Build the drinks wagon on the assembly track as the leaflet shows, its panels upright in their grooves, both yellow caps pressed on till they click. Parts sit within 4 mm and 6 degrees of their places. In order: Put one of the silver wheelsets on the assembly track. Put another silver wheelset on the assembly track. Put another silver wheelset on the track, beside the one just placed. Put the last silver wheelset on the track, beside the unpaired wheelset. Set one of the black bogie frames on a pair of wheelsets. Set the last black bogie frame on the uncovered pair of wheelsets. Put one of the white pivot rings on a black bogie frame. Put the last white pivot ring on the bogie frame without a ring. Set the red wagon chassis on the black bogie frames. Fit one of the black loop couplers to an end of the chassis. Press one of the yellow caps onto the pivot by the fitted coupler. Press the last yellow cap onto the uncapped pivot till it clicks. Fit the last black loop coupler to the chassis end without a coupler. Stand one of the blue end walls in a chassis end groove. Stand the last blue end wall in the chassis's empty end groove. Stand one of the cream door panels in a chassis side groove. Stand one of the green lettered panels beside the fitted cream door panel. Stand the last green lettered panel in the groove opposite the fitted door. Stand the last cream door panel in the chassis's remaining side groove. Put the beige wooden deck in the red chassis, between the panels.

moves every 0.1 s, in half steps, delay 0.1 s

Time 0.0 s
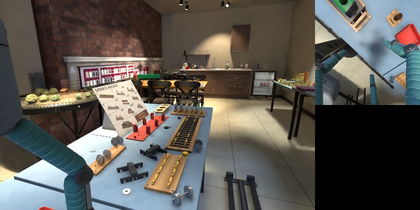C514 R469543272500600500406500533128e520441266

hold
B501500501
B505500504
B510500509
B515500513
B519500517
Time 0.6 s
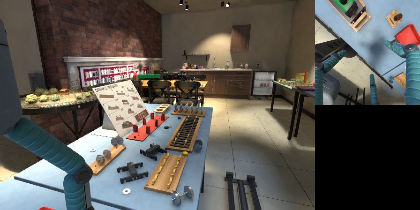C514 R469543273501600500405500532128e520441268

B524500522
B530499526
B535498530
B539497533
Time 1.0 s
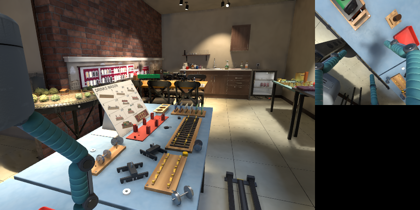C514 R468543277501600501403500526128e520441275

B543496536
B547494540
B551492543
B556490546
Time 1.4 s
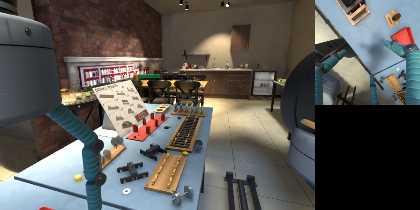C514 R470543284501600501401501516128e521441287

B559488548
B562485551
B563481553
B566478555
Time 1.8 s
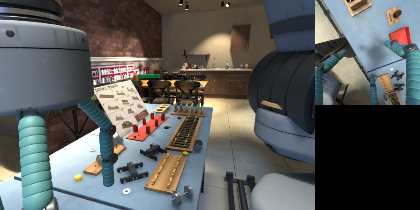C514 R473543294501600501400501501128e524441305

B568475556
B568471556
B567468557
B565465557
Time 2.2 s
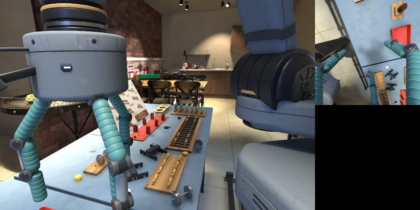C514 R481543308500600501402501482128e529441330

B564462558
B563459558
B560457556
B556456555
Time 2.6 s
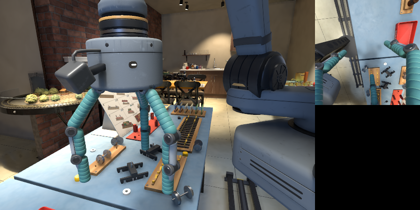C514 R490543318500600501405501468128e535441345

B553456554
B550455553
B545454551
B540455549
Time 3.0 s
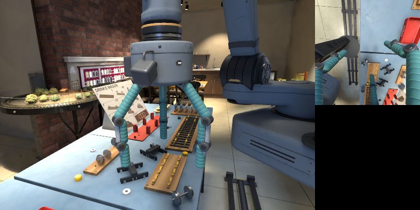C514 R503543330500600501412501453128e542441363

B536458546
B533460543
B529462540
B524464537
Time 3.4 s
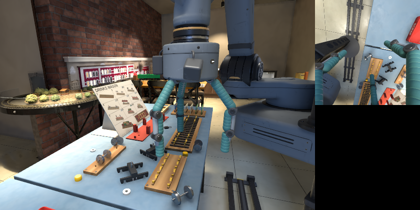C514 R517543340500600501420500440128e551441381

B521467533
B518471530
B515475526
B512479522
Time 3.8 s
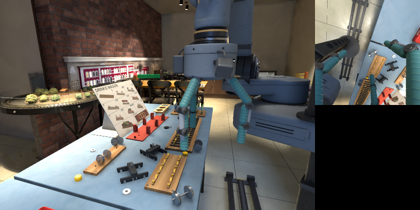C514 R526543345500600501426500433128e556441387

B509483517
B506487513
B504491509
B503495505
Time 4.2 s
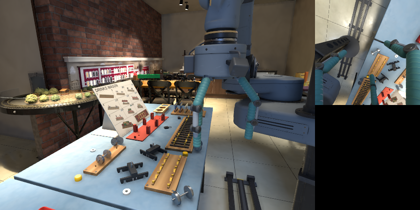C514 R531543349500600501429500429128e559441392

hold
hold
hold
hold
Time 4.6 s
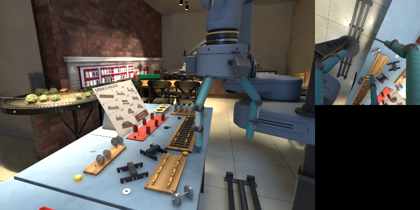C514 R532543349500600500430500428128e560441393

hold
R497502501500496500500
R497506503500490500494
R494514504500480500500
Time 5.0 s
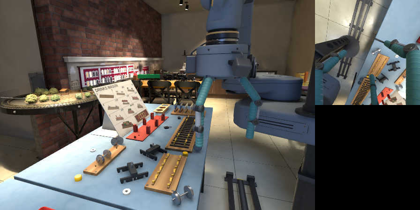C514 R532543349500600501432500427128e559441393

R491520507500470500490
R488522508500466500500
R487522510500464500494
R487524510500462500500
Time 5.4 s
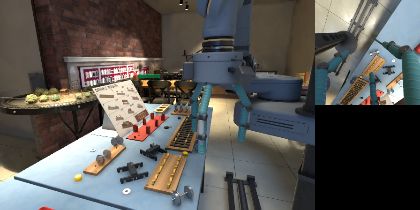C514 R530547351500600501450501414117e557443392

R487524510500462500493
R487524510500462500500
R487524510498462499494
R489524511498462499500
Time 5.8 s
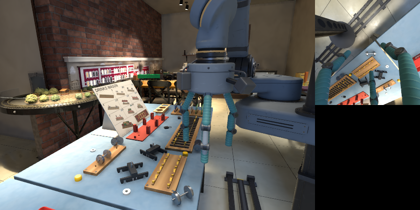C514 R527552353500600501473501404108e555444391

R489524511499462502493
R487524510499462502500
R487524510500462500493
R485524509500462500500
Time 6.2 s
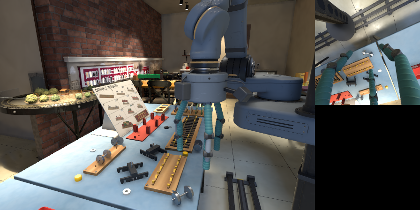C514 R525557355500600500502500400097e552446391

R485524509500462500493
R488524508500462500500
R487530510500462500494
R487552510499464502500
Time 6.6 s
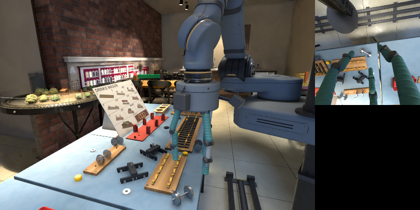C514 R522562357501600501530500405087e549448390

R490574509499468502500
R494580504500480500500
R497572501500490500500
R499550502
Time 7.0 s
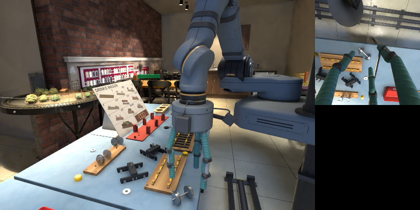C514 R520576358500600501551500414083e542455385

R499530502
R500514500
hold
hold
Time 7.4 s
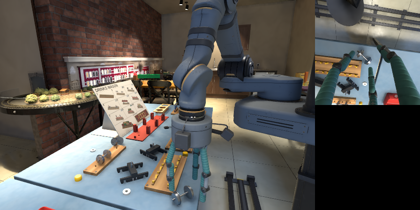C514 R520584358500600501552500415083e540460381

hold
hold
R496504500
R491510501498502499500
R491522501
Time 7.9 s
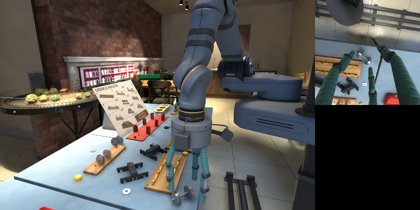C514 R519585358500600500552500415083e539460381

R496530500
R501528498
R501518498500500500480
R500508500
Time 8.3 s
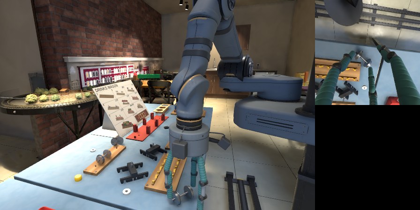C514 R519590358501600500551499414083e537464380

hold
R500498500
hold
hold
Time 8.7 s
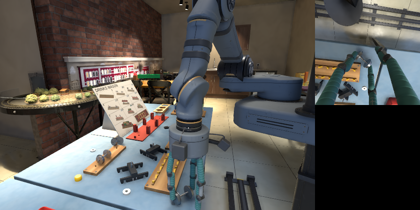C514 R519591358501600500551499414067e536465379

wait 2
R500488500499500502506
R500474500
R501452503
R502436512501502498500
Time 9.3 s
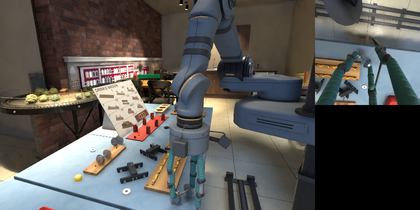C514 R519587358500600499551499414067e539461382

R504446543503512499500
R505468576503522499500
R505486596500528500500
R506496605501532498500
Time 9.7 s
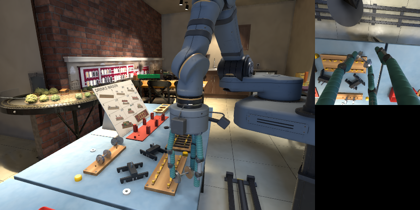C514 R519577369500600500542500409067e542453394

R505500606501532498500
R506500605501532498500
R504500604502532501500
R506500605502532501500
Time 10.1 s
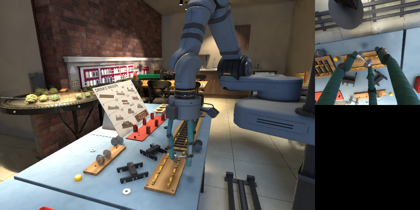C514 R520577389500600499522499402067e542451406

R506500605502530501500
R507500605501530498500e509494576
R506498605501532498500e516500581
R506498605502532501500e523504579
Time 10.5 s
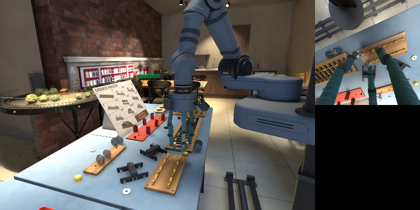C514 R521577411500600499499499400067e543449421

R506500603502530501500
R505502596502528501500
R503506580501524498500
R502512562503518499500
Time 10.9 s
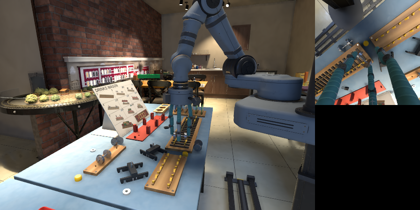C514 R523577433500600499476499403067e547450438

R500516535502510501500
R501516513
R501510503
hold
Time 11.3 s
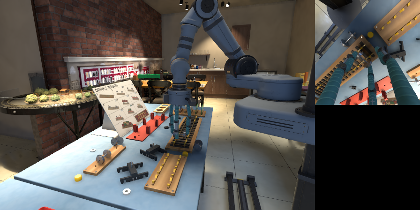C514 R523580442500600500468500405067e545452443

hold
hold
hold
R503506499502502505500
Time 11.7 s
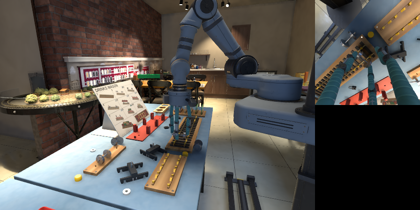C514 R523581442500600500468500405067e545452443

R503512497504504510500
R505514498506502511500e525510493
R503512497504500510500e533516499
R503510497501500509500
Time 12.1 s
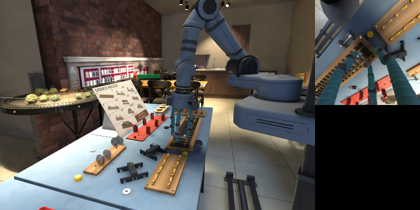C514 R523583442493600504467501406067e549454442

R502508496498500504500
R503506497
R505504498499500497500
R504502502497500492500
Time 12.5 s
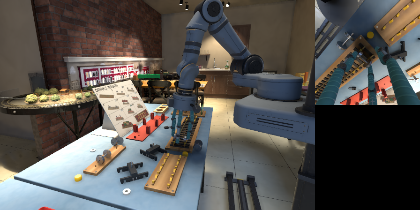C514 R524585441491600503467500406067e550455442

R498504504497500488500
R496504500497500486500e446496494
R496502500498500488500e470498498
hold
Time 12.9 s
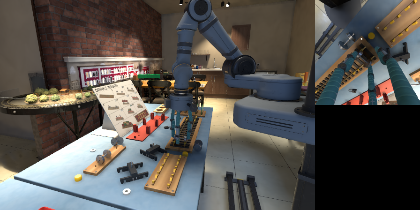C514 R523585441500600500467500406067e539454441

hold
R500500500
hold
hold
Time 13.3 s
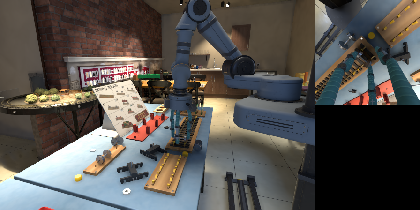C514 R524585441500600500467500406067e538454441

hold
R500498500498500499515
hold
R500498500
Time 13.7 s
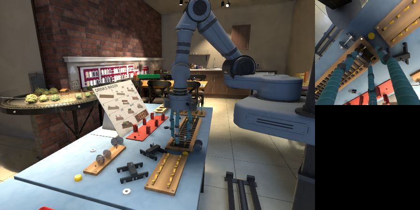C514 R524585441500600499467500406075e539454442

R500496500
R500484500e523490503
R498470499e535482504
R493452497502496501500e546472500
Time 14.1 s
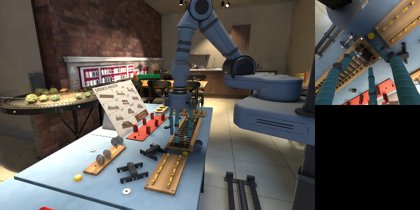C514 R524583441500600499467500406082e540453442

R482442492502488501500
R461460484502478501500
R445488477501468503500
R437504473501462503500
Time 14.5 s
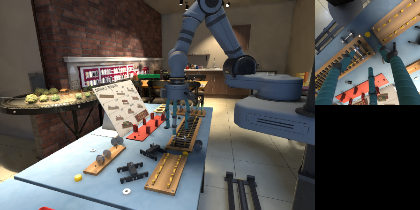C514 R518573439499600501478500402082e548448441

R435504474501462503500
R437502475501462503500
R439502474503462503500
R439502474503462503500
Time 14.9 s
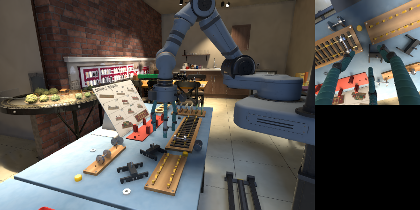C514 R504574433498600501507501400082e541451437

R437502473503464503500
R438504476502464505500
R438504476502462505500
R438502476505462504500
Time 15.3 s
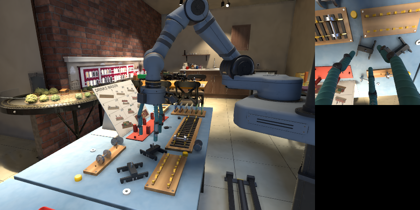C514 R491575428495600502534503406082e534456433

R437502473505462504500
R437502473505464504500
R438502476505464504500
R439502474503462503500
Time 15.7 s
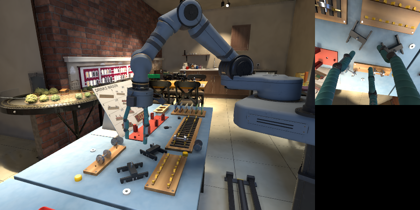C514 R478575422493600503559507419082e527461428

R437502473503462503500
R437502475505462504500
R437504475507464503500
R439504474506464502500
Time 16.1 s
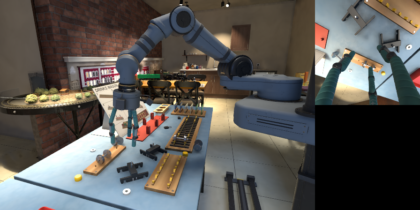C514 R465576417490599504579510439082e520467423

R441504475505464504500
R448506480505470504500
R459510485503476503500
R476516490501486503500
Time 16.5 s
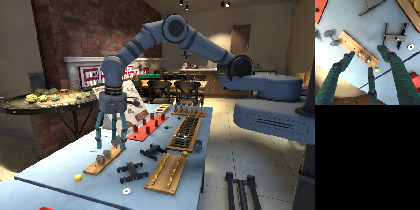C514 R453577412488599505591512461082e513474418

R489520495501494503500
R498514499
hold
hold
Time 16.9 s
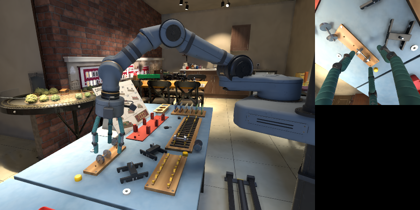C514 R451580411487599505593514465082e511478417

hold
hold
R497510501
R497520503
R494532504501502498500
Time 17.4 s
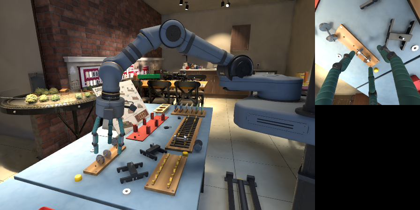C514 R451582411487599505593514465082e511479417

R494536504
R497530503502500501500
R497518501501500503481
R500508500
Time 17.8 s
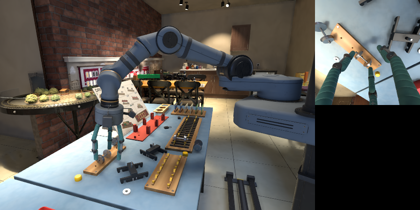C514 R450588412487599506593514465082e508484416

hold
R499498502
hold
hold
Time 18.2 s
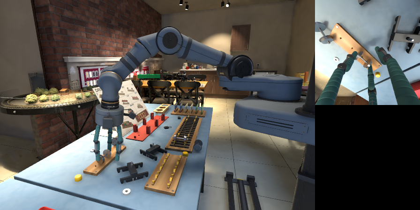C514 R450589412487599506592514464067e508484416

hold
hold
R500488500500500500506
R502472501
R512454512498504499500
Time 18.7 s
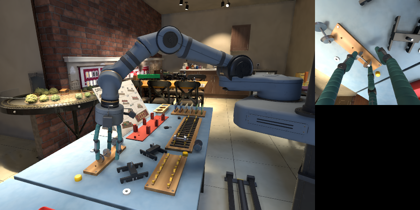C514 R449587412487599505592514464067e508483417

R528446527498512499500
R550462552496522498500
R569486568494530498500
R577500579494534498500
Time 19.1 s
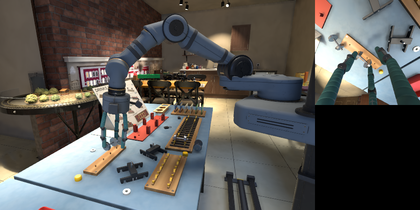C514 R457578420488599505588513454067e514474421

R579500581495534496500
R579498579495534496500
R577498579495534496500
R577498579495534496500
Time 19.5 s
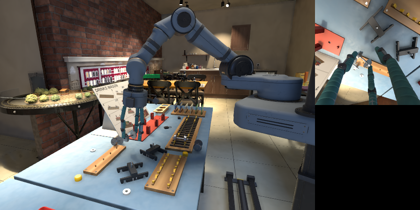C514 R474578437490599504573510432067e523465434

R579498579495534496500
R579498581497534497500
R577498580497534497500
R577498579497534497500
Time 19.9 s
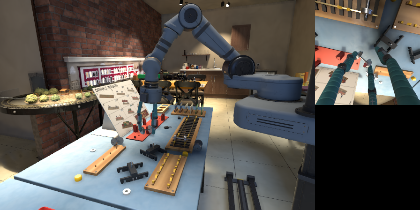C514 R490578454492600503554507416067e532459446

R579498579497534497500
R577498580497534497500
R577498580497534497500
R579500579497534497500
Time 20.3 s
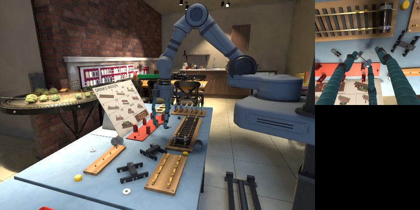C514 R509577473495600502528504404067e544455461

R579498579497534497500
R579498581497534497500
R577498580499534497500
R579498579499534497500
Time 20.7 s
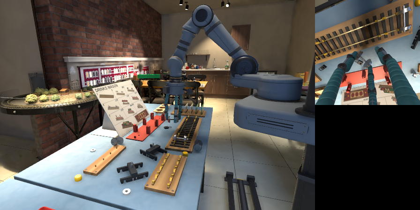C514 R524577489497600501506501400067e552454471

R577498579499534497500
R577498579500534496500
R574500577500532496500
R561504565499528497500
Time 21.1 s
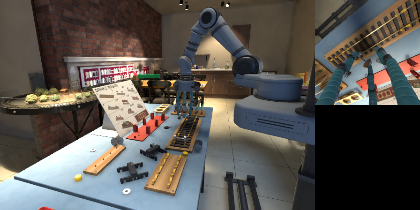C514 R540577505499600500480500402067e563453482

R549508549501522498500
R530516528501512498500
R511518511
R501512503
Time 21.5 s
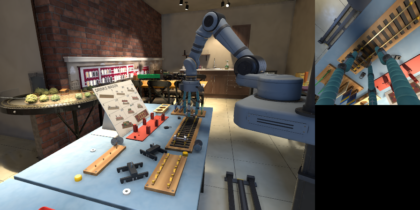C514 R549579514500600499467499405067e570456489

hold
hold
hold
hold
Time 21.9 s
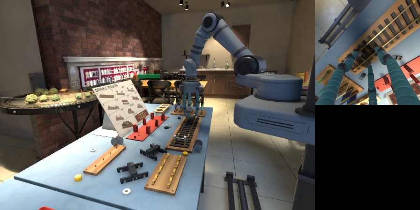C514 R549580514500600500468500405067e569456490

R498506499502502505500
R499512497504502510500
R502514496505502513500
R503512499505502513500
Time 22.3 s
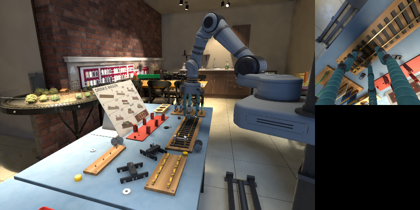C514 R549582514495600502467500406067e570457491

R502512501
R502510501
R504506500
R505502498498500499500
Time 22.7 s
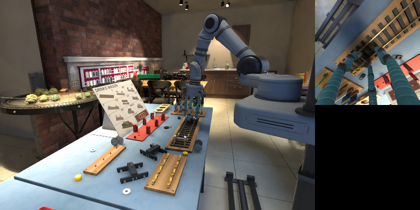C514 R549584514491600504466500406067e572457492

R503502497496500494500
R498504499495500487500
R495504502495500485500
R497502503498500490500
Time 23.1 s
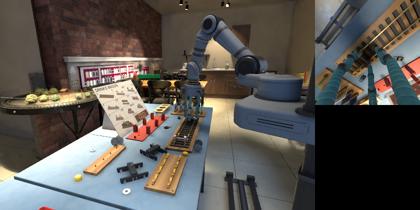C514 R550585514498600500466499406067e569458492

hold
hold
hold
R498500499
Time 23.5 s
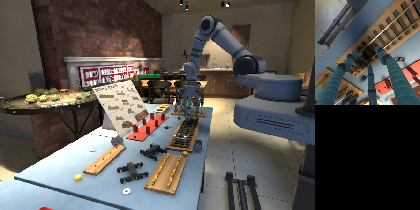C514 R549585514500600500466500406067e567459493

hold
hold
R500498500500500500515
hold
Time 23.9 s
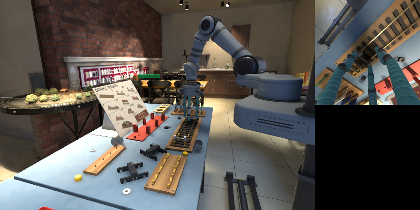C514 R549585514500600500466500406067e567459492

R500498500
R500496500
R500486500
R500472500
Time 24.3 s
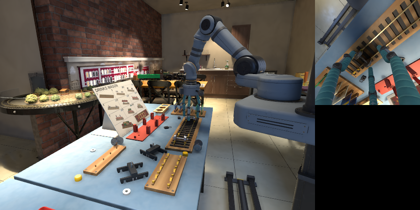C514 R549583514500600500466500406082e568458492

R499448497
R499430493501496498500
R500444474499484497500
R499472452499470497500
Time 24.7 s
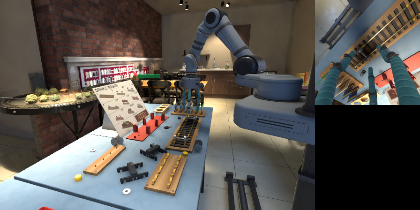C514 R549572513500600500469500405082e571453487

R499494441497464497500
R498502438497464497500
R498506438497464497500
R498508438497464497500
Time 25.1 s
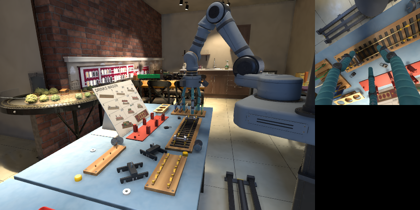C514 R549571499503600499497499400082e571448478

R498508438497464497500
R500506439497464497500
R500506439495464496500
R498506438494464498500
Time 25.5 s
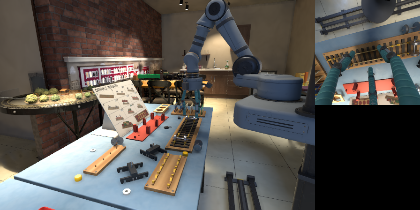C514 R549572487505600499521498402082e568447473

R497506440494464498500e493500475
R500506439496464498500e498504473
R502506440494464498500e500502474
R500506439494464498500e496506472
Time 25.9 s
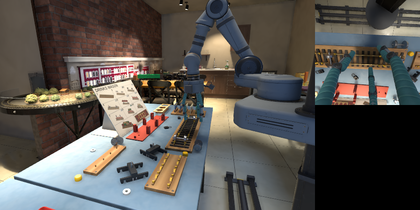C514 R549574474507600498547495412082e566447467

R498508438494464498500e497506471
R498508438494464498500e495506470
R500506439492466499500e498506473
R500506439492466499500e501508472
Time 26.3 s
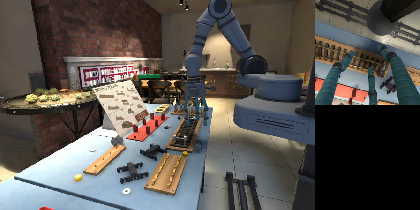C514 R548575460510599497571491430082e565448458

R498506438494464499500e494508467
R498506438494464499500e486506466
R498506438493464497500e490504467
R498506443493466497500e493510471
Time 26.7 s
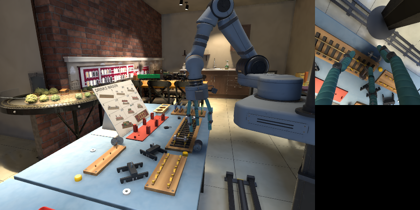C514 R548577448512599497585488449082e564449452

R500510450494472499500e492512473
R499514461494478499500e484512480
R499518478496488500500e483514489
R499520493498496499500e484514496
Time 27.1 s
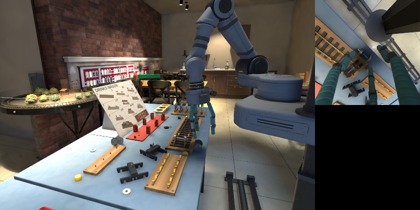C514 R548579439514599496593486467082e561451446

R500514500
R500504500
R500500500499500502500
R500500500
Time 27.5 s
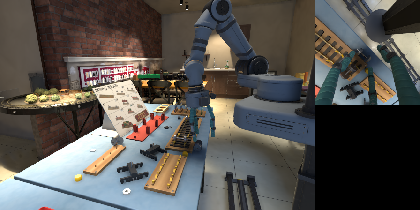C514 R548582438514599495594485468082e559454445

hold
hold
R500510500
R503520499
R504530500
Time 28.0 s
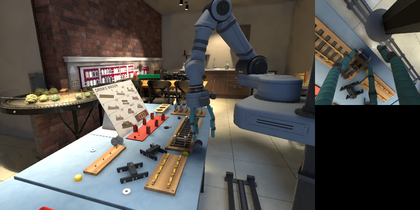C514 R548582438513599495594486468082e559454445

R504536500
R504530500
R503518499500500500481
hold
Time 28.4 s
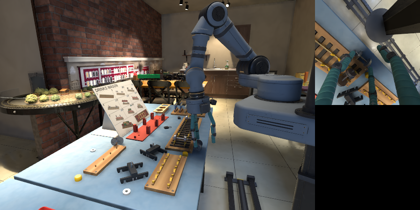C514 R549589438514599495594486468082e555459444

hold
hold
hold
hold
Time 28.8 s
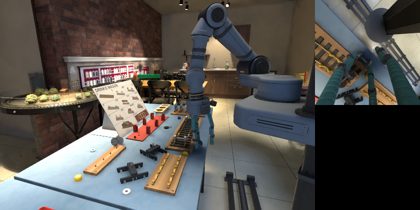C514 R549590438514599495594486468067e554460444

hold
hold
R500486500500500500506
R500470500
R501446503
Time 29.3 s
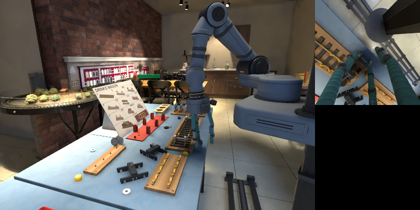C514 R549588438513599495594486468067e555459444

R502432512502506501500
R504444536503518499500
R504468562504530500500
R505486576506536501500
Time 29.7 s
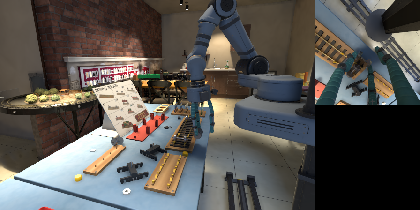C514 R549576443513599495590486460067e564450448

R506492579506538501500
R507494577506536501500
R504494578508536501500
R504494578507538503500
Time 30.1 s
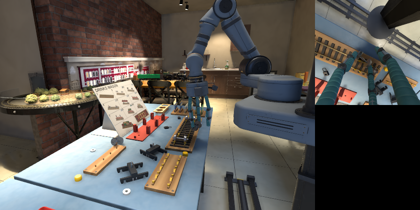C514 R551574460511599495576489436067e569449458

R505494576506538502500
R505494576506536502500
R504494578506536501500
R504492578506538501500
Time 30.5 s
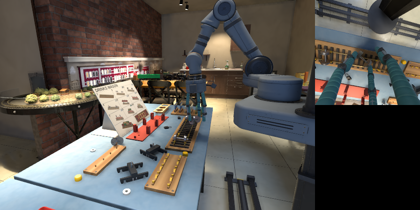C514 R551573476508600496556492417067e573449466

R505494576506538502500
R507494577506536502500
R507494577506536502500
R505492576506536502500
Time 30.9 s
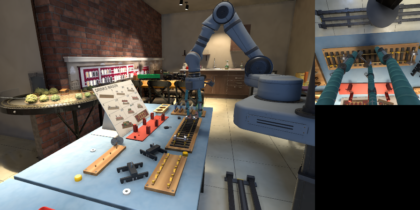C514 R553571494506600497528496404067e578450476

R505492576506538502500
R505492576505538504500
R505494576503536503500
R505494576504536502500
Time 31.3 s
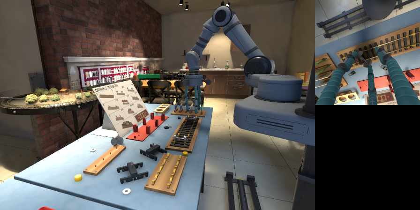C514 R554570509503600498503498400067e580452482

R504496578504536502500
R503504575503536503500
R504516571503534503500
R504538552504524502500
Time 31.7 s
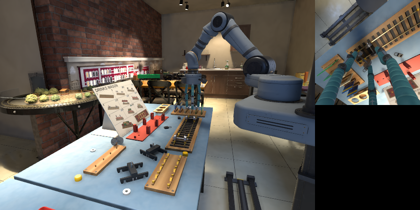C514 R554570525501600498476499403067e581456491

R501552529504514502500
R500546511
R501528503
R501514498
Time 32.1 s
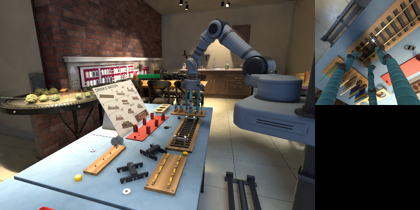C514 R555580530501600499467500406067e579463498

hold
hold
hold
hold
R502504501502502505500
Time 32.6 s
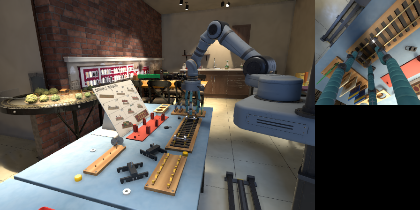C514 R555581530501600500467500405067e578464498

R501510503503502512500
R502512501505500515500e533502499
R502510501505500513500e529506499
R503508499e515502500
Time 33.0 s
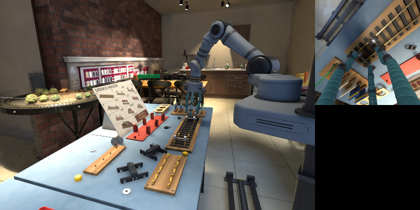C514 R555583531493600503467500406067e582464498

R501508498e504504502
R503506499e502502501
R507504499498500499500e501500503
R505502498496500494500
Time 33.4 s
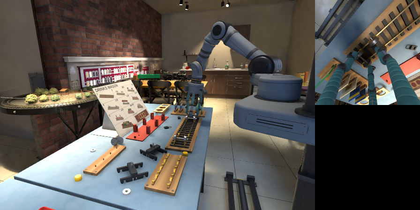C514 R556584530491600503467500406067e584464498

R498502499495500487500
R496504500495500485500
R497502501498500490500
R497500501500500496500
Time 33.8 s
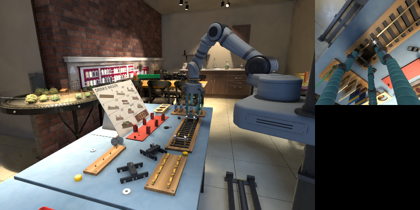C514 R555585530500600499467499406067e579466500

R499500502
hold
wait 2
R500498500500500500515
hold
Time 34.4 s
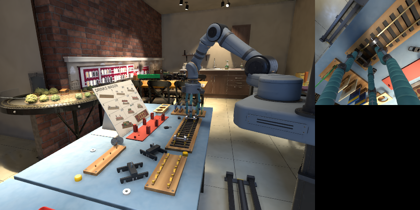C514 R555585531500600499467500406067e578467500

R500496500
R500496500
R500486500
R498474499
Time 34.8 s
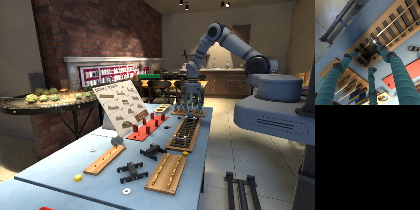C514 R555584531500600500467500406082e578466500

R491454492500496500500
R476444481499490502500
R450462459497480503500
R427488441495470502500
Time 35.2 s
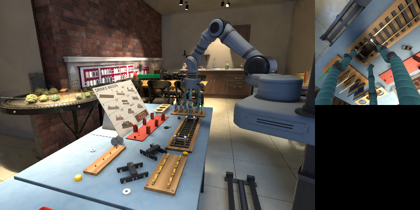C514 R553575529499600500470499405082e580461495

R413504433492464503500
R411506434494464504500
R415504434493466506500
R416504432493466506500
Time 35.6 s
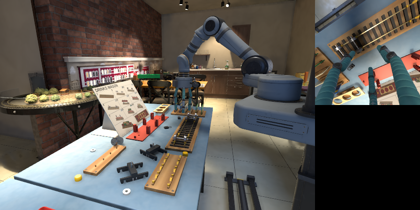C514 R534574514498600495497495400082e567461488

R413504433495464507500
R413504433495466507500
R415504434494466508500
R415502434496466509500
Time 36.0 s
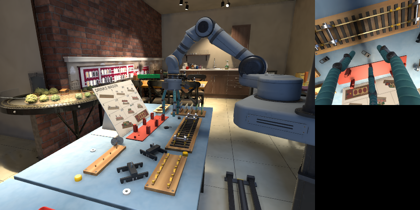C514 R518575501496599490520491402082e558463484

R415504434496466509500
R413504433496466509500
R415504434496466509500
R415502434495466511500
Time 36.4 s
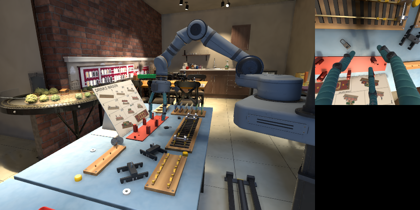C514 R500576487493599486544490411082e547467477

R415502434497466512500
R414504435497466512500
R413504433497466512500
R414504435497468512500
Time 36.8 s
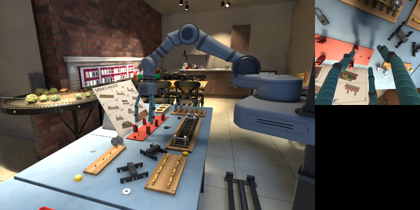C514 R481577472491598481567492426082e535473470

R416502436497468512500e452542469
R420504438499468513500
R433508448500474511500
R447514460498480510500
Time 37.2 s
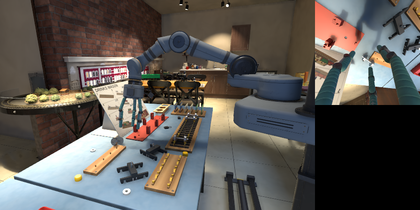C514 R462578457488596476585497447082e522484461

R468518478
R488520493500496504500
hold
hold
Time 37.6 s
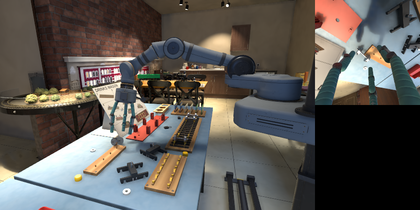C514 R456581453487596475588500453082e519488459

hold
hold
hold
R498510499
R497522497
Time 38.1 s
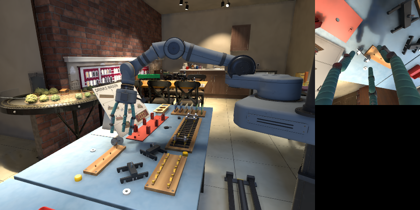C514 R456581453486596475588500453082e519488459

R494532493
R495536491
R497530492
R498520495500500500481
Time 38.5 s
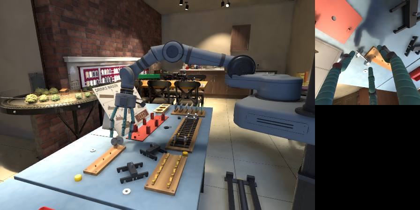C514 R455587451487596475588500453082e517492459

hold
R498500499
hold
hold
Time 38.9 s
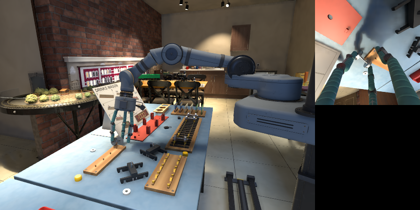C514 R455590451487596475588500453067e516493458

hold
hold
R500500500500500500506
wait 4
R500488500
R504476502500502500500
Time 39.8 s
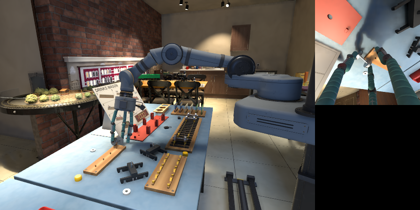C514 R455590451487596475588500453067e516493458

R516468503499508497500
R532468503501516494500
R546476504501524492500
R559488503501530487500
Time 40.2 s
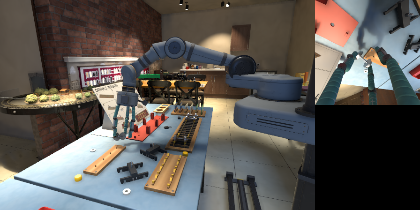C514 R459583451487596476584498446067e520487458

R565494506501532487500
R563496505501532487500
R563494505501532487500
R563494505503532488500
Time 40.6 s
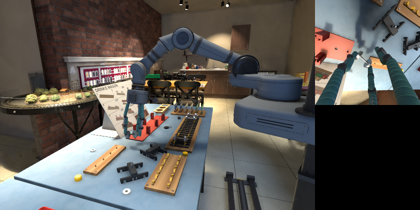C514 R472582452489597480568493427067e527478459

R563494505502532490500
R563494505502532490500
R563494505503534488500
R563496505505532489500
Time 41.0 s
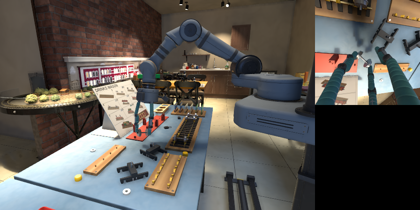C514 R486581453491598484548490413067e535470459

R561496504504532491500
R562494507503534493500
R562492507503534493500e538478499
R563494505504532491500
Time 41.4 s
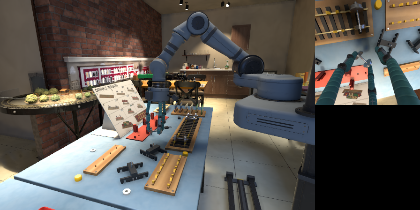C514 R499580455494599489524491403067e542464458

R563494505504532491500
R561494504505534493500
R563494505505534493500
R563494505505534493500
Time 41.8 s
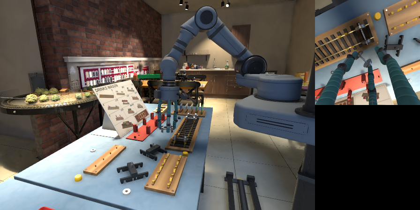C514 R512578456496600494499494400067e550459457

R560494506505534493500
R559496505505532493500
R550502504504526495500
R540508504504520495500
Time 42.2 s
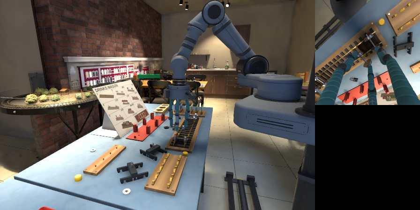C514 R527578457499600499472498404067e558454456

R521514502502512496500
R508518501
R502512501
hold
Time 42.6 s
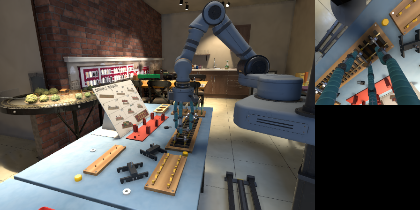C514 R530581458501600499467500406067e558455456

hold
hold
hold
R499506502504500506500
R500512504508500512500
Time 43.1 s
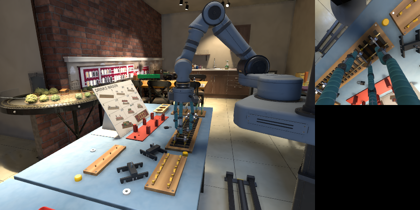C514 R529581458501600499467500406067e557455456

R501514503507500514500
R501512498503500512500
R501510498501500507500
R501508498
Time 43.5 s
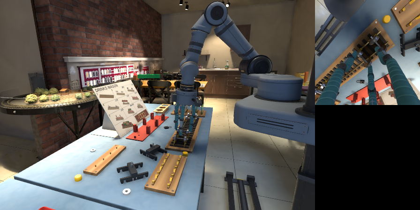C514 R529583458492600504467501406067e559456454

R503504497
R507502499499500497500
R504502502499500493500
R497504501497500488500
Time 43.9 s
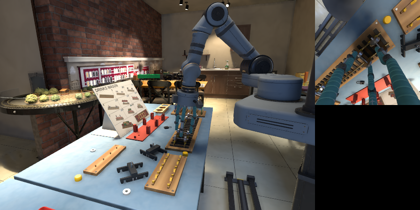C514 R530585458492600503467500405067e558456455

R496504500495500487500
R496502500498500490500
R497500501499500497500
hold
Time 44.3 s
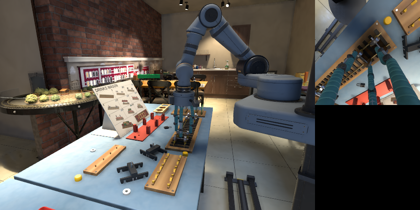C514 R529585458500600501467501405067e554457456

hold
hold
R500500500
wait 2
R500498500500500500515
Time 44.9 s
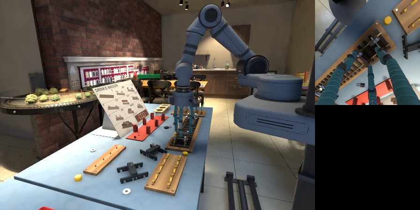C514 R529585458500600501467500406067e554457456

hold
R500498500
R500496500
R500486500
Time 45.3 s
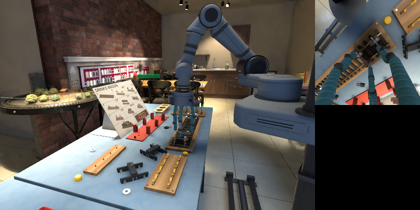C514 R529585458500600501467500406082e554457456

R500470500
R497446497
R489432491500500500483
R461454470501502498500
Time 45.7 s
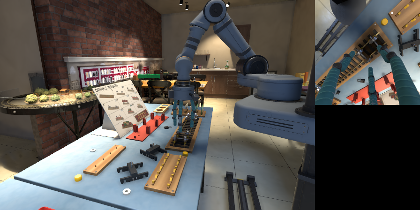C514 R529576458499600501467500406082e558453455

R431488447499504497469
R414516435499504497500
R411524434500504500468
R417526434
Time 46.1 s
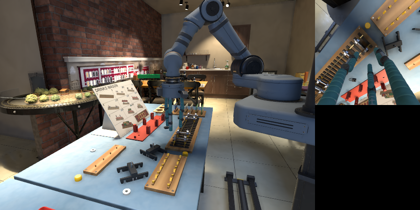C514 R514574447501600500465501406052e552453449

R419524435499502502476
R426522445499504502500
R440518457499504502490
R461510470
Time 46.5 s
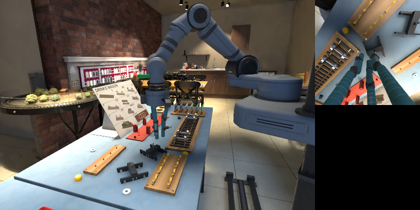C514 R498579434501600500462501407023e538461440

R477506482
R489502491
hold
hold
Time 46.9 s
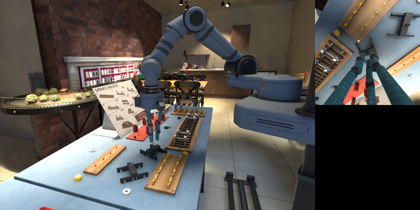C514 R494580430501600500462500407020e533464437

hold
hold
R501510503
R501522503
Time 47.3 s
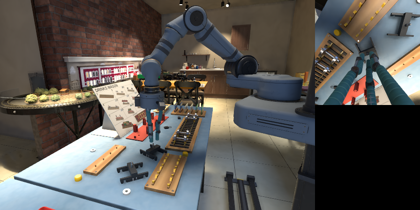C514 R494580430500600500462500407020e533464437

R499534502
R497536501
R499530502
R500520500499500502480
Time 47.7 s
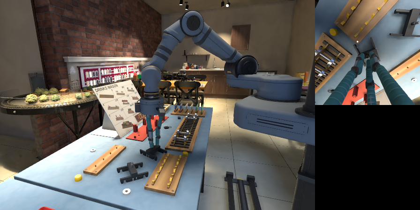C514 R494587431501600500462500407020e531467437

hold
R500500500500500500500
hold
hold
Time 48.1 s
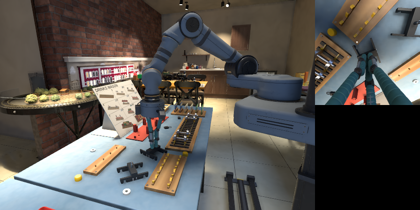C514 R494589431500600500462500407007e530469437

hold
hold
hold
R500486500
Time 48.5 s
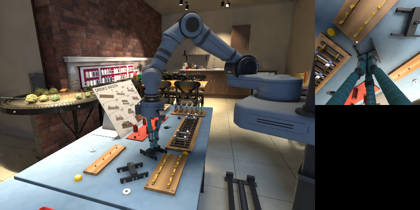C514 R494589431500600500462500407007e530469437

R500468500
R502444501
R507426505500502500500
R519426528500510500500
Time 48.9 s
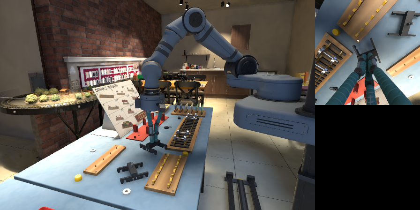C514 R494580431500600500462500407007e533465437

R533442555501518498500
R549468579499526497500
R557488591499532497500
R562498596501534498500
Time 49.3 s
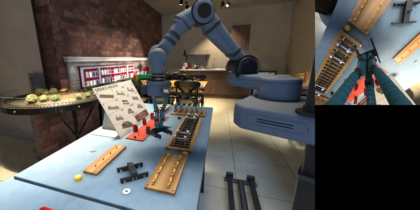C514 R502570444500600499449499414007e543456444

R563500598501534498500
R561500597500534500500
R559498597500534500500
R561498597501534498500
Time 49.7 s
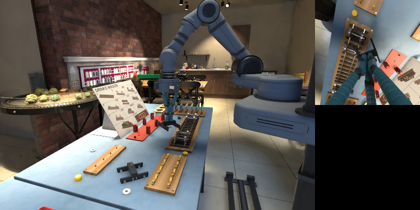C514 R516570467500600499426499432007e555452460

R562498596501534498500
R562498596503534499500
R561498597503532499500
R561498597501532498500
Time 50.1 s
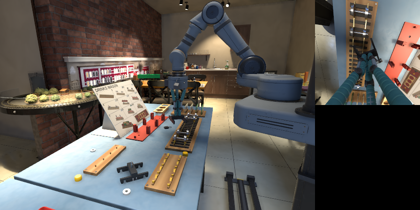C514 R528569485500600499413500450007e562451468

R561500597500534500500
R560500595502534501500
R562498596503534499500
R559496597503532499500e542514548
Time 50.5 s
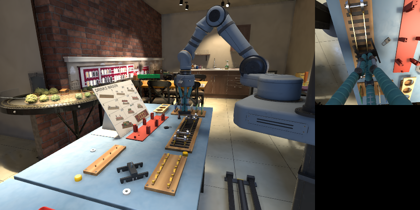C514 R541569506500600499404500473007e571452480

R557498591501530498500
R551504580500528500500
R539510562502522501500
R524516536503514499500
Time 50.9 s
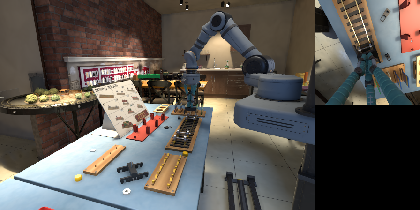C514 R553570526500600499400500496007e580456492

R509518515
R501512503
hold
hold
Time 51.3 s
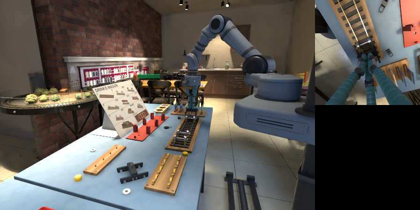C514 R554573527501600500400501499007e580458494

hold
hold
R498506499
R498512499499498502500
R500516500
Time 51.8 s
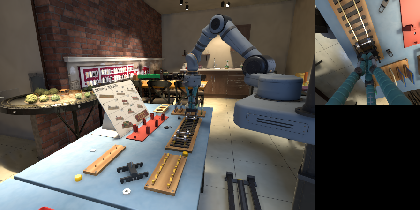C514 R554573527501600500400501499007e580458494

R500518500
R500522500
R500524500502500501500
R500522500
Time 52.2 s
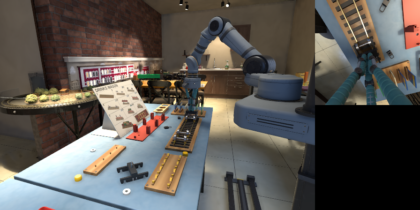C514 R554577527500600499400500498007e579460496

R500514500
R500508500
hold
hold
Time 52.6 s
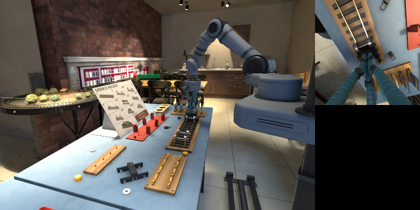C514 R554581527499600500400499498007e578462497

hold
hold
R500498500500500500513
hold
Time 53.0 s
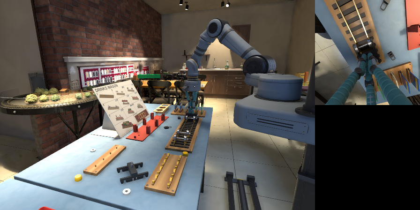C514 R554581527499600500400499498007e578462497

R500498500
R500496500
R500486500
R499472497
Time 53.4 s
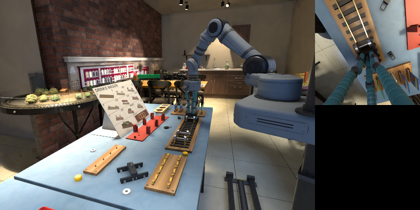C514 R554580527499600500400499498020e578462497

R496446494
R490430483
R472450453
R453484421
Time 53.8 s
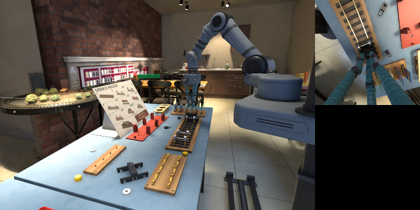C514 R552568525499600501400499498020e580456492

R442504406
R441510403
R444510402
R443510404498500499500
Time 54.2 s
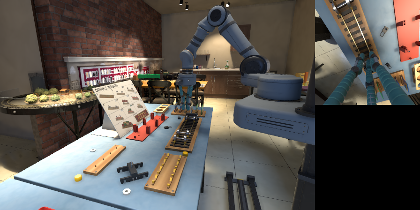C514 R541569505500600501400500498020e573451481

R441510403e459504454
R443512404
R445510405
R443510404
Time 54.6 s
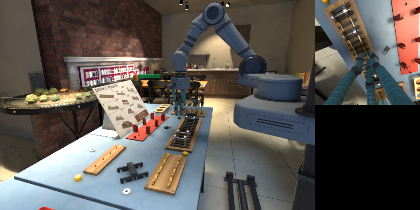C514 R529571484500600501400500498020e564452471

R441510403
R442510406
R444510407
R445510405
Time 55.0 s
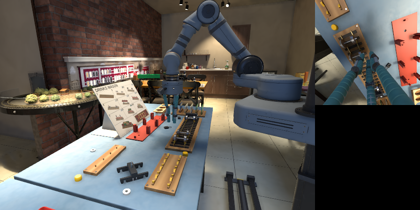C514 R516573464500600501400500498020e553453459

R441510403
R443510404
R443510404
R443510404497498501500
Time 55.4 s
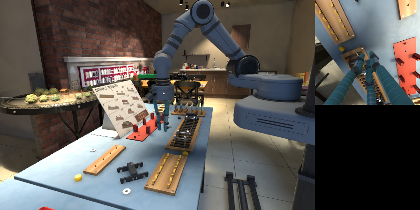C514 R504575443501600501400501498020e543456447

R443510404
R444510407
R443510404
R442510406
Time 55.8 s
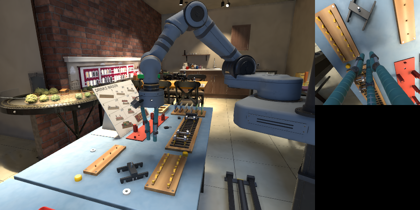C514 R490578420501600500400501497020e531462430

R442510406
R447508410
R455508422
R462506436
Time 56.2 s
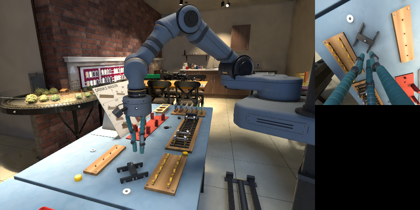C514 R480580403501600500400501497020e524467419

R473504456
R483502473
R493502491
hold
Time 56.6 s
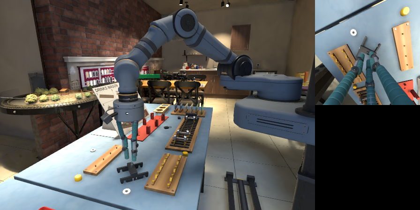C514 R475581395500600500400500497020e520472411

hold
hold
hold
R498510499
R498520499501500498500
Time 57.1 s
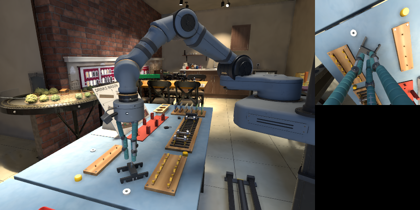C514 R475581395500600500400500497020e519472412

R498530499
R498536499
R499530502
R499520502501500503480
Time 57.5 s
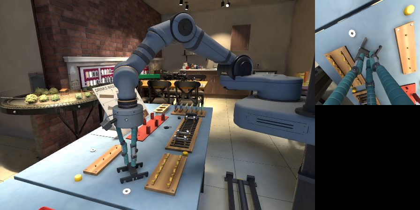C514 R475586395501600500400501497020e517476411

hold
hold
R500498500
hold
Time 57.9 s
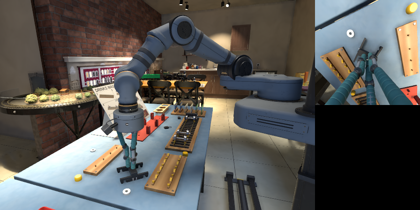C514 R475589395500600501400500497008e517477410

hold
hold
hold
R501486498
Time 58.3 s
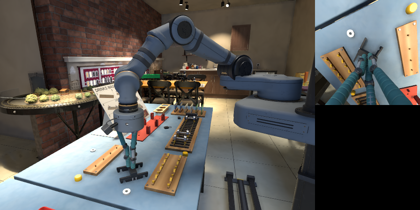C514 R475589395500600501400500497007e517477410

R500470500
R505444504500498500500
R512430514501494498500
R534442538501484498500
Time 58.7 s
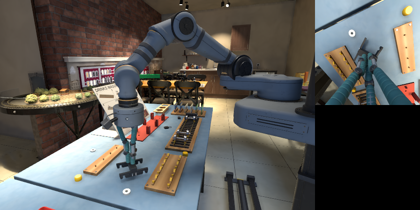C514 R475583395500600500400500497007e519473411

R558466564499474497500e550458556
R572482581498468499500
R578488587499466497500
R578492583501466498500
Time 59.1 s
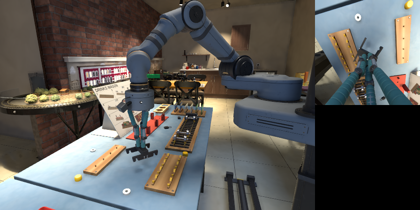C514 R485574407499600500402499479007e530463422

R574492581501466498500
R575492584501466498500
R577492585499466497500
R575492584501466498500
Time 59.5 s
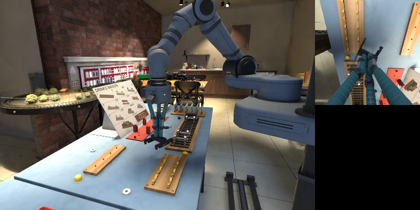C514 R502572425499600500411499455007e542455434

R574490581501466498500
R572492581501466498500
R571494578501468498500
R562498570501472498500
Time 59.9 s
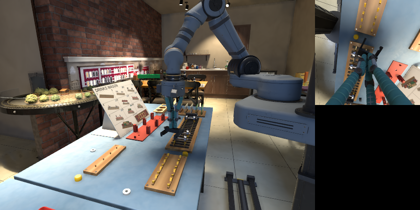C514 R520570445499600499427499432007e557449449

R549504553501478498500
R528512531501486498500
R510518513
R501514503
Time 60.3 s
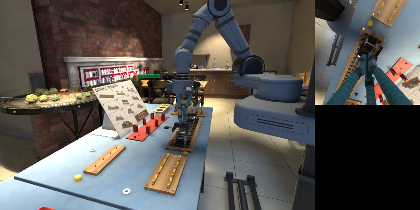C514 R528571454500600499437499423007e561448453

hold
hold
hold
hold
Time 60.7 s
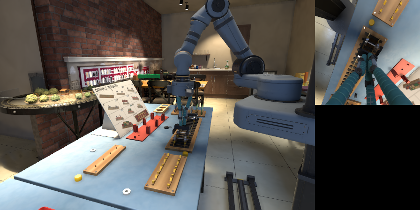C514 R528573454500600500437500422007e560449453

R500506500
R500512500500498500500
R500514500
R500516500
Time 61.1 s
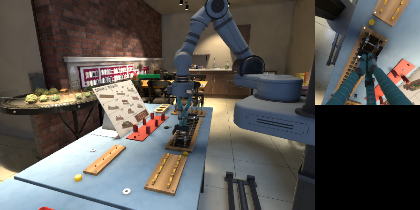C514 R528574454500600500438500422007e559450453

R500522500
R500524500
R500520500
R500514500
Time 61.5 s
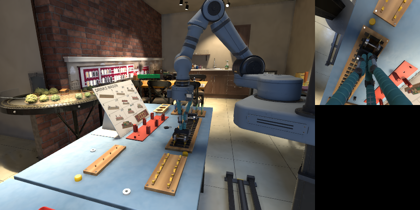C514 R528579454501600499438500422007e555453453

R500508500
hold
hold
hold
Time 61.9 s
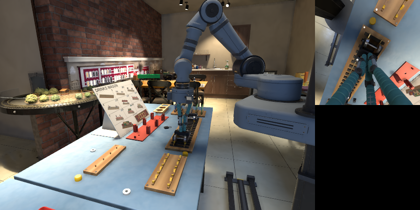C514 R528580454500600500438500422007e554453453

hold
R500498500500500500513
hold
R500498500
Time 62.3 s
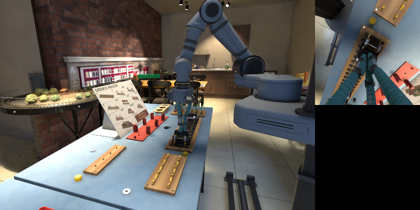C514 R528580454500600500438500422015e554453453

R500496500
R500486500
R500474500
R499450497
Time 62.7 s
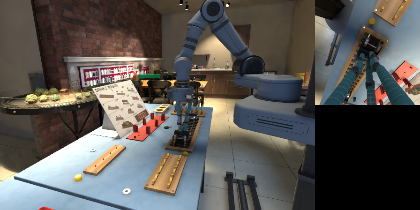C514 R528578454500600500438500422020e555452453

R492436488
R472456458500500500503
R454490428501500498505
R442514412
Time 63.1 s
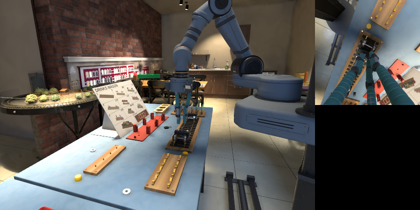C514 R523568446500600500438500422025e558447448

R438522411
R443522413
R443522413499502502504
R442522412
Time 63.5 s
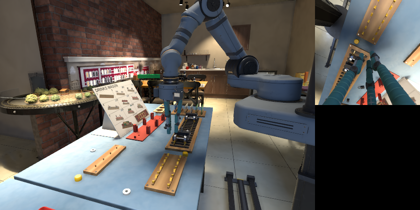C514 R512573430501600500438501422026e548451439

R440522411499500502503
R441522414
R442522412
R443522413
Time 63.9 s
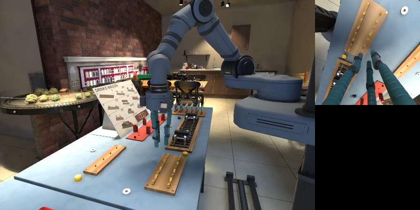C514 R500577411501600501437501422031e537458426

R443522415499500502505
R441522414e463548445
R442522412499500502504e463552443
R443522415e461544438
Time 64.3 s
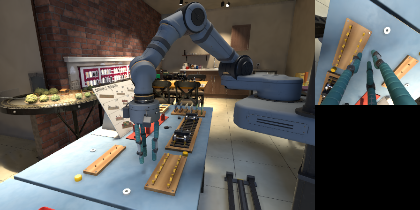C514 R487582392501600501437501422037e527467412

R444522417e461544438
R452520430e473542452
R463514445498502504500
R474508465
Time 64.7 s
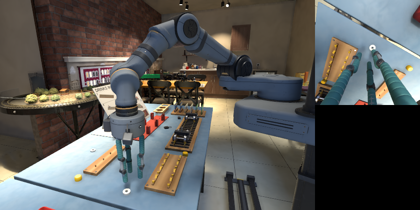C514 R476587375501600501437501423039e518480398

R483506478499500502500
R491504490
hold
R500498500
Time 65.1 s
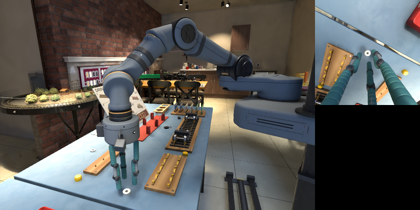C514 R473588372501600500437501423039e516482395

hold
R500500500
hold
hold
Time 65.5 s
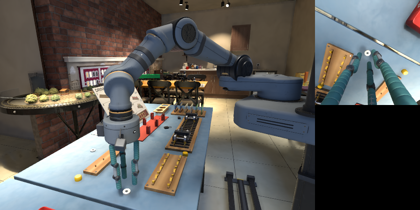C514 R473588372500600500437500423039e516482395

R500510500
R500522500
R498532499
R500536500
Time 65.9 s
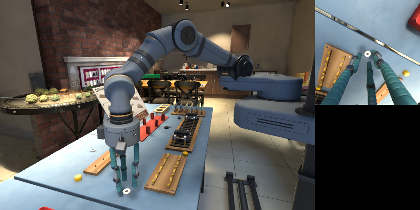C514 R473591372500600500437500423039e516483395

R500530500
R500520500
R498510499
R500504500499500502475
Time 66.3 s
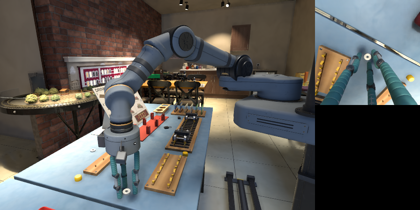C514 R473597372501600500437501423039e515487394

R500498500
hold
hold
hold
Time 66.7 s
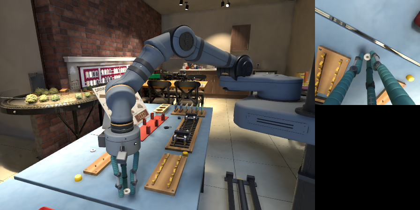C514 R473596372500600500437500423023e515487394

hold
hold
hold
R500486500
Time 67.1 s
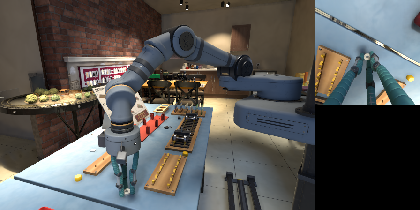C514 R473596372500600500437500423022e515487394

R502472505
R517462527
R535462552
R549466573
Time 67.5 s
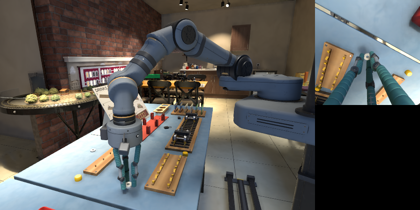C514 R476590375499600500437500423022e517482396

R559472586
R563476592
R562478594
R562478594502502496500
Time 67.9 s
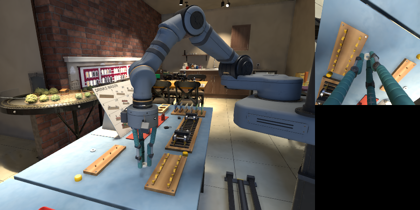C514 R489584396499600500437499423022e528468414

R563476592
R563476592
R562478594
R562478594
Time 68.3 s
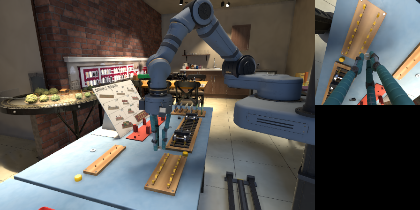C514 R501579414499600500436499423022e535461424

R561478591
R563476592
R562476594
R560478593
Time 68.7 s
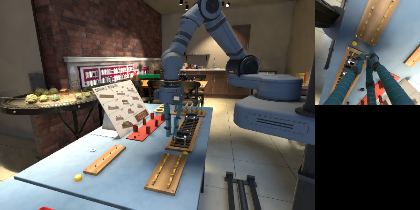C514 R516574436499600500436499423022e550451442

R558480588
R550486576
R541494561
R524508536
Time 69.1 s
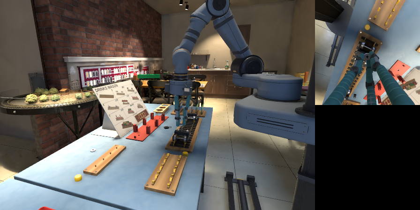C514 R526571451500600499436499423022e559448450

R508516517
R501514503
hold
hold
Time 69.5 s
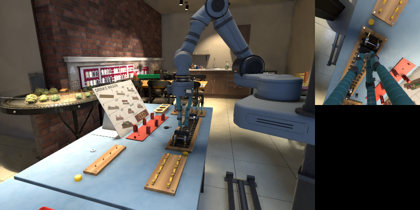C514 R528573454500600500436500423022e559449453

hold
hold
R497506501
R499512502
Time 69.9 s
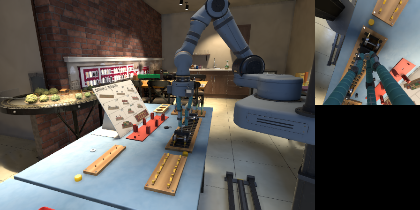C514 R528573454500600500436500423022e559449453

R499514502
R499516502502500501500
R500520500
R501522498
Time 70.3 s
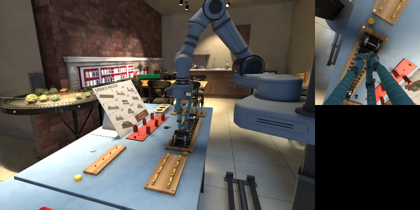C514 R528577455500600501436501423022e556451453

R500518500
R499514502
hold
R500502500
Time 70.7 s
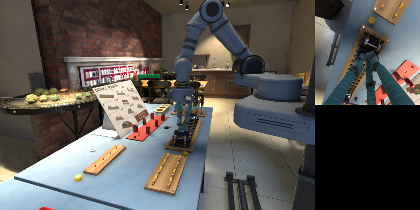C514 R528580455500600501436501423022e554453453

hold
hold
hold
R500498500500500500518
hold
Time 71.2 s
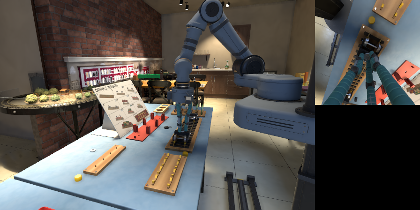C514 R528580455500600501436501423022e554453453

R500498500
R500496500
R500486500
R498472499
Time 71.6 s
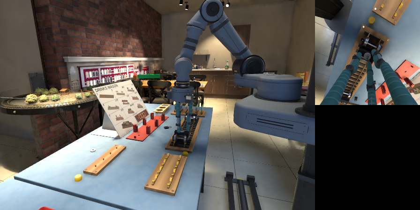C514 R528579455500600501436501423040e554452453

R494448498500502500500
R482436497499504502500
R449458493498510506500
R413492489497516507500
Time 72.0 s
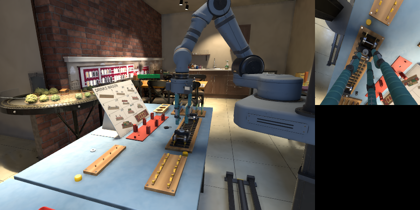C514 R525568454498600500434499425040e561447453

R393516485496520509500
R389522485497522512500
R391522484496520514500
R391522484496520514500
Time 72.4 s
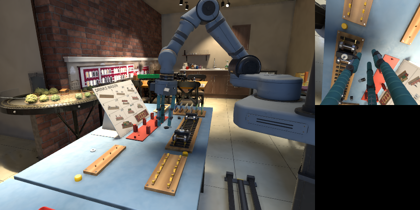C514 R503571451492600499424493435040e550452451

R389524485496522514500
R389524485495522513500e447546493
R391522486494520515500
R393522487494520515500
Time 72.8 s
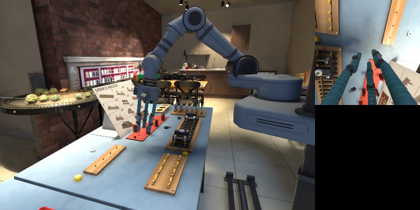C514 R480576448484599497416484448040e536461449

R391522486494520515500
R388524483494522515500
R389522485494522515500
R391522486492520514500
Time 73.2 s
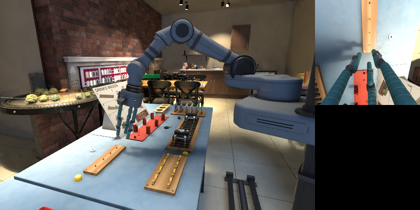C514 R457581444475597495411475462040e524472446

R393522487492518514500
R395522486492520514500
R410518488493518512500
R426514490495514511500
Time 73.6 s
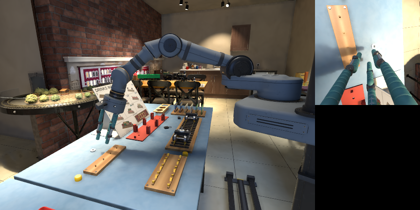C514 R435586442467594493409466477040e512486443

R449510493496508509500
R469506496498506506500
R485502500
hold
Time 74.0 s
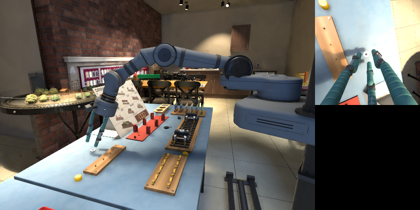C514 R426587440463593493409462483040e507495441

hold
R500500500499500502500
hold
hold
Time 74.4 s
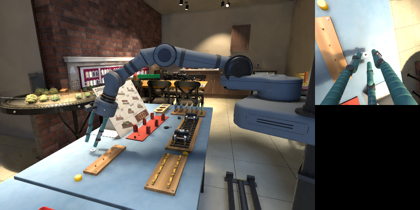C514 R425587440462592493409461484040e507495441

hold
R496510500
R489520500
R486530498
R484534497501498503500
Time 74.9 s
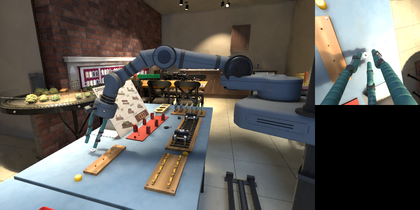C514 R425589440462592493409461484040e506497440

R488528497
R492518499
R496508500
R498504499500500500485
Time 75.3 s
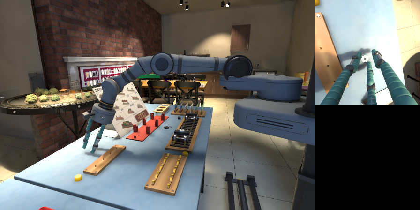C514 R422595440461592493410461483040e504504439

hold
R498502499
R499500497500500500500
hold
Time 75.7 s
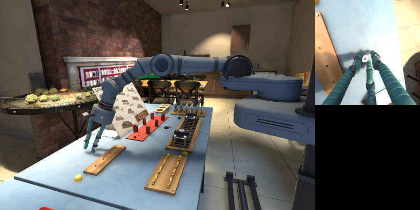C514 R422595440461592493410461483029e504504439

hold
hold
R499500502500500500506
hold
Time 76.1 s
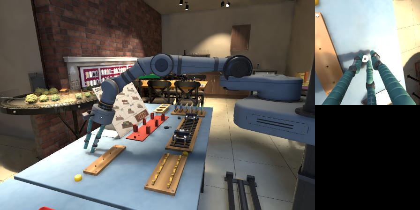C514 R422595440461592493410461483029e504504439

hold
hold
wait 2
R500486500
R504472502
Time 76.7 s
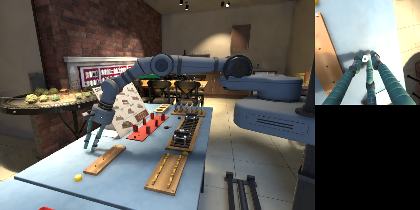C514 R422595440461592493410461483029e504504439

R516452509
R532446518
R559456540
R583476555
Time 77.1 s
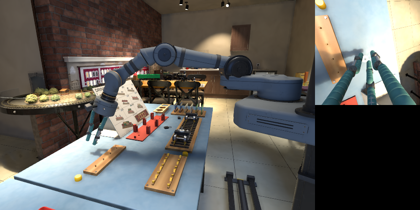C514 R426585443461592494410460483029e507494441

R595486564e566444560
R596490565
R595490562
R595490562
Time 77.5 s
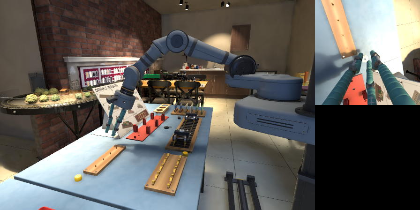C514 R446582456460592494410460483029e521481453

R595490562499500497500
R595490562
R595488562
R595488562
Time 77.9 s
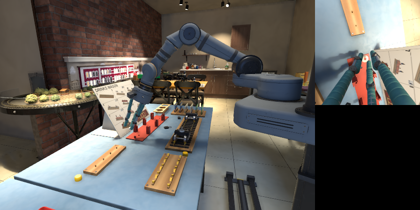C514 R466579469461592494410460483029e536473463

R595490564
R595490564
R593490563
R593488561
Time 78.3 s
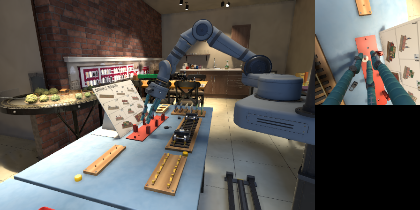C514 R486577483461592493410460483029e552468472

R595488562
R593488561
R595490564
R593490563
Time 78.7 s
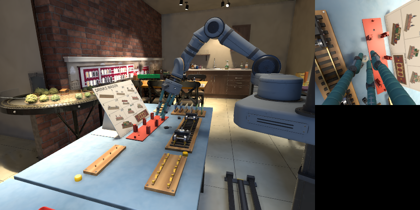C514 R506574496461592493410460483029e569464480

R593490561498502499500
R595488562
R595488564
R593488563
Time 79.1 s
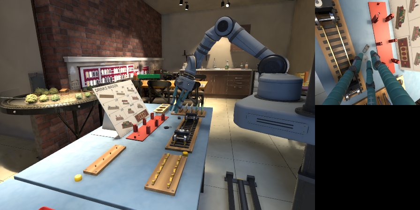C514 R526571510461592493410460484029e584462486

R593490563e565500526
R592490561e564502523
R578496551501500498500e550504519
R561502541
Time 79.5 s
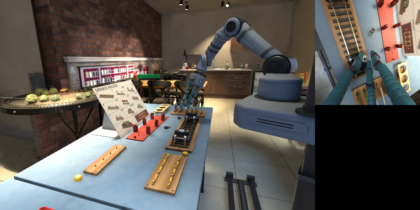C514 R546569523461592493410460484029e598462492

R533514525
R513518510
R503514503
R500504500
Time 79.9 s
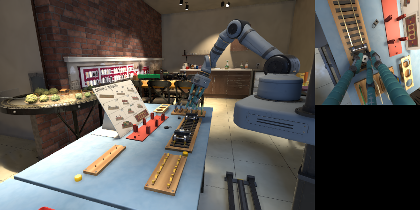C514 R552572527462592493409461484029e603464495

hold
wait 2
R500506500
R500512500
R500514500
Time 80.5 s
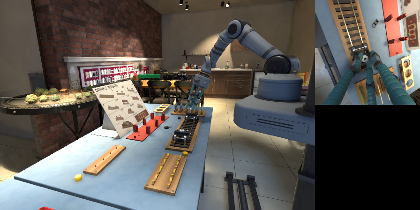C514 R552573527462592493409461484029e603465496

R500514500
R501518498
R500522500
R500520500
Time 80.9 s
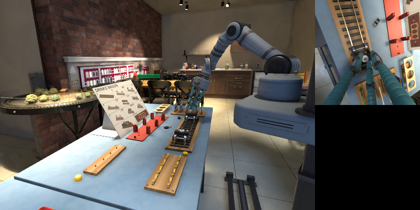C514 R552576527462592493409461484029e602467497

R500514500
hold
hold
R500500500
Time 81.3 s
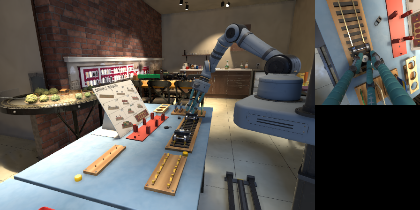C514 R552579527462592493409461484029e602468497

R500500500498500499500
hold
R500500500
hold
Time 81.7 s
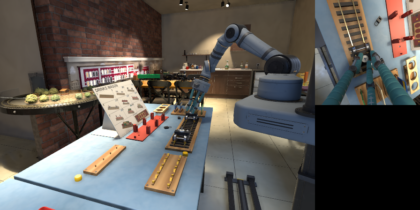C514 R552579527462592492409461484029e601468498

hold
R500500500500500500510
R500498500
hold
R500496500
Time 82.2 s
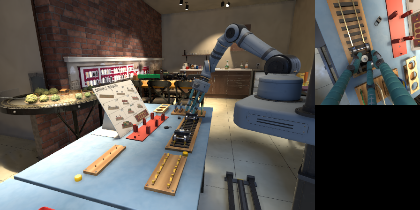C514 R552579527462592492409461484039e601468498

R504486500
R510472502
R512444503
R506420501500498500506
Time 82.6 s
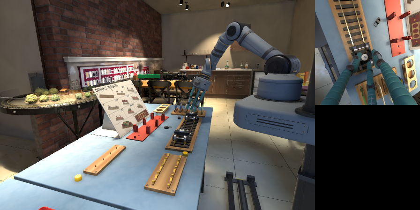C514 R554572527462592492409461484039e604464496

R484414497503494497500
R453428493507486494517
R420468490510478491500
R399508487511472489517
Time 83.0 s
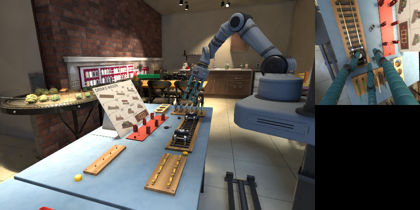C514 R546558526465594494410465474056e599457490

R391528484512468488500
R391530484512468488518
R399530483513468490500
R402530480513468490517
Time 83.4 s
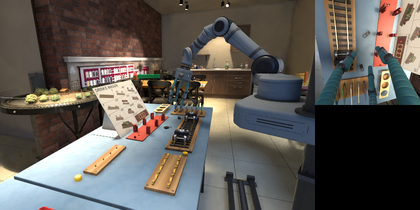C514 R526563524474596494415474454075e583461492

R411528480511468489500e416544493
R414528477511468489519e416540488
R424530474511468489500e419540485
R429530472509468489516e420536483
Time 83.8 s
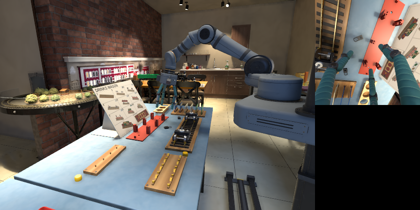C514 R507569519483599496427485433098e564470490

R436530471507468488500e425538481
R441528471507468490518
R446528468507468490500
R448528469507468490514
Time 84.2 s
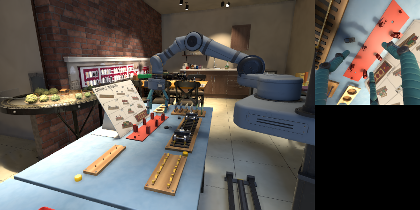C514 R494576513493600498445494417118e547478487

R455528472504472491500
R466528479503480493500
R481528490502488496500
R493524497
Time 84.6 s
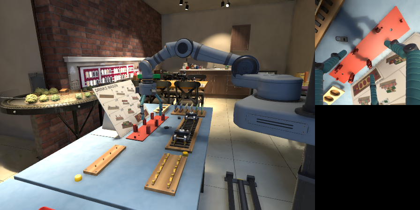C514 R485583507500600499462500408128e533488482

R500514500
hold
hold
hold
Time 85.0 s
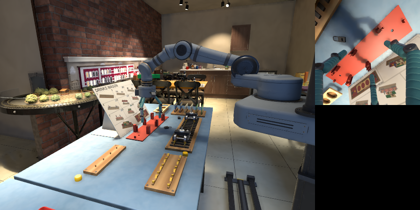C514 R485584507500600500462500408128e533489482

hold
R499510502
R499522502501500498500
R499534502
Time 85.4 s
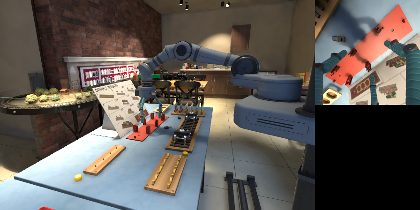C514 R485586507500600500462500408128e533489482

R500538500
R502532501502500501500
R500520500502500501483
R500508500
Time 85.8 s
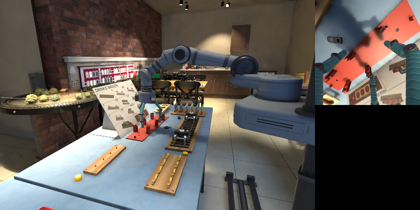C514 R485593507501600500462501408127e531494482

hold
hold
hold
hold
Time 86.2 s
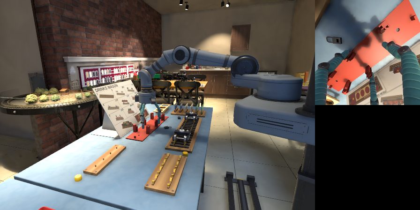C514 R485593507501600501462501408116e531494482

hold
R500500500500500500505
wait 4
R500488500
R501474498
R508450497
R519434491
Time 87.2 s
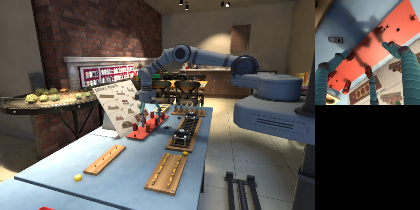C514 R485590507501600500462500408116e532492482

R549440477500498500500
R578454466
R593462461498498499500
R593462459e580438482
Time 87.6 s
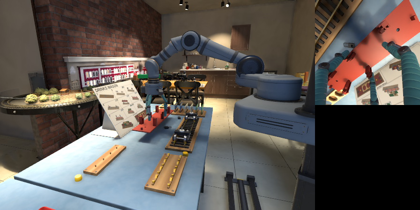C514 R499578501499600501463501407116e546474479

R590464458497498497500
R590464458499496497500
R590464458499496497500
R592464458
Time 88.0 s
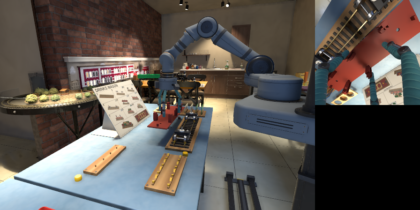C514 R516571493499600501466501406116e559465475

R589466460497498497500
R583472463
R564494471499498497500
R544518479
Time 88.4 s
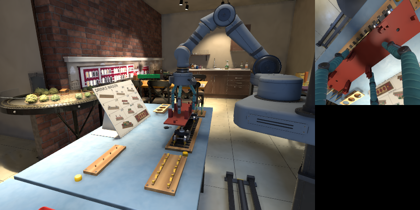C514 R534565485499600500467500406116e575454469

R522526490
R508522497
hold
hold
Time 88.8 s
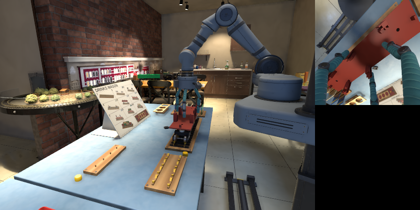C514 R538570483501600500467500406116e577454468

R500498500
hold
hold
hold
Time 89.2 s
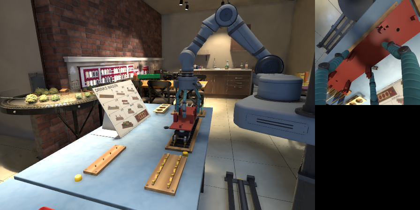C514 R538570483500600500467500406116e577454469

R501500503
R500504504503500499500
R500508504
R500512500
R500514500
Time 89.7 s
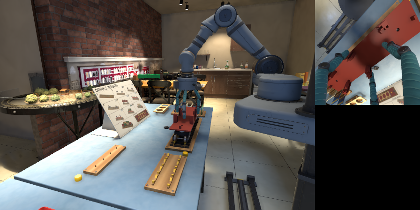C514 R538571484501600501467501406116e576455469

R500514500
R500512500
R501508498
hold
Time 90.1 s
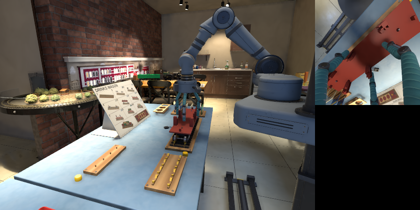C514 R538575484501600500467501406116e574457469

hold
hold
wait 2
R500498500500500500512
R500496500
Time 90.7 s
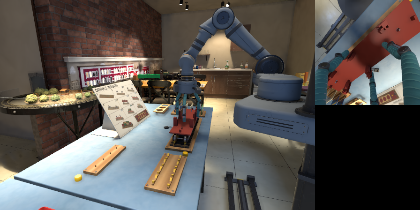C514 R538575483501600500467501406116e574457469

hold
R500494500
R500482500
R500468500
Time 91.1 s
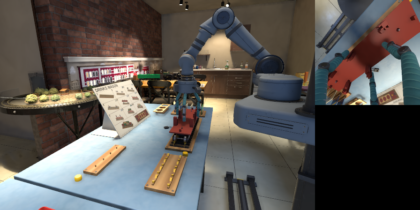C514 R538574483501600500467501406119e575456469

R501448498
R497440501500498500487
R481458518500486500500
R465490535501474498468
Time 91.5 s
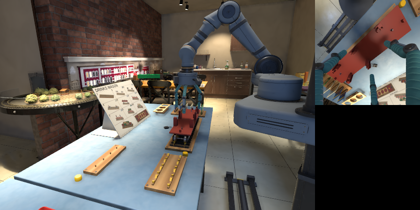C514 R538564484500600501469501405127e579451468

R453510545499466497500
R451516549500464500462
R454516548500464500500
R454516546502464501463
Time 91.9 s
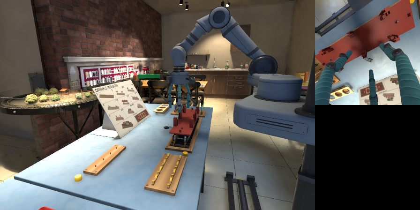C514 R528565493501600500493500400096e572455473

R453518545501464503500e464540528
R453522545501464503468
R459542546502466501500
R461566540502470501484
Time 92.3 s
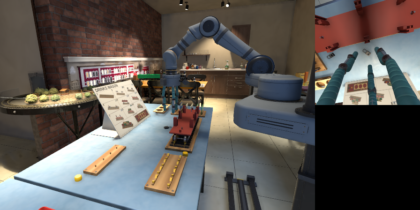C514 R518570503501600500520499402059e563463479

R472578525502480501500
R486570512501492503500
R498550504501498503500
R501530503
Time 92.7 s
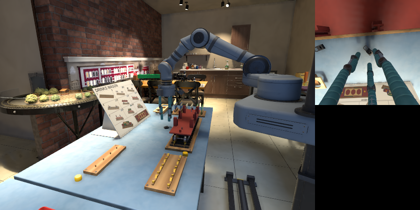C514 R513585507501600499532499405048e554475484

R500516500
hold
R500500500
hold
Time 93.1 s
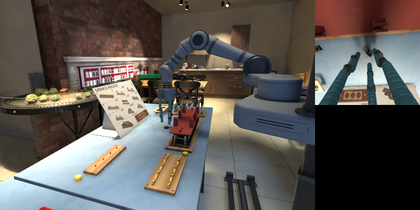C514 R514588508501600500532500405048e553477485

hold
hold
R500510500
R500522500
R500532500
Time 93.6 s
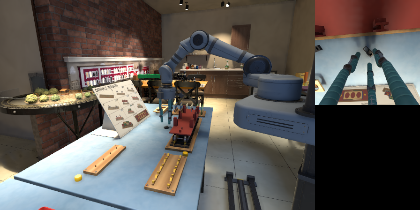C514 R514588508500600500532500405048e553478485

R500536500
R500530500
R500520500
hold
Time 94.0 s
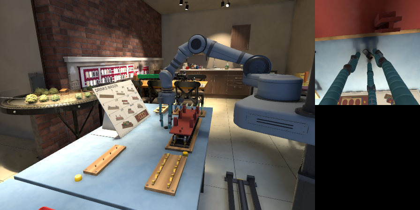C514 R514595508501600500532499405048e551482486

R500502500502498501474
hold
R500498500
hold
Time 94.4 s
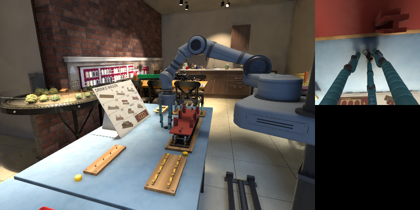C514 R514597508500600501533500406044e551483486

hold
hold
hold
hold
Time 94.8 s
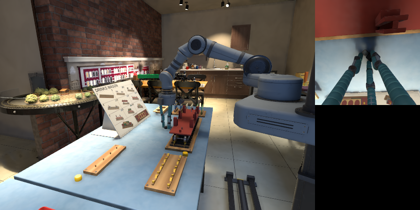C514 R514596508500600501533500406030e551482486

R500486500500500500490
R500470500
R500446500
R501428498
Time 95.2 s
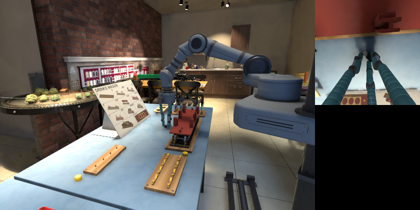C514 R514592508500600501533501406029e553478485

R501414498498502499500
R502410496498504499500
R503412488498512499500
R505422478498522499500
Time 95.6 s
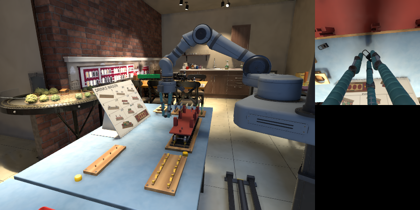C514 R514573507499600500531500405029e558466482

R505448467499530497500e519472476
R506476461499534497500
R506490461500538500500
R506494461500538500500
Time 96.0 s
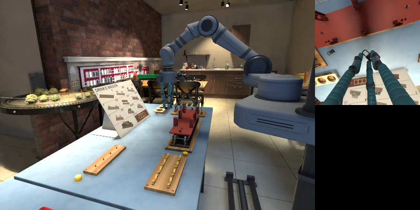C514 R515564500500600500508500400029e562461476

R508494460498538499500
R508494460498538499500
R506494461498538499500
R506494459498538499500
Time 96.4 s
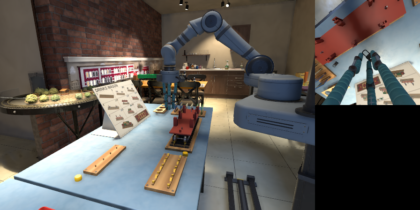C514 R516562492500600500480500402029e564458472

R506494459498536499500
R507494462500536500500
R506494459500538500500
R506494459498538499500
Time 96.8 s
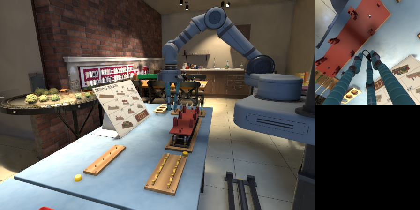C514 R518561484500600500457500410029e565456469

R508494460498538499500
R506494461498538499500
R506494461500538500500
R506494459500538500500
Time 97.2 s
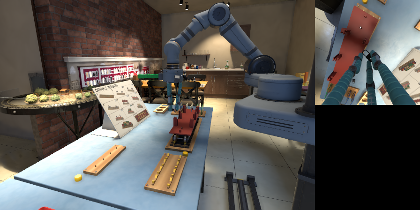C514 R519560476500600500433500426029e567454464

R508494460498538499500
R507492462498538499500
R506494459499538497500
R506494459501538498500e510498481
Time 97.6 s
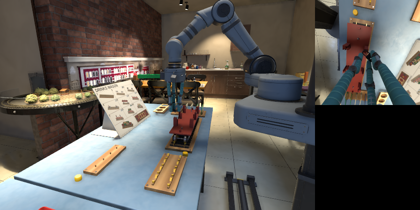C514 R521559467500600500415500448029e569452460

R506494459500538500500
R507494462500538500500
R507494462498536499500
R506494461498536499500
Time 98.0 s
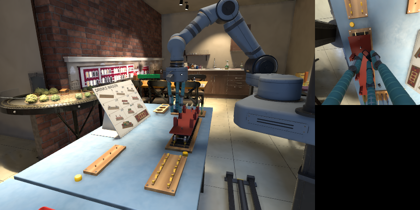C514 R522557459500600500403500474029e571451456

R506494459500538500500
R506494459500538500500
R506494459500538500500
R506500461498538499500
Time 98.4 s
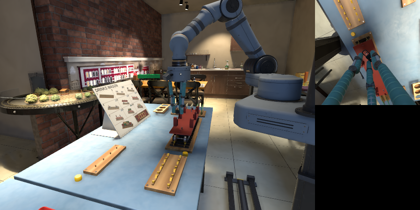C514 R524556450500600500400500502029e572450452

R507524464498536499500
R505548467498532499500
R503564477500522500500
R500564489500510500500
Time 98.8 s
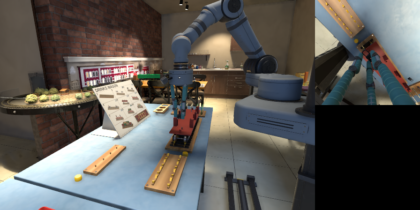C514 R525561442501600500404501528029e571451448

R502550496
R502530501
R502512501
R500504500
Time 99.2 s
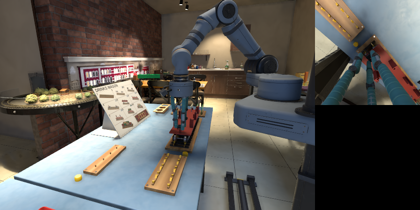C514 R525572441501600500405501532029e566456447

hold
hold
hold
hold
R500502500502504501500
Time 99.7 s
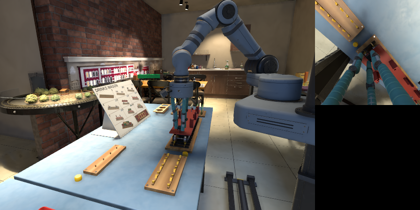C514 R525572441501600500405501532029e566456447

R499504502
R499508502501504503500
R499510502501504503500
R500514500
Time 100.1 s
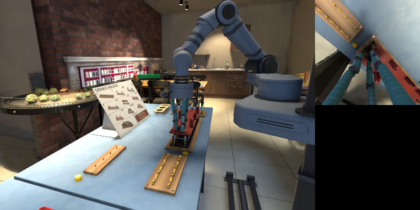C514 R525573441500600501406499535029e566457446

R500516500
R500518500
R500514500
R500508500
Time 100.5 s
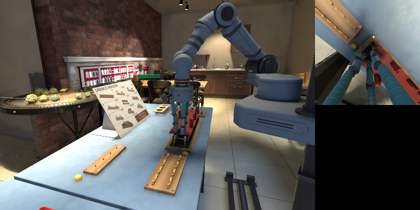C514 R525577441500600501407499536029e564459446

hold
R500500500
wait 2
R500498500500500500519
hold
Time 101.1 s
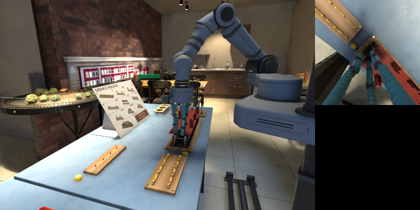C514 R525577441500600501407499536029e564459446

R500498500
R500496500
R500486500
R500474500
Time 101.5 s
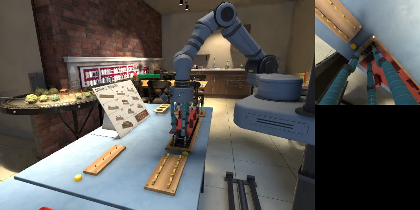C514 R525577441499600501407499536048e564459446

R501458498500496500500
R502448494499490502500
R504466491496480505500
R503490488493470506497
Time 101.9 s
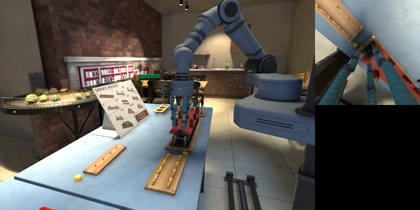C514 R525567441498600500405498531048e570453447

R503502488493468506500
R503504488492468508500
R504502486492468508500
R504502486494468508500e516500503
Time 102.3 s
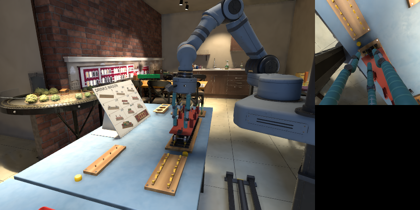C514 R526567438494600495401495510045e572452447

R503502488493468510500e520502504
R503502488493468510500
R503502488495468511500
R504504486495468511497
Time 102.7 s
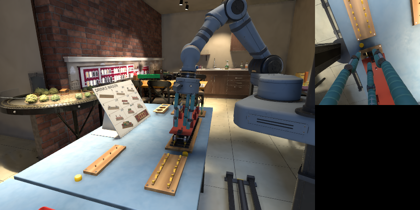C514 R527568436489599488402488487045e575452448

R504502486495468511500
R505502487495468511500
R503502488497470512500
R503502488497470512500
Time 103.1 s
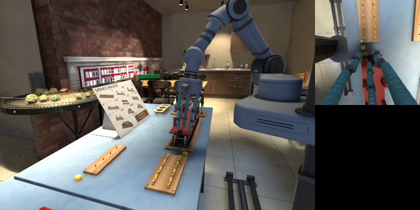C514 R528569432484597482410478462042e578452449

R504502486496468514500
R504502486496468514500
R504504486498468514500
R503510488498470514497
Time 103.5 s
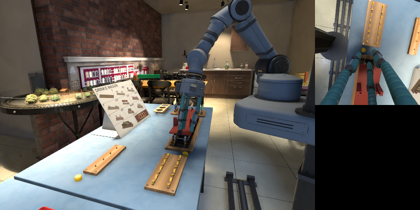C514 R528569430480595476424469443042e581454449

R503534488498472514500
R502558490499476513500
R501568494499484508500e480556496
R502564496498492506500e476550501
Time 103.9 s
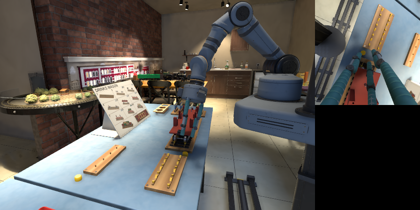C514 R529578427476593471439462430039e579462448

R500548500
R500528500
R500512500
hold
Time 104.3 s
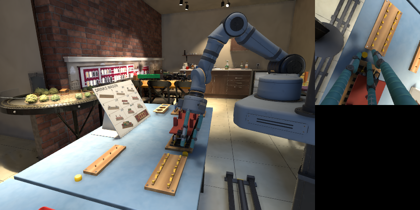C514 R529587427475592469441461429039e577468448

hold
hold
hold
R499508497
R496518494
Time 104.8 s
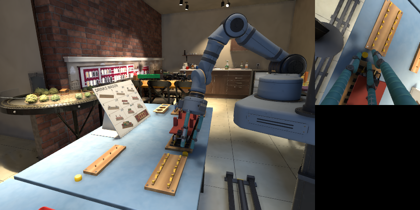C514 R529587427475592469441461429039e577468448

R493528491502498501500
R491534490e479524493
R493528491e478524495
R495518496e488516497
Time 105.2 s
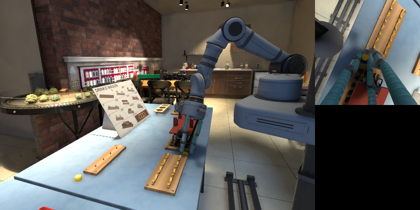C514 R528592425475592470442461429039e574473446

R498508499500502500500e496508498
R500502500500502500485e505504498
R498500499500500500500
R498498499
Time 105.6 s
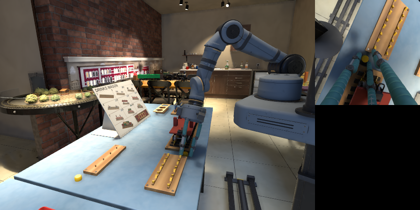C514 R527595425475592470441461429039e573474446

hold
hold
hold
hold
R500500500500500500506
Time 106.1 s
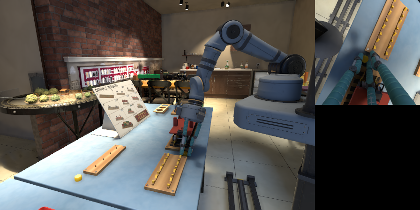C514 R527595425475592470442461429028e573474446

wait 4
R500488500
R501472498
R501448498
R501426503
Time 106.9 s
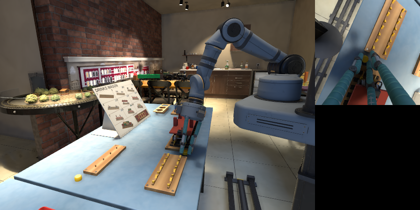C514 R527592424475592470442461429028e574472446

R501410513500502500500
R500408526501506498500
R501428555499514497500
R499454584499522497500
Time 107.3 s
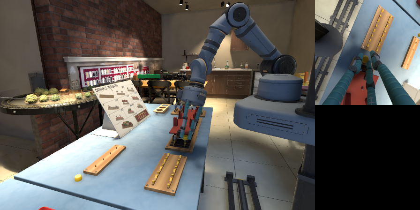C514 R527574427474592471440461430028e579457449

R501470600501526498500
R500480598503526499500
R499504580503522499500
R500524556500516500500
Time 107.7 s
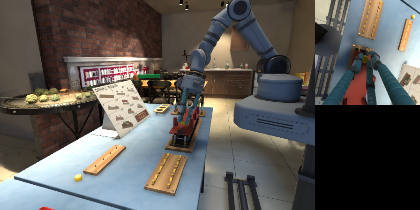C514 R527566448469592476427461443028e584451460

R501530529
R501524509502502501500
hold
R498504499
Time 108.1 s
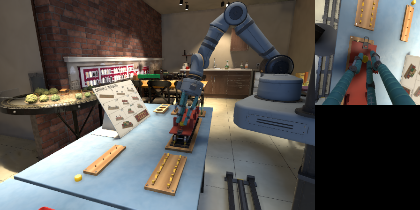C514 R527571454468592477425461447028e583455461

hold
R500500500
hold
hold
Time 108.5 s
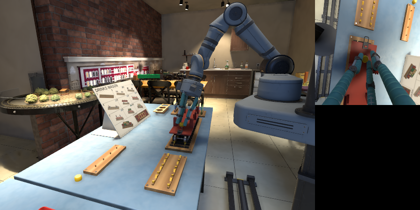C514 R527571454468592478425461447028e583455461

R502506501
R502510501
R500512500
R500514500
R500514500
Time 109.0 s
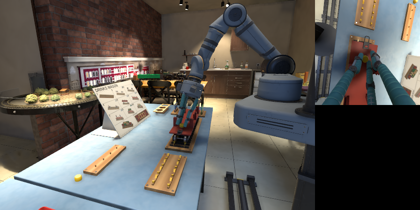C514 R527574454468592478425461447028e582457461

R500510500
hold
hold
hold
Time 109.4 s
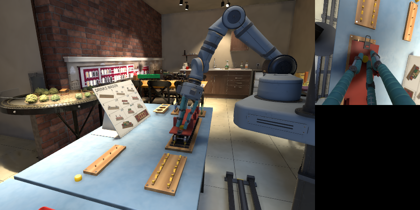C514 R527575454468592478425461447028e582458461

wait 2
R500506500500500500490
R500512500
R500514500
R500518500501500498500
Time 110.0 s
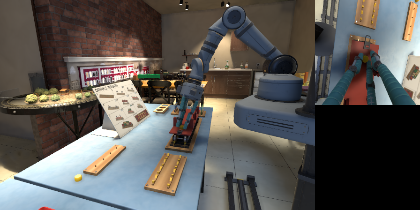C514 R527576454468592478425461447028e582458461

hold
hold
R500510500
R500504500501500498507
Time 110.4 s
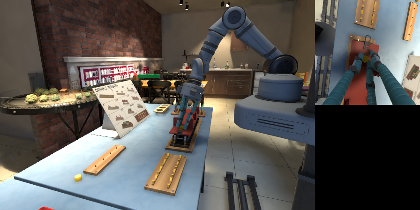C514 R527576454468592478425461447027e581458461

R500498500
R500494500
hold
hold
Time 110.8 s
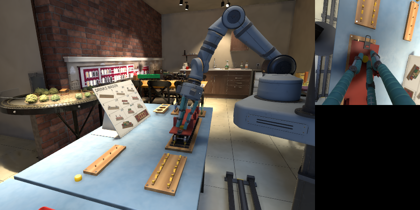C514 R527575454469593478425462446028e581458461

R500498500
hold
hold
hold
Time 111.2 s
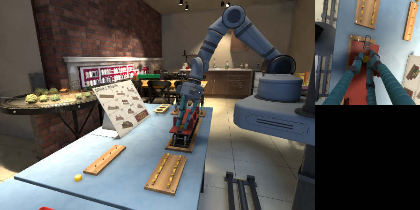C514 R527575454469593478424462447028e581457461

hold
R500500500
R500502500
R500502500
R502502501
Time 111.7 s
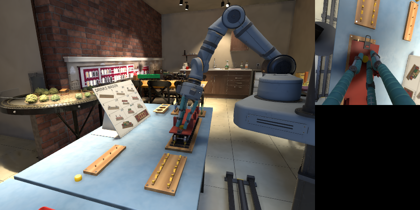C514 R527575454469593478424462447028e581458461

hold
R500500500500500500512
hold
R500498500
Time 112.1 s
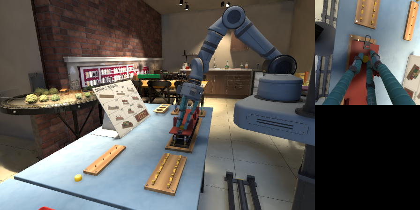C514 R527576454469592478425462447032e581458461

hold
R502496501
R504490502
R507478505
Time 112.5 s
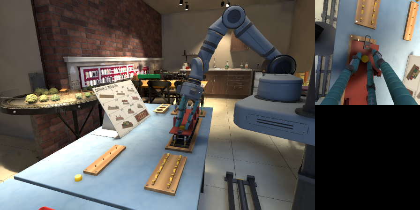C514 R527575454469593478424462447040e582457461

R510458507
R510440507
R506436502
R502444501
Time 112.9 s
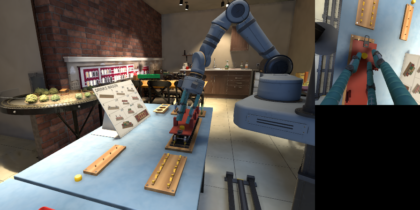C514 R529567455468592479425462447040e586451461

R500460500
R500476500
R500488500
hold
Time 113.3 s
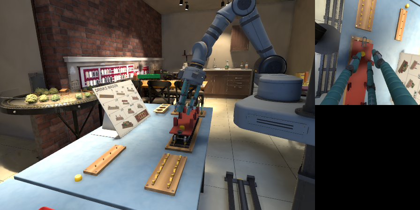C514 R529557455469592479424462447040e591445461

hold
hold
B498503504
B495511515
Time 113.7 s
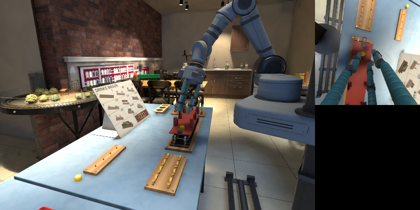C514 R529557455469593478425462446040e590445460

B490522530
R496502494500500500500 B485533546
B482543558
B481550566
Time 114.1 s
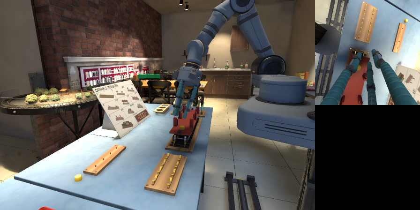C514 R521557434471592475431462439040e583445449

B482554570
B485555570
B490551565
B494544557
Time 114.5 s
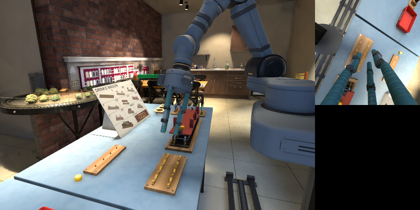C514 R506557390477593470444462426040e565445418

B496535545
B498524531
B499511515
hold
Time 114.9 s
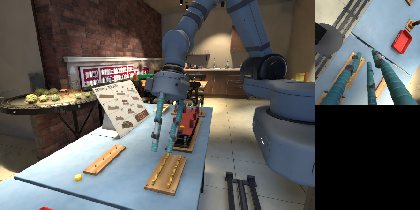C514 R500557364481593468454462420040e554445396

R502498505
hold
hold
hold
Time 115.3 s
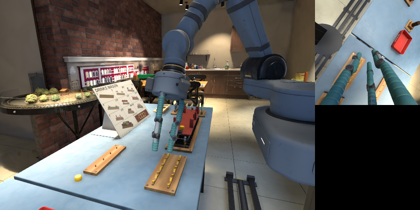C514 R501557365481592467454462420040e554445396

hold
hold
R490504504503498499500
R473512508504496500500
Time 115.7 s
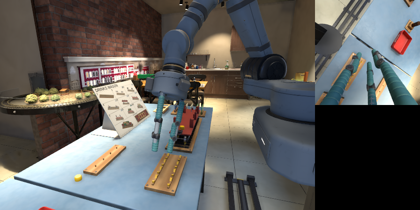C514 R501557365481592467454462420040e554445396

R448522515507494499500
R429530524512492497500
R414538529515488495500
R404542531514488497500
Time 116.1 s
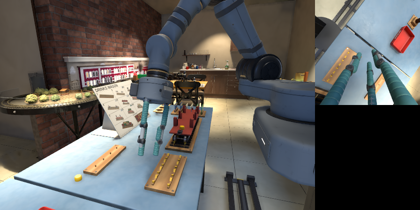C514 R489562369485595472458468415040e543449395

R401542534516488498500
R401540534517486496500
R402540532517486496500
R402542532516488498500
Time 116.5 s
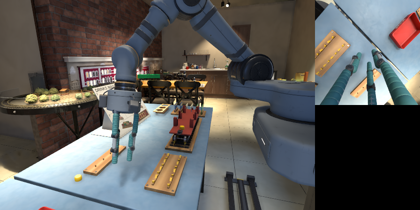C514 R468571376491598481466479408040e522459393

R401542534516488498500
R399540533517486496500
R400540531517486496500
R402540530515486495500
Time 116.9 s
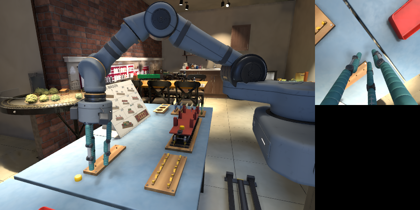C514 R447580383497600491475490404040e502473390

R417534528512488497500
R432528523512492498500
R452518516508494501500
R470512509506496502500
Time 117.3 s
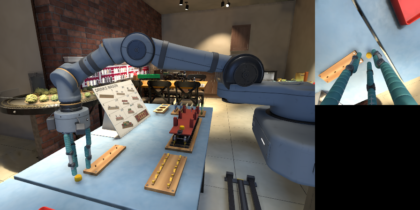C514 R431587388501600498482499402040e487493385

R487504505504498502500
hold
R497500501
hold
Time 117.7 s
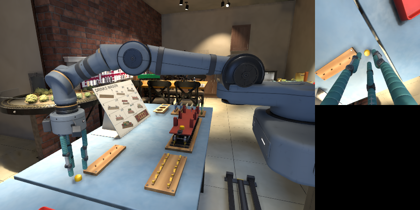C514 R428587389501600500483500401040e484498383

hold
hold
R503508499
R503520499
R502532501
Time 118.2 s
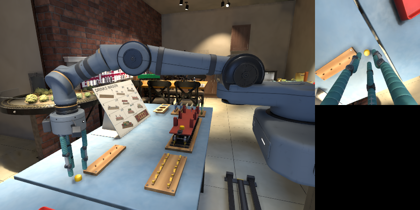C514 R428588389500600500483500401040e484498383

R502536501
R500530500
R500520500
hold
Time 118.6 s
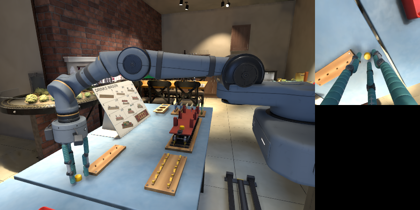C514 R429595389501600500483500401040e484503383

R500502500499498502474
hold
R500498500500500500500
hold
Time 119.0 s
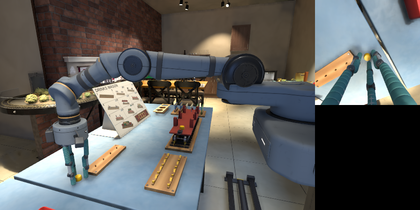C514 R429596389500600500484500401033e484502384

hold
hold
hold
hold
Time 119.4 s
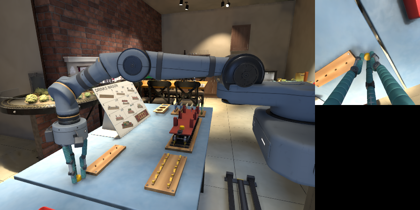C514 R429596389500600500484500401022e484503383

hold
R500492500
R500482500
R502466501
R502454501
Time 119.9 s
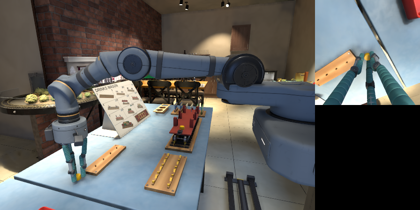C514 R429593389500600500484500401022e484500383

R500450500
R500458500
R500472500
R500482500
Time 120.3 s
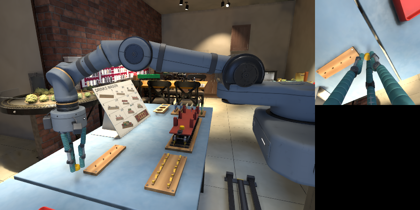C514 R429584389500600500484500401022e485495383

hold
hold
R500500500
hold
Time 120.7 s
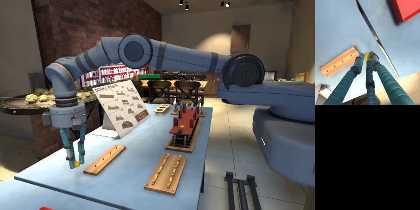C514 R429582389500600500484500401022e485494383

B500499500
B500496500
B501491500
B501484500
B500477500
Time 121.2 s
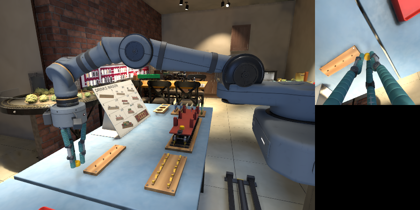C514 R429582390500600500484500401022e486494385

B500471500
B500465500
B500459500
B501454500
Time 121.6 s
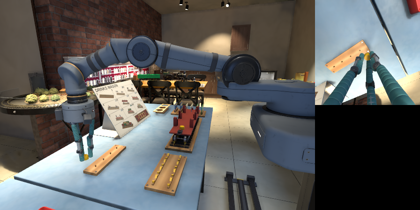C514 R433582402500600500484500401022e490494396

B501449500
B500445500
B500440500
B501436499
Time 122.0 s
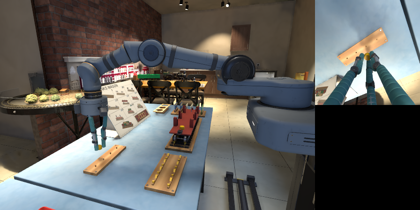C514 R440582422500600500484500401022e497494416

B501433499
B500431500
B500429500
B501427500
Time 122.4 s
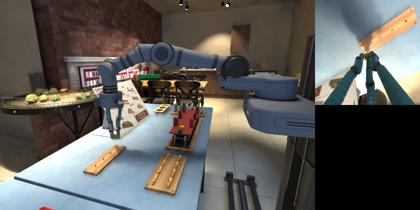C514 R449582449500600500484500401022e506494444

B501426500
B501426500
B501426500
B500428500
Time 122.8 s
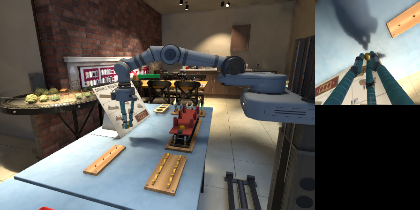C514 R459582480500600500484500401022e516494474

B500429500
B501431500
B501433500
B501436500
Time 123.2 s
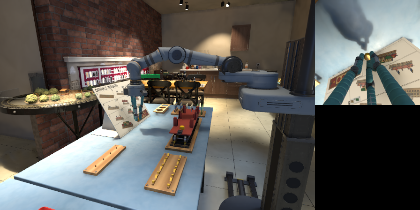C514 R469582508500600500484500401022e526493503

B501441500
B500445500
B500450500
B501455500
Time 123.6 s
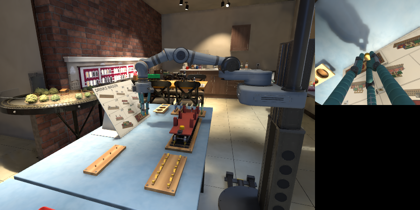C514 R478582533500600500484500401022e534494527

B501460500
B500466500
B500473499
B500479499
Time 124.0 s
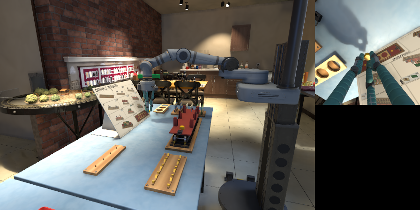C514 R483582550500600500484500401022e540494544

B500485500
B500492501
hold
hold
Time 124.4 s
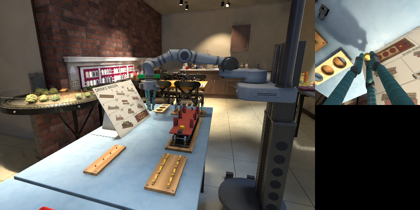C514 R486582556500600500484500401022e542494550

hold
hold
hold
R503488499500498500500
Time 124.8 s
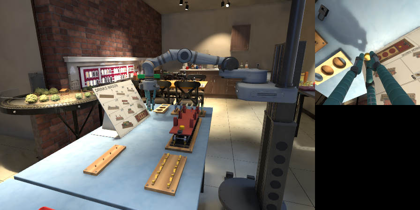C514 R486582556500600500484500401022e542494550

R506476496500496500500
R522474490500486500500
R539478484501474498500
R552482479501468498500
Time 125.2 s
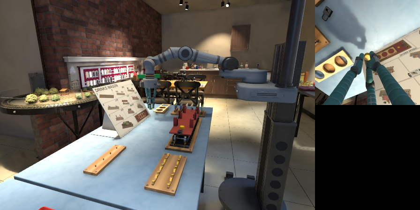C514 R487578555500600500489500401022e544489550

R558484477498464499500
R560484476498462499500
R560484477499462497500
R558484475499464497500
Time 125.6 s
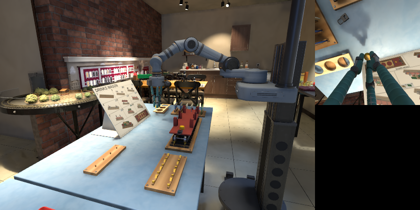C514 R499575550499600500515501401022e553476550

R558486477499462497500
R558484477499462497500
R558484477499462497500
R558484477501464498500
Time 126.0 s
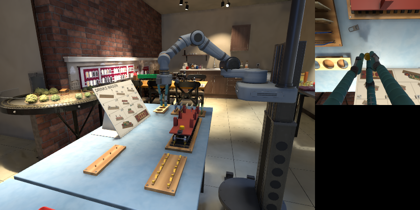C514 R511571545500600500542500409022e562466549

R558486477501464498500
R558486475499462497500
R558484477499462497500
R558484477501464498500
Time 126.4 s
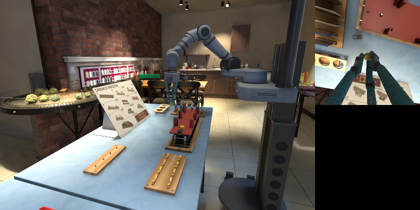C514 R525568540500600500568500427022e573457548

R558486477501464498500
R558486475499462497500
R556484476499462497500
R558484477499464497500
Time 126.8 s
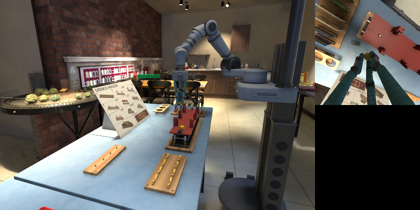C514 R536565535500600500584500445022e580453547

R558486477500462500500
R555496478500464500500
R552510479499466497500
R537534483499476497500
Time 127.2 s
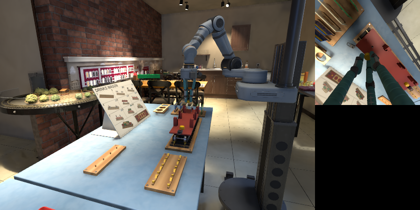C514 R548562530499600500596501470022e589448546

R521552492499486497500
R508546497
R503528499500498500500
R502512501
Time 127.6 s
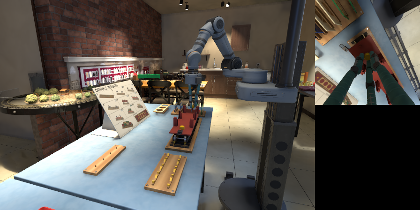C514 R554571528501600500599499483022e586451543

hold
hold
hold
hold
R494504499499500502500
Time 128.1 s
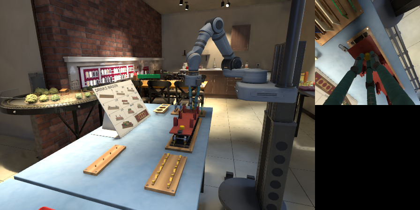C514 R554572528501600500599499483022e586451542

R489508500
R491512501501500503500
R496514498e499510497
R501514498
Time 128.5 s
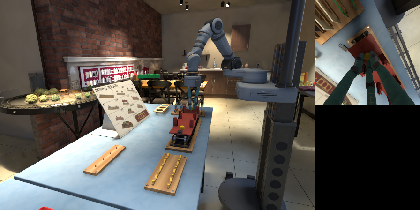C514 R553574528500600500599500483022e584452542

R500510500
R500506500
R500502500
hold
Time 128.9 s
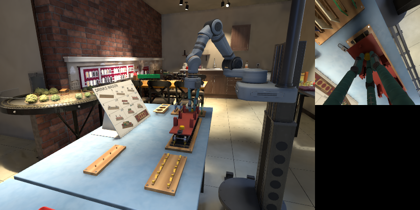C514 R552576528499600500599501483022e584454541

hold
hold
R500506500
R500510500
R500516500
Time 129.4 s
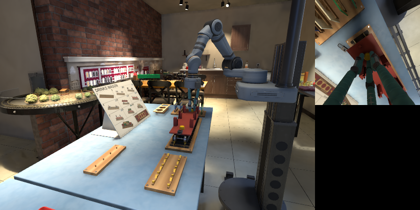C514 R552576528499600500599501483022e584454541

R500518500
R500518500
R499516502
R499510502
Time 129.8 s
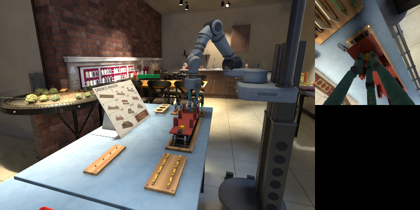C514 R552577528498600500599502483022e583454541

R501502503
R500496500
R500492500
R500492500
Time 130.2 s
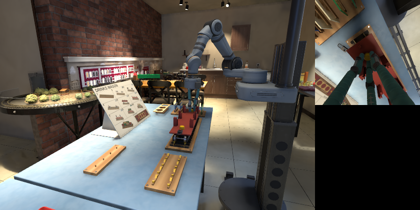C514 R552577528499600500599501483022e584454541

hold
hold
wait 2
R500500500
R500504500
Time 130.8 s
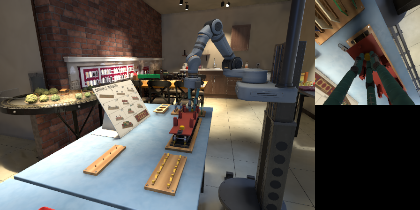C514 R552576528499600500599501483022e584454542

R500504500
R500504500
hold
R500500500500500500517
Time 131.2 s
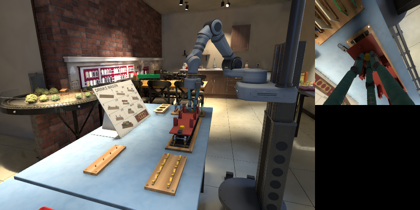C514 R552577528499600501599501483022e584454541

hold
R500498500
hold
R502496501
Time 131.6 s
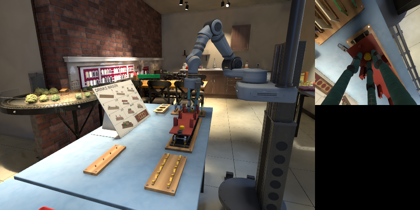C514 R552577528499600501599501483039e584454541

R500488500
R500474500
R500450500
R498430504
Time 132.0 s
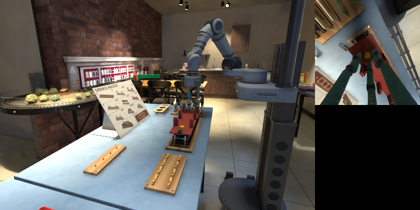C514 R552572528499600500599501483039e585452542

R484432523500496500500
R464448548499492497500
R447478569499490497500
R439510578501490498500
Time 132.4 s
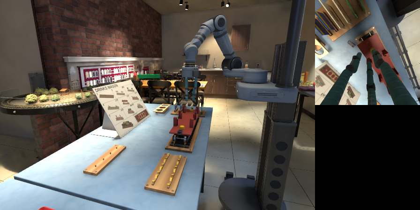C514 R548560535500600500599500487039e591447548

R443540578503490499500
R449560570502490501500
R464578548502492501500
R479590528
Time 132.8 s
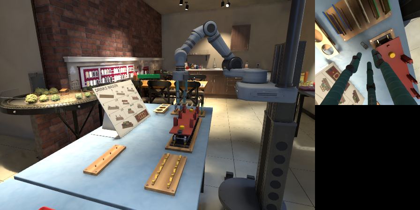C514 R536571551501600500600499495039e577457555

R492582509
R497568503
R500546500
R500530500499500502500
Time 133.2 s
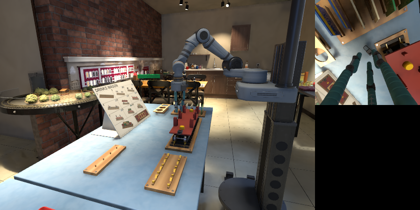C514 R535585552501600500600499495039e570464555

R500512500
R500504500
hold
hold
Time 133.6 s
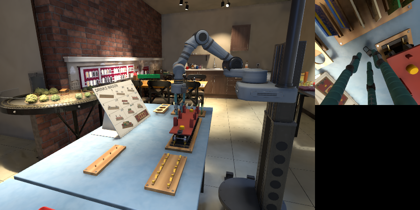C514 R535588552501600500600499495039e569466555

hold
R500510500
R501522503
R501532503500502500500
R499536502
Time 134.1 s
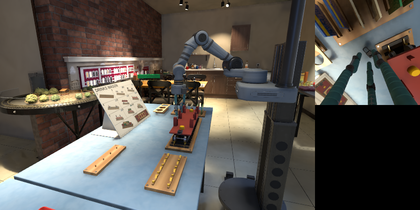C514 R535590552501600500600499495039e568468555

R500528500
R500518500
R500510500
R500504500499500502483e509504504
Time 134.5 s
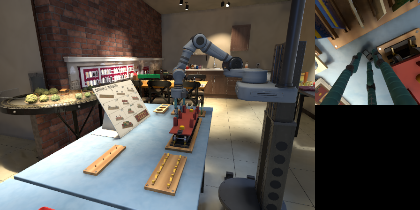C514 R535596552501600500600499494040e565472555

R500498500
hold
hold
hold
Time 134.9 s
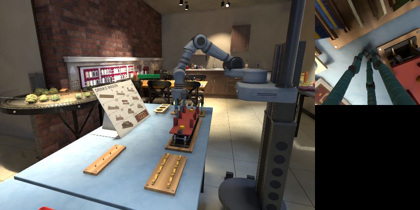C514 R535596552500600500600500494030e566472555

hold
hold
R500500500500500500490
hold
hold
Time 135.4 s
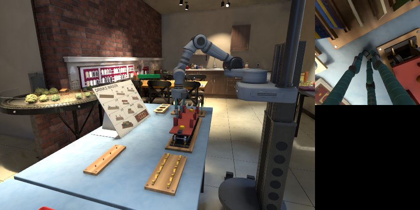C514 R535596552500600500600500494029e566472555

hold
hold
R500488500
R500474500
R500452500
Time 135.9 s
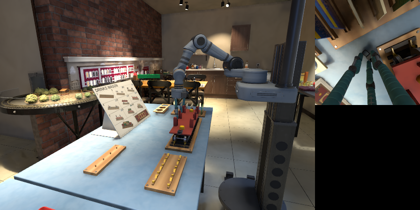C514 R534595552500600500600500494029e567470555

R501434498
R503422499
R505418498
R519424491501506498500
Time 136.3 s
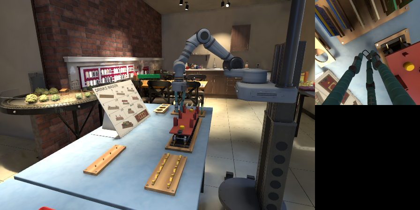C514 R535580552499600500600501494029e575460556

R539434480501514498500
R559464469501522498500
R573494461501528498500
R569512464499526497500
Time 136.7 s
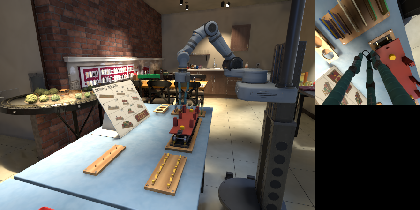C514 R542569548499600500599501485029e583453554

R556516471499522497500
R538512481499514497500
R524508489499508497500
R511504494
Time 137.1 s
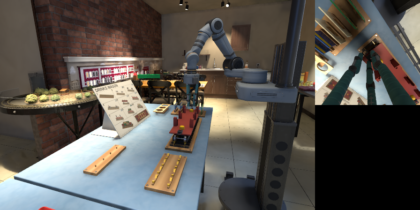C514 R555572542500600501595500469029e589450551

hold
R500500500500500500500
R500500500
hold
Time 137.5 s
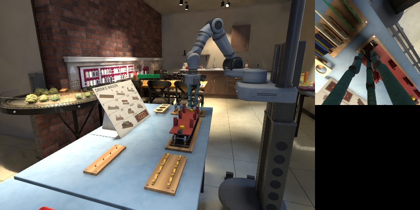C514 R556572542501600500595499468029e589450551

hold
R500504500500502500500
R500506500500504500500
R500510500500504500500
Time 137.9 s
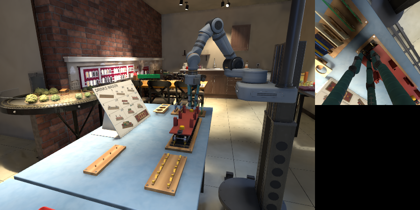C514 R556573541501600500594499466029e588451551

R500512500500504500500
R500516500
R500516500
R500514500499500502500
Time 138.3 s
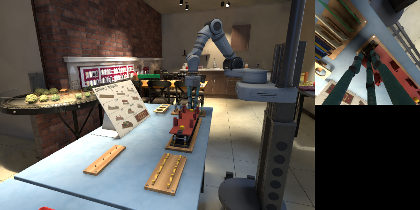C514 R556575542501600500594499465029e587452550

R500512500
hold
hold
hold
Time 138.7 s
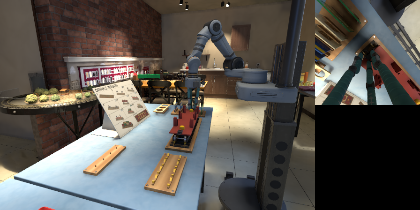C514 R556577542500600500594500465029e585453550

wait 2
R500498500500500500511
hold
R500498500
R500496500
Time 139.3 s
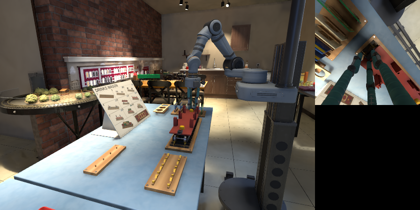C514 R556577542500600500594500465037e586453550

R498486499
R499472502
R497448507
R494434519500500500496
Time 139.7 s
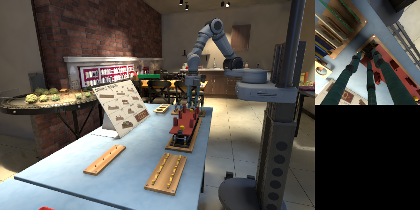C514 R556573542500600500594500465040e588451551

R484460552
R477498586501498498493
R471522605
R468528606500498500496
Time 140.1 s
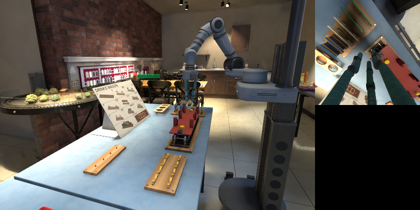C514 R551567558501600500594499466032e590449560

R471526605
R472526601502498501500
R474524587
R478520571501498503497
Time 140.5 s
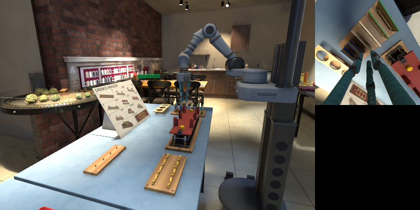C514 R546572576501600499594499467029e585454570

R486512548
R492506529
R496502514
hold
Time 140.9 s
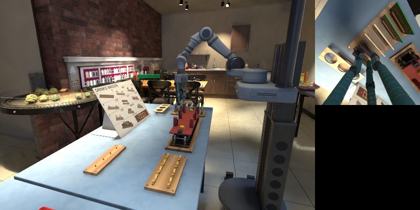C514 R543575586500600499595499468026e582458576

hold
hold
hold
hold
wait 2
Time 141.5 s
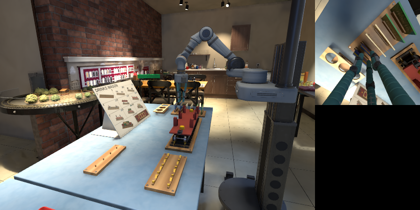C514 R543575586500600499595500468026e583458576

R498500499
hold
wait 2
R501510498
R501522498
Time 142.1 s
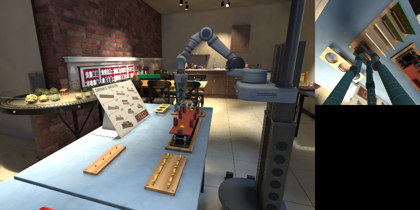C514 R543575586500600499595500468026e582458576

R502534501
R502538501
R500532500
R500520500500500500474
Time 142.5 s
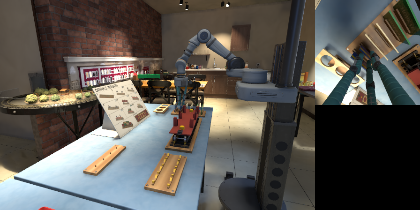C514 R543582585500600499595500468026e579462577

R500508500
hold
R500498500
hold
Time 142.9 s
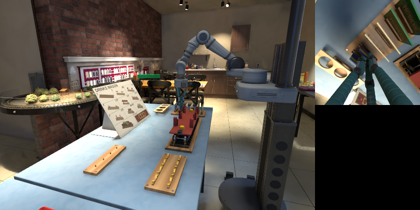C514 R543584585500600499595500468010e578463577

hold
hold
hold
R500488500
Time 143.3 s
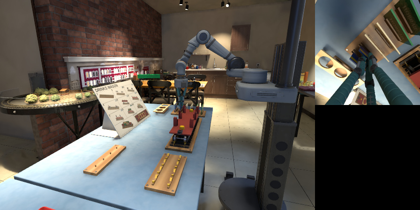C514 R543584585500600499595500468009e578463577

R500472500
R500454500
R500440500
R501426498e540468493
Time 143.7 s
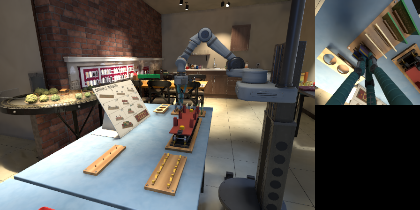C514 R543574585500600499595500468009e583458576

R499416493501502498500
R497420471501512498500
R494434443500522500500
R490458415501530498500
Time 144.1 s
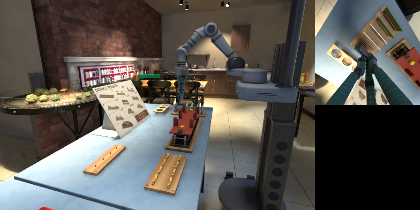C514 R543559582500600500593500462009e589452573

R490480400499534497500
R488492395498538499500
R489494398498538499500
R489492398498538499500
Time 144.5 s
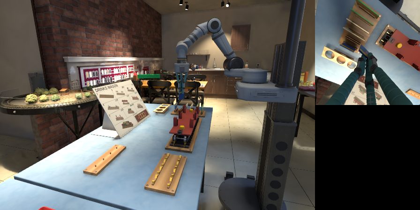C514 R540555561500600500580500440009e590448563

R489492398498538499500
R489492398500538500500
R489492398500538500500
R489492398498536499500
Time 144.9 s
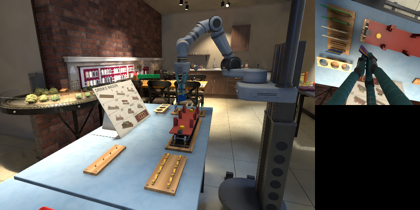C514 R538553539500600501560500420009e587447551

R489492398497536501500
R489492398497538501500
R489492398500538500500
R489492398500538500500
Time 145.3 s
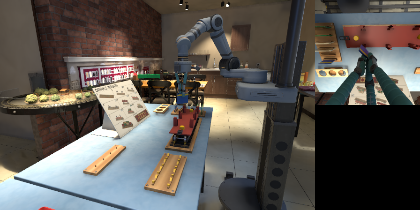C514 R536551514500600500532500405009e582449535

R489492398500538500500
R489492398497538501500
R489492398497538501500
R488492399500538500500
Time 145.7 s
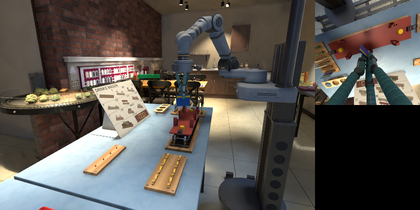C514 R534550495501600500507500400009e579451525

R488492399500536500500
R488494399499536502500
R490496405499536502500e483530437
R492514423499528502500
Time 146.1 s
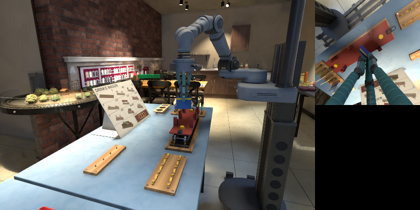C514 R531548473501600500480501402009e575455510

R494532447499518502500
R496534474497510501500
R499524491
R500512500
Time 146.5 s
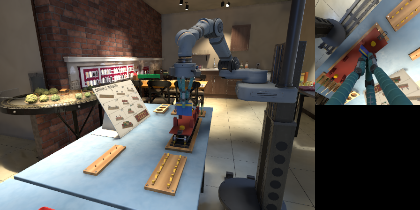C514 R530554463501600500468500405009e571461501

hold
hold
R500500500
hold
hold
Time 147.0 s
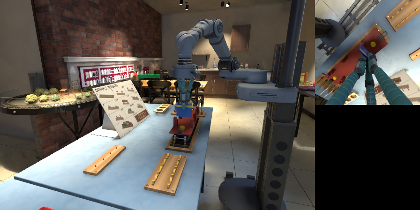C514 R530555463500600500468500405009e571461501

R497504501502500501500
R497508501
R497512501501500503500
R497514501
R500512500
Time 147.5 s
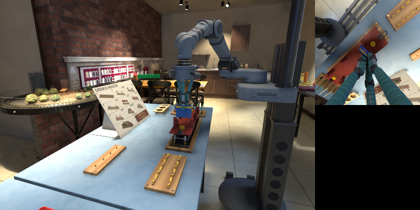C514 R530556463499600501468501405009e571462500

R500508500
hold
hold
hold
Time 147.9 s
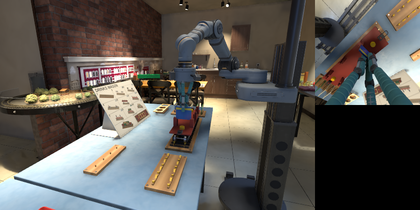C514 R530558463499600501468500405009e571463500

R500500500
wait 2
R500504500
R500512500
R500524500498500499500
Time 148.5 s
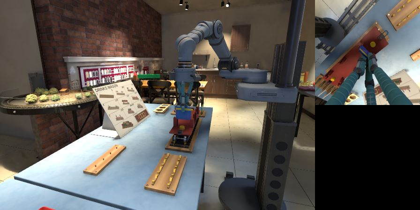C514 R530559463499600501468500405009e571463500

R500532500
R500534500
R500530500500500500500
R500522500
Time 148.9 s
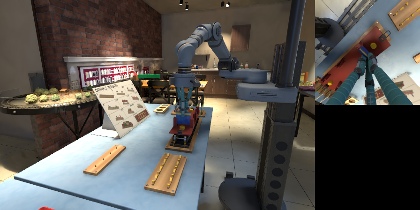C514 R530565464499600500468500405009e569465499

R500514500
R500506500
hold
hold
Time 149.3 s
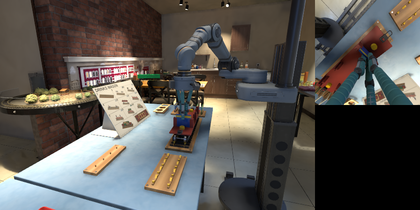C514 R530568464499600500468500405009e569467499

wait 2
R500500500500500500517
R500498500
hold
R500496500
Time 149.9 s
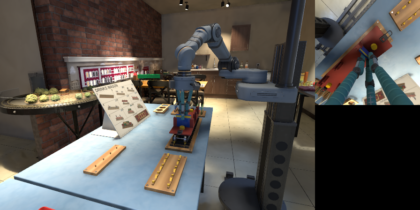C514 R530568464499600500468500405017e569467499

R500486500
R500472500
R500450500
R501436507500498500500
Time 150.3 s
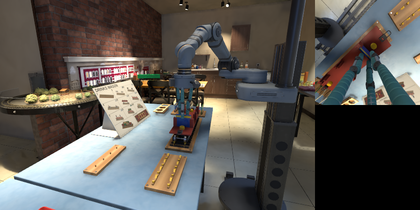C514 R530565464499600500468500405026e569465499

R502450542500486500500
R503480580501472498500
R503500601501466498500
R504508604501464498500
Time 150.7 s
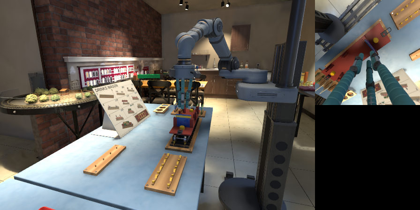C514 R530555472499600500478500402026e572459507

R505510602500462500500
R505512602502462501500
R503512606503464499500
R504512604501464498500
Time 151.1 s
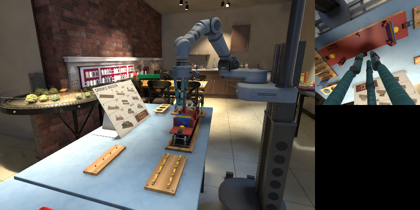C514 R531557494499600500506500400026e575455522

R502510603501464498500
R504510604502462501500
R504510604502462501500
R504512604501464498500
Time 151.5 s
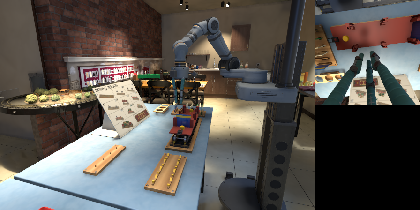C514 R531559516499600500533500405026e577453535

R502512603501464498500
R504512604500464500500
R504510604502462501500
R504510604502462501500
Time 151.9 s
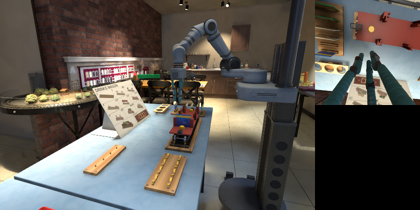C514 R532562538500600499557499418026e578453548

R504512604502462501500
R504512604500464500500
R504510604501464498500
R502510603503464499500
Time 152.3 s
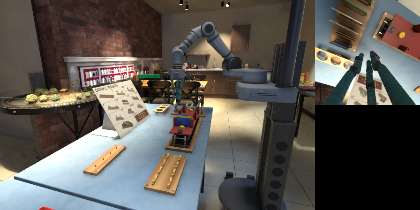C514 R533564561500600499577500437026e579454561

R503512601502462501500
R503514595502464501500
R503528575502474501500
R501540548502484501500
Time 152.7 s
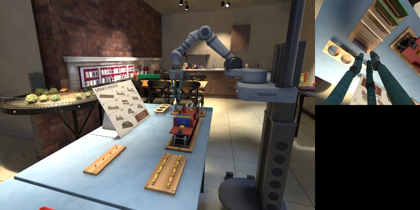C514 R533567582501600499592499460026e579457573

R500538522502492501500e492528518
R499526506
R502512501
hold
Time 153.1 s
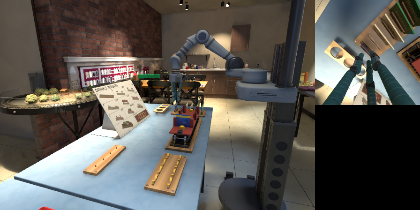C514 R534574589501600500594499467026e577463577

R498500499
hold
hold
R500510500500498500500
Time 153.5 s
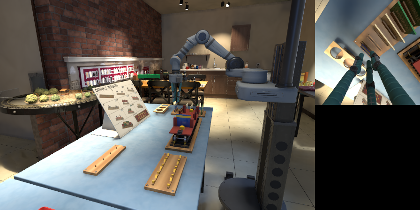C514 R534575589500600500594500467026e577463577

R500522500
R500534500
R500538500
R500530500
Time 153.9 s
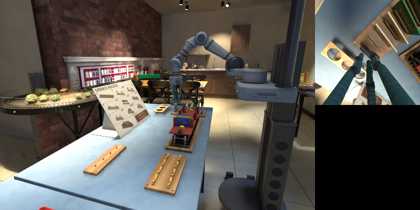C514 R534580589501600500595499468026e575465578

R500520500499500502474
hold
hold
R500498500
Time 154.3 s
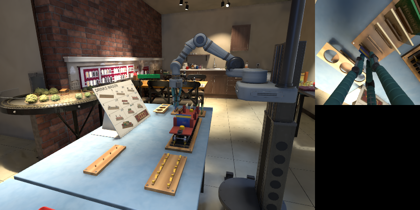C514 R534584589500600500595500468014e574468578

R500498500
hold
hold
hold
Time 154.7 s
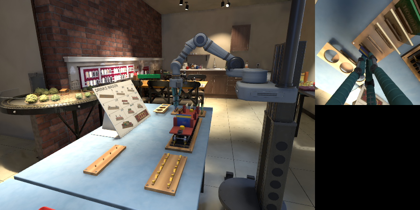C514 R534584589500600500595500468009e574468578

R500488500
R500474500
R500456500
R499446497500502500500
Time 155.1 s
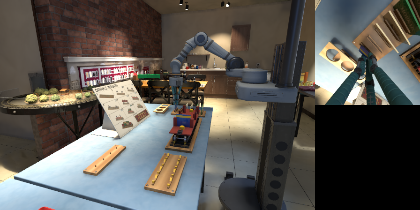C514 R534578589499600500595500468009e576464578

R504446480501512498500
R509454463501524498500
R512468451501532498500
R514480447498536499500
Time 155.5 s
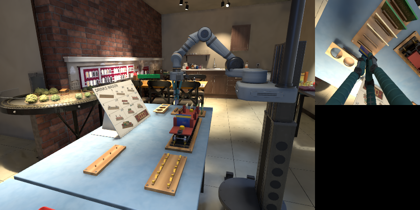C514 R535569584500600500590501456009e580459574

R513484445498536499500
R513484443498536499500
R513484443499538497500
R515484445499538497500
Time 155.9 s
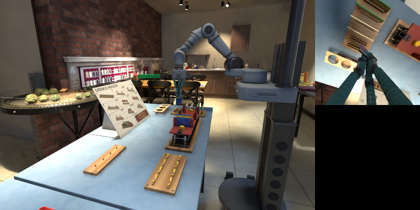C514 R538565572500600500575500434009e583454568

R513484445498536499500
R513486445500536500500
R515484445500536500500
R515484443498536499500
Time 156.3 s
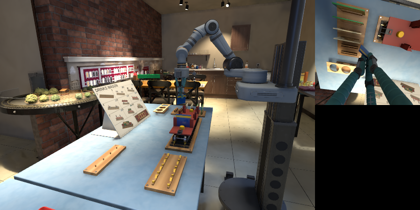C514 R541562560500600500554501416009e585451561

R513484445498536499500
R513484445499538497500
R513484445499538497500
R515486445500536500500
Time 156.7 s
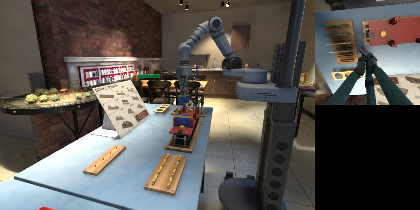C514 R544558548500600500529500404009e588447555

R515484445500536500500
R515484445498536499500
R513484445498536499500
R512484446500536500500
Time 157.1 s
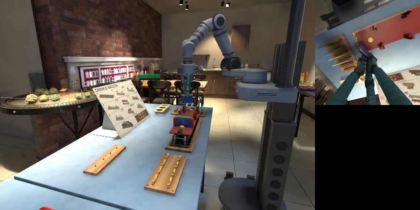C514 R547555536500600500502500400009e591445550

R512484446500536500500
R514486447499534497500
R511492455499530497500
R509500465500524500500
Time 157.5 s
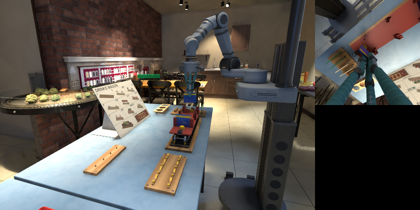C514 R549552524501600500474501404009e593444543

R504512480500514500500
R503518493
hold
R499504502
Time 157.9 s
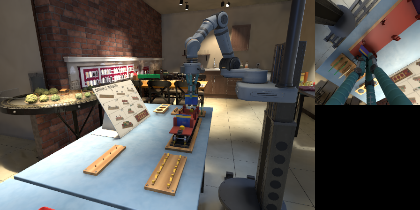C514 R550554521501600501468501405009e592444541

R500500500
hold
hold
R499504502499500502500
R499508502
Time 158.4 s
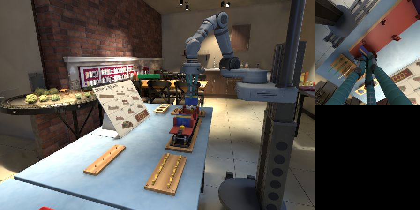C514 R550555521501600500468501405009e591444541

R499512502499502502500
R500512500
R500510500
R500508500
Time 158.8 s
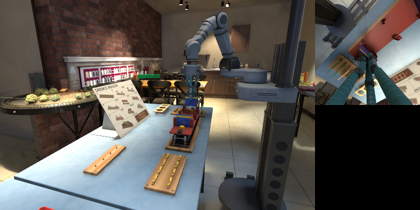C514 R550557522500600500467500406009e591445541

hold
R500502500
hold
hold
hold
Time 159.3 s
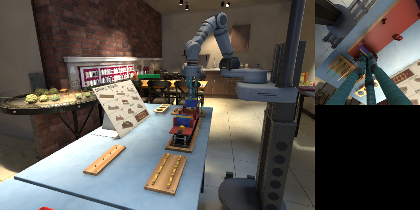C514 R550558522499600500467500406009e590445541

R500504500500498500500
R500510500
R500522500
R500530500
R500534500
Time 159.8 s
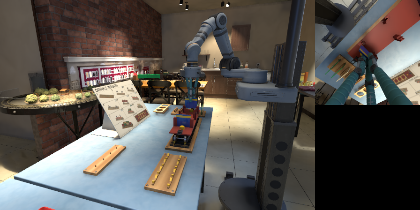C514 R550561522500600500468500405009e588447540

R500532500
R500524500e490514498
R503514499e496508498
Re500504500
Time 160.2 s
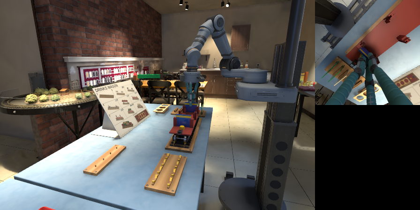C514 R550567521500600500468500405009e585449538

hold
R500500500
hold
hold
R500498500500500500517
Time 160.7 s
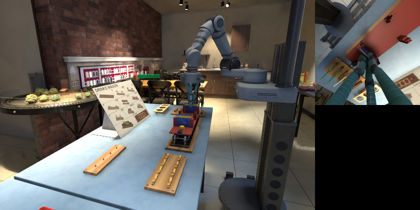C514 R550568521499600500468500405009e585449539

hold
R500498500
R500496500
R500486500
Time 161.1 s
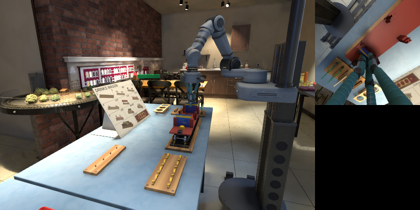C514 R550567521499600500468500405009e586449539

R500470500
R500446500500502500500
R502432505500506500500
R506456522501518498500
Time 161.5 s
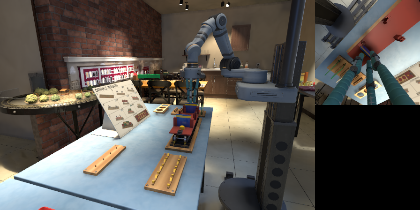C514 R550559521499600500467499406026e589446541

R509492541501530498500
R509516550501538498500
R511520550500540500500
R512520549500540500500
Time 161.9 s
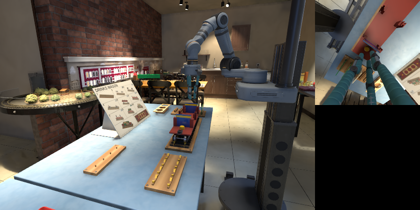C514 R552558531500600500443500418026e594444547

R512518549500538500500
R512520549500538500500
R512520549500538500500
R512520549500538500500
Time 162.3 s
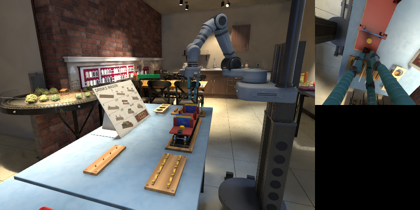C514 R555562542500600500422499437026e594445552

R512520549500538500500
R509520550500538500500
R509518550501538498500
R510518548501538498500
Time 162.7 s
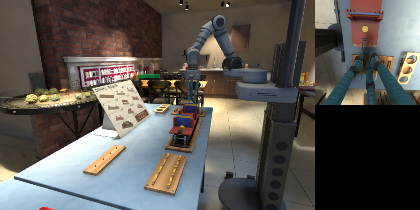C514 R557566552500600499408500462026e593446557

R512520549502538501500
R512520549502538501500
R512518549500540500500
R510518548500540500500
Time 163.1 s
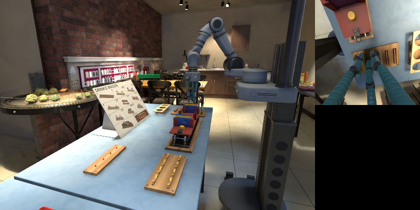C514 R559570561500600500401500486026e592447561

R510520548500538500500
R512520549500536500500
R512518549502536501500e505512530
R511516541502532501500
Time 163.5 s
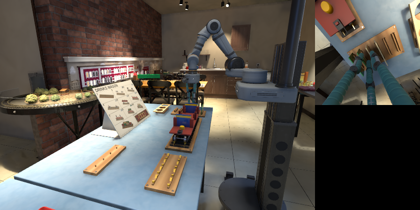C514 R562574571500600499401501515026e591449568

R508512532502526501500
R504508521500518500500
R501506513500510500500
hold
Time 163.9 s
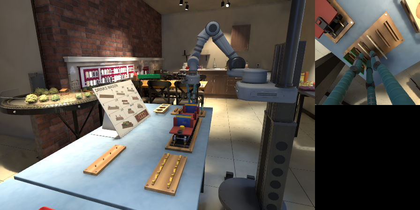C514 R563577578500600499405500532026e592451572

hold
hold
R500500500
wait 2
R502510501500502500500
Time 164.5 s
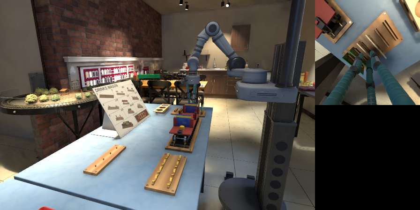C514 R563577578500600500405500532026e591451573

R502522501
R502532501
R500536500
R500530500
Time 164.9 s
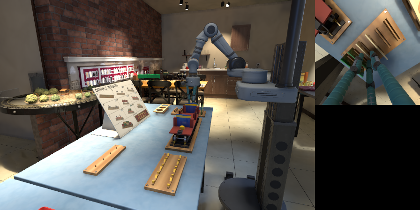C514 R564581578500600500406500533026e588454573

R500520500500500500474
hold
hold
hold
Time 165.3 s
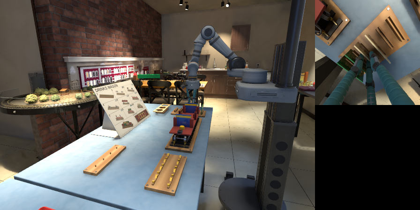C514 R564586578500600500406501533018e585457574

hold
hold
hold
hold
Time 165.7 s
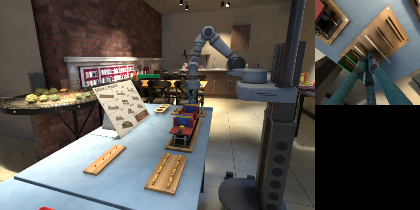C514 R564586578500600500406500533009e585457574

R500488500
R500472500
R500454500
R500442500
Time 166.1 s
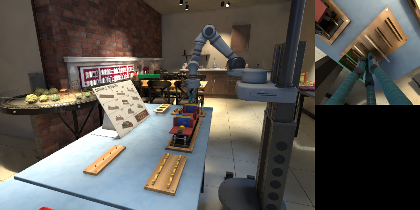C514 R564583578500600500406500533009e587455574

R501428498
R501418494
R496418474
R493428449
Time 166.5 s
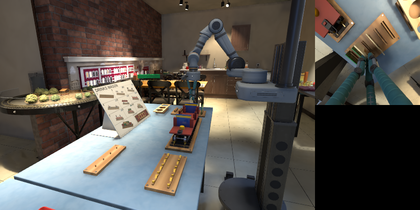C514 R564568578500600500406500533009e598446571

R491448420
R489466402
R489478393
R490480391
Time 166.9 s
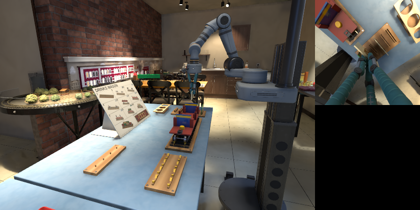C514 R562555560500600501406500533009e605441560

R490480391
R488480391
R487480392
R489480393
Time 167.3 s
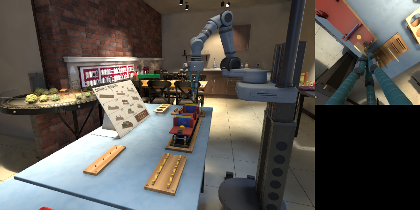C514 R560551540500600501406500533009e603440552

R489480393
R491482394
R489494398
R490508405e469514450
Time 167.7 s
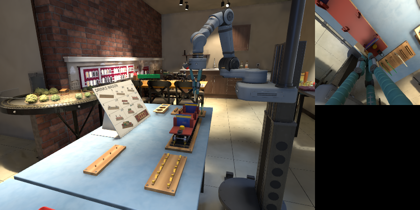C514 R557547517500600501406500533009e599440541

R492530431499498502500
R496548464
R499544487497500501500
R499528497
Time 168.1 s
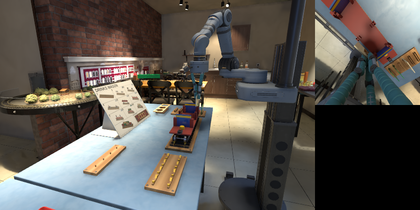C514 R556553502500600501405499533009e593443531

R499512502
R501504503
hold
hold
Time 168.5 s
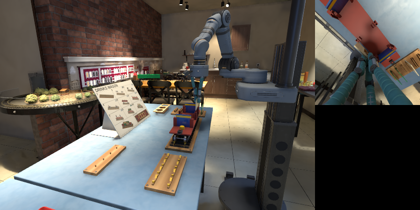C514 R556557502500600501406500533008e591444530

hold
R500504500
R500508500
R500512500
R498512499
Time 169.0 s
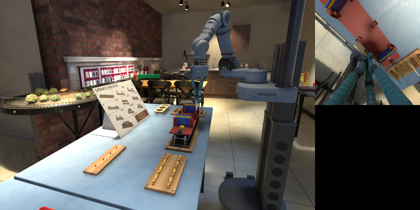C514 R556557502500600501406500533008e591445529

R500510500
R499508502
hold
R500502500
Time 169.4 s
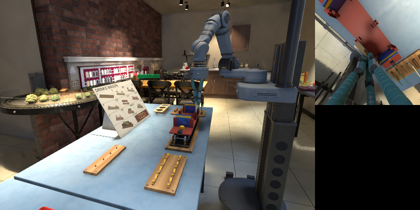C514 R556560502500600501406500533008e590446528

hold
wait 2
R500504500
R500512500
R500524500
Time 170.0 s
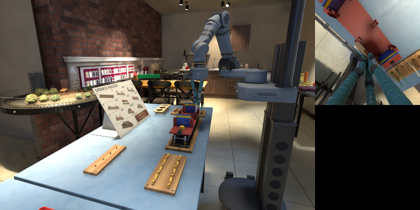C514 R556560502500600501406500533008e589446528

R500532500
R500534500
R500530500
R501520498
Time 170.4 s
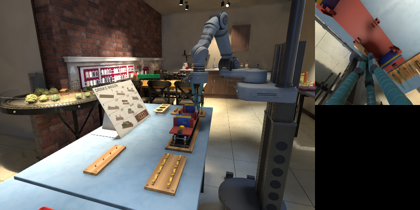C514 R556566502500600501406500533008e586448526

R501512498
hold
hold
hold
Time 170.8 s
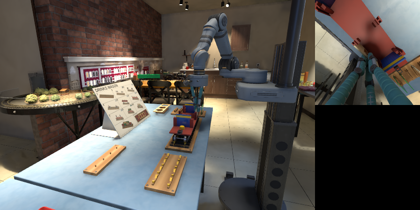C514 R556570501500600501406499533008e585450524

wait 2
R500500500498500499517
R500498500
R500498500500500500500
R500496500
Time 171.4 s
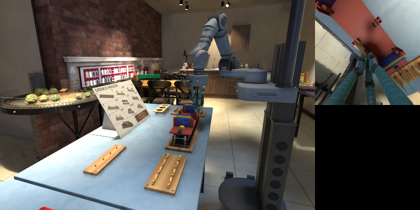C514 R556569502500600500406500533020e585449525

R500488500
R502474501
R502452501
R503438503
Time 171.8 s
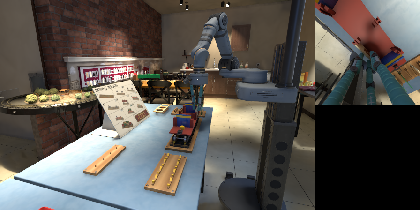C514 R556566502500600500406500533026e586448526

R509440525
R519456552
R528486577
R533512590
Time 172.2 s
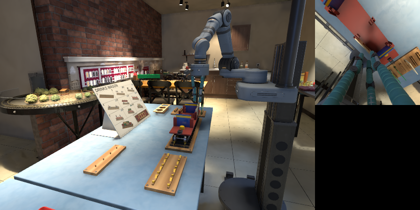C514 R558555507499600500405499533026e594443534

R536524595
R536524595
R536522594
R536522595e529506554
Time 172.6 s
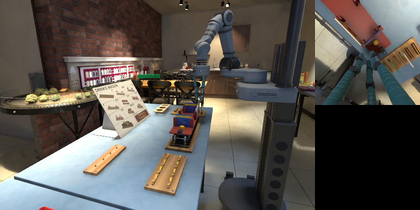C514 R565558527500600500405500533026e601441546

R537522596e534512558
R537522596e534510553
R536522594e529512549
R534524593e527514548
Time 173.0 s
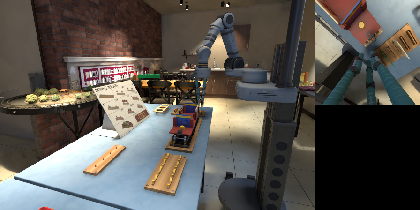C514 R574564550500600500405500532026e609443560

R534526593e522512546
R533528586e519512543
R523536564e501522533
R514542539
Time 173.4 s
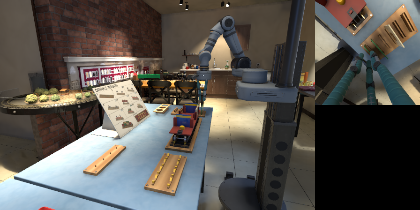C514 R581569567500600499405500532026e612445567

R506536516
R501526507
hold
hold
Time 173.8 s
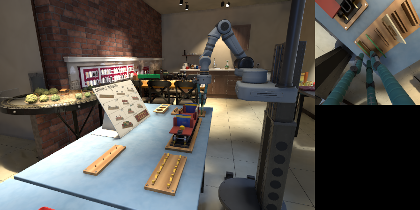C514 R582577572500600499405501532026e608450571

R501500498
hold
hold
hold
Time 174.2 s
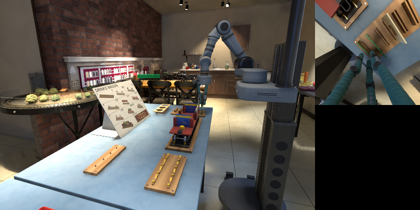C514 R583577572500600500405500533026e608450570

R500510500
R500522500
R500532500
R498536499500502500500
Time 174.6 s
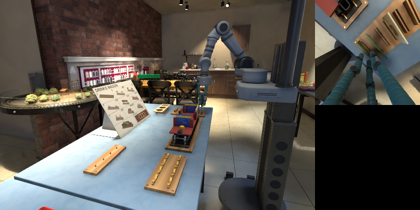C514 R583579572500600500405500533026e606451570

R498530499
R500520500500500500474
hold
R500500500
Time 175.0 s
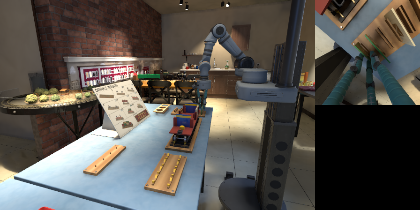C514 R582586572501600500406501533021e601456571

hold
hold
hold
hold
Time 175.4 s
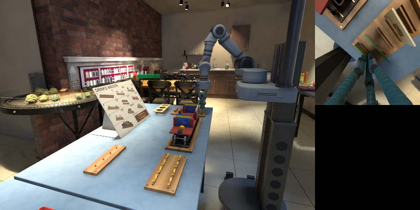C514 R582585572500600500406501533009e601456571

hold
R500486500
R500470500
R500452500
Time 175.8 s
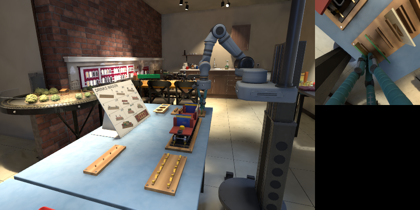C514 R582584572500600500406501533009e602455570

R500438500
R502424501
R501412498
R497410488
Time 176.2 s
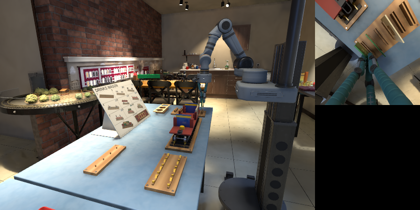C514 R582569572500600500406500533009e616444570

R490412472
R478432445
R467454419
R462478401
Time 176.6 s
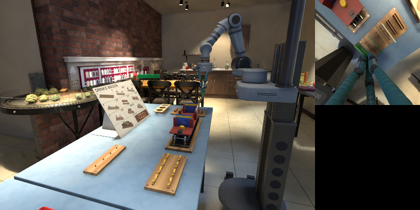C514 R579552563500600500406500533009e623440566

R460492394
R461498392
R461498392
R461498392
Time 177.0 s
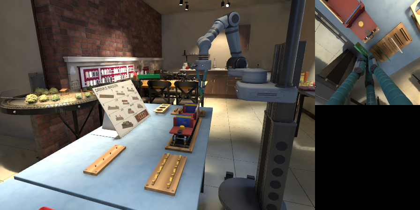C514 R571550541501600501406500533009e612441556

R460498394497498501500
R460498394e454522444
R460498394
R462498395
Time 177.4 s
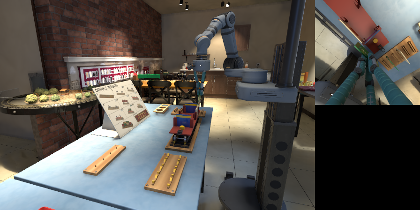C514 R563550521501600501405500533009e604443547

R458498393
R458498393
R460498394
R461498397
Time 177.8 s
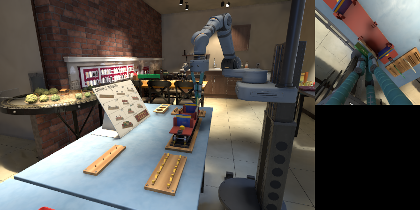C514 R554550495501600500405501533009e591450528

R462502401
R470518422
R480534446
R490534472
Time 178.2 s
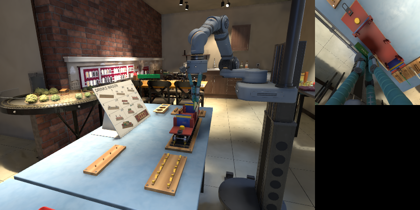C514 R547551478501600501405501533009e584455517

R497526492
hold
R499504502
R500500500
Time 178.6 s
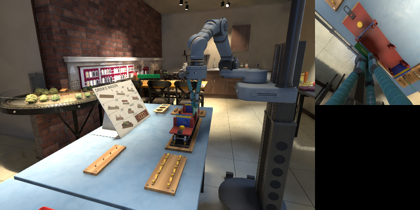C514 R546557474500600500405500533008e582458513

hold
hold
hold
R500504500
R499508497
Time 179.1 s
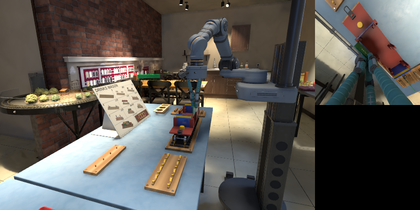C514 R546557474500600500405500533008e582458513

R499512497
R498512499
R500510500
R500508500499500502500
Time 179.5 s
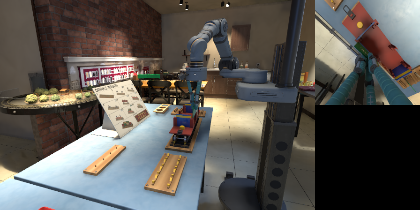C514 R546559474500600500405500533008e582459512

hold
hold
hold
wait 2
R500506500502500501500
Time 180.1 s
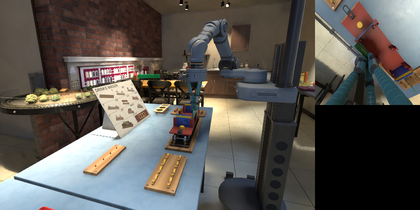C514 R546560474499600500405499533008e582459512

R500514500
R500524500
R501530503
R501534503
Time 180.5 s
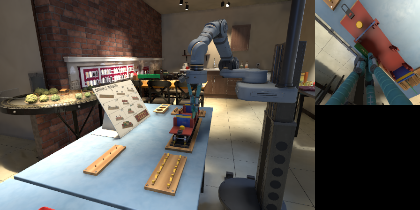C514 R546563474499600501405499532008e581460511

R500532500
R500522500
R500514500
hold
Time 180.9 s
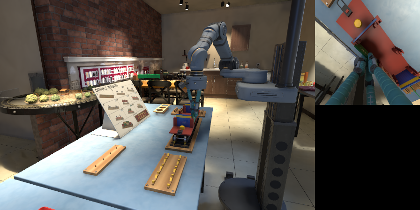C514 R546569474499600501405499532008e580463510

hold
hold
hold
hold
R500498500500500500517
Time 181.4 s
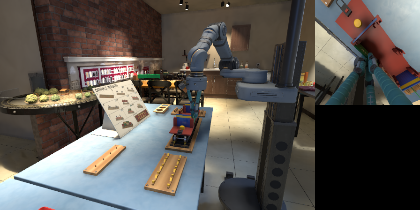C514 R546570474499600500405499532008e580464510

hold
hold
R500496500
R500486500
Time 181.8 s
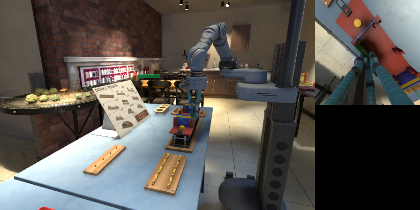C514 R546570474499600500405499532023e580463510

R500470500
R501446498
R503430503
R510438533501500498500
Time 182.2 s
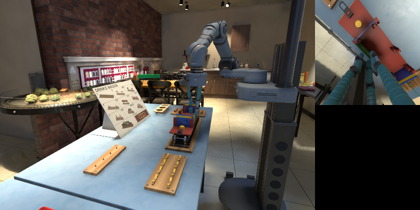C514 R546561474499600500405499532026e582458513

R517458568
R524484593
R528504603
R529514606
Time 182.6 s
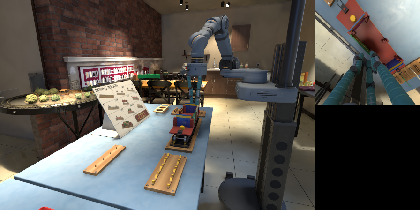C514 R550554489499600500405499533026e589451526

R529514606
R529512606
R528512608
R529512606
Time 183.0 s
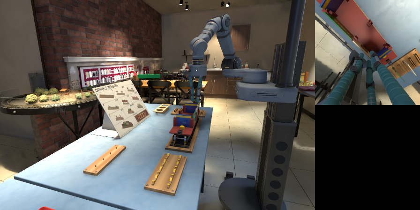C514 R556557512499600500405499532026e596447541

R529512606e535494561
R529512606
R528512608
R528512608
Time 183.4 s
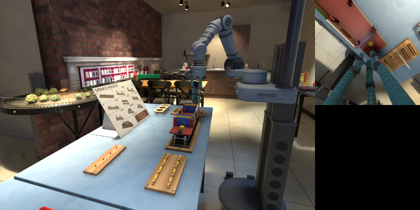C514 R561559532500600500405500532026e602446550

R528514608500502500500
R528514608
R528514608
R527524600
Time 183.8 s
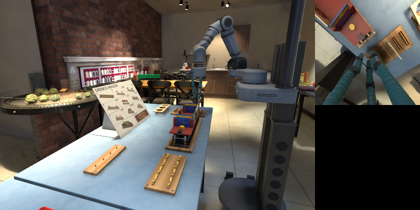C514 R568562555500600499406500533026e608445562

R524536591
R517550563
R509558536503500499500
R503548514
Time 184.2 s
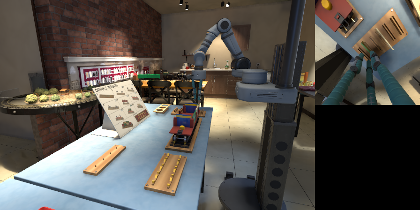C514 R573571574500600499406501533026e605450572

R499530502
R499512497
hold
hold
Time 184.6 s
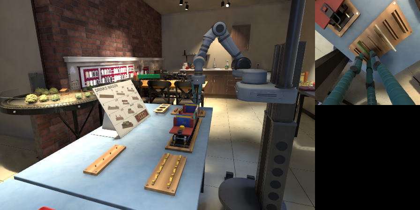C514 R573577575500600500406500533026e602452572

hold
hold
R501510503e503510503
R501522503e494518504
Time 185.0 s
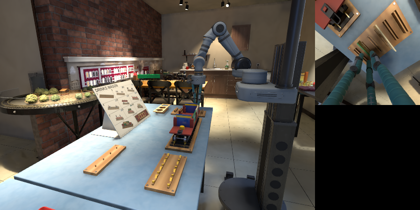C514 R573577575500600500406500533026e602452572

R502532501
R498538499
R498532499
R500520500499500502474
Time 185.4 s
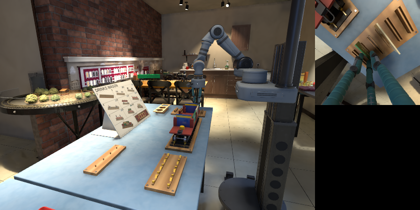C514 R573584575501600500406501533026e599456572

hold
R502500501500500500500
hold
hold
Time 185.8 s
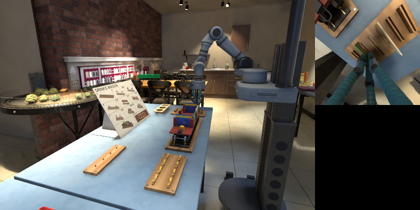C514 R573585575500600500406500533010e597458573

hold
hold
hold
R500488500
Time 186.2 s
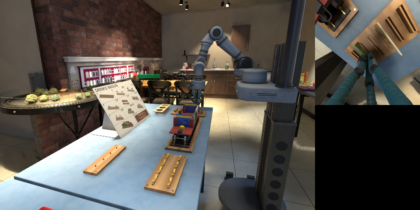C514 R573585575500600500406500533009e597458573

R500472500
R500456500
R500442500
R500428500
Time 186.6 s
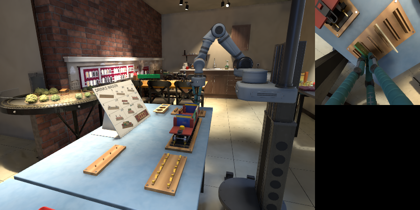C514 R573578575500600500406500533011e601454572

R498418495
R488418477
R475428457
R462448432
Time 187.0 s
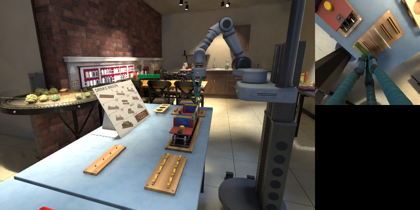C514 R571561572499600500406499533009e612445571

R451466416
R446476407
R447480406
R447482406
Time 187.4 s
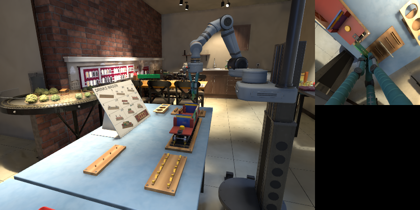C514 R561554555500600500406500533009e608444563

R447480406
R447480406
R448480408
R448480408
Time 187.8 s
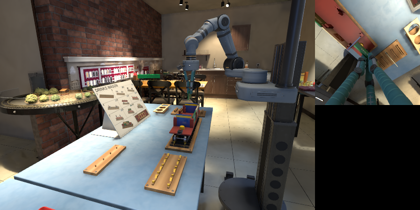C514 R548549532501600500406500533009e596446550

R448482408
R449494411
R452508419501500503500e455532448
R464532441e464534461
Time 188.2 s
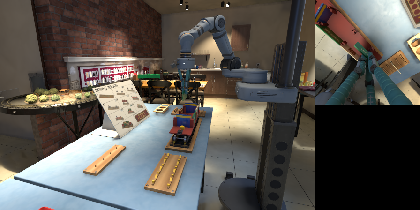C514 R539547515501600500406501533009e588449541

R483548469e472526473
R494544489
R498528499
R500512500
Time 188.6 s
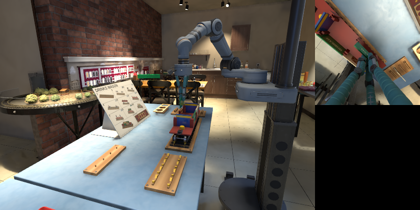C514 R535556509500600501406499533009e581455534

hold
hold
hold
hold
R501504503500498500500
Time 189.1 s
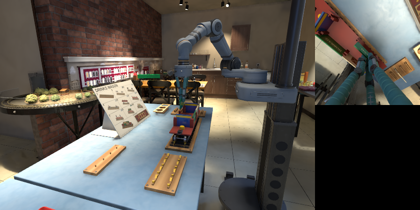C514 R535557509499600501406499533009e581455534

R501508503
R501512503
R500512500499500502500
R500510500
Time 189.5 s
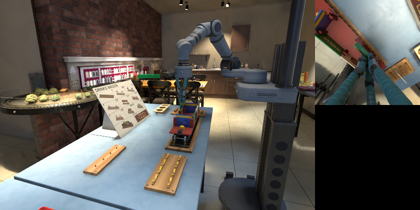C514 R535558509499600501405499532009e581456534

R500506500
R500504500
hold
hold
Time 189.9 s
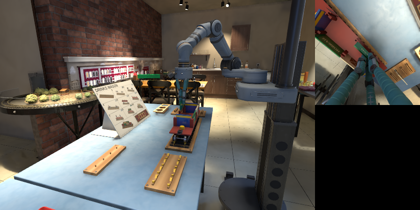C514 R535560509499600500405499532009e581456534

hold
hold
R500506500
R500512500
R500524500
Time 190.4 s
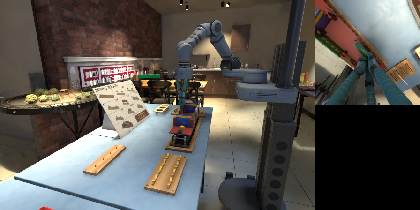C514 R535561509499600500405499532009e580457534

R500530500
R500534500
R500530500
R500522500
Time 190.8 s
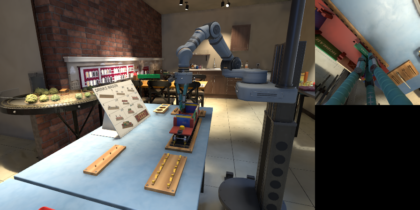C514 R535568509499600501405499532009e578460532

R501514498
hold
hold
R500500500
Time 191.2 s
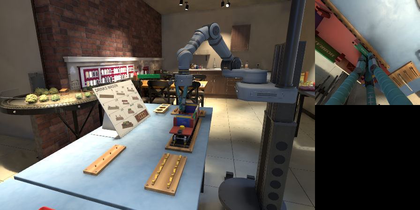C514 R535570509499600500405499532009e577461532

hold
hold
R500498500501500498517
hold
R498498499
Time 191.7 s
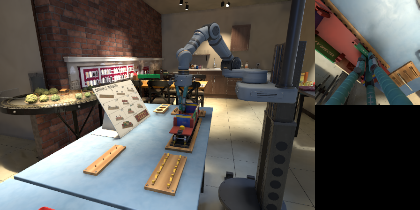C514 R535569509499600501405499532013e577461532

R500496500
R500488500
R500474500
R500452500
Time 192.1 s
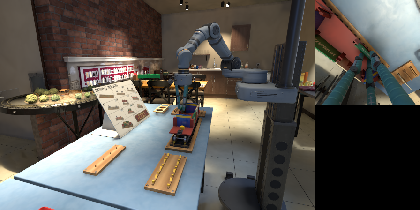C514 R535567509499600501405499532026e578459532

R502438505
R508440527
R515456552
R521486578
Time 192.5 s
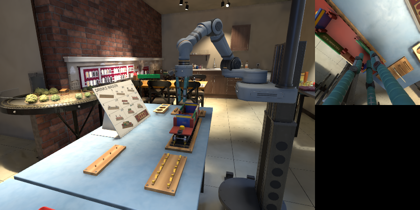C514 R536556512499600501405499532026e582454535

R523512594
R525524600
R526524598
R526522598
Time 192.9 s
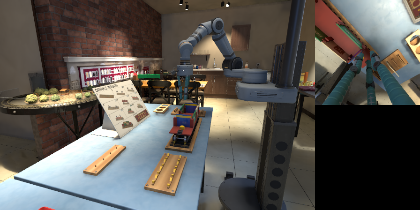C514 R541558532499600500405499532026e587451546

R526522598500502500500
R525524600
R525524600e519510554
R526522598
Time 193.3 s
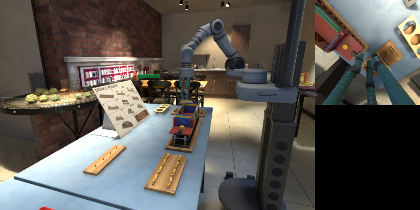C514 R547563556500600500406500533026e593451561

R526522598500500500500
R525524595
R522528587
R518538566
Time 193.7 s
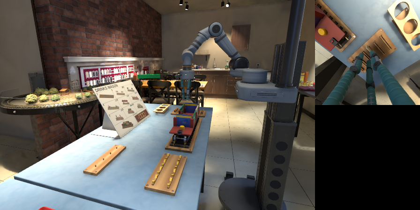C514 R552568574500600499406500533026e595453569

R511544541
R503538519
R500524504
R500510500
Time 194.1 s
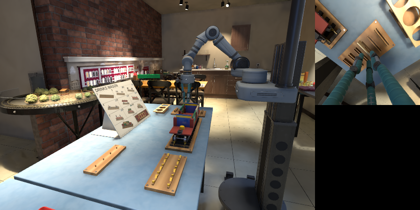C514 R554576582500600499406500533026e592458576

hold
R500500500
hold
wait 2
R500510500
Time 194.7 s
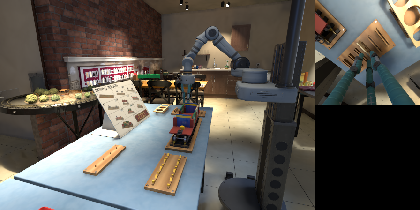C514 R554577582500600500406500533026e592458575

R498522499
R498532499
R499536502
R500530500
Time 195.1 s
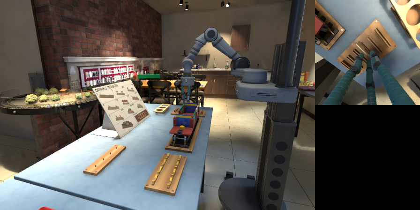C514 R554581582500600500406500533026e589460576

R500520500500500500474
hold
hold
hold
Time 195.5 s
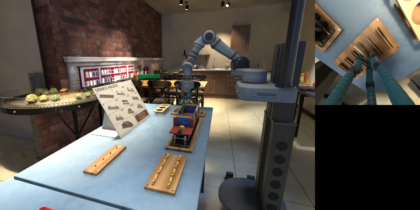C514 R554586582500600500406500533017e587463576

hold
hold
hold
hold
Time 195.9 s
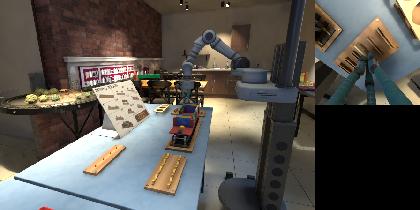C514 R554586582500600500406500533009e587463576

R500486500
R500472500
R500456500
R498444495
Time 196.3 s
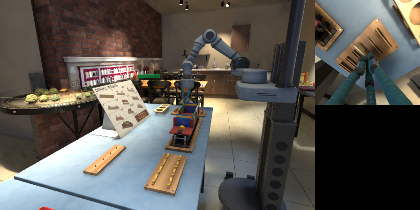C514 R554583582500600500406500533009e589461576

R483444469
R466452438
R451466416
R446474407
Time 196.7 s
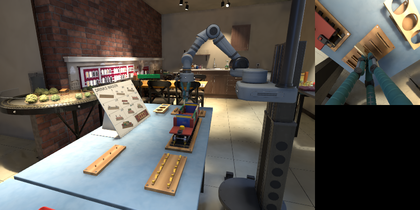C514 R551571575500600500406500533009e592455571

R447476406e470506448
R450476407e474506450
R454476404e474504448
R455478401
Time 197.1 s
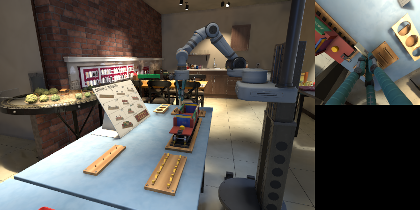C514 R538565553500600500406500533009e584456557

R461478399
R466476396
R472476397
R477476397
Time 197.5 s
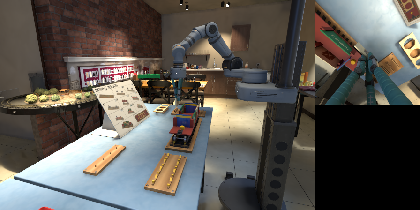C514 R530560531500600500406500533009e578456544

R482478394
R487478392
R491476392
R495476394
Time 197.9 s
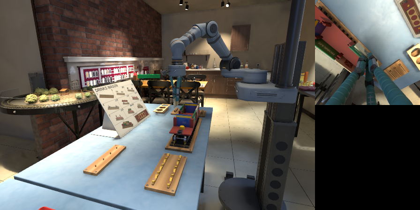C514 R527555508500600500406500533009e575458530

R494478395501498503500
R495484400
R495504420
R496524444
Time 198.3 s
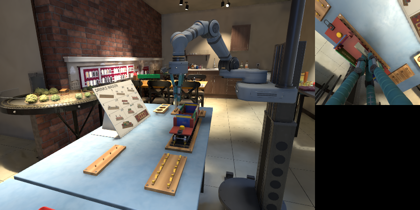C514 R526551489499600501405499533009e573459519

R497530471e491522481
R499524491e495516496
Re498512504
R501504503
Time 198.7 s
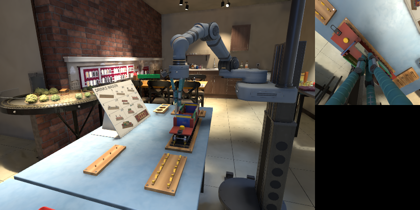C514 R525556481499600501405499532009e570463514

hold
R500500500
hold
hold
hold
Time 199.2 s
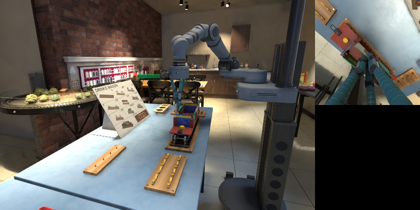C514 R525557481499600501405499532009e571464514

R500504500
R499508497499502497500
R499512497
R498512499500500500500
R500510500
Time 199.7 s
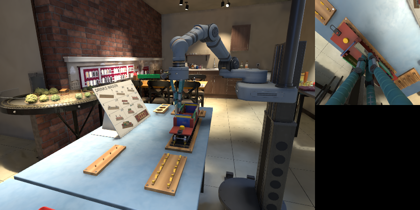C514 R525559481500600500406500533009e570465514

R502506501
R500504500
hold
hold
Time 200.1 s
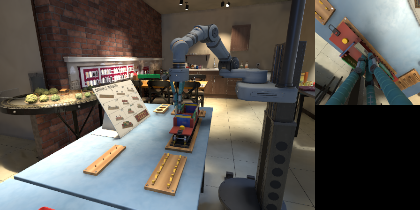C514 R525560481499600501406499533009e570466514

hold
hold
R500506500
R502512501
R502522501
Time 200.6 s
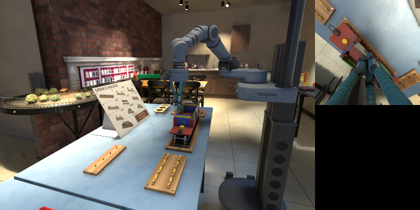C514 R525561481499600501406499533009e569466513

R500530500
R500534500
R500532500
R500522500
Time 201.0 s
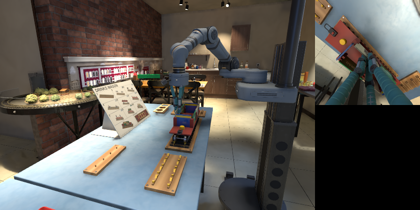C514 R525566481500600501406499533009e569469513

R500514500
hold
R500502500
hold
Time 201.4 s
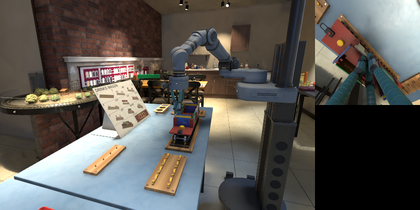C514 R525570481499600501406499533009e568470512

hold
hold
R500498500500500500517
hold
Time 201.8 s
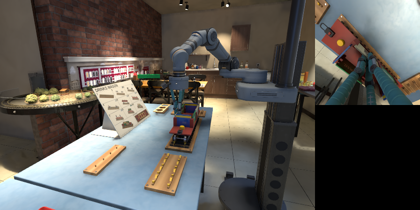C514 R525570481499600500406499533009e568470513

R500498500
R500496500
R500486500
R500472500
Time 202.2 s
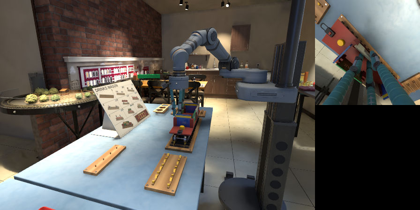C514 R525569481499600500406499533026e568469513

R501448503
R498434510500500500509
R491460546
R485496583500500500516
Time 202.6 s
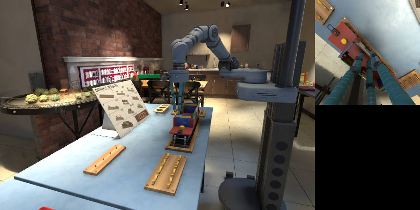C514 R525559482499600500406499533027e570465515

R479518606
R479522606500500500511
R479524606
R480524604500500500514
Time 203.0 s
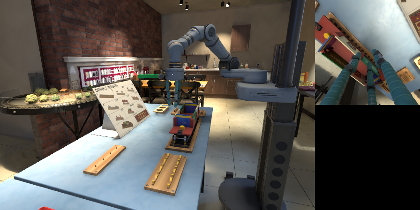C514 R521561504499600500406499533049e569463530

R480526604
R478526608500500500513
R479524606
R479524606500500500513
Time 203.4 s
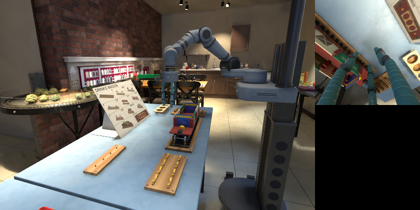C514 R517566524499600500405500533064e567465539

R478524604
R478524604502500501514
R479526606
R479526606502500501514
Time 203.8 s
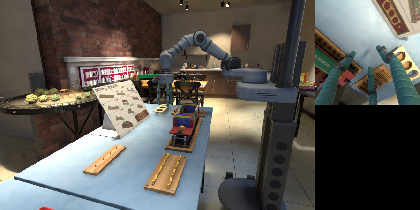C514 R512571547500600500405500532080e564469552

R479524606
R479524606500500500513
R480524604
R477526605501500503513e490548559
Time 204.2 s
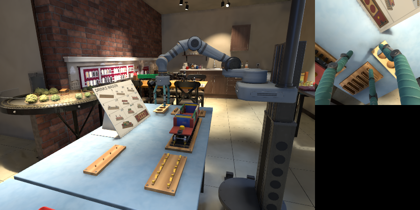C514 R508577569501600499405501532097e559476564

R478526604
R481524601502502501510
R483520586
R484516569502500501503
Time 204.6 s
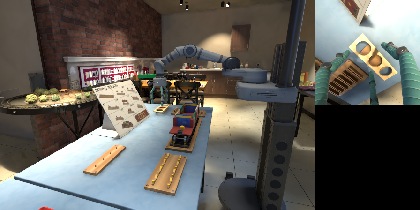C514 R503582591500600499406501533114e556487576

R489510547
R495506528
R496502514
hold
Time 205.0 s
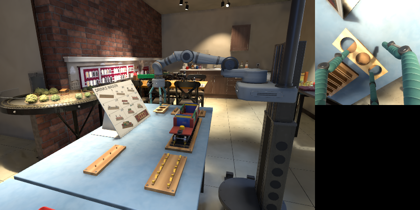C514 R501585602500600499405501533117e553495581

R498500499
hold
hold
hold
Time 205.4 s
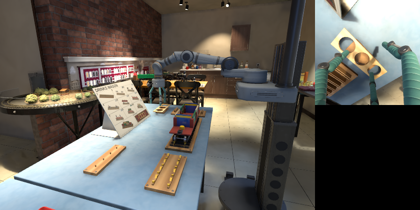C514 R501585603500600500405500533117e553495581

R499510502
R499522502
R500532500
R500536500
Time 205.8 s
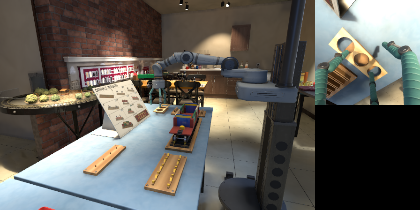C514 R501588603500600500406500533117e553496581

R500530500
R500520500500500500483
hold
hold
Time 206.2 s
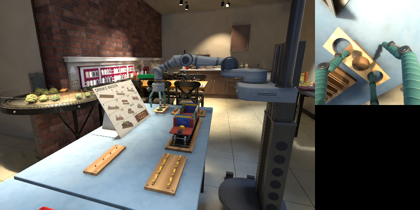C514 R501593603501600500406501533115e552500581

hold
hold
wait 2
R499500502500500500506
hold
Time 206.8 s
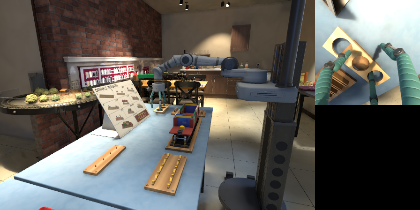C514 R501593603500600500406500533104e552500581

hold
hold
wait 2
R500486500
R501472494
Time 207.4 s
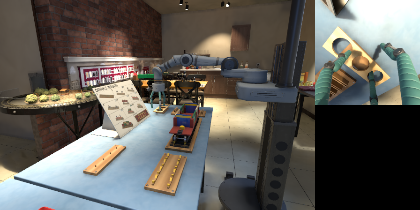C514 R501592603500600500406500533104e552500581

R507460473
R517456444500500500500
R525456420
R531460402e528432455
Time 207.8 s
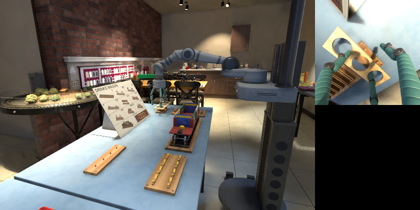C514 R503585595499600500406499533104e555491579

R531464396
R531466396
R530466398
R530466398
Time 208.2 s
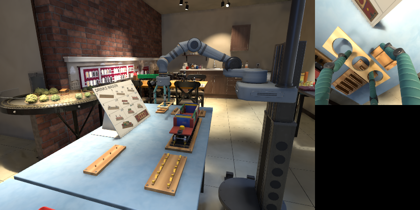C514 R510576571499600501406499533104e563474565

R531466396
R529466397
R529466397
R529466395
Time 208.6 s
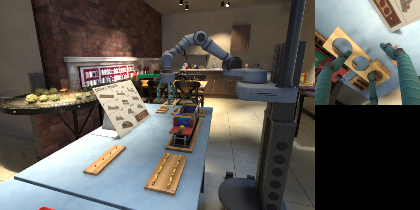C514 R517569549499600501406499533104e568465554

R529466395
R530466398
R530466398
R530466398
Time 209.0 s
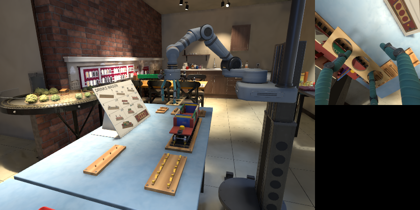C514 R523561527499600500406499533104e573459542

R529464397e519488450
R530468398e517494451
R530474398
R528488403
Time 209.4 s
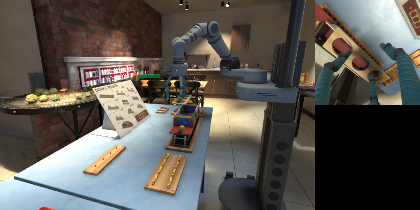C514 R529555508499600501406499533104e576457534

R519520430
R511546459
R504546484
R501528498
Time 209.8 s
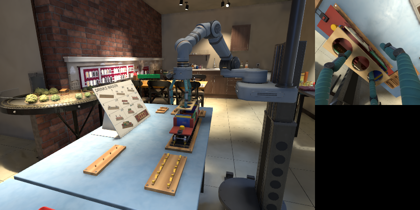C514 R532560494500600501406500533104e576459524

R502512501
hold
hold
hold
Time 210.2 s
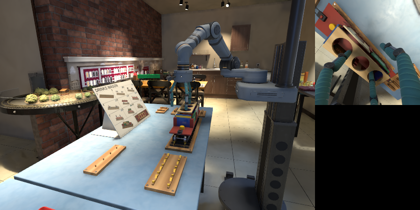C514 R533563494500600500406500533104e576461524

hold
R498506499
R498510499
R498512499501500503500
R500512500502500505500
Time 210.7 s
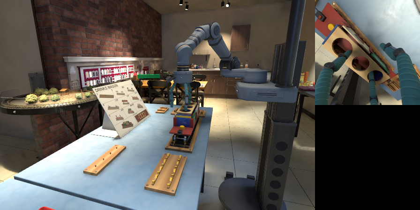C514 R532564494500600500406499533104e575461523

R499512502501500507500
R499512502501500507500
R500510500502500505500
R500506500
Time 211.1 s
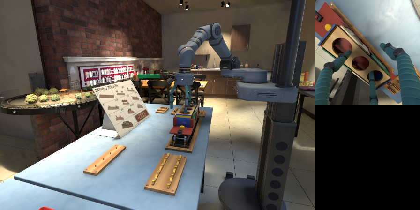C514 R532567494495600502406494533104e576462523

hold
R499502502
hold
hold
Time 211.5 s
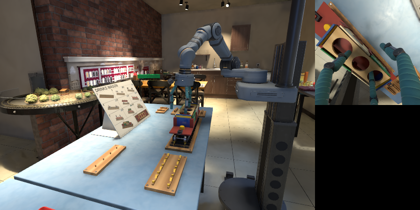C514 R532567494494600502406494533104e577462522

hold
R500500500501500503500
hold
R503504499
R503508499
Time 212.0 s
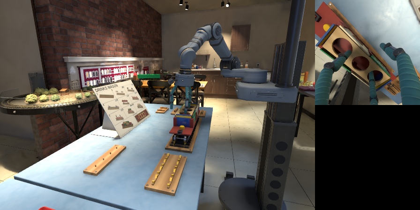C514 R532567494493600503406492533104e577462522

R503508499
R503504499
R503504499499500497500
R503508499498500495500
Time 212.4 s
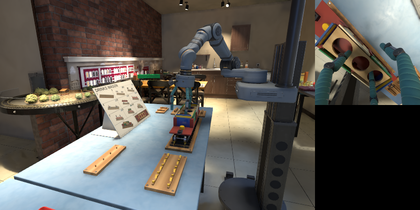C514 R533569494493600503406492533104e577462522

R498510499496500494500
R498510499497500492500
R499508502
R498508499499500497500
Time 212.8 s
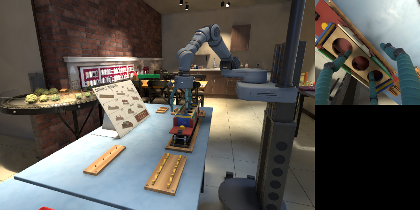C514 R533571494498600501406497533104e574464522

R500504500499500497500
R500500500
hold
hold
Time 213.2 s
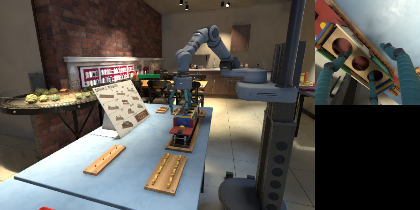C514 R532572494500600500406500533104e573465522

hold
R500498500500500500513
hold
R500498500
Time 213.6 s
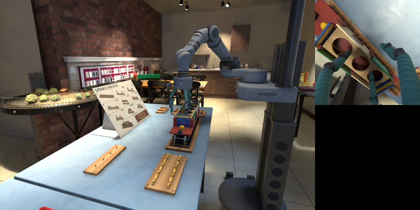C514 R533571494500600500406500533109e573465522

R500496500
R500486500
R503472499
R512450497
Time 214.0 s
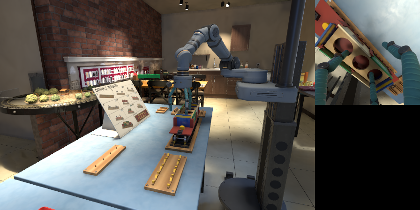C514 R533569494500600500406499533117e574464522

R523432492
R538424488
R548428484
R548434484
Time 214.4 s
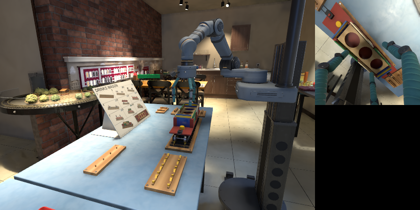C514 R540553492499600500406499533117e583454525

R541444485
R529460488
R518476493
R508490497
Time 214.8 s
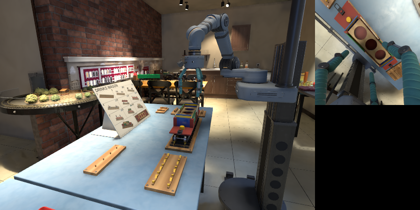C514 R546544489499600500406499533117e588450526

hold
R500500500
hold
hold
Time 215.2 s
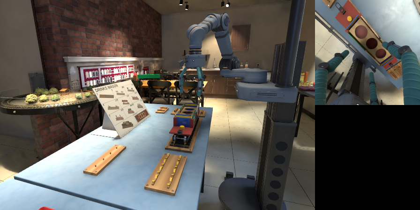C514 R547543489499600500406499533117e588449526

hold
hold
hold
hold
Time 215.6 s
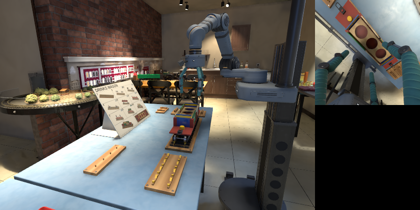C514 R547543489500600500406499533117e588449526

hold
hold
hold
hold
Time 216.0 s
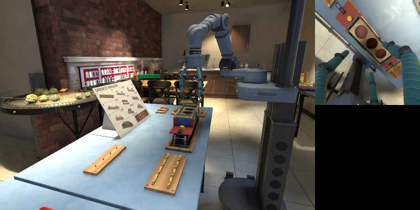C514 R547543489500600500406499533117e588449526

done
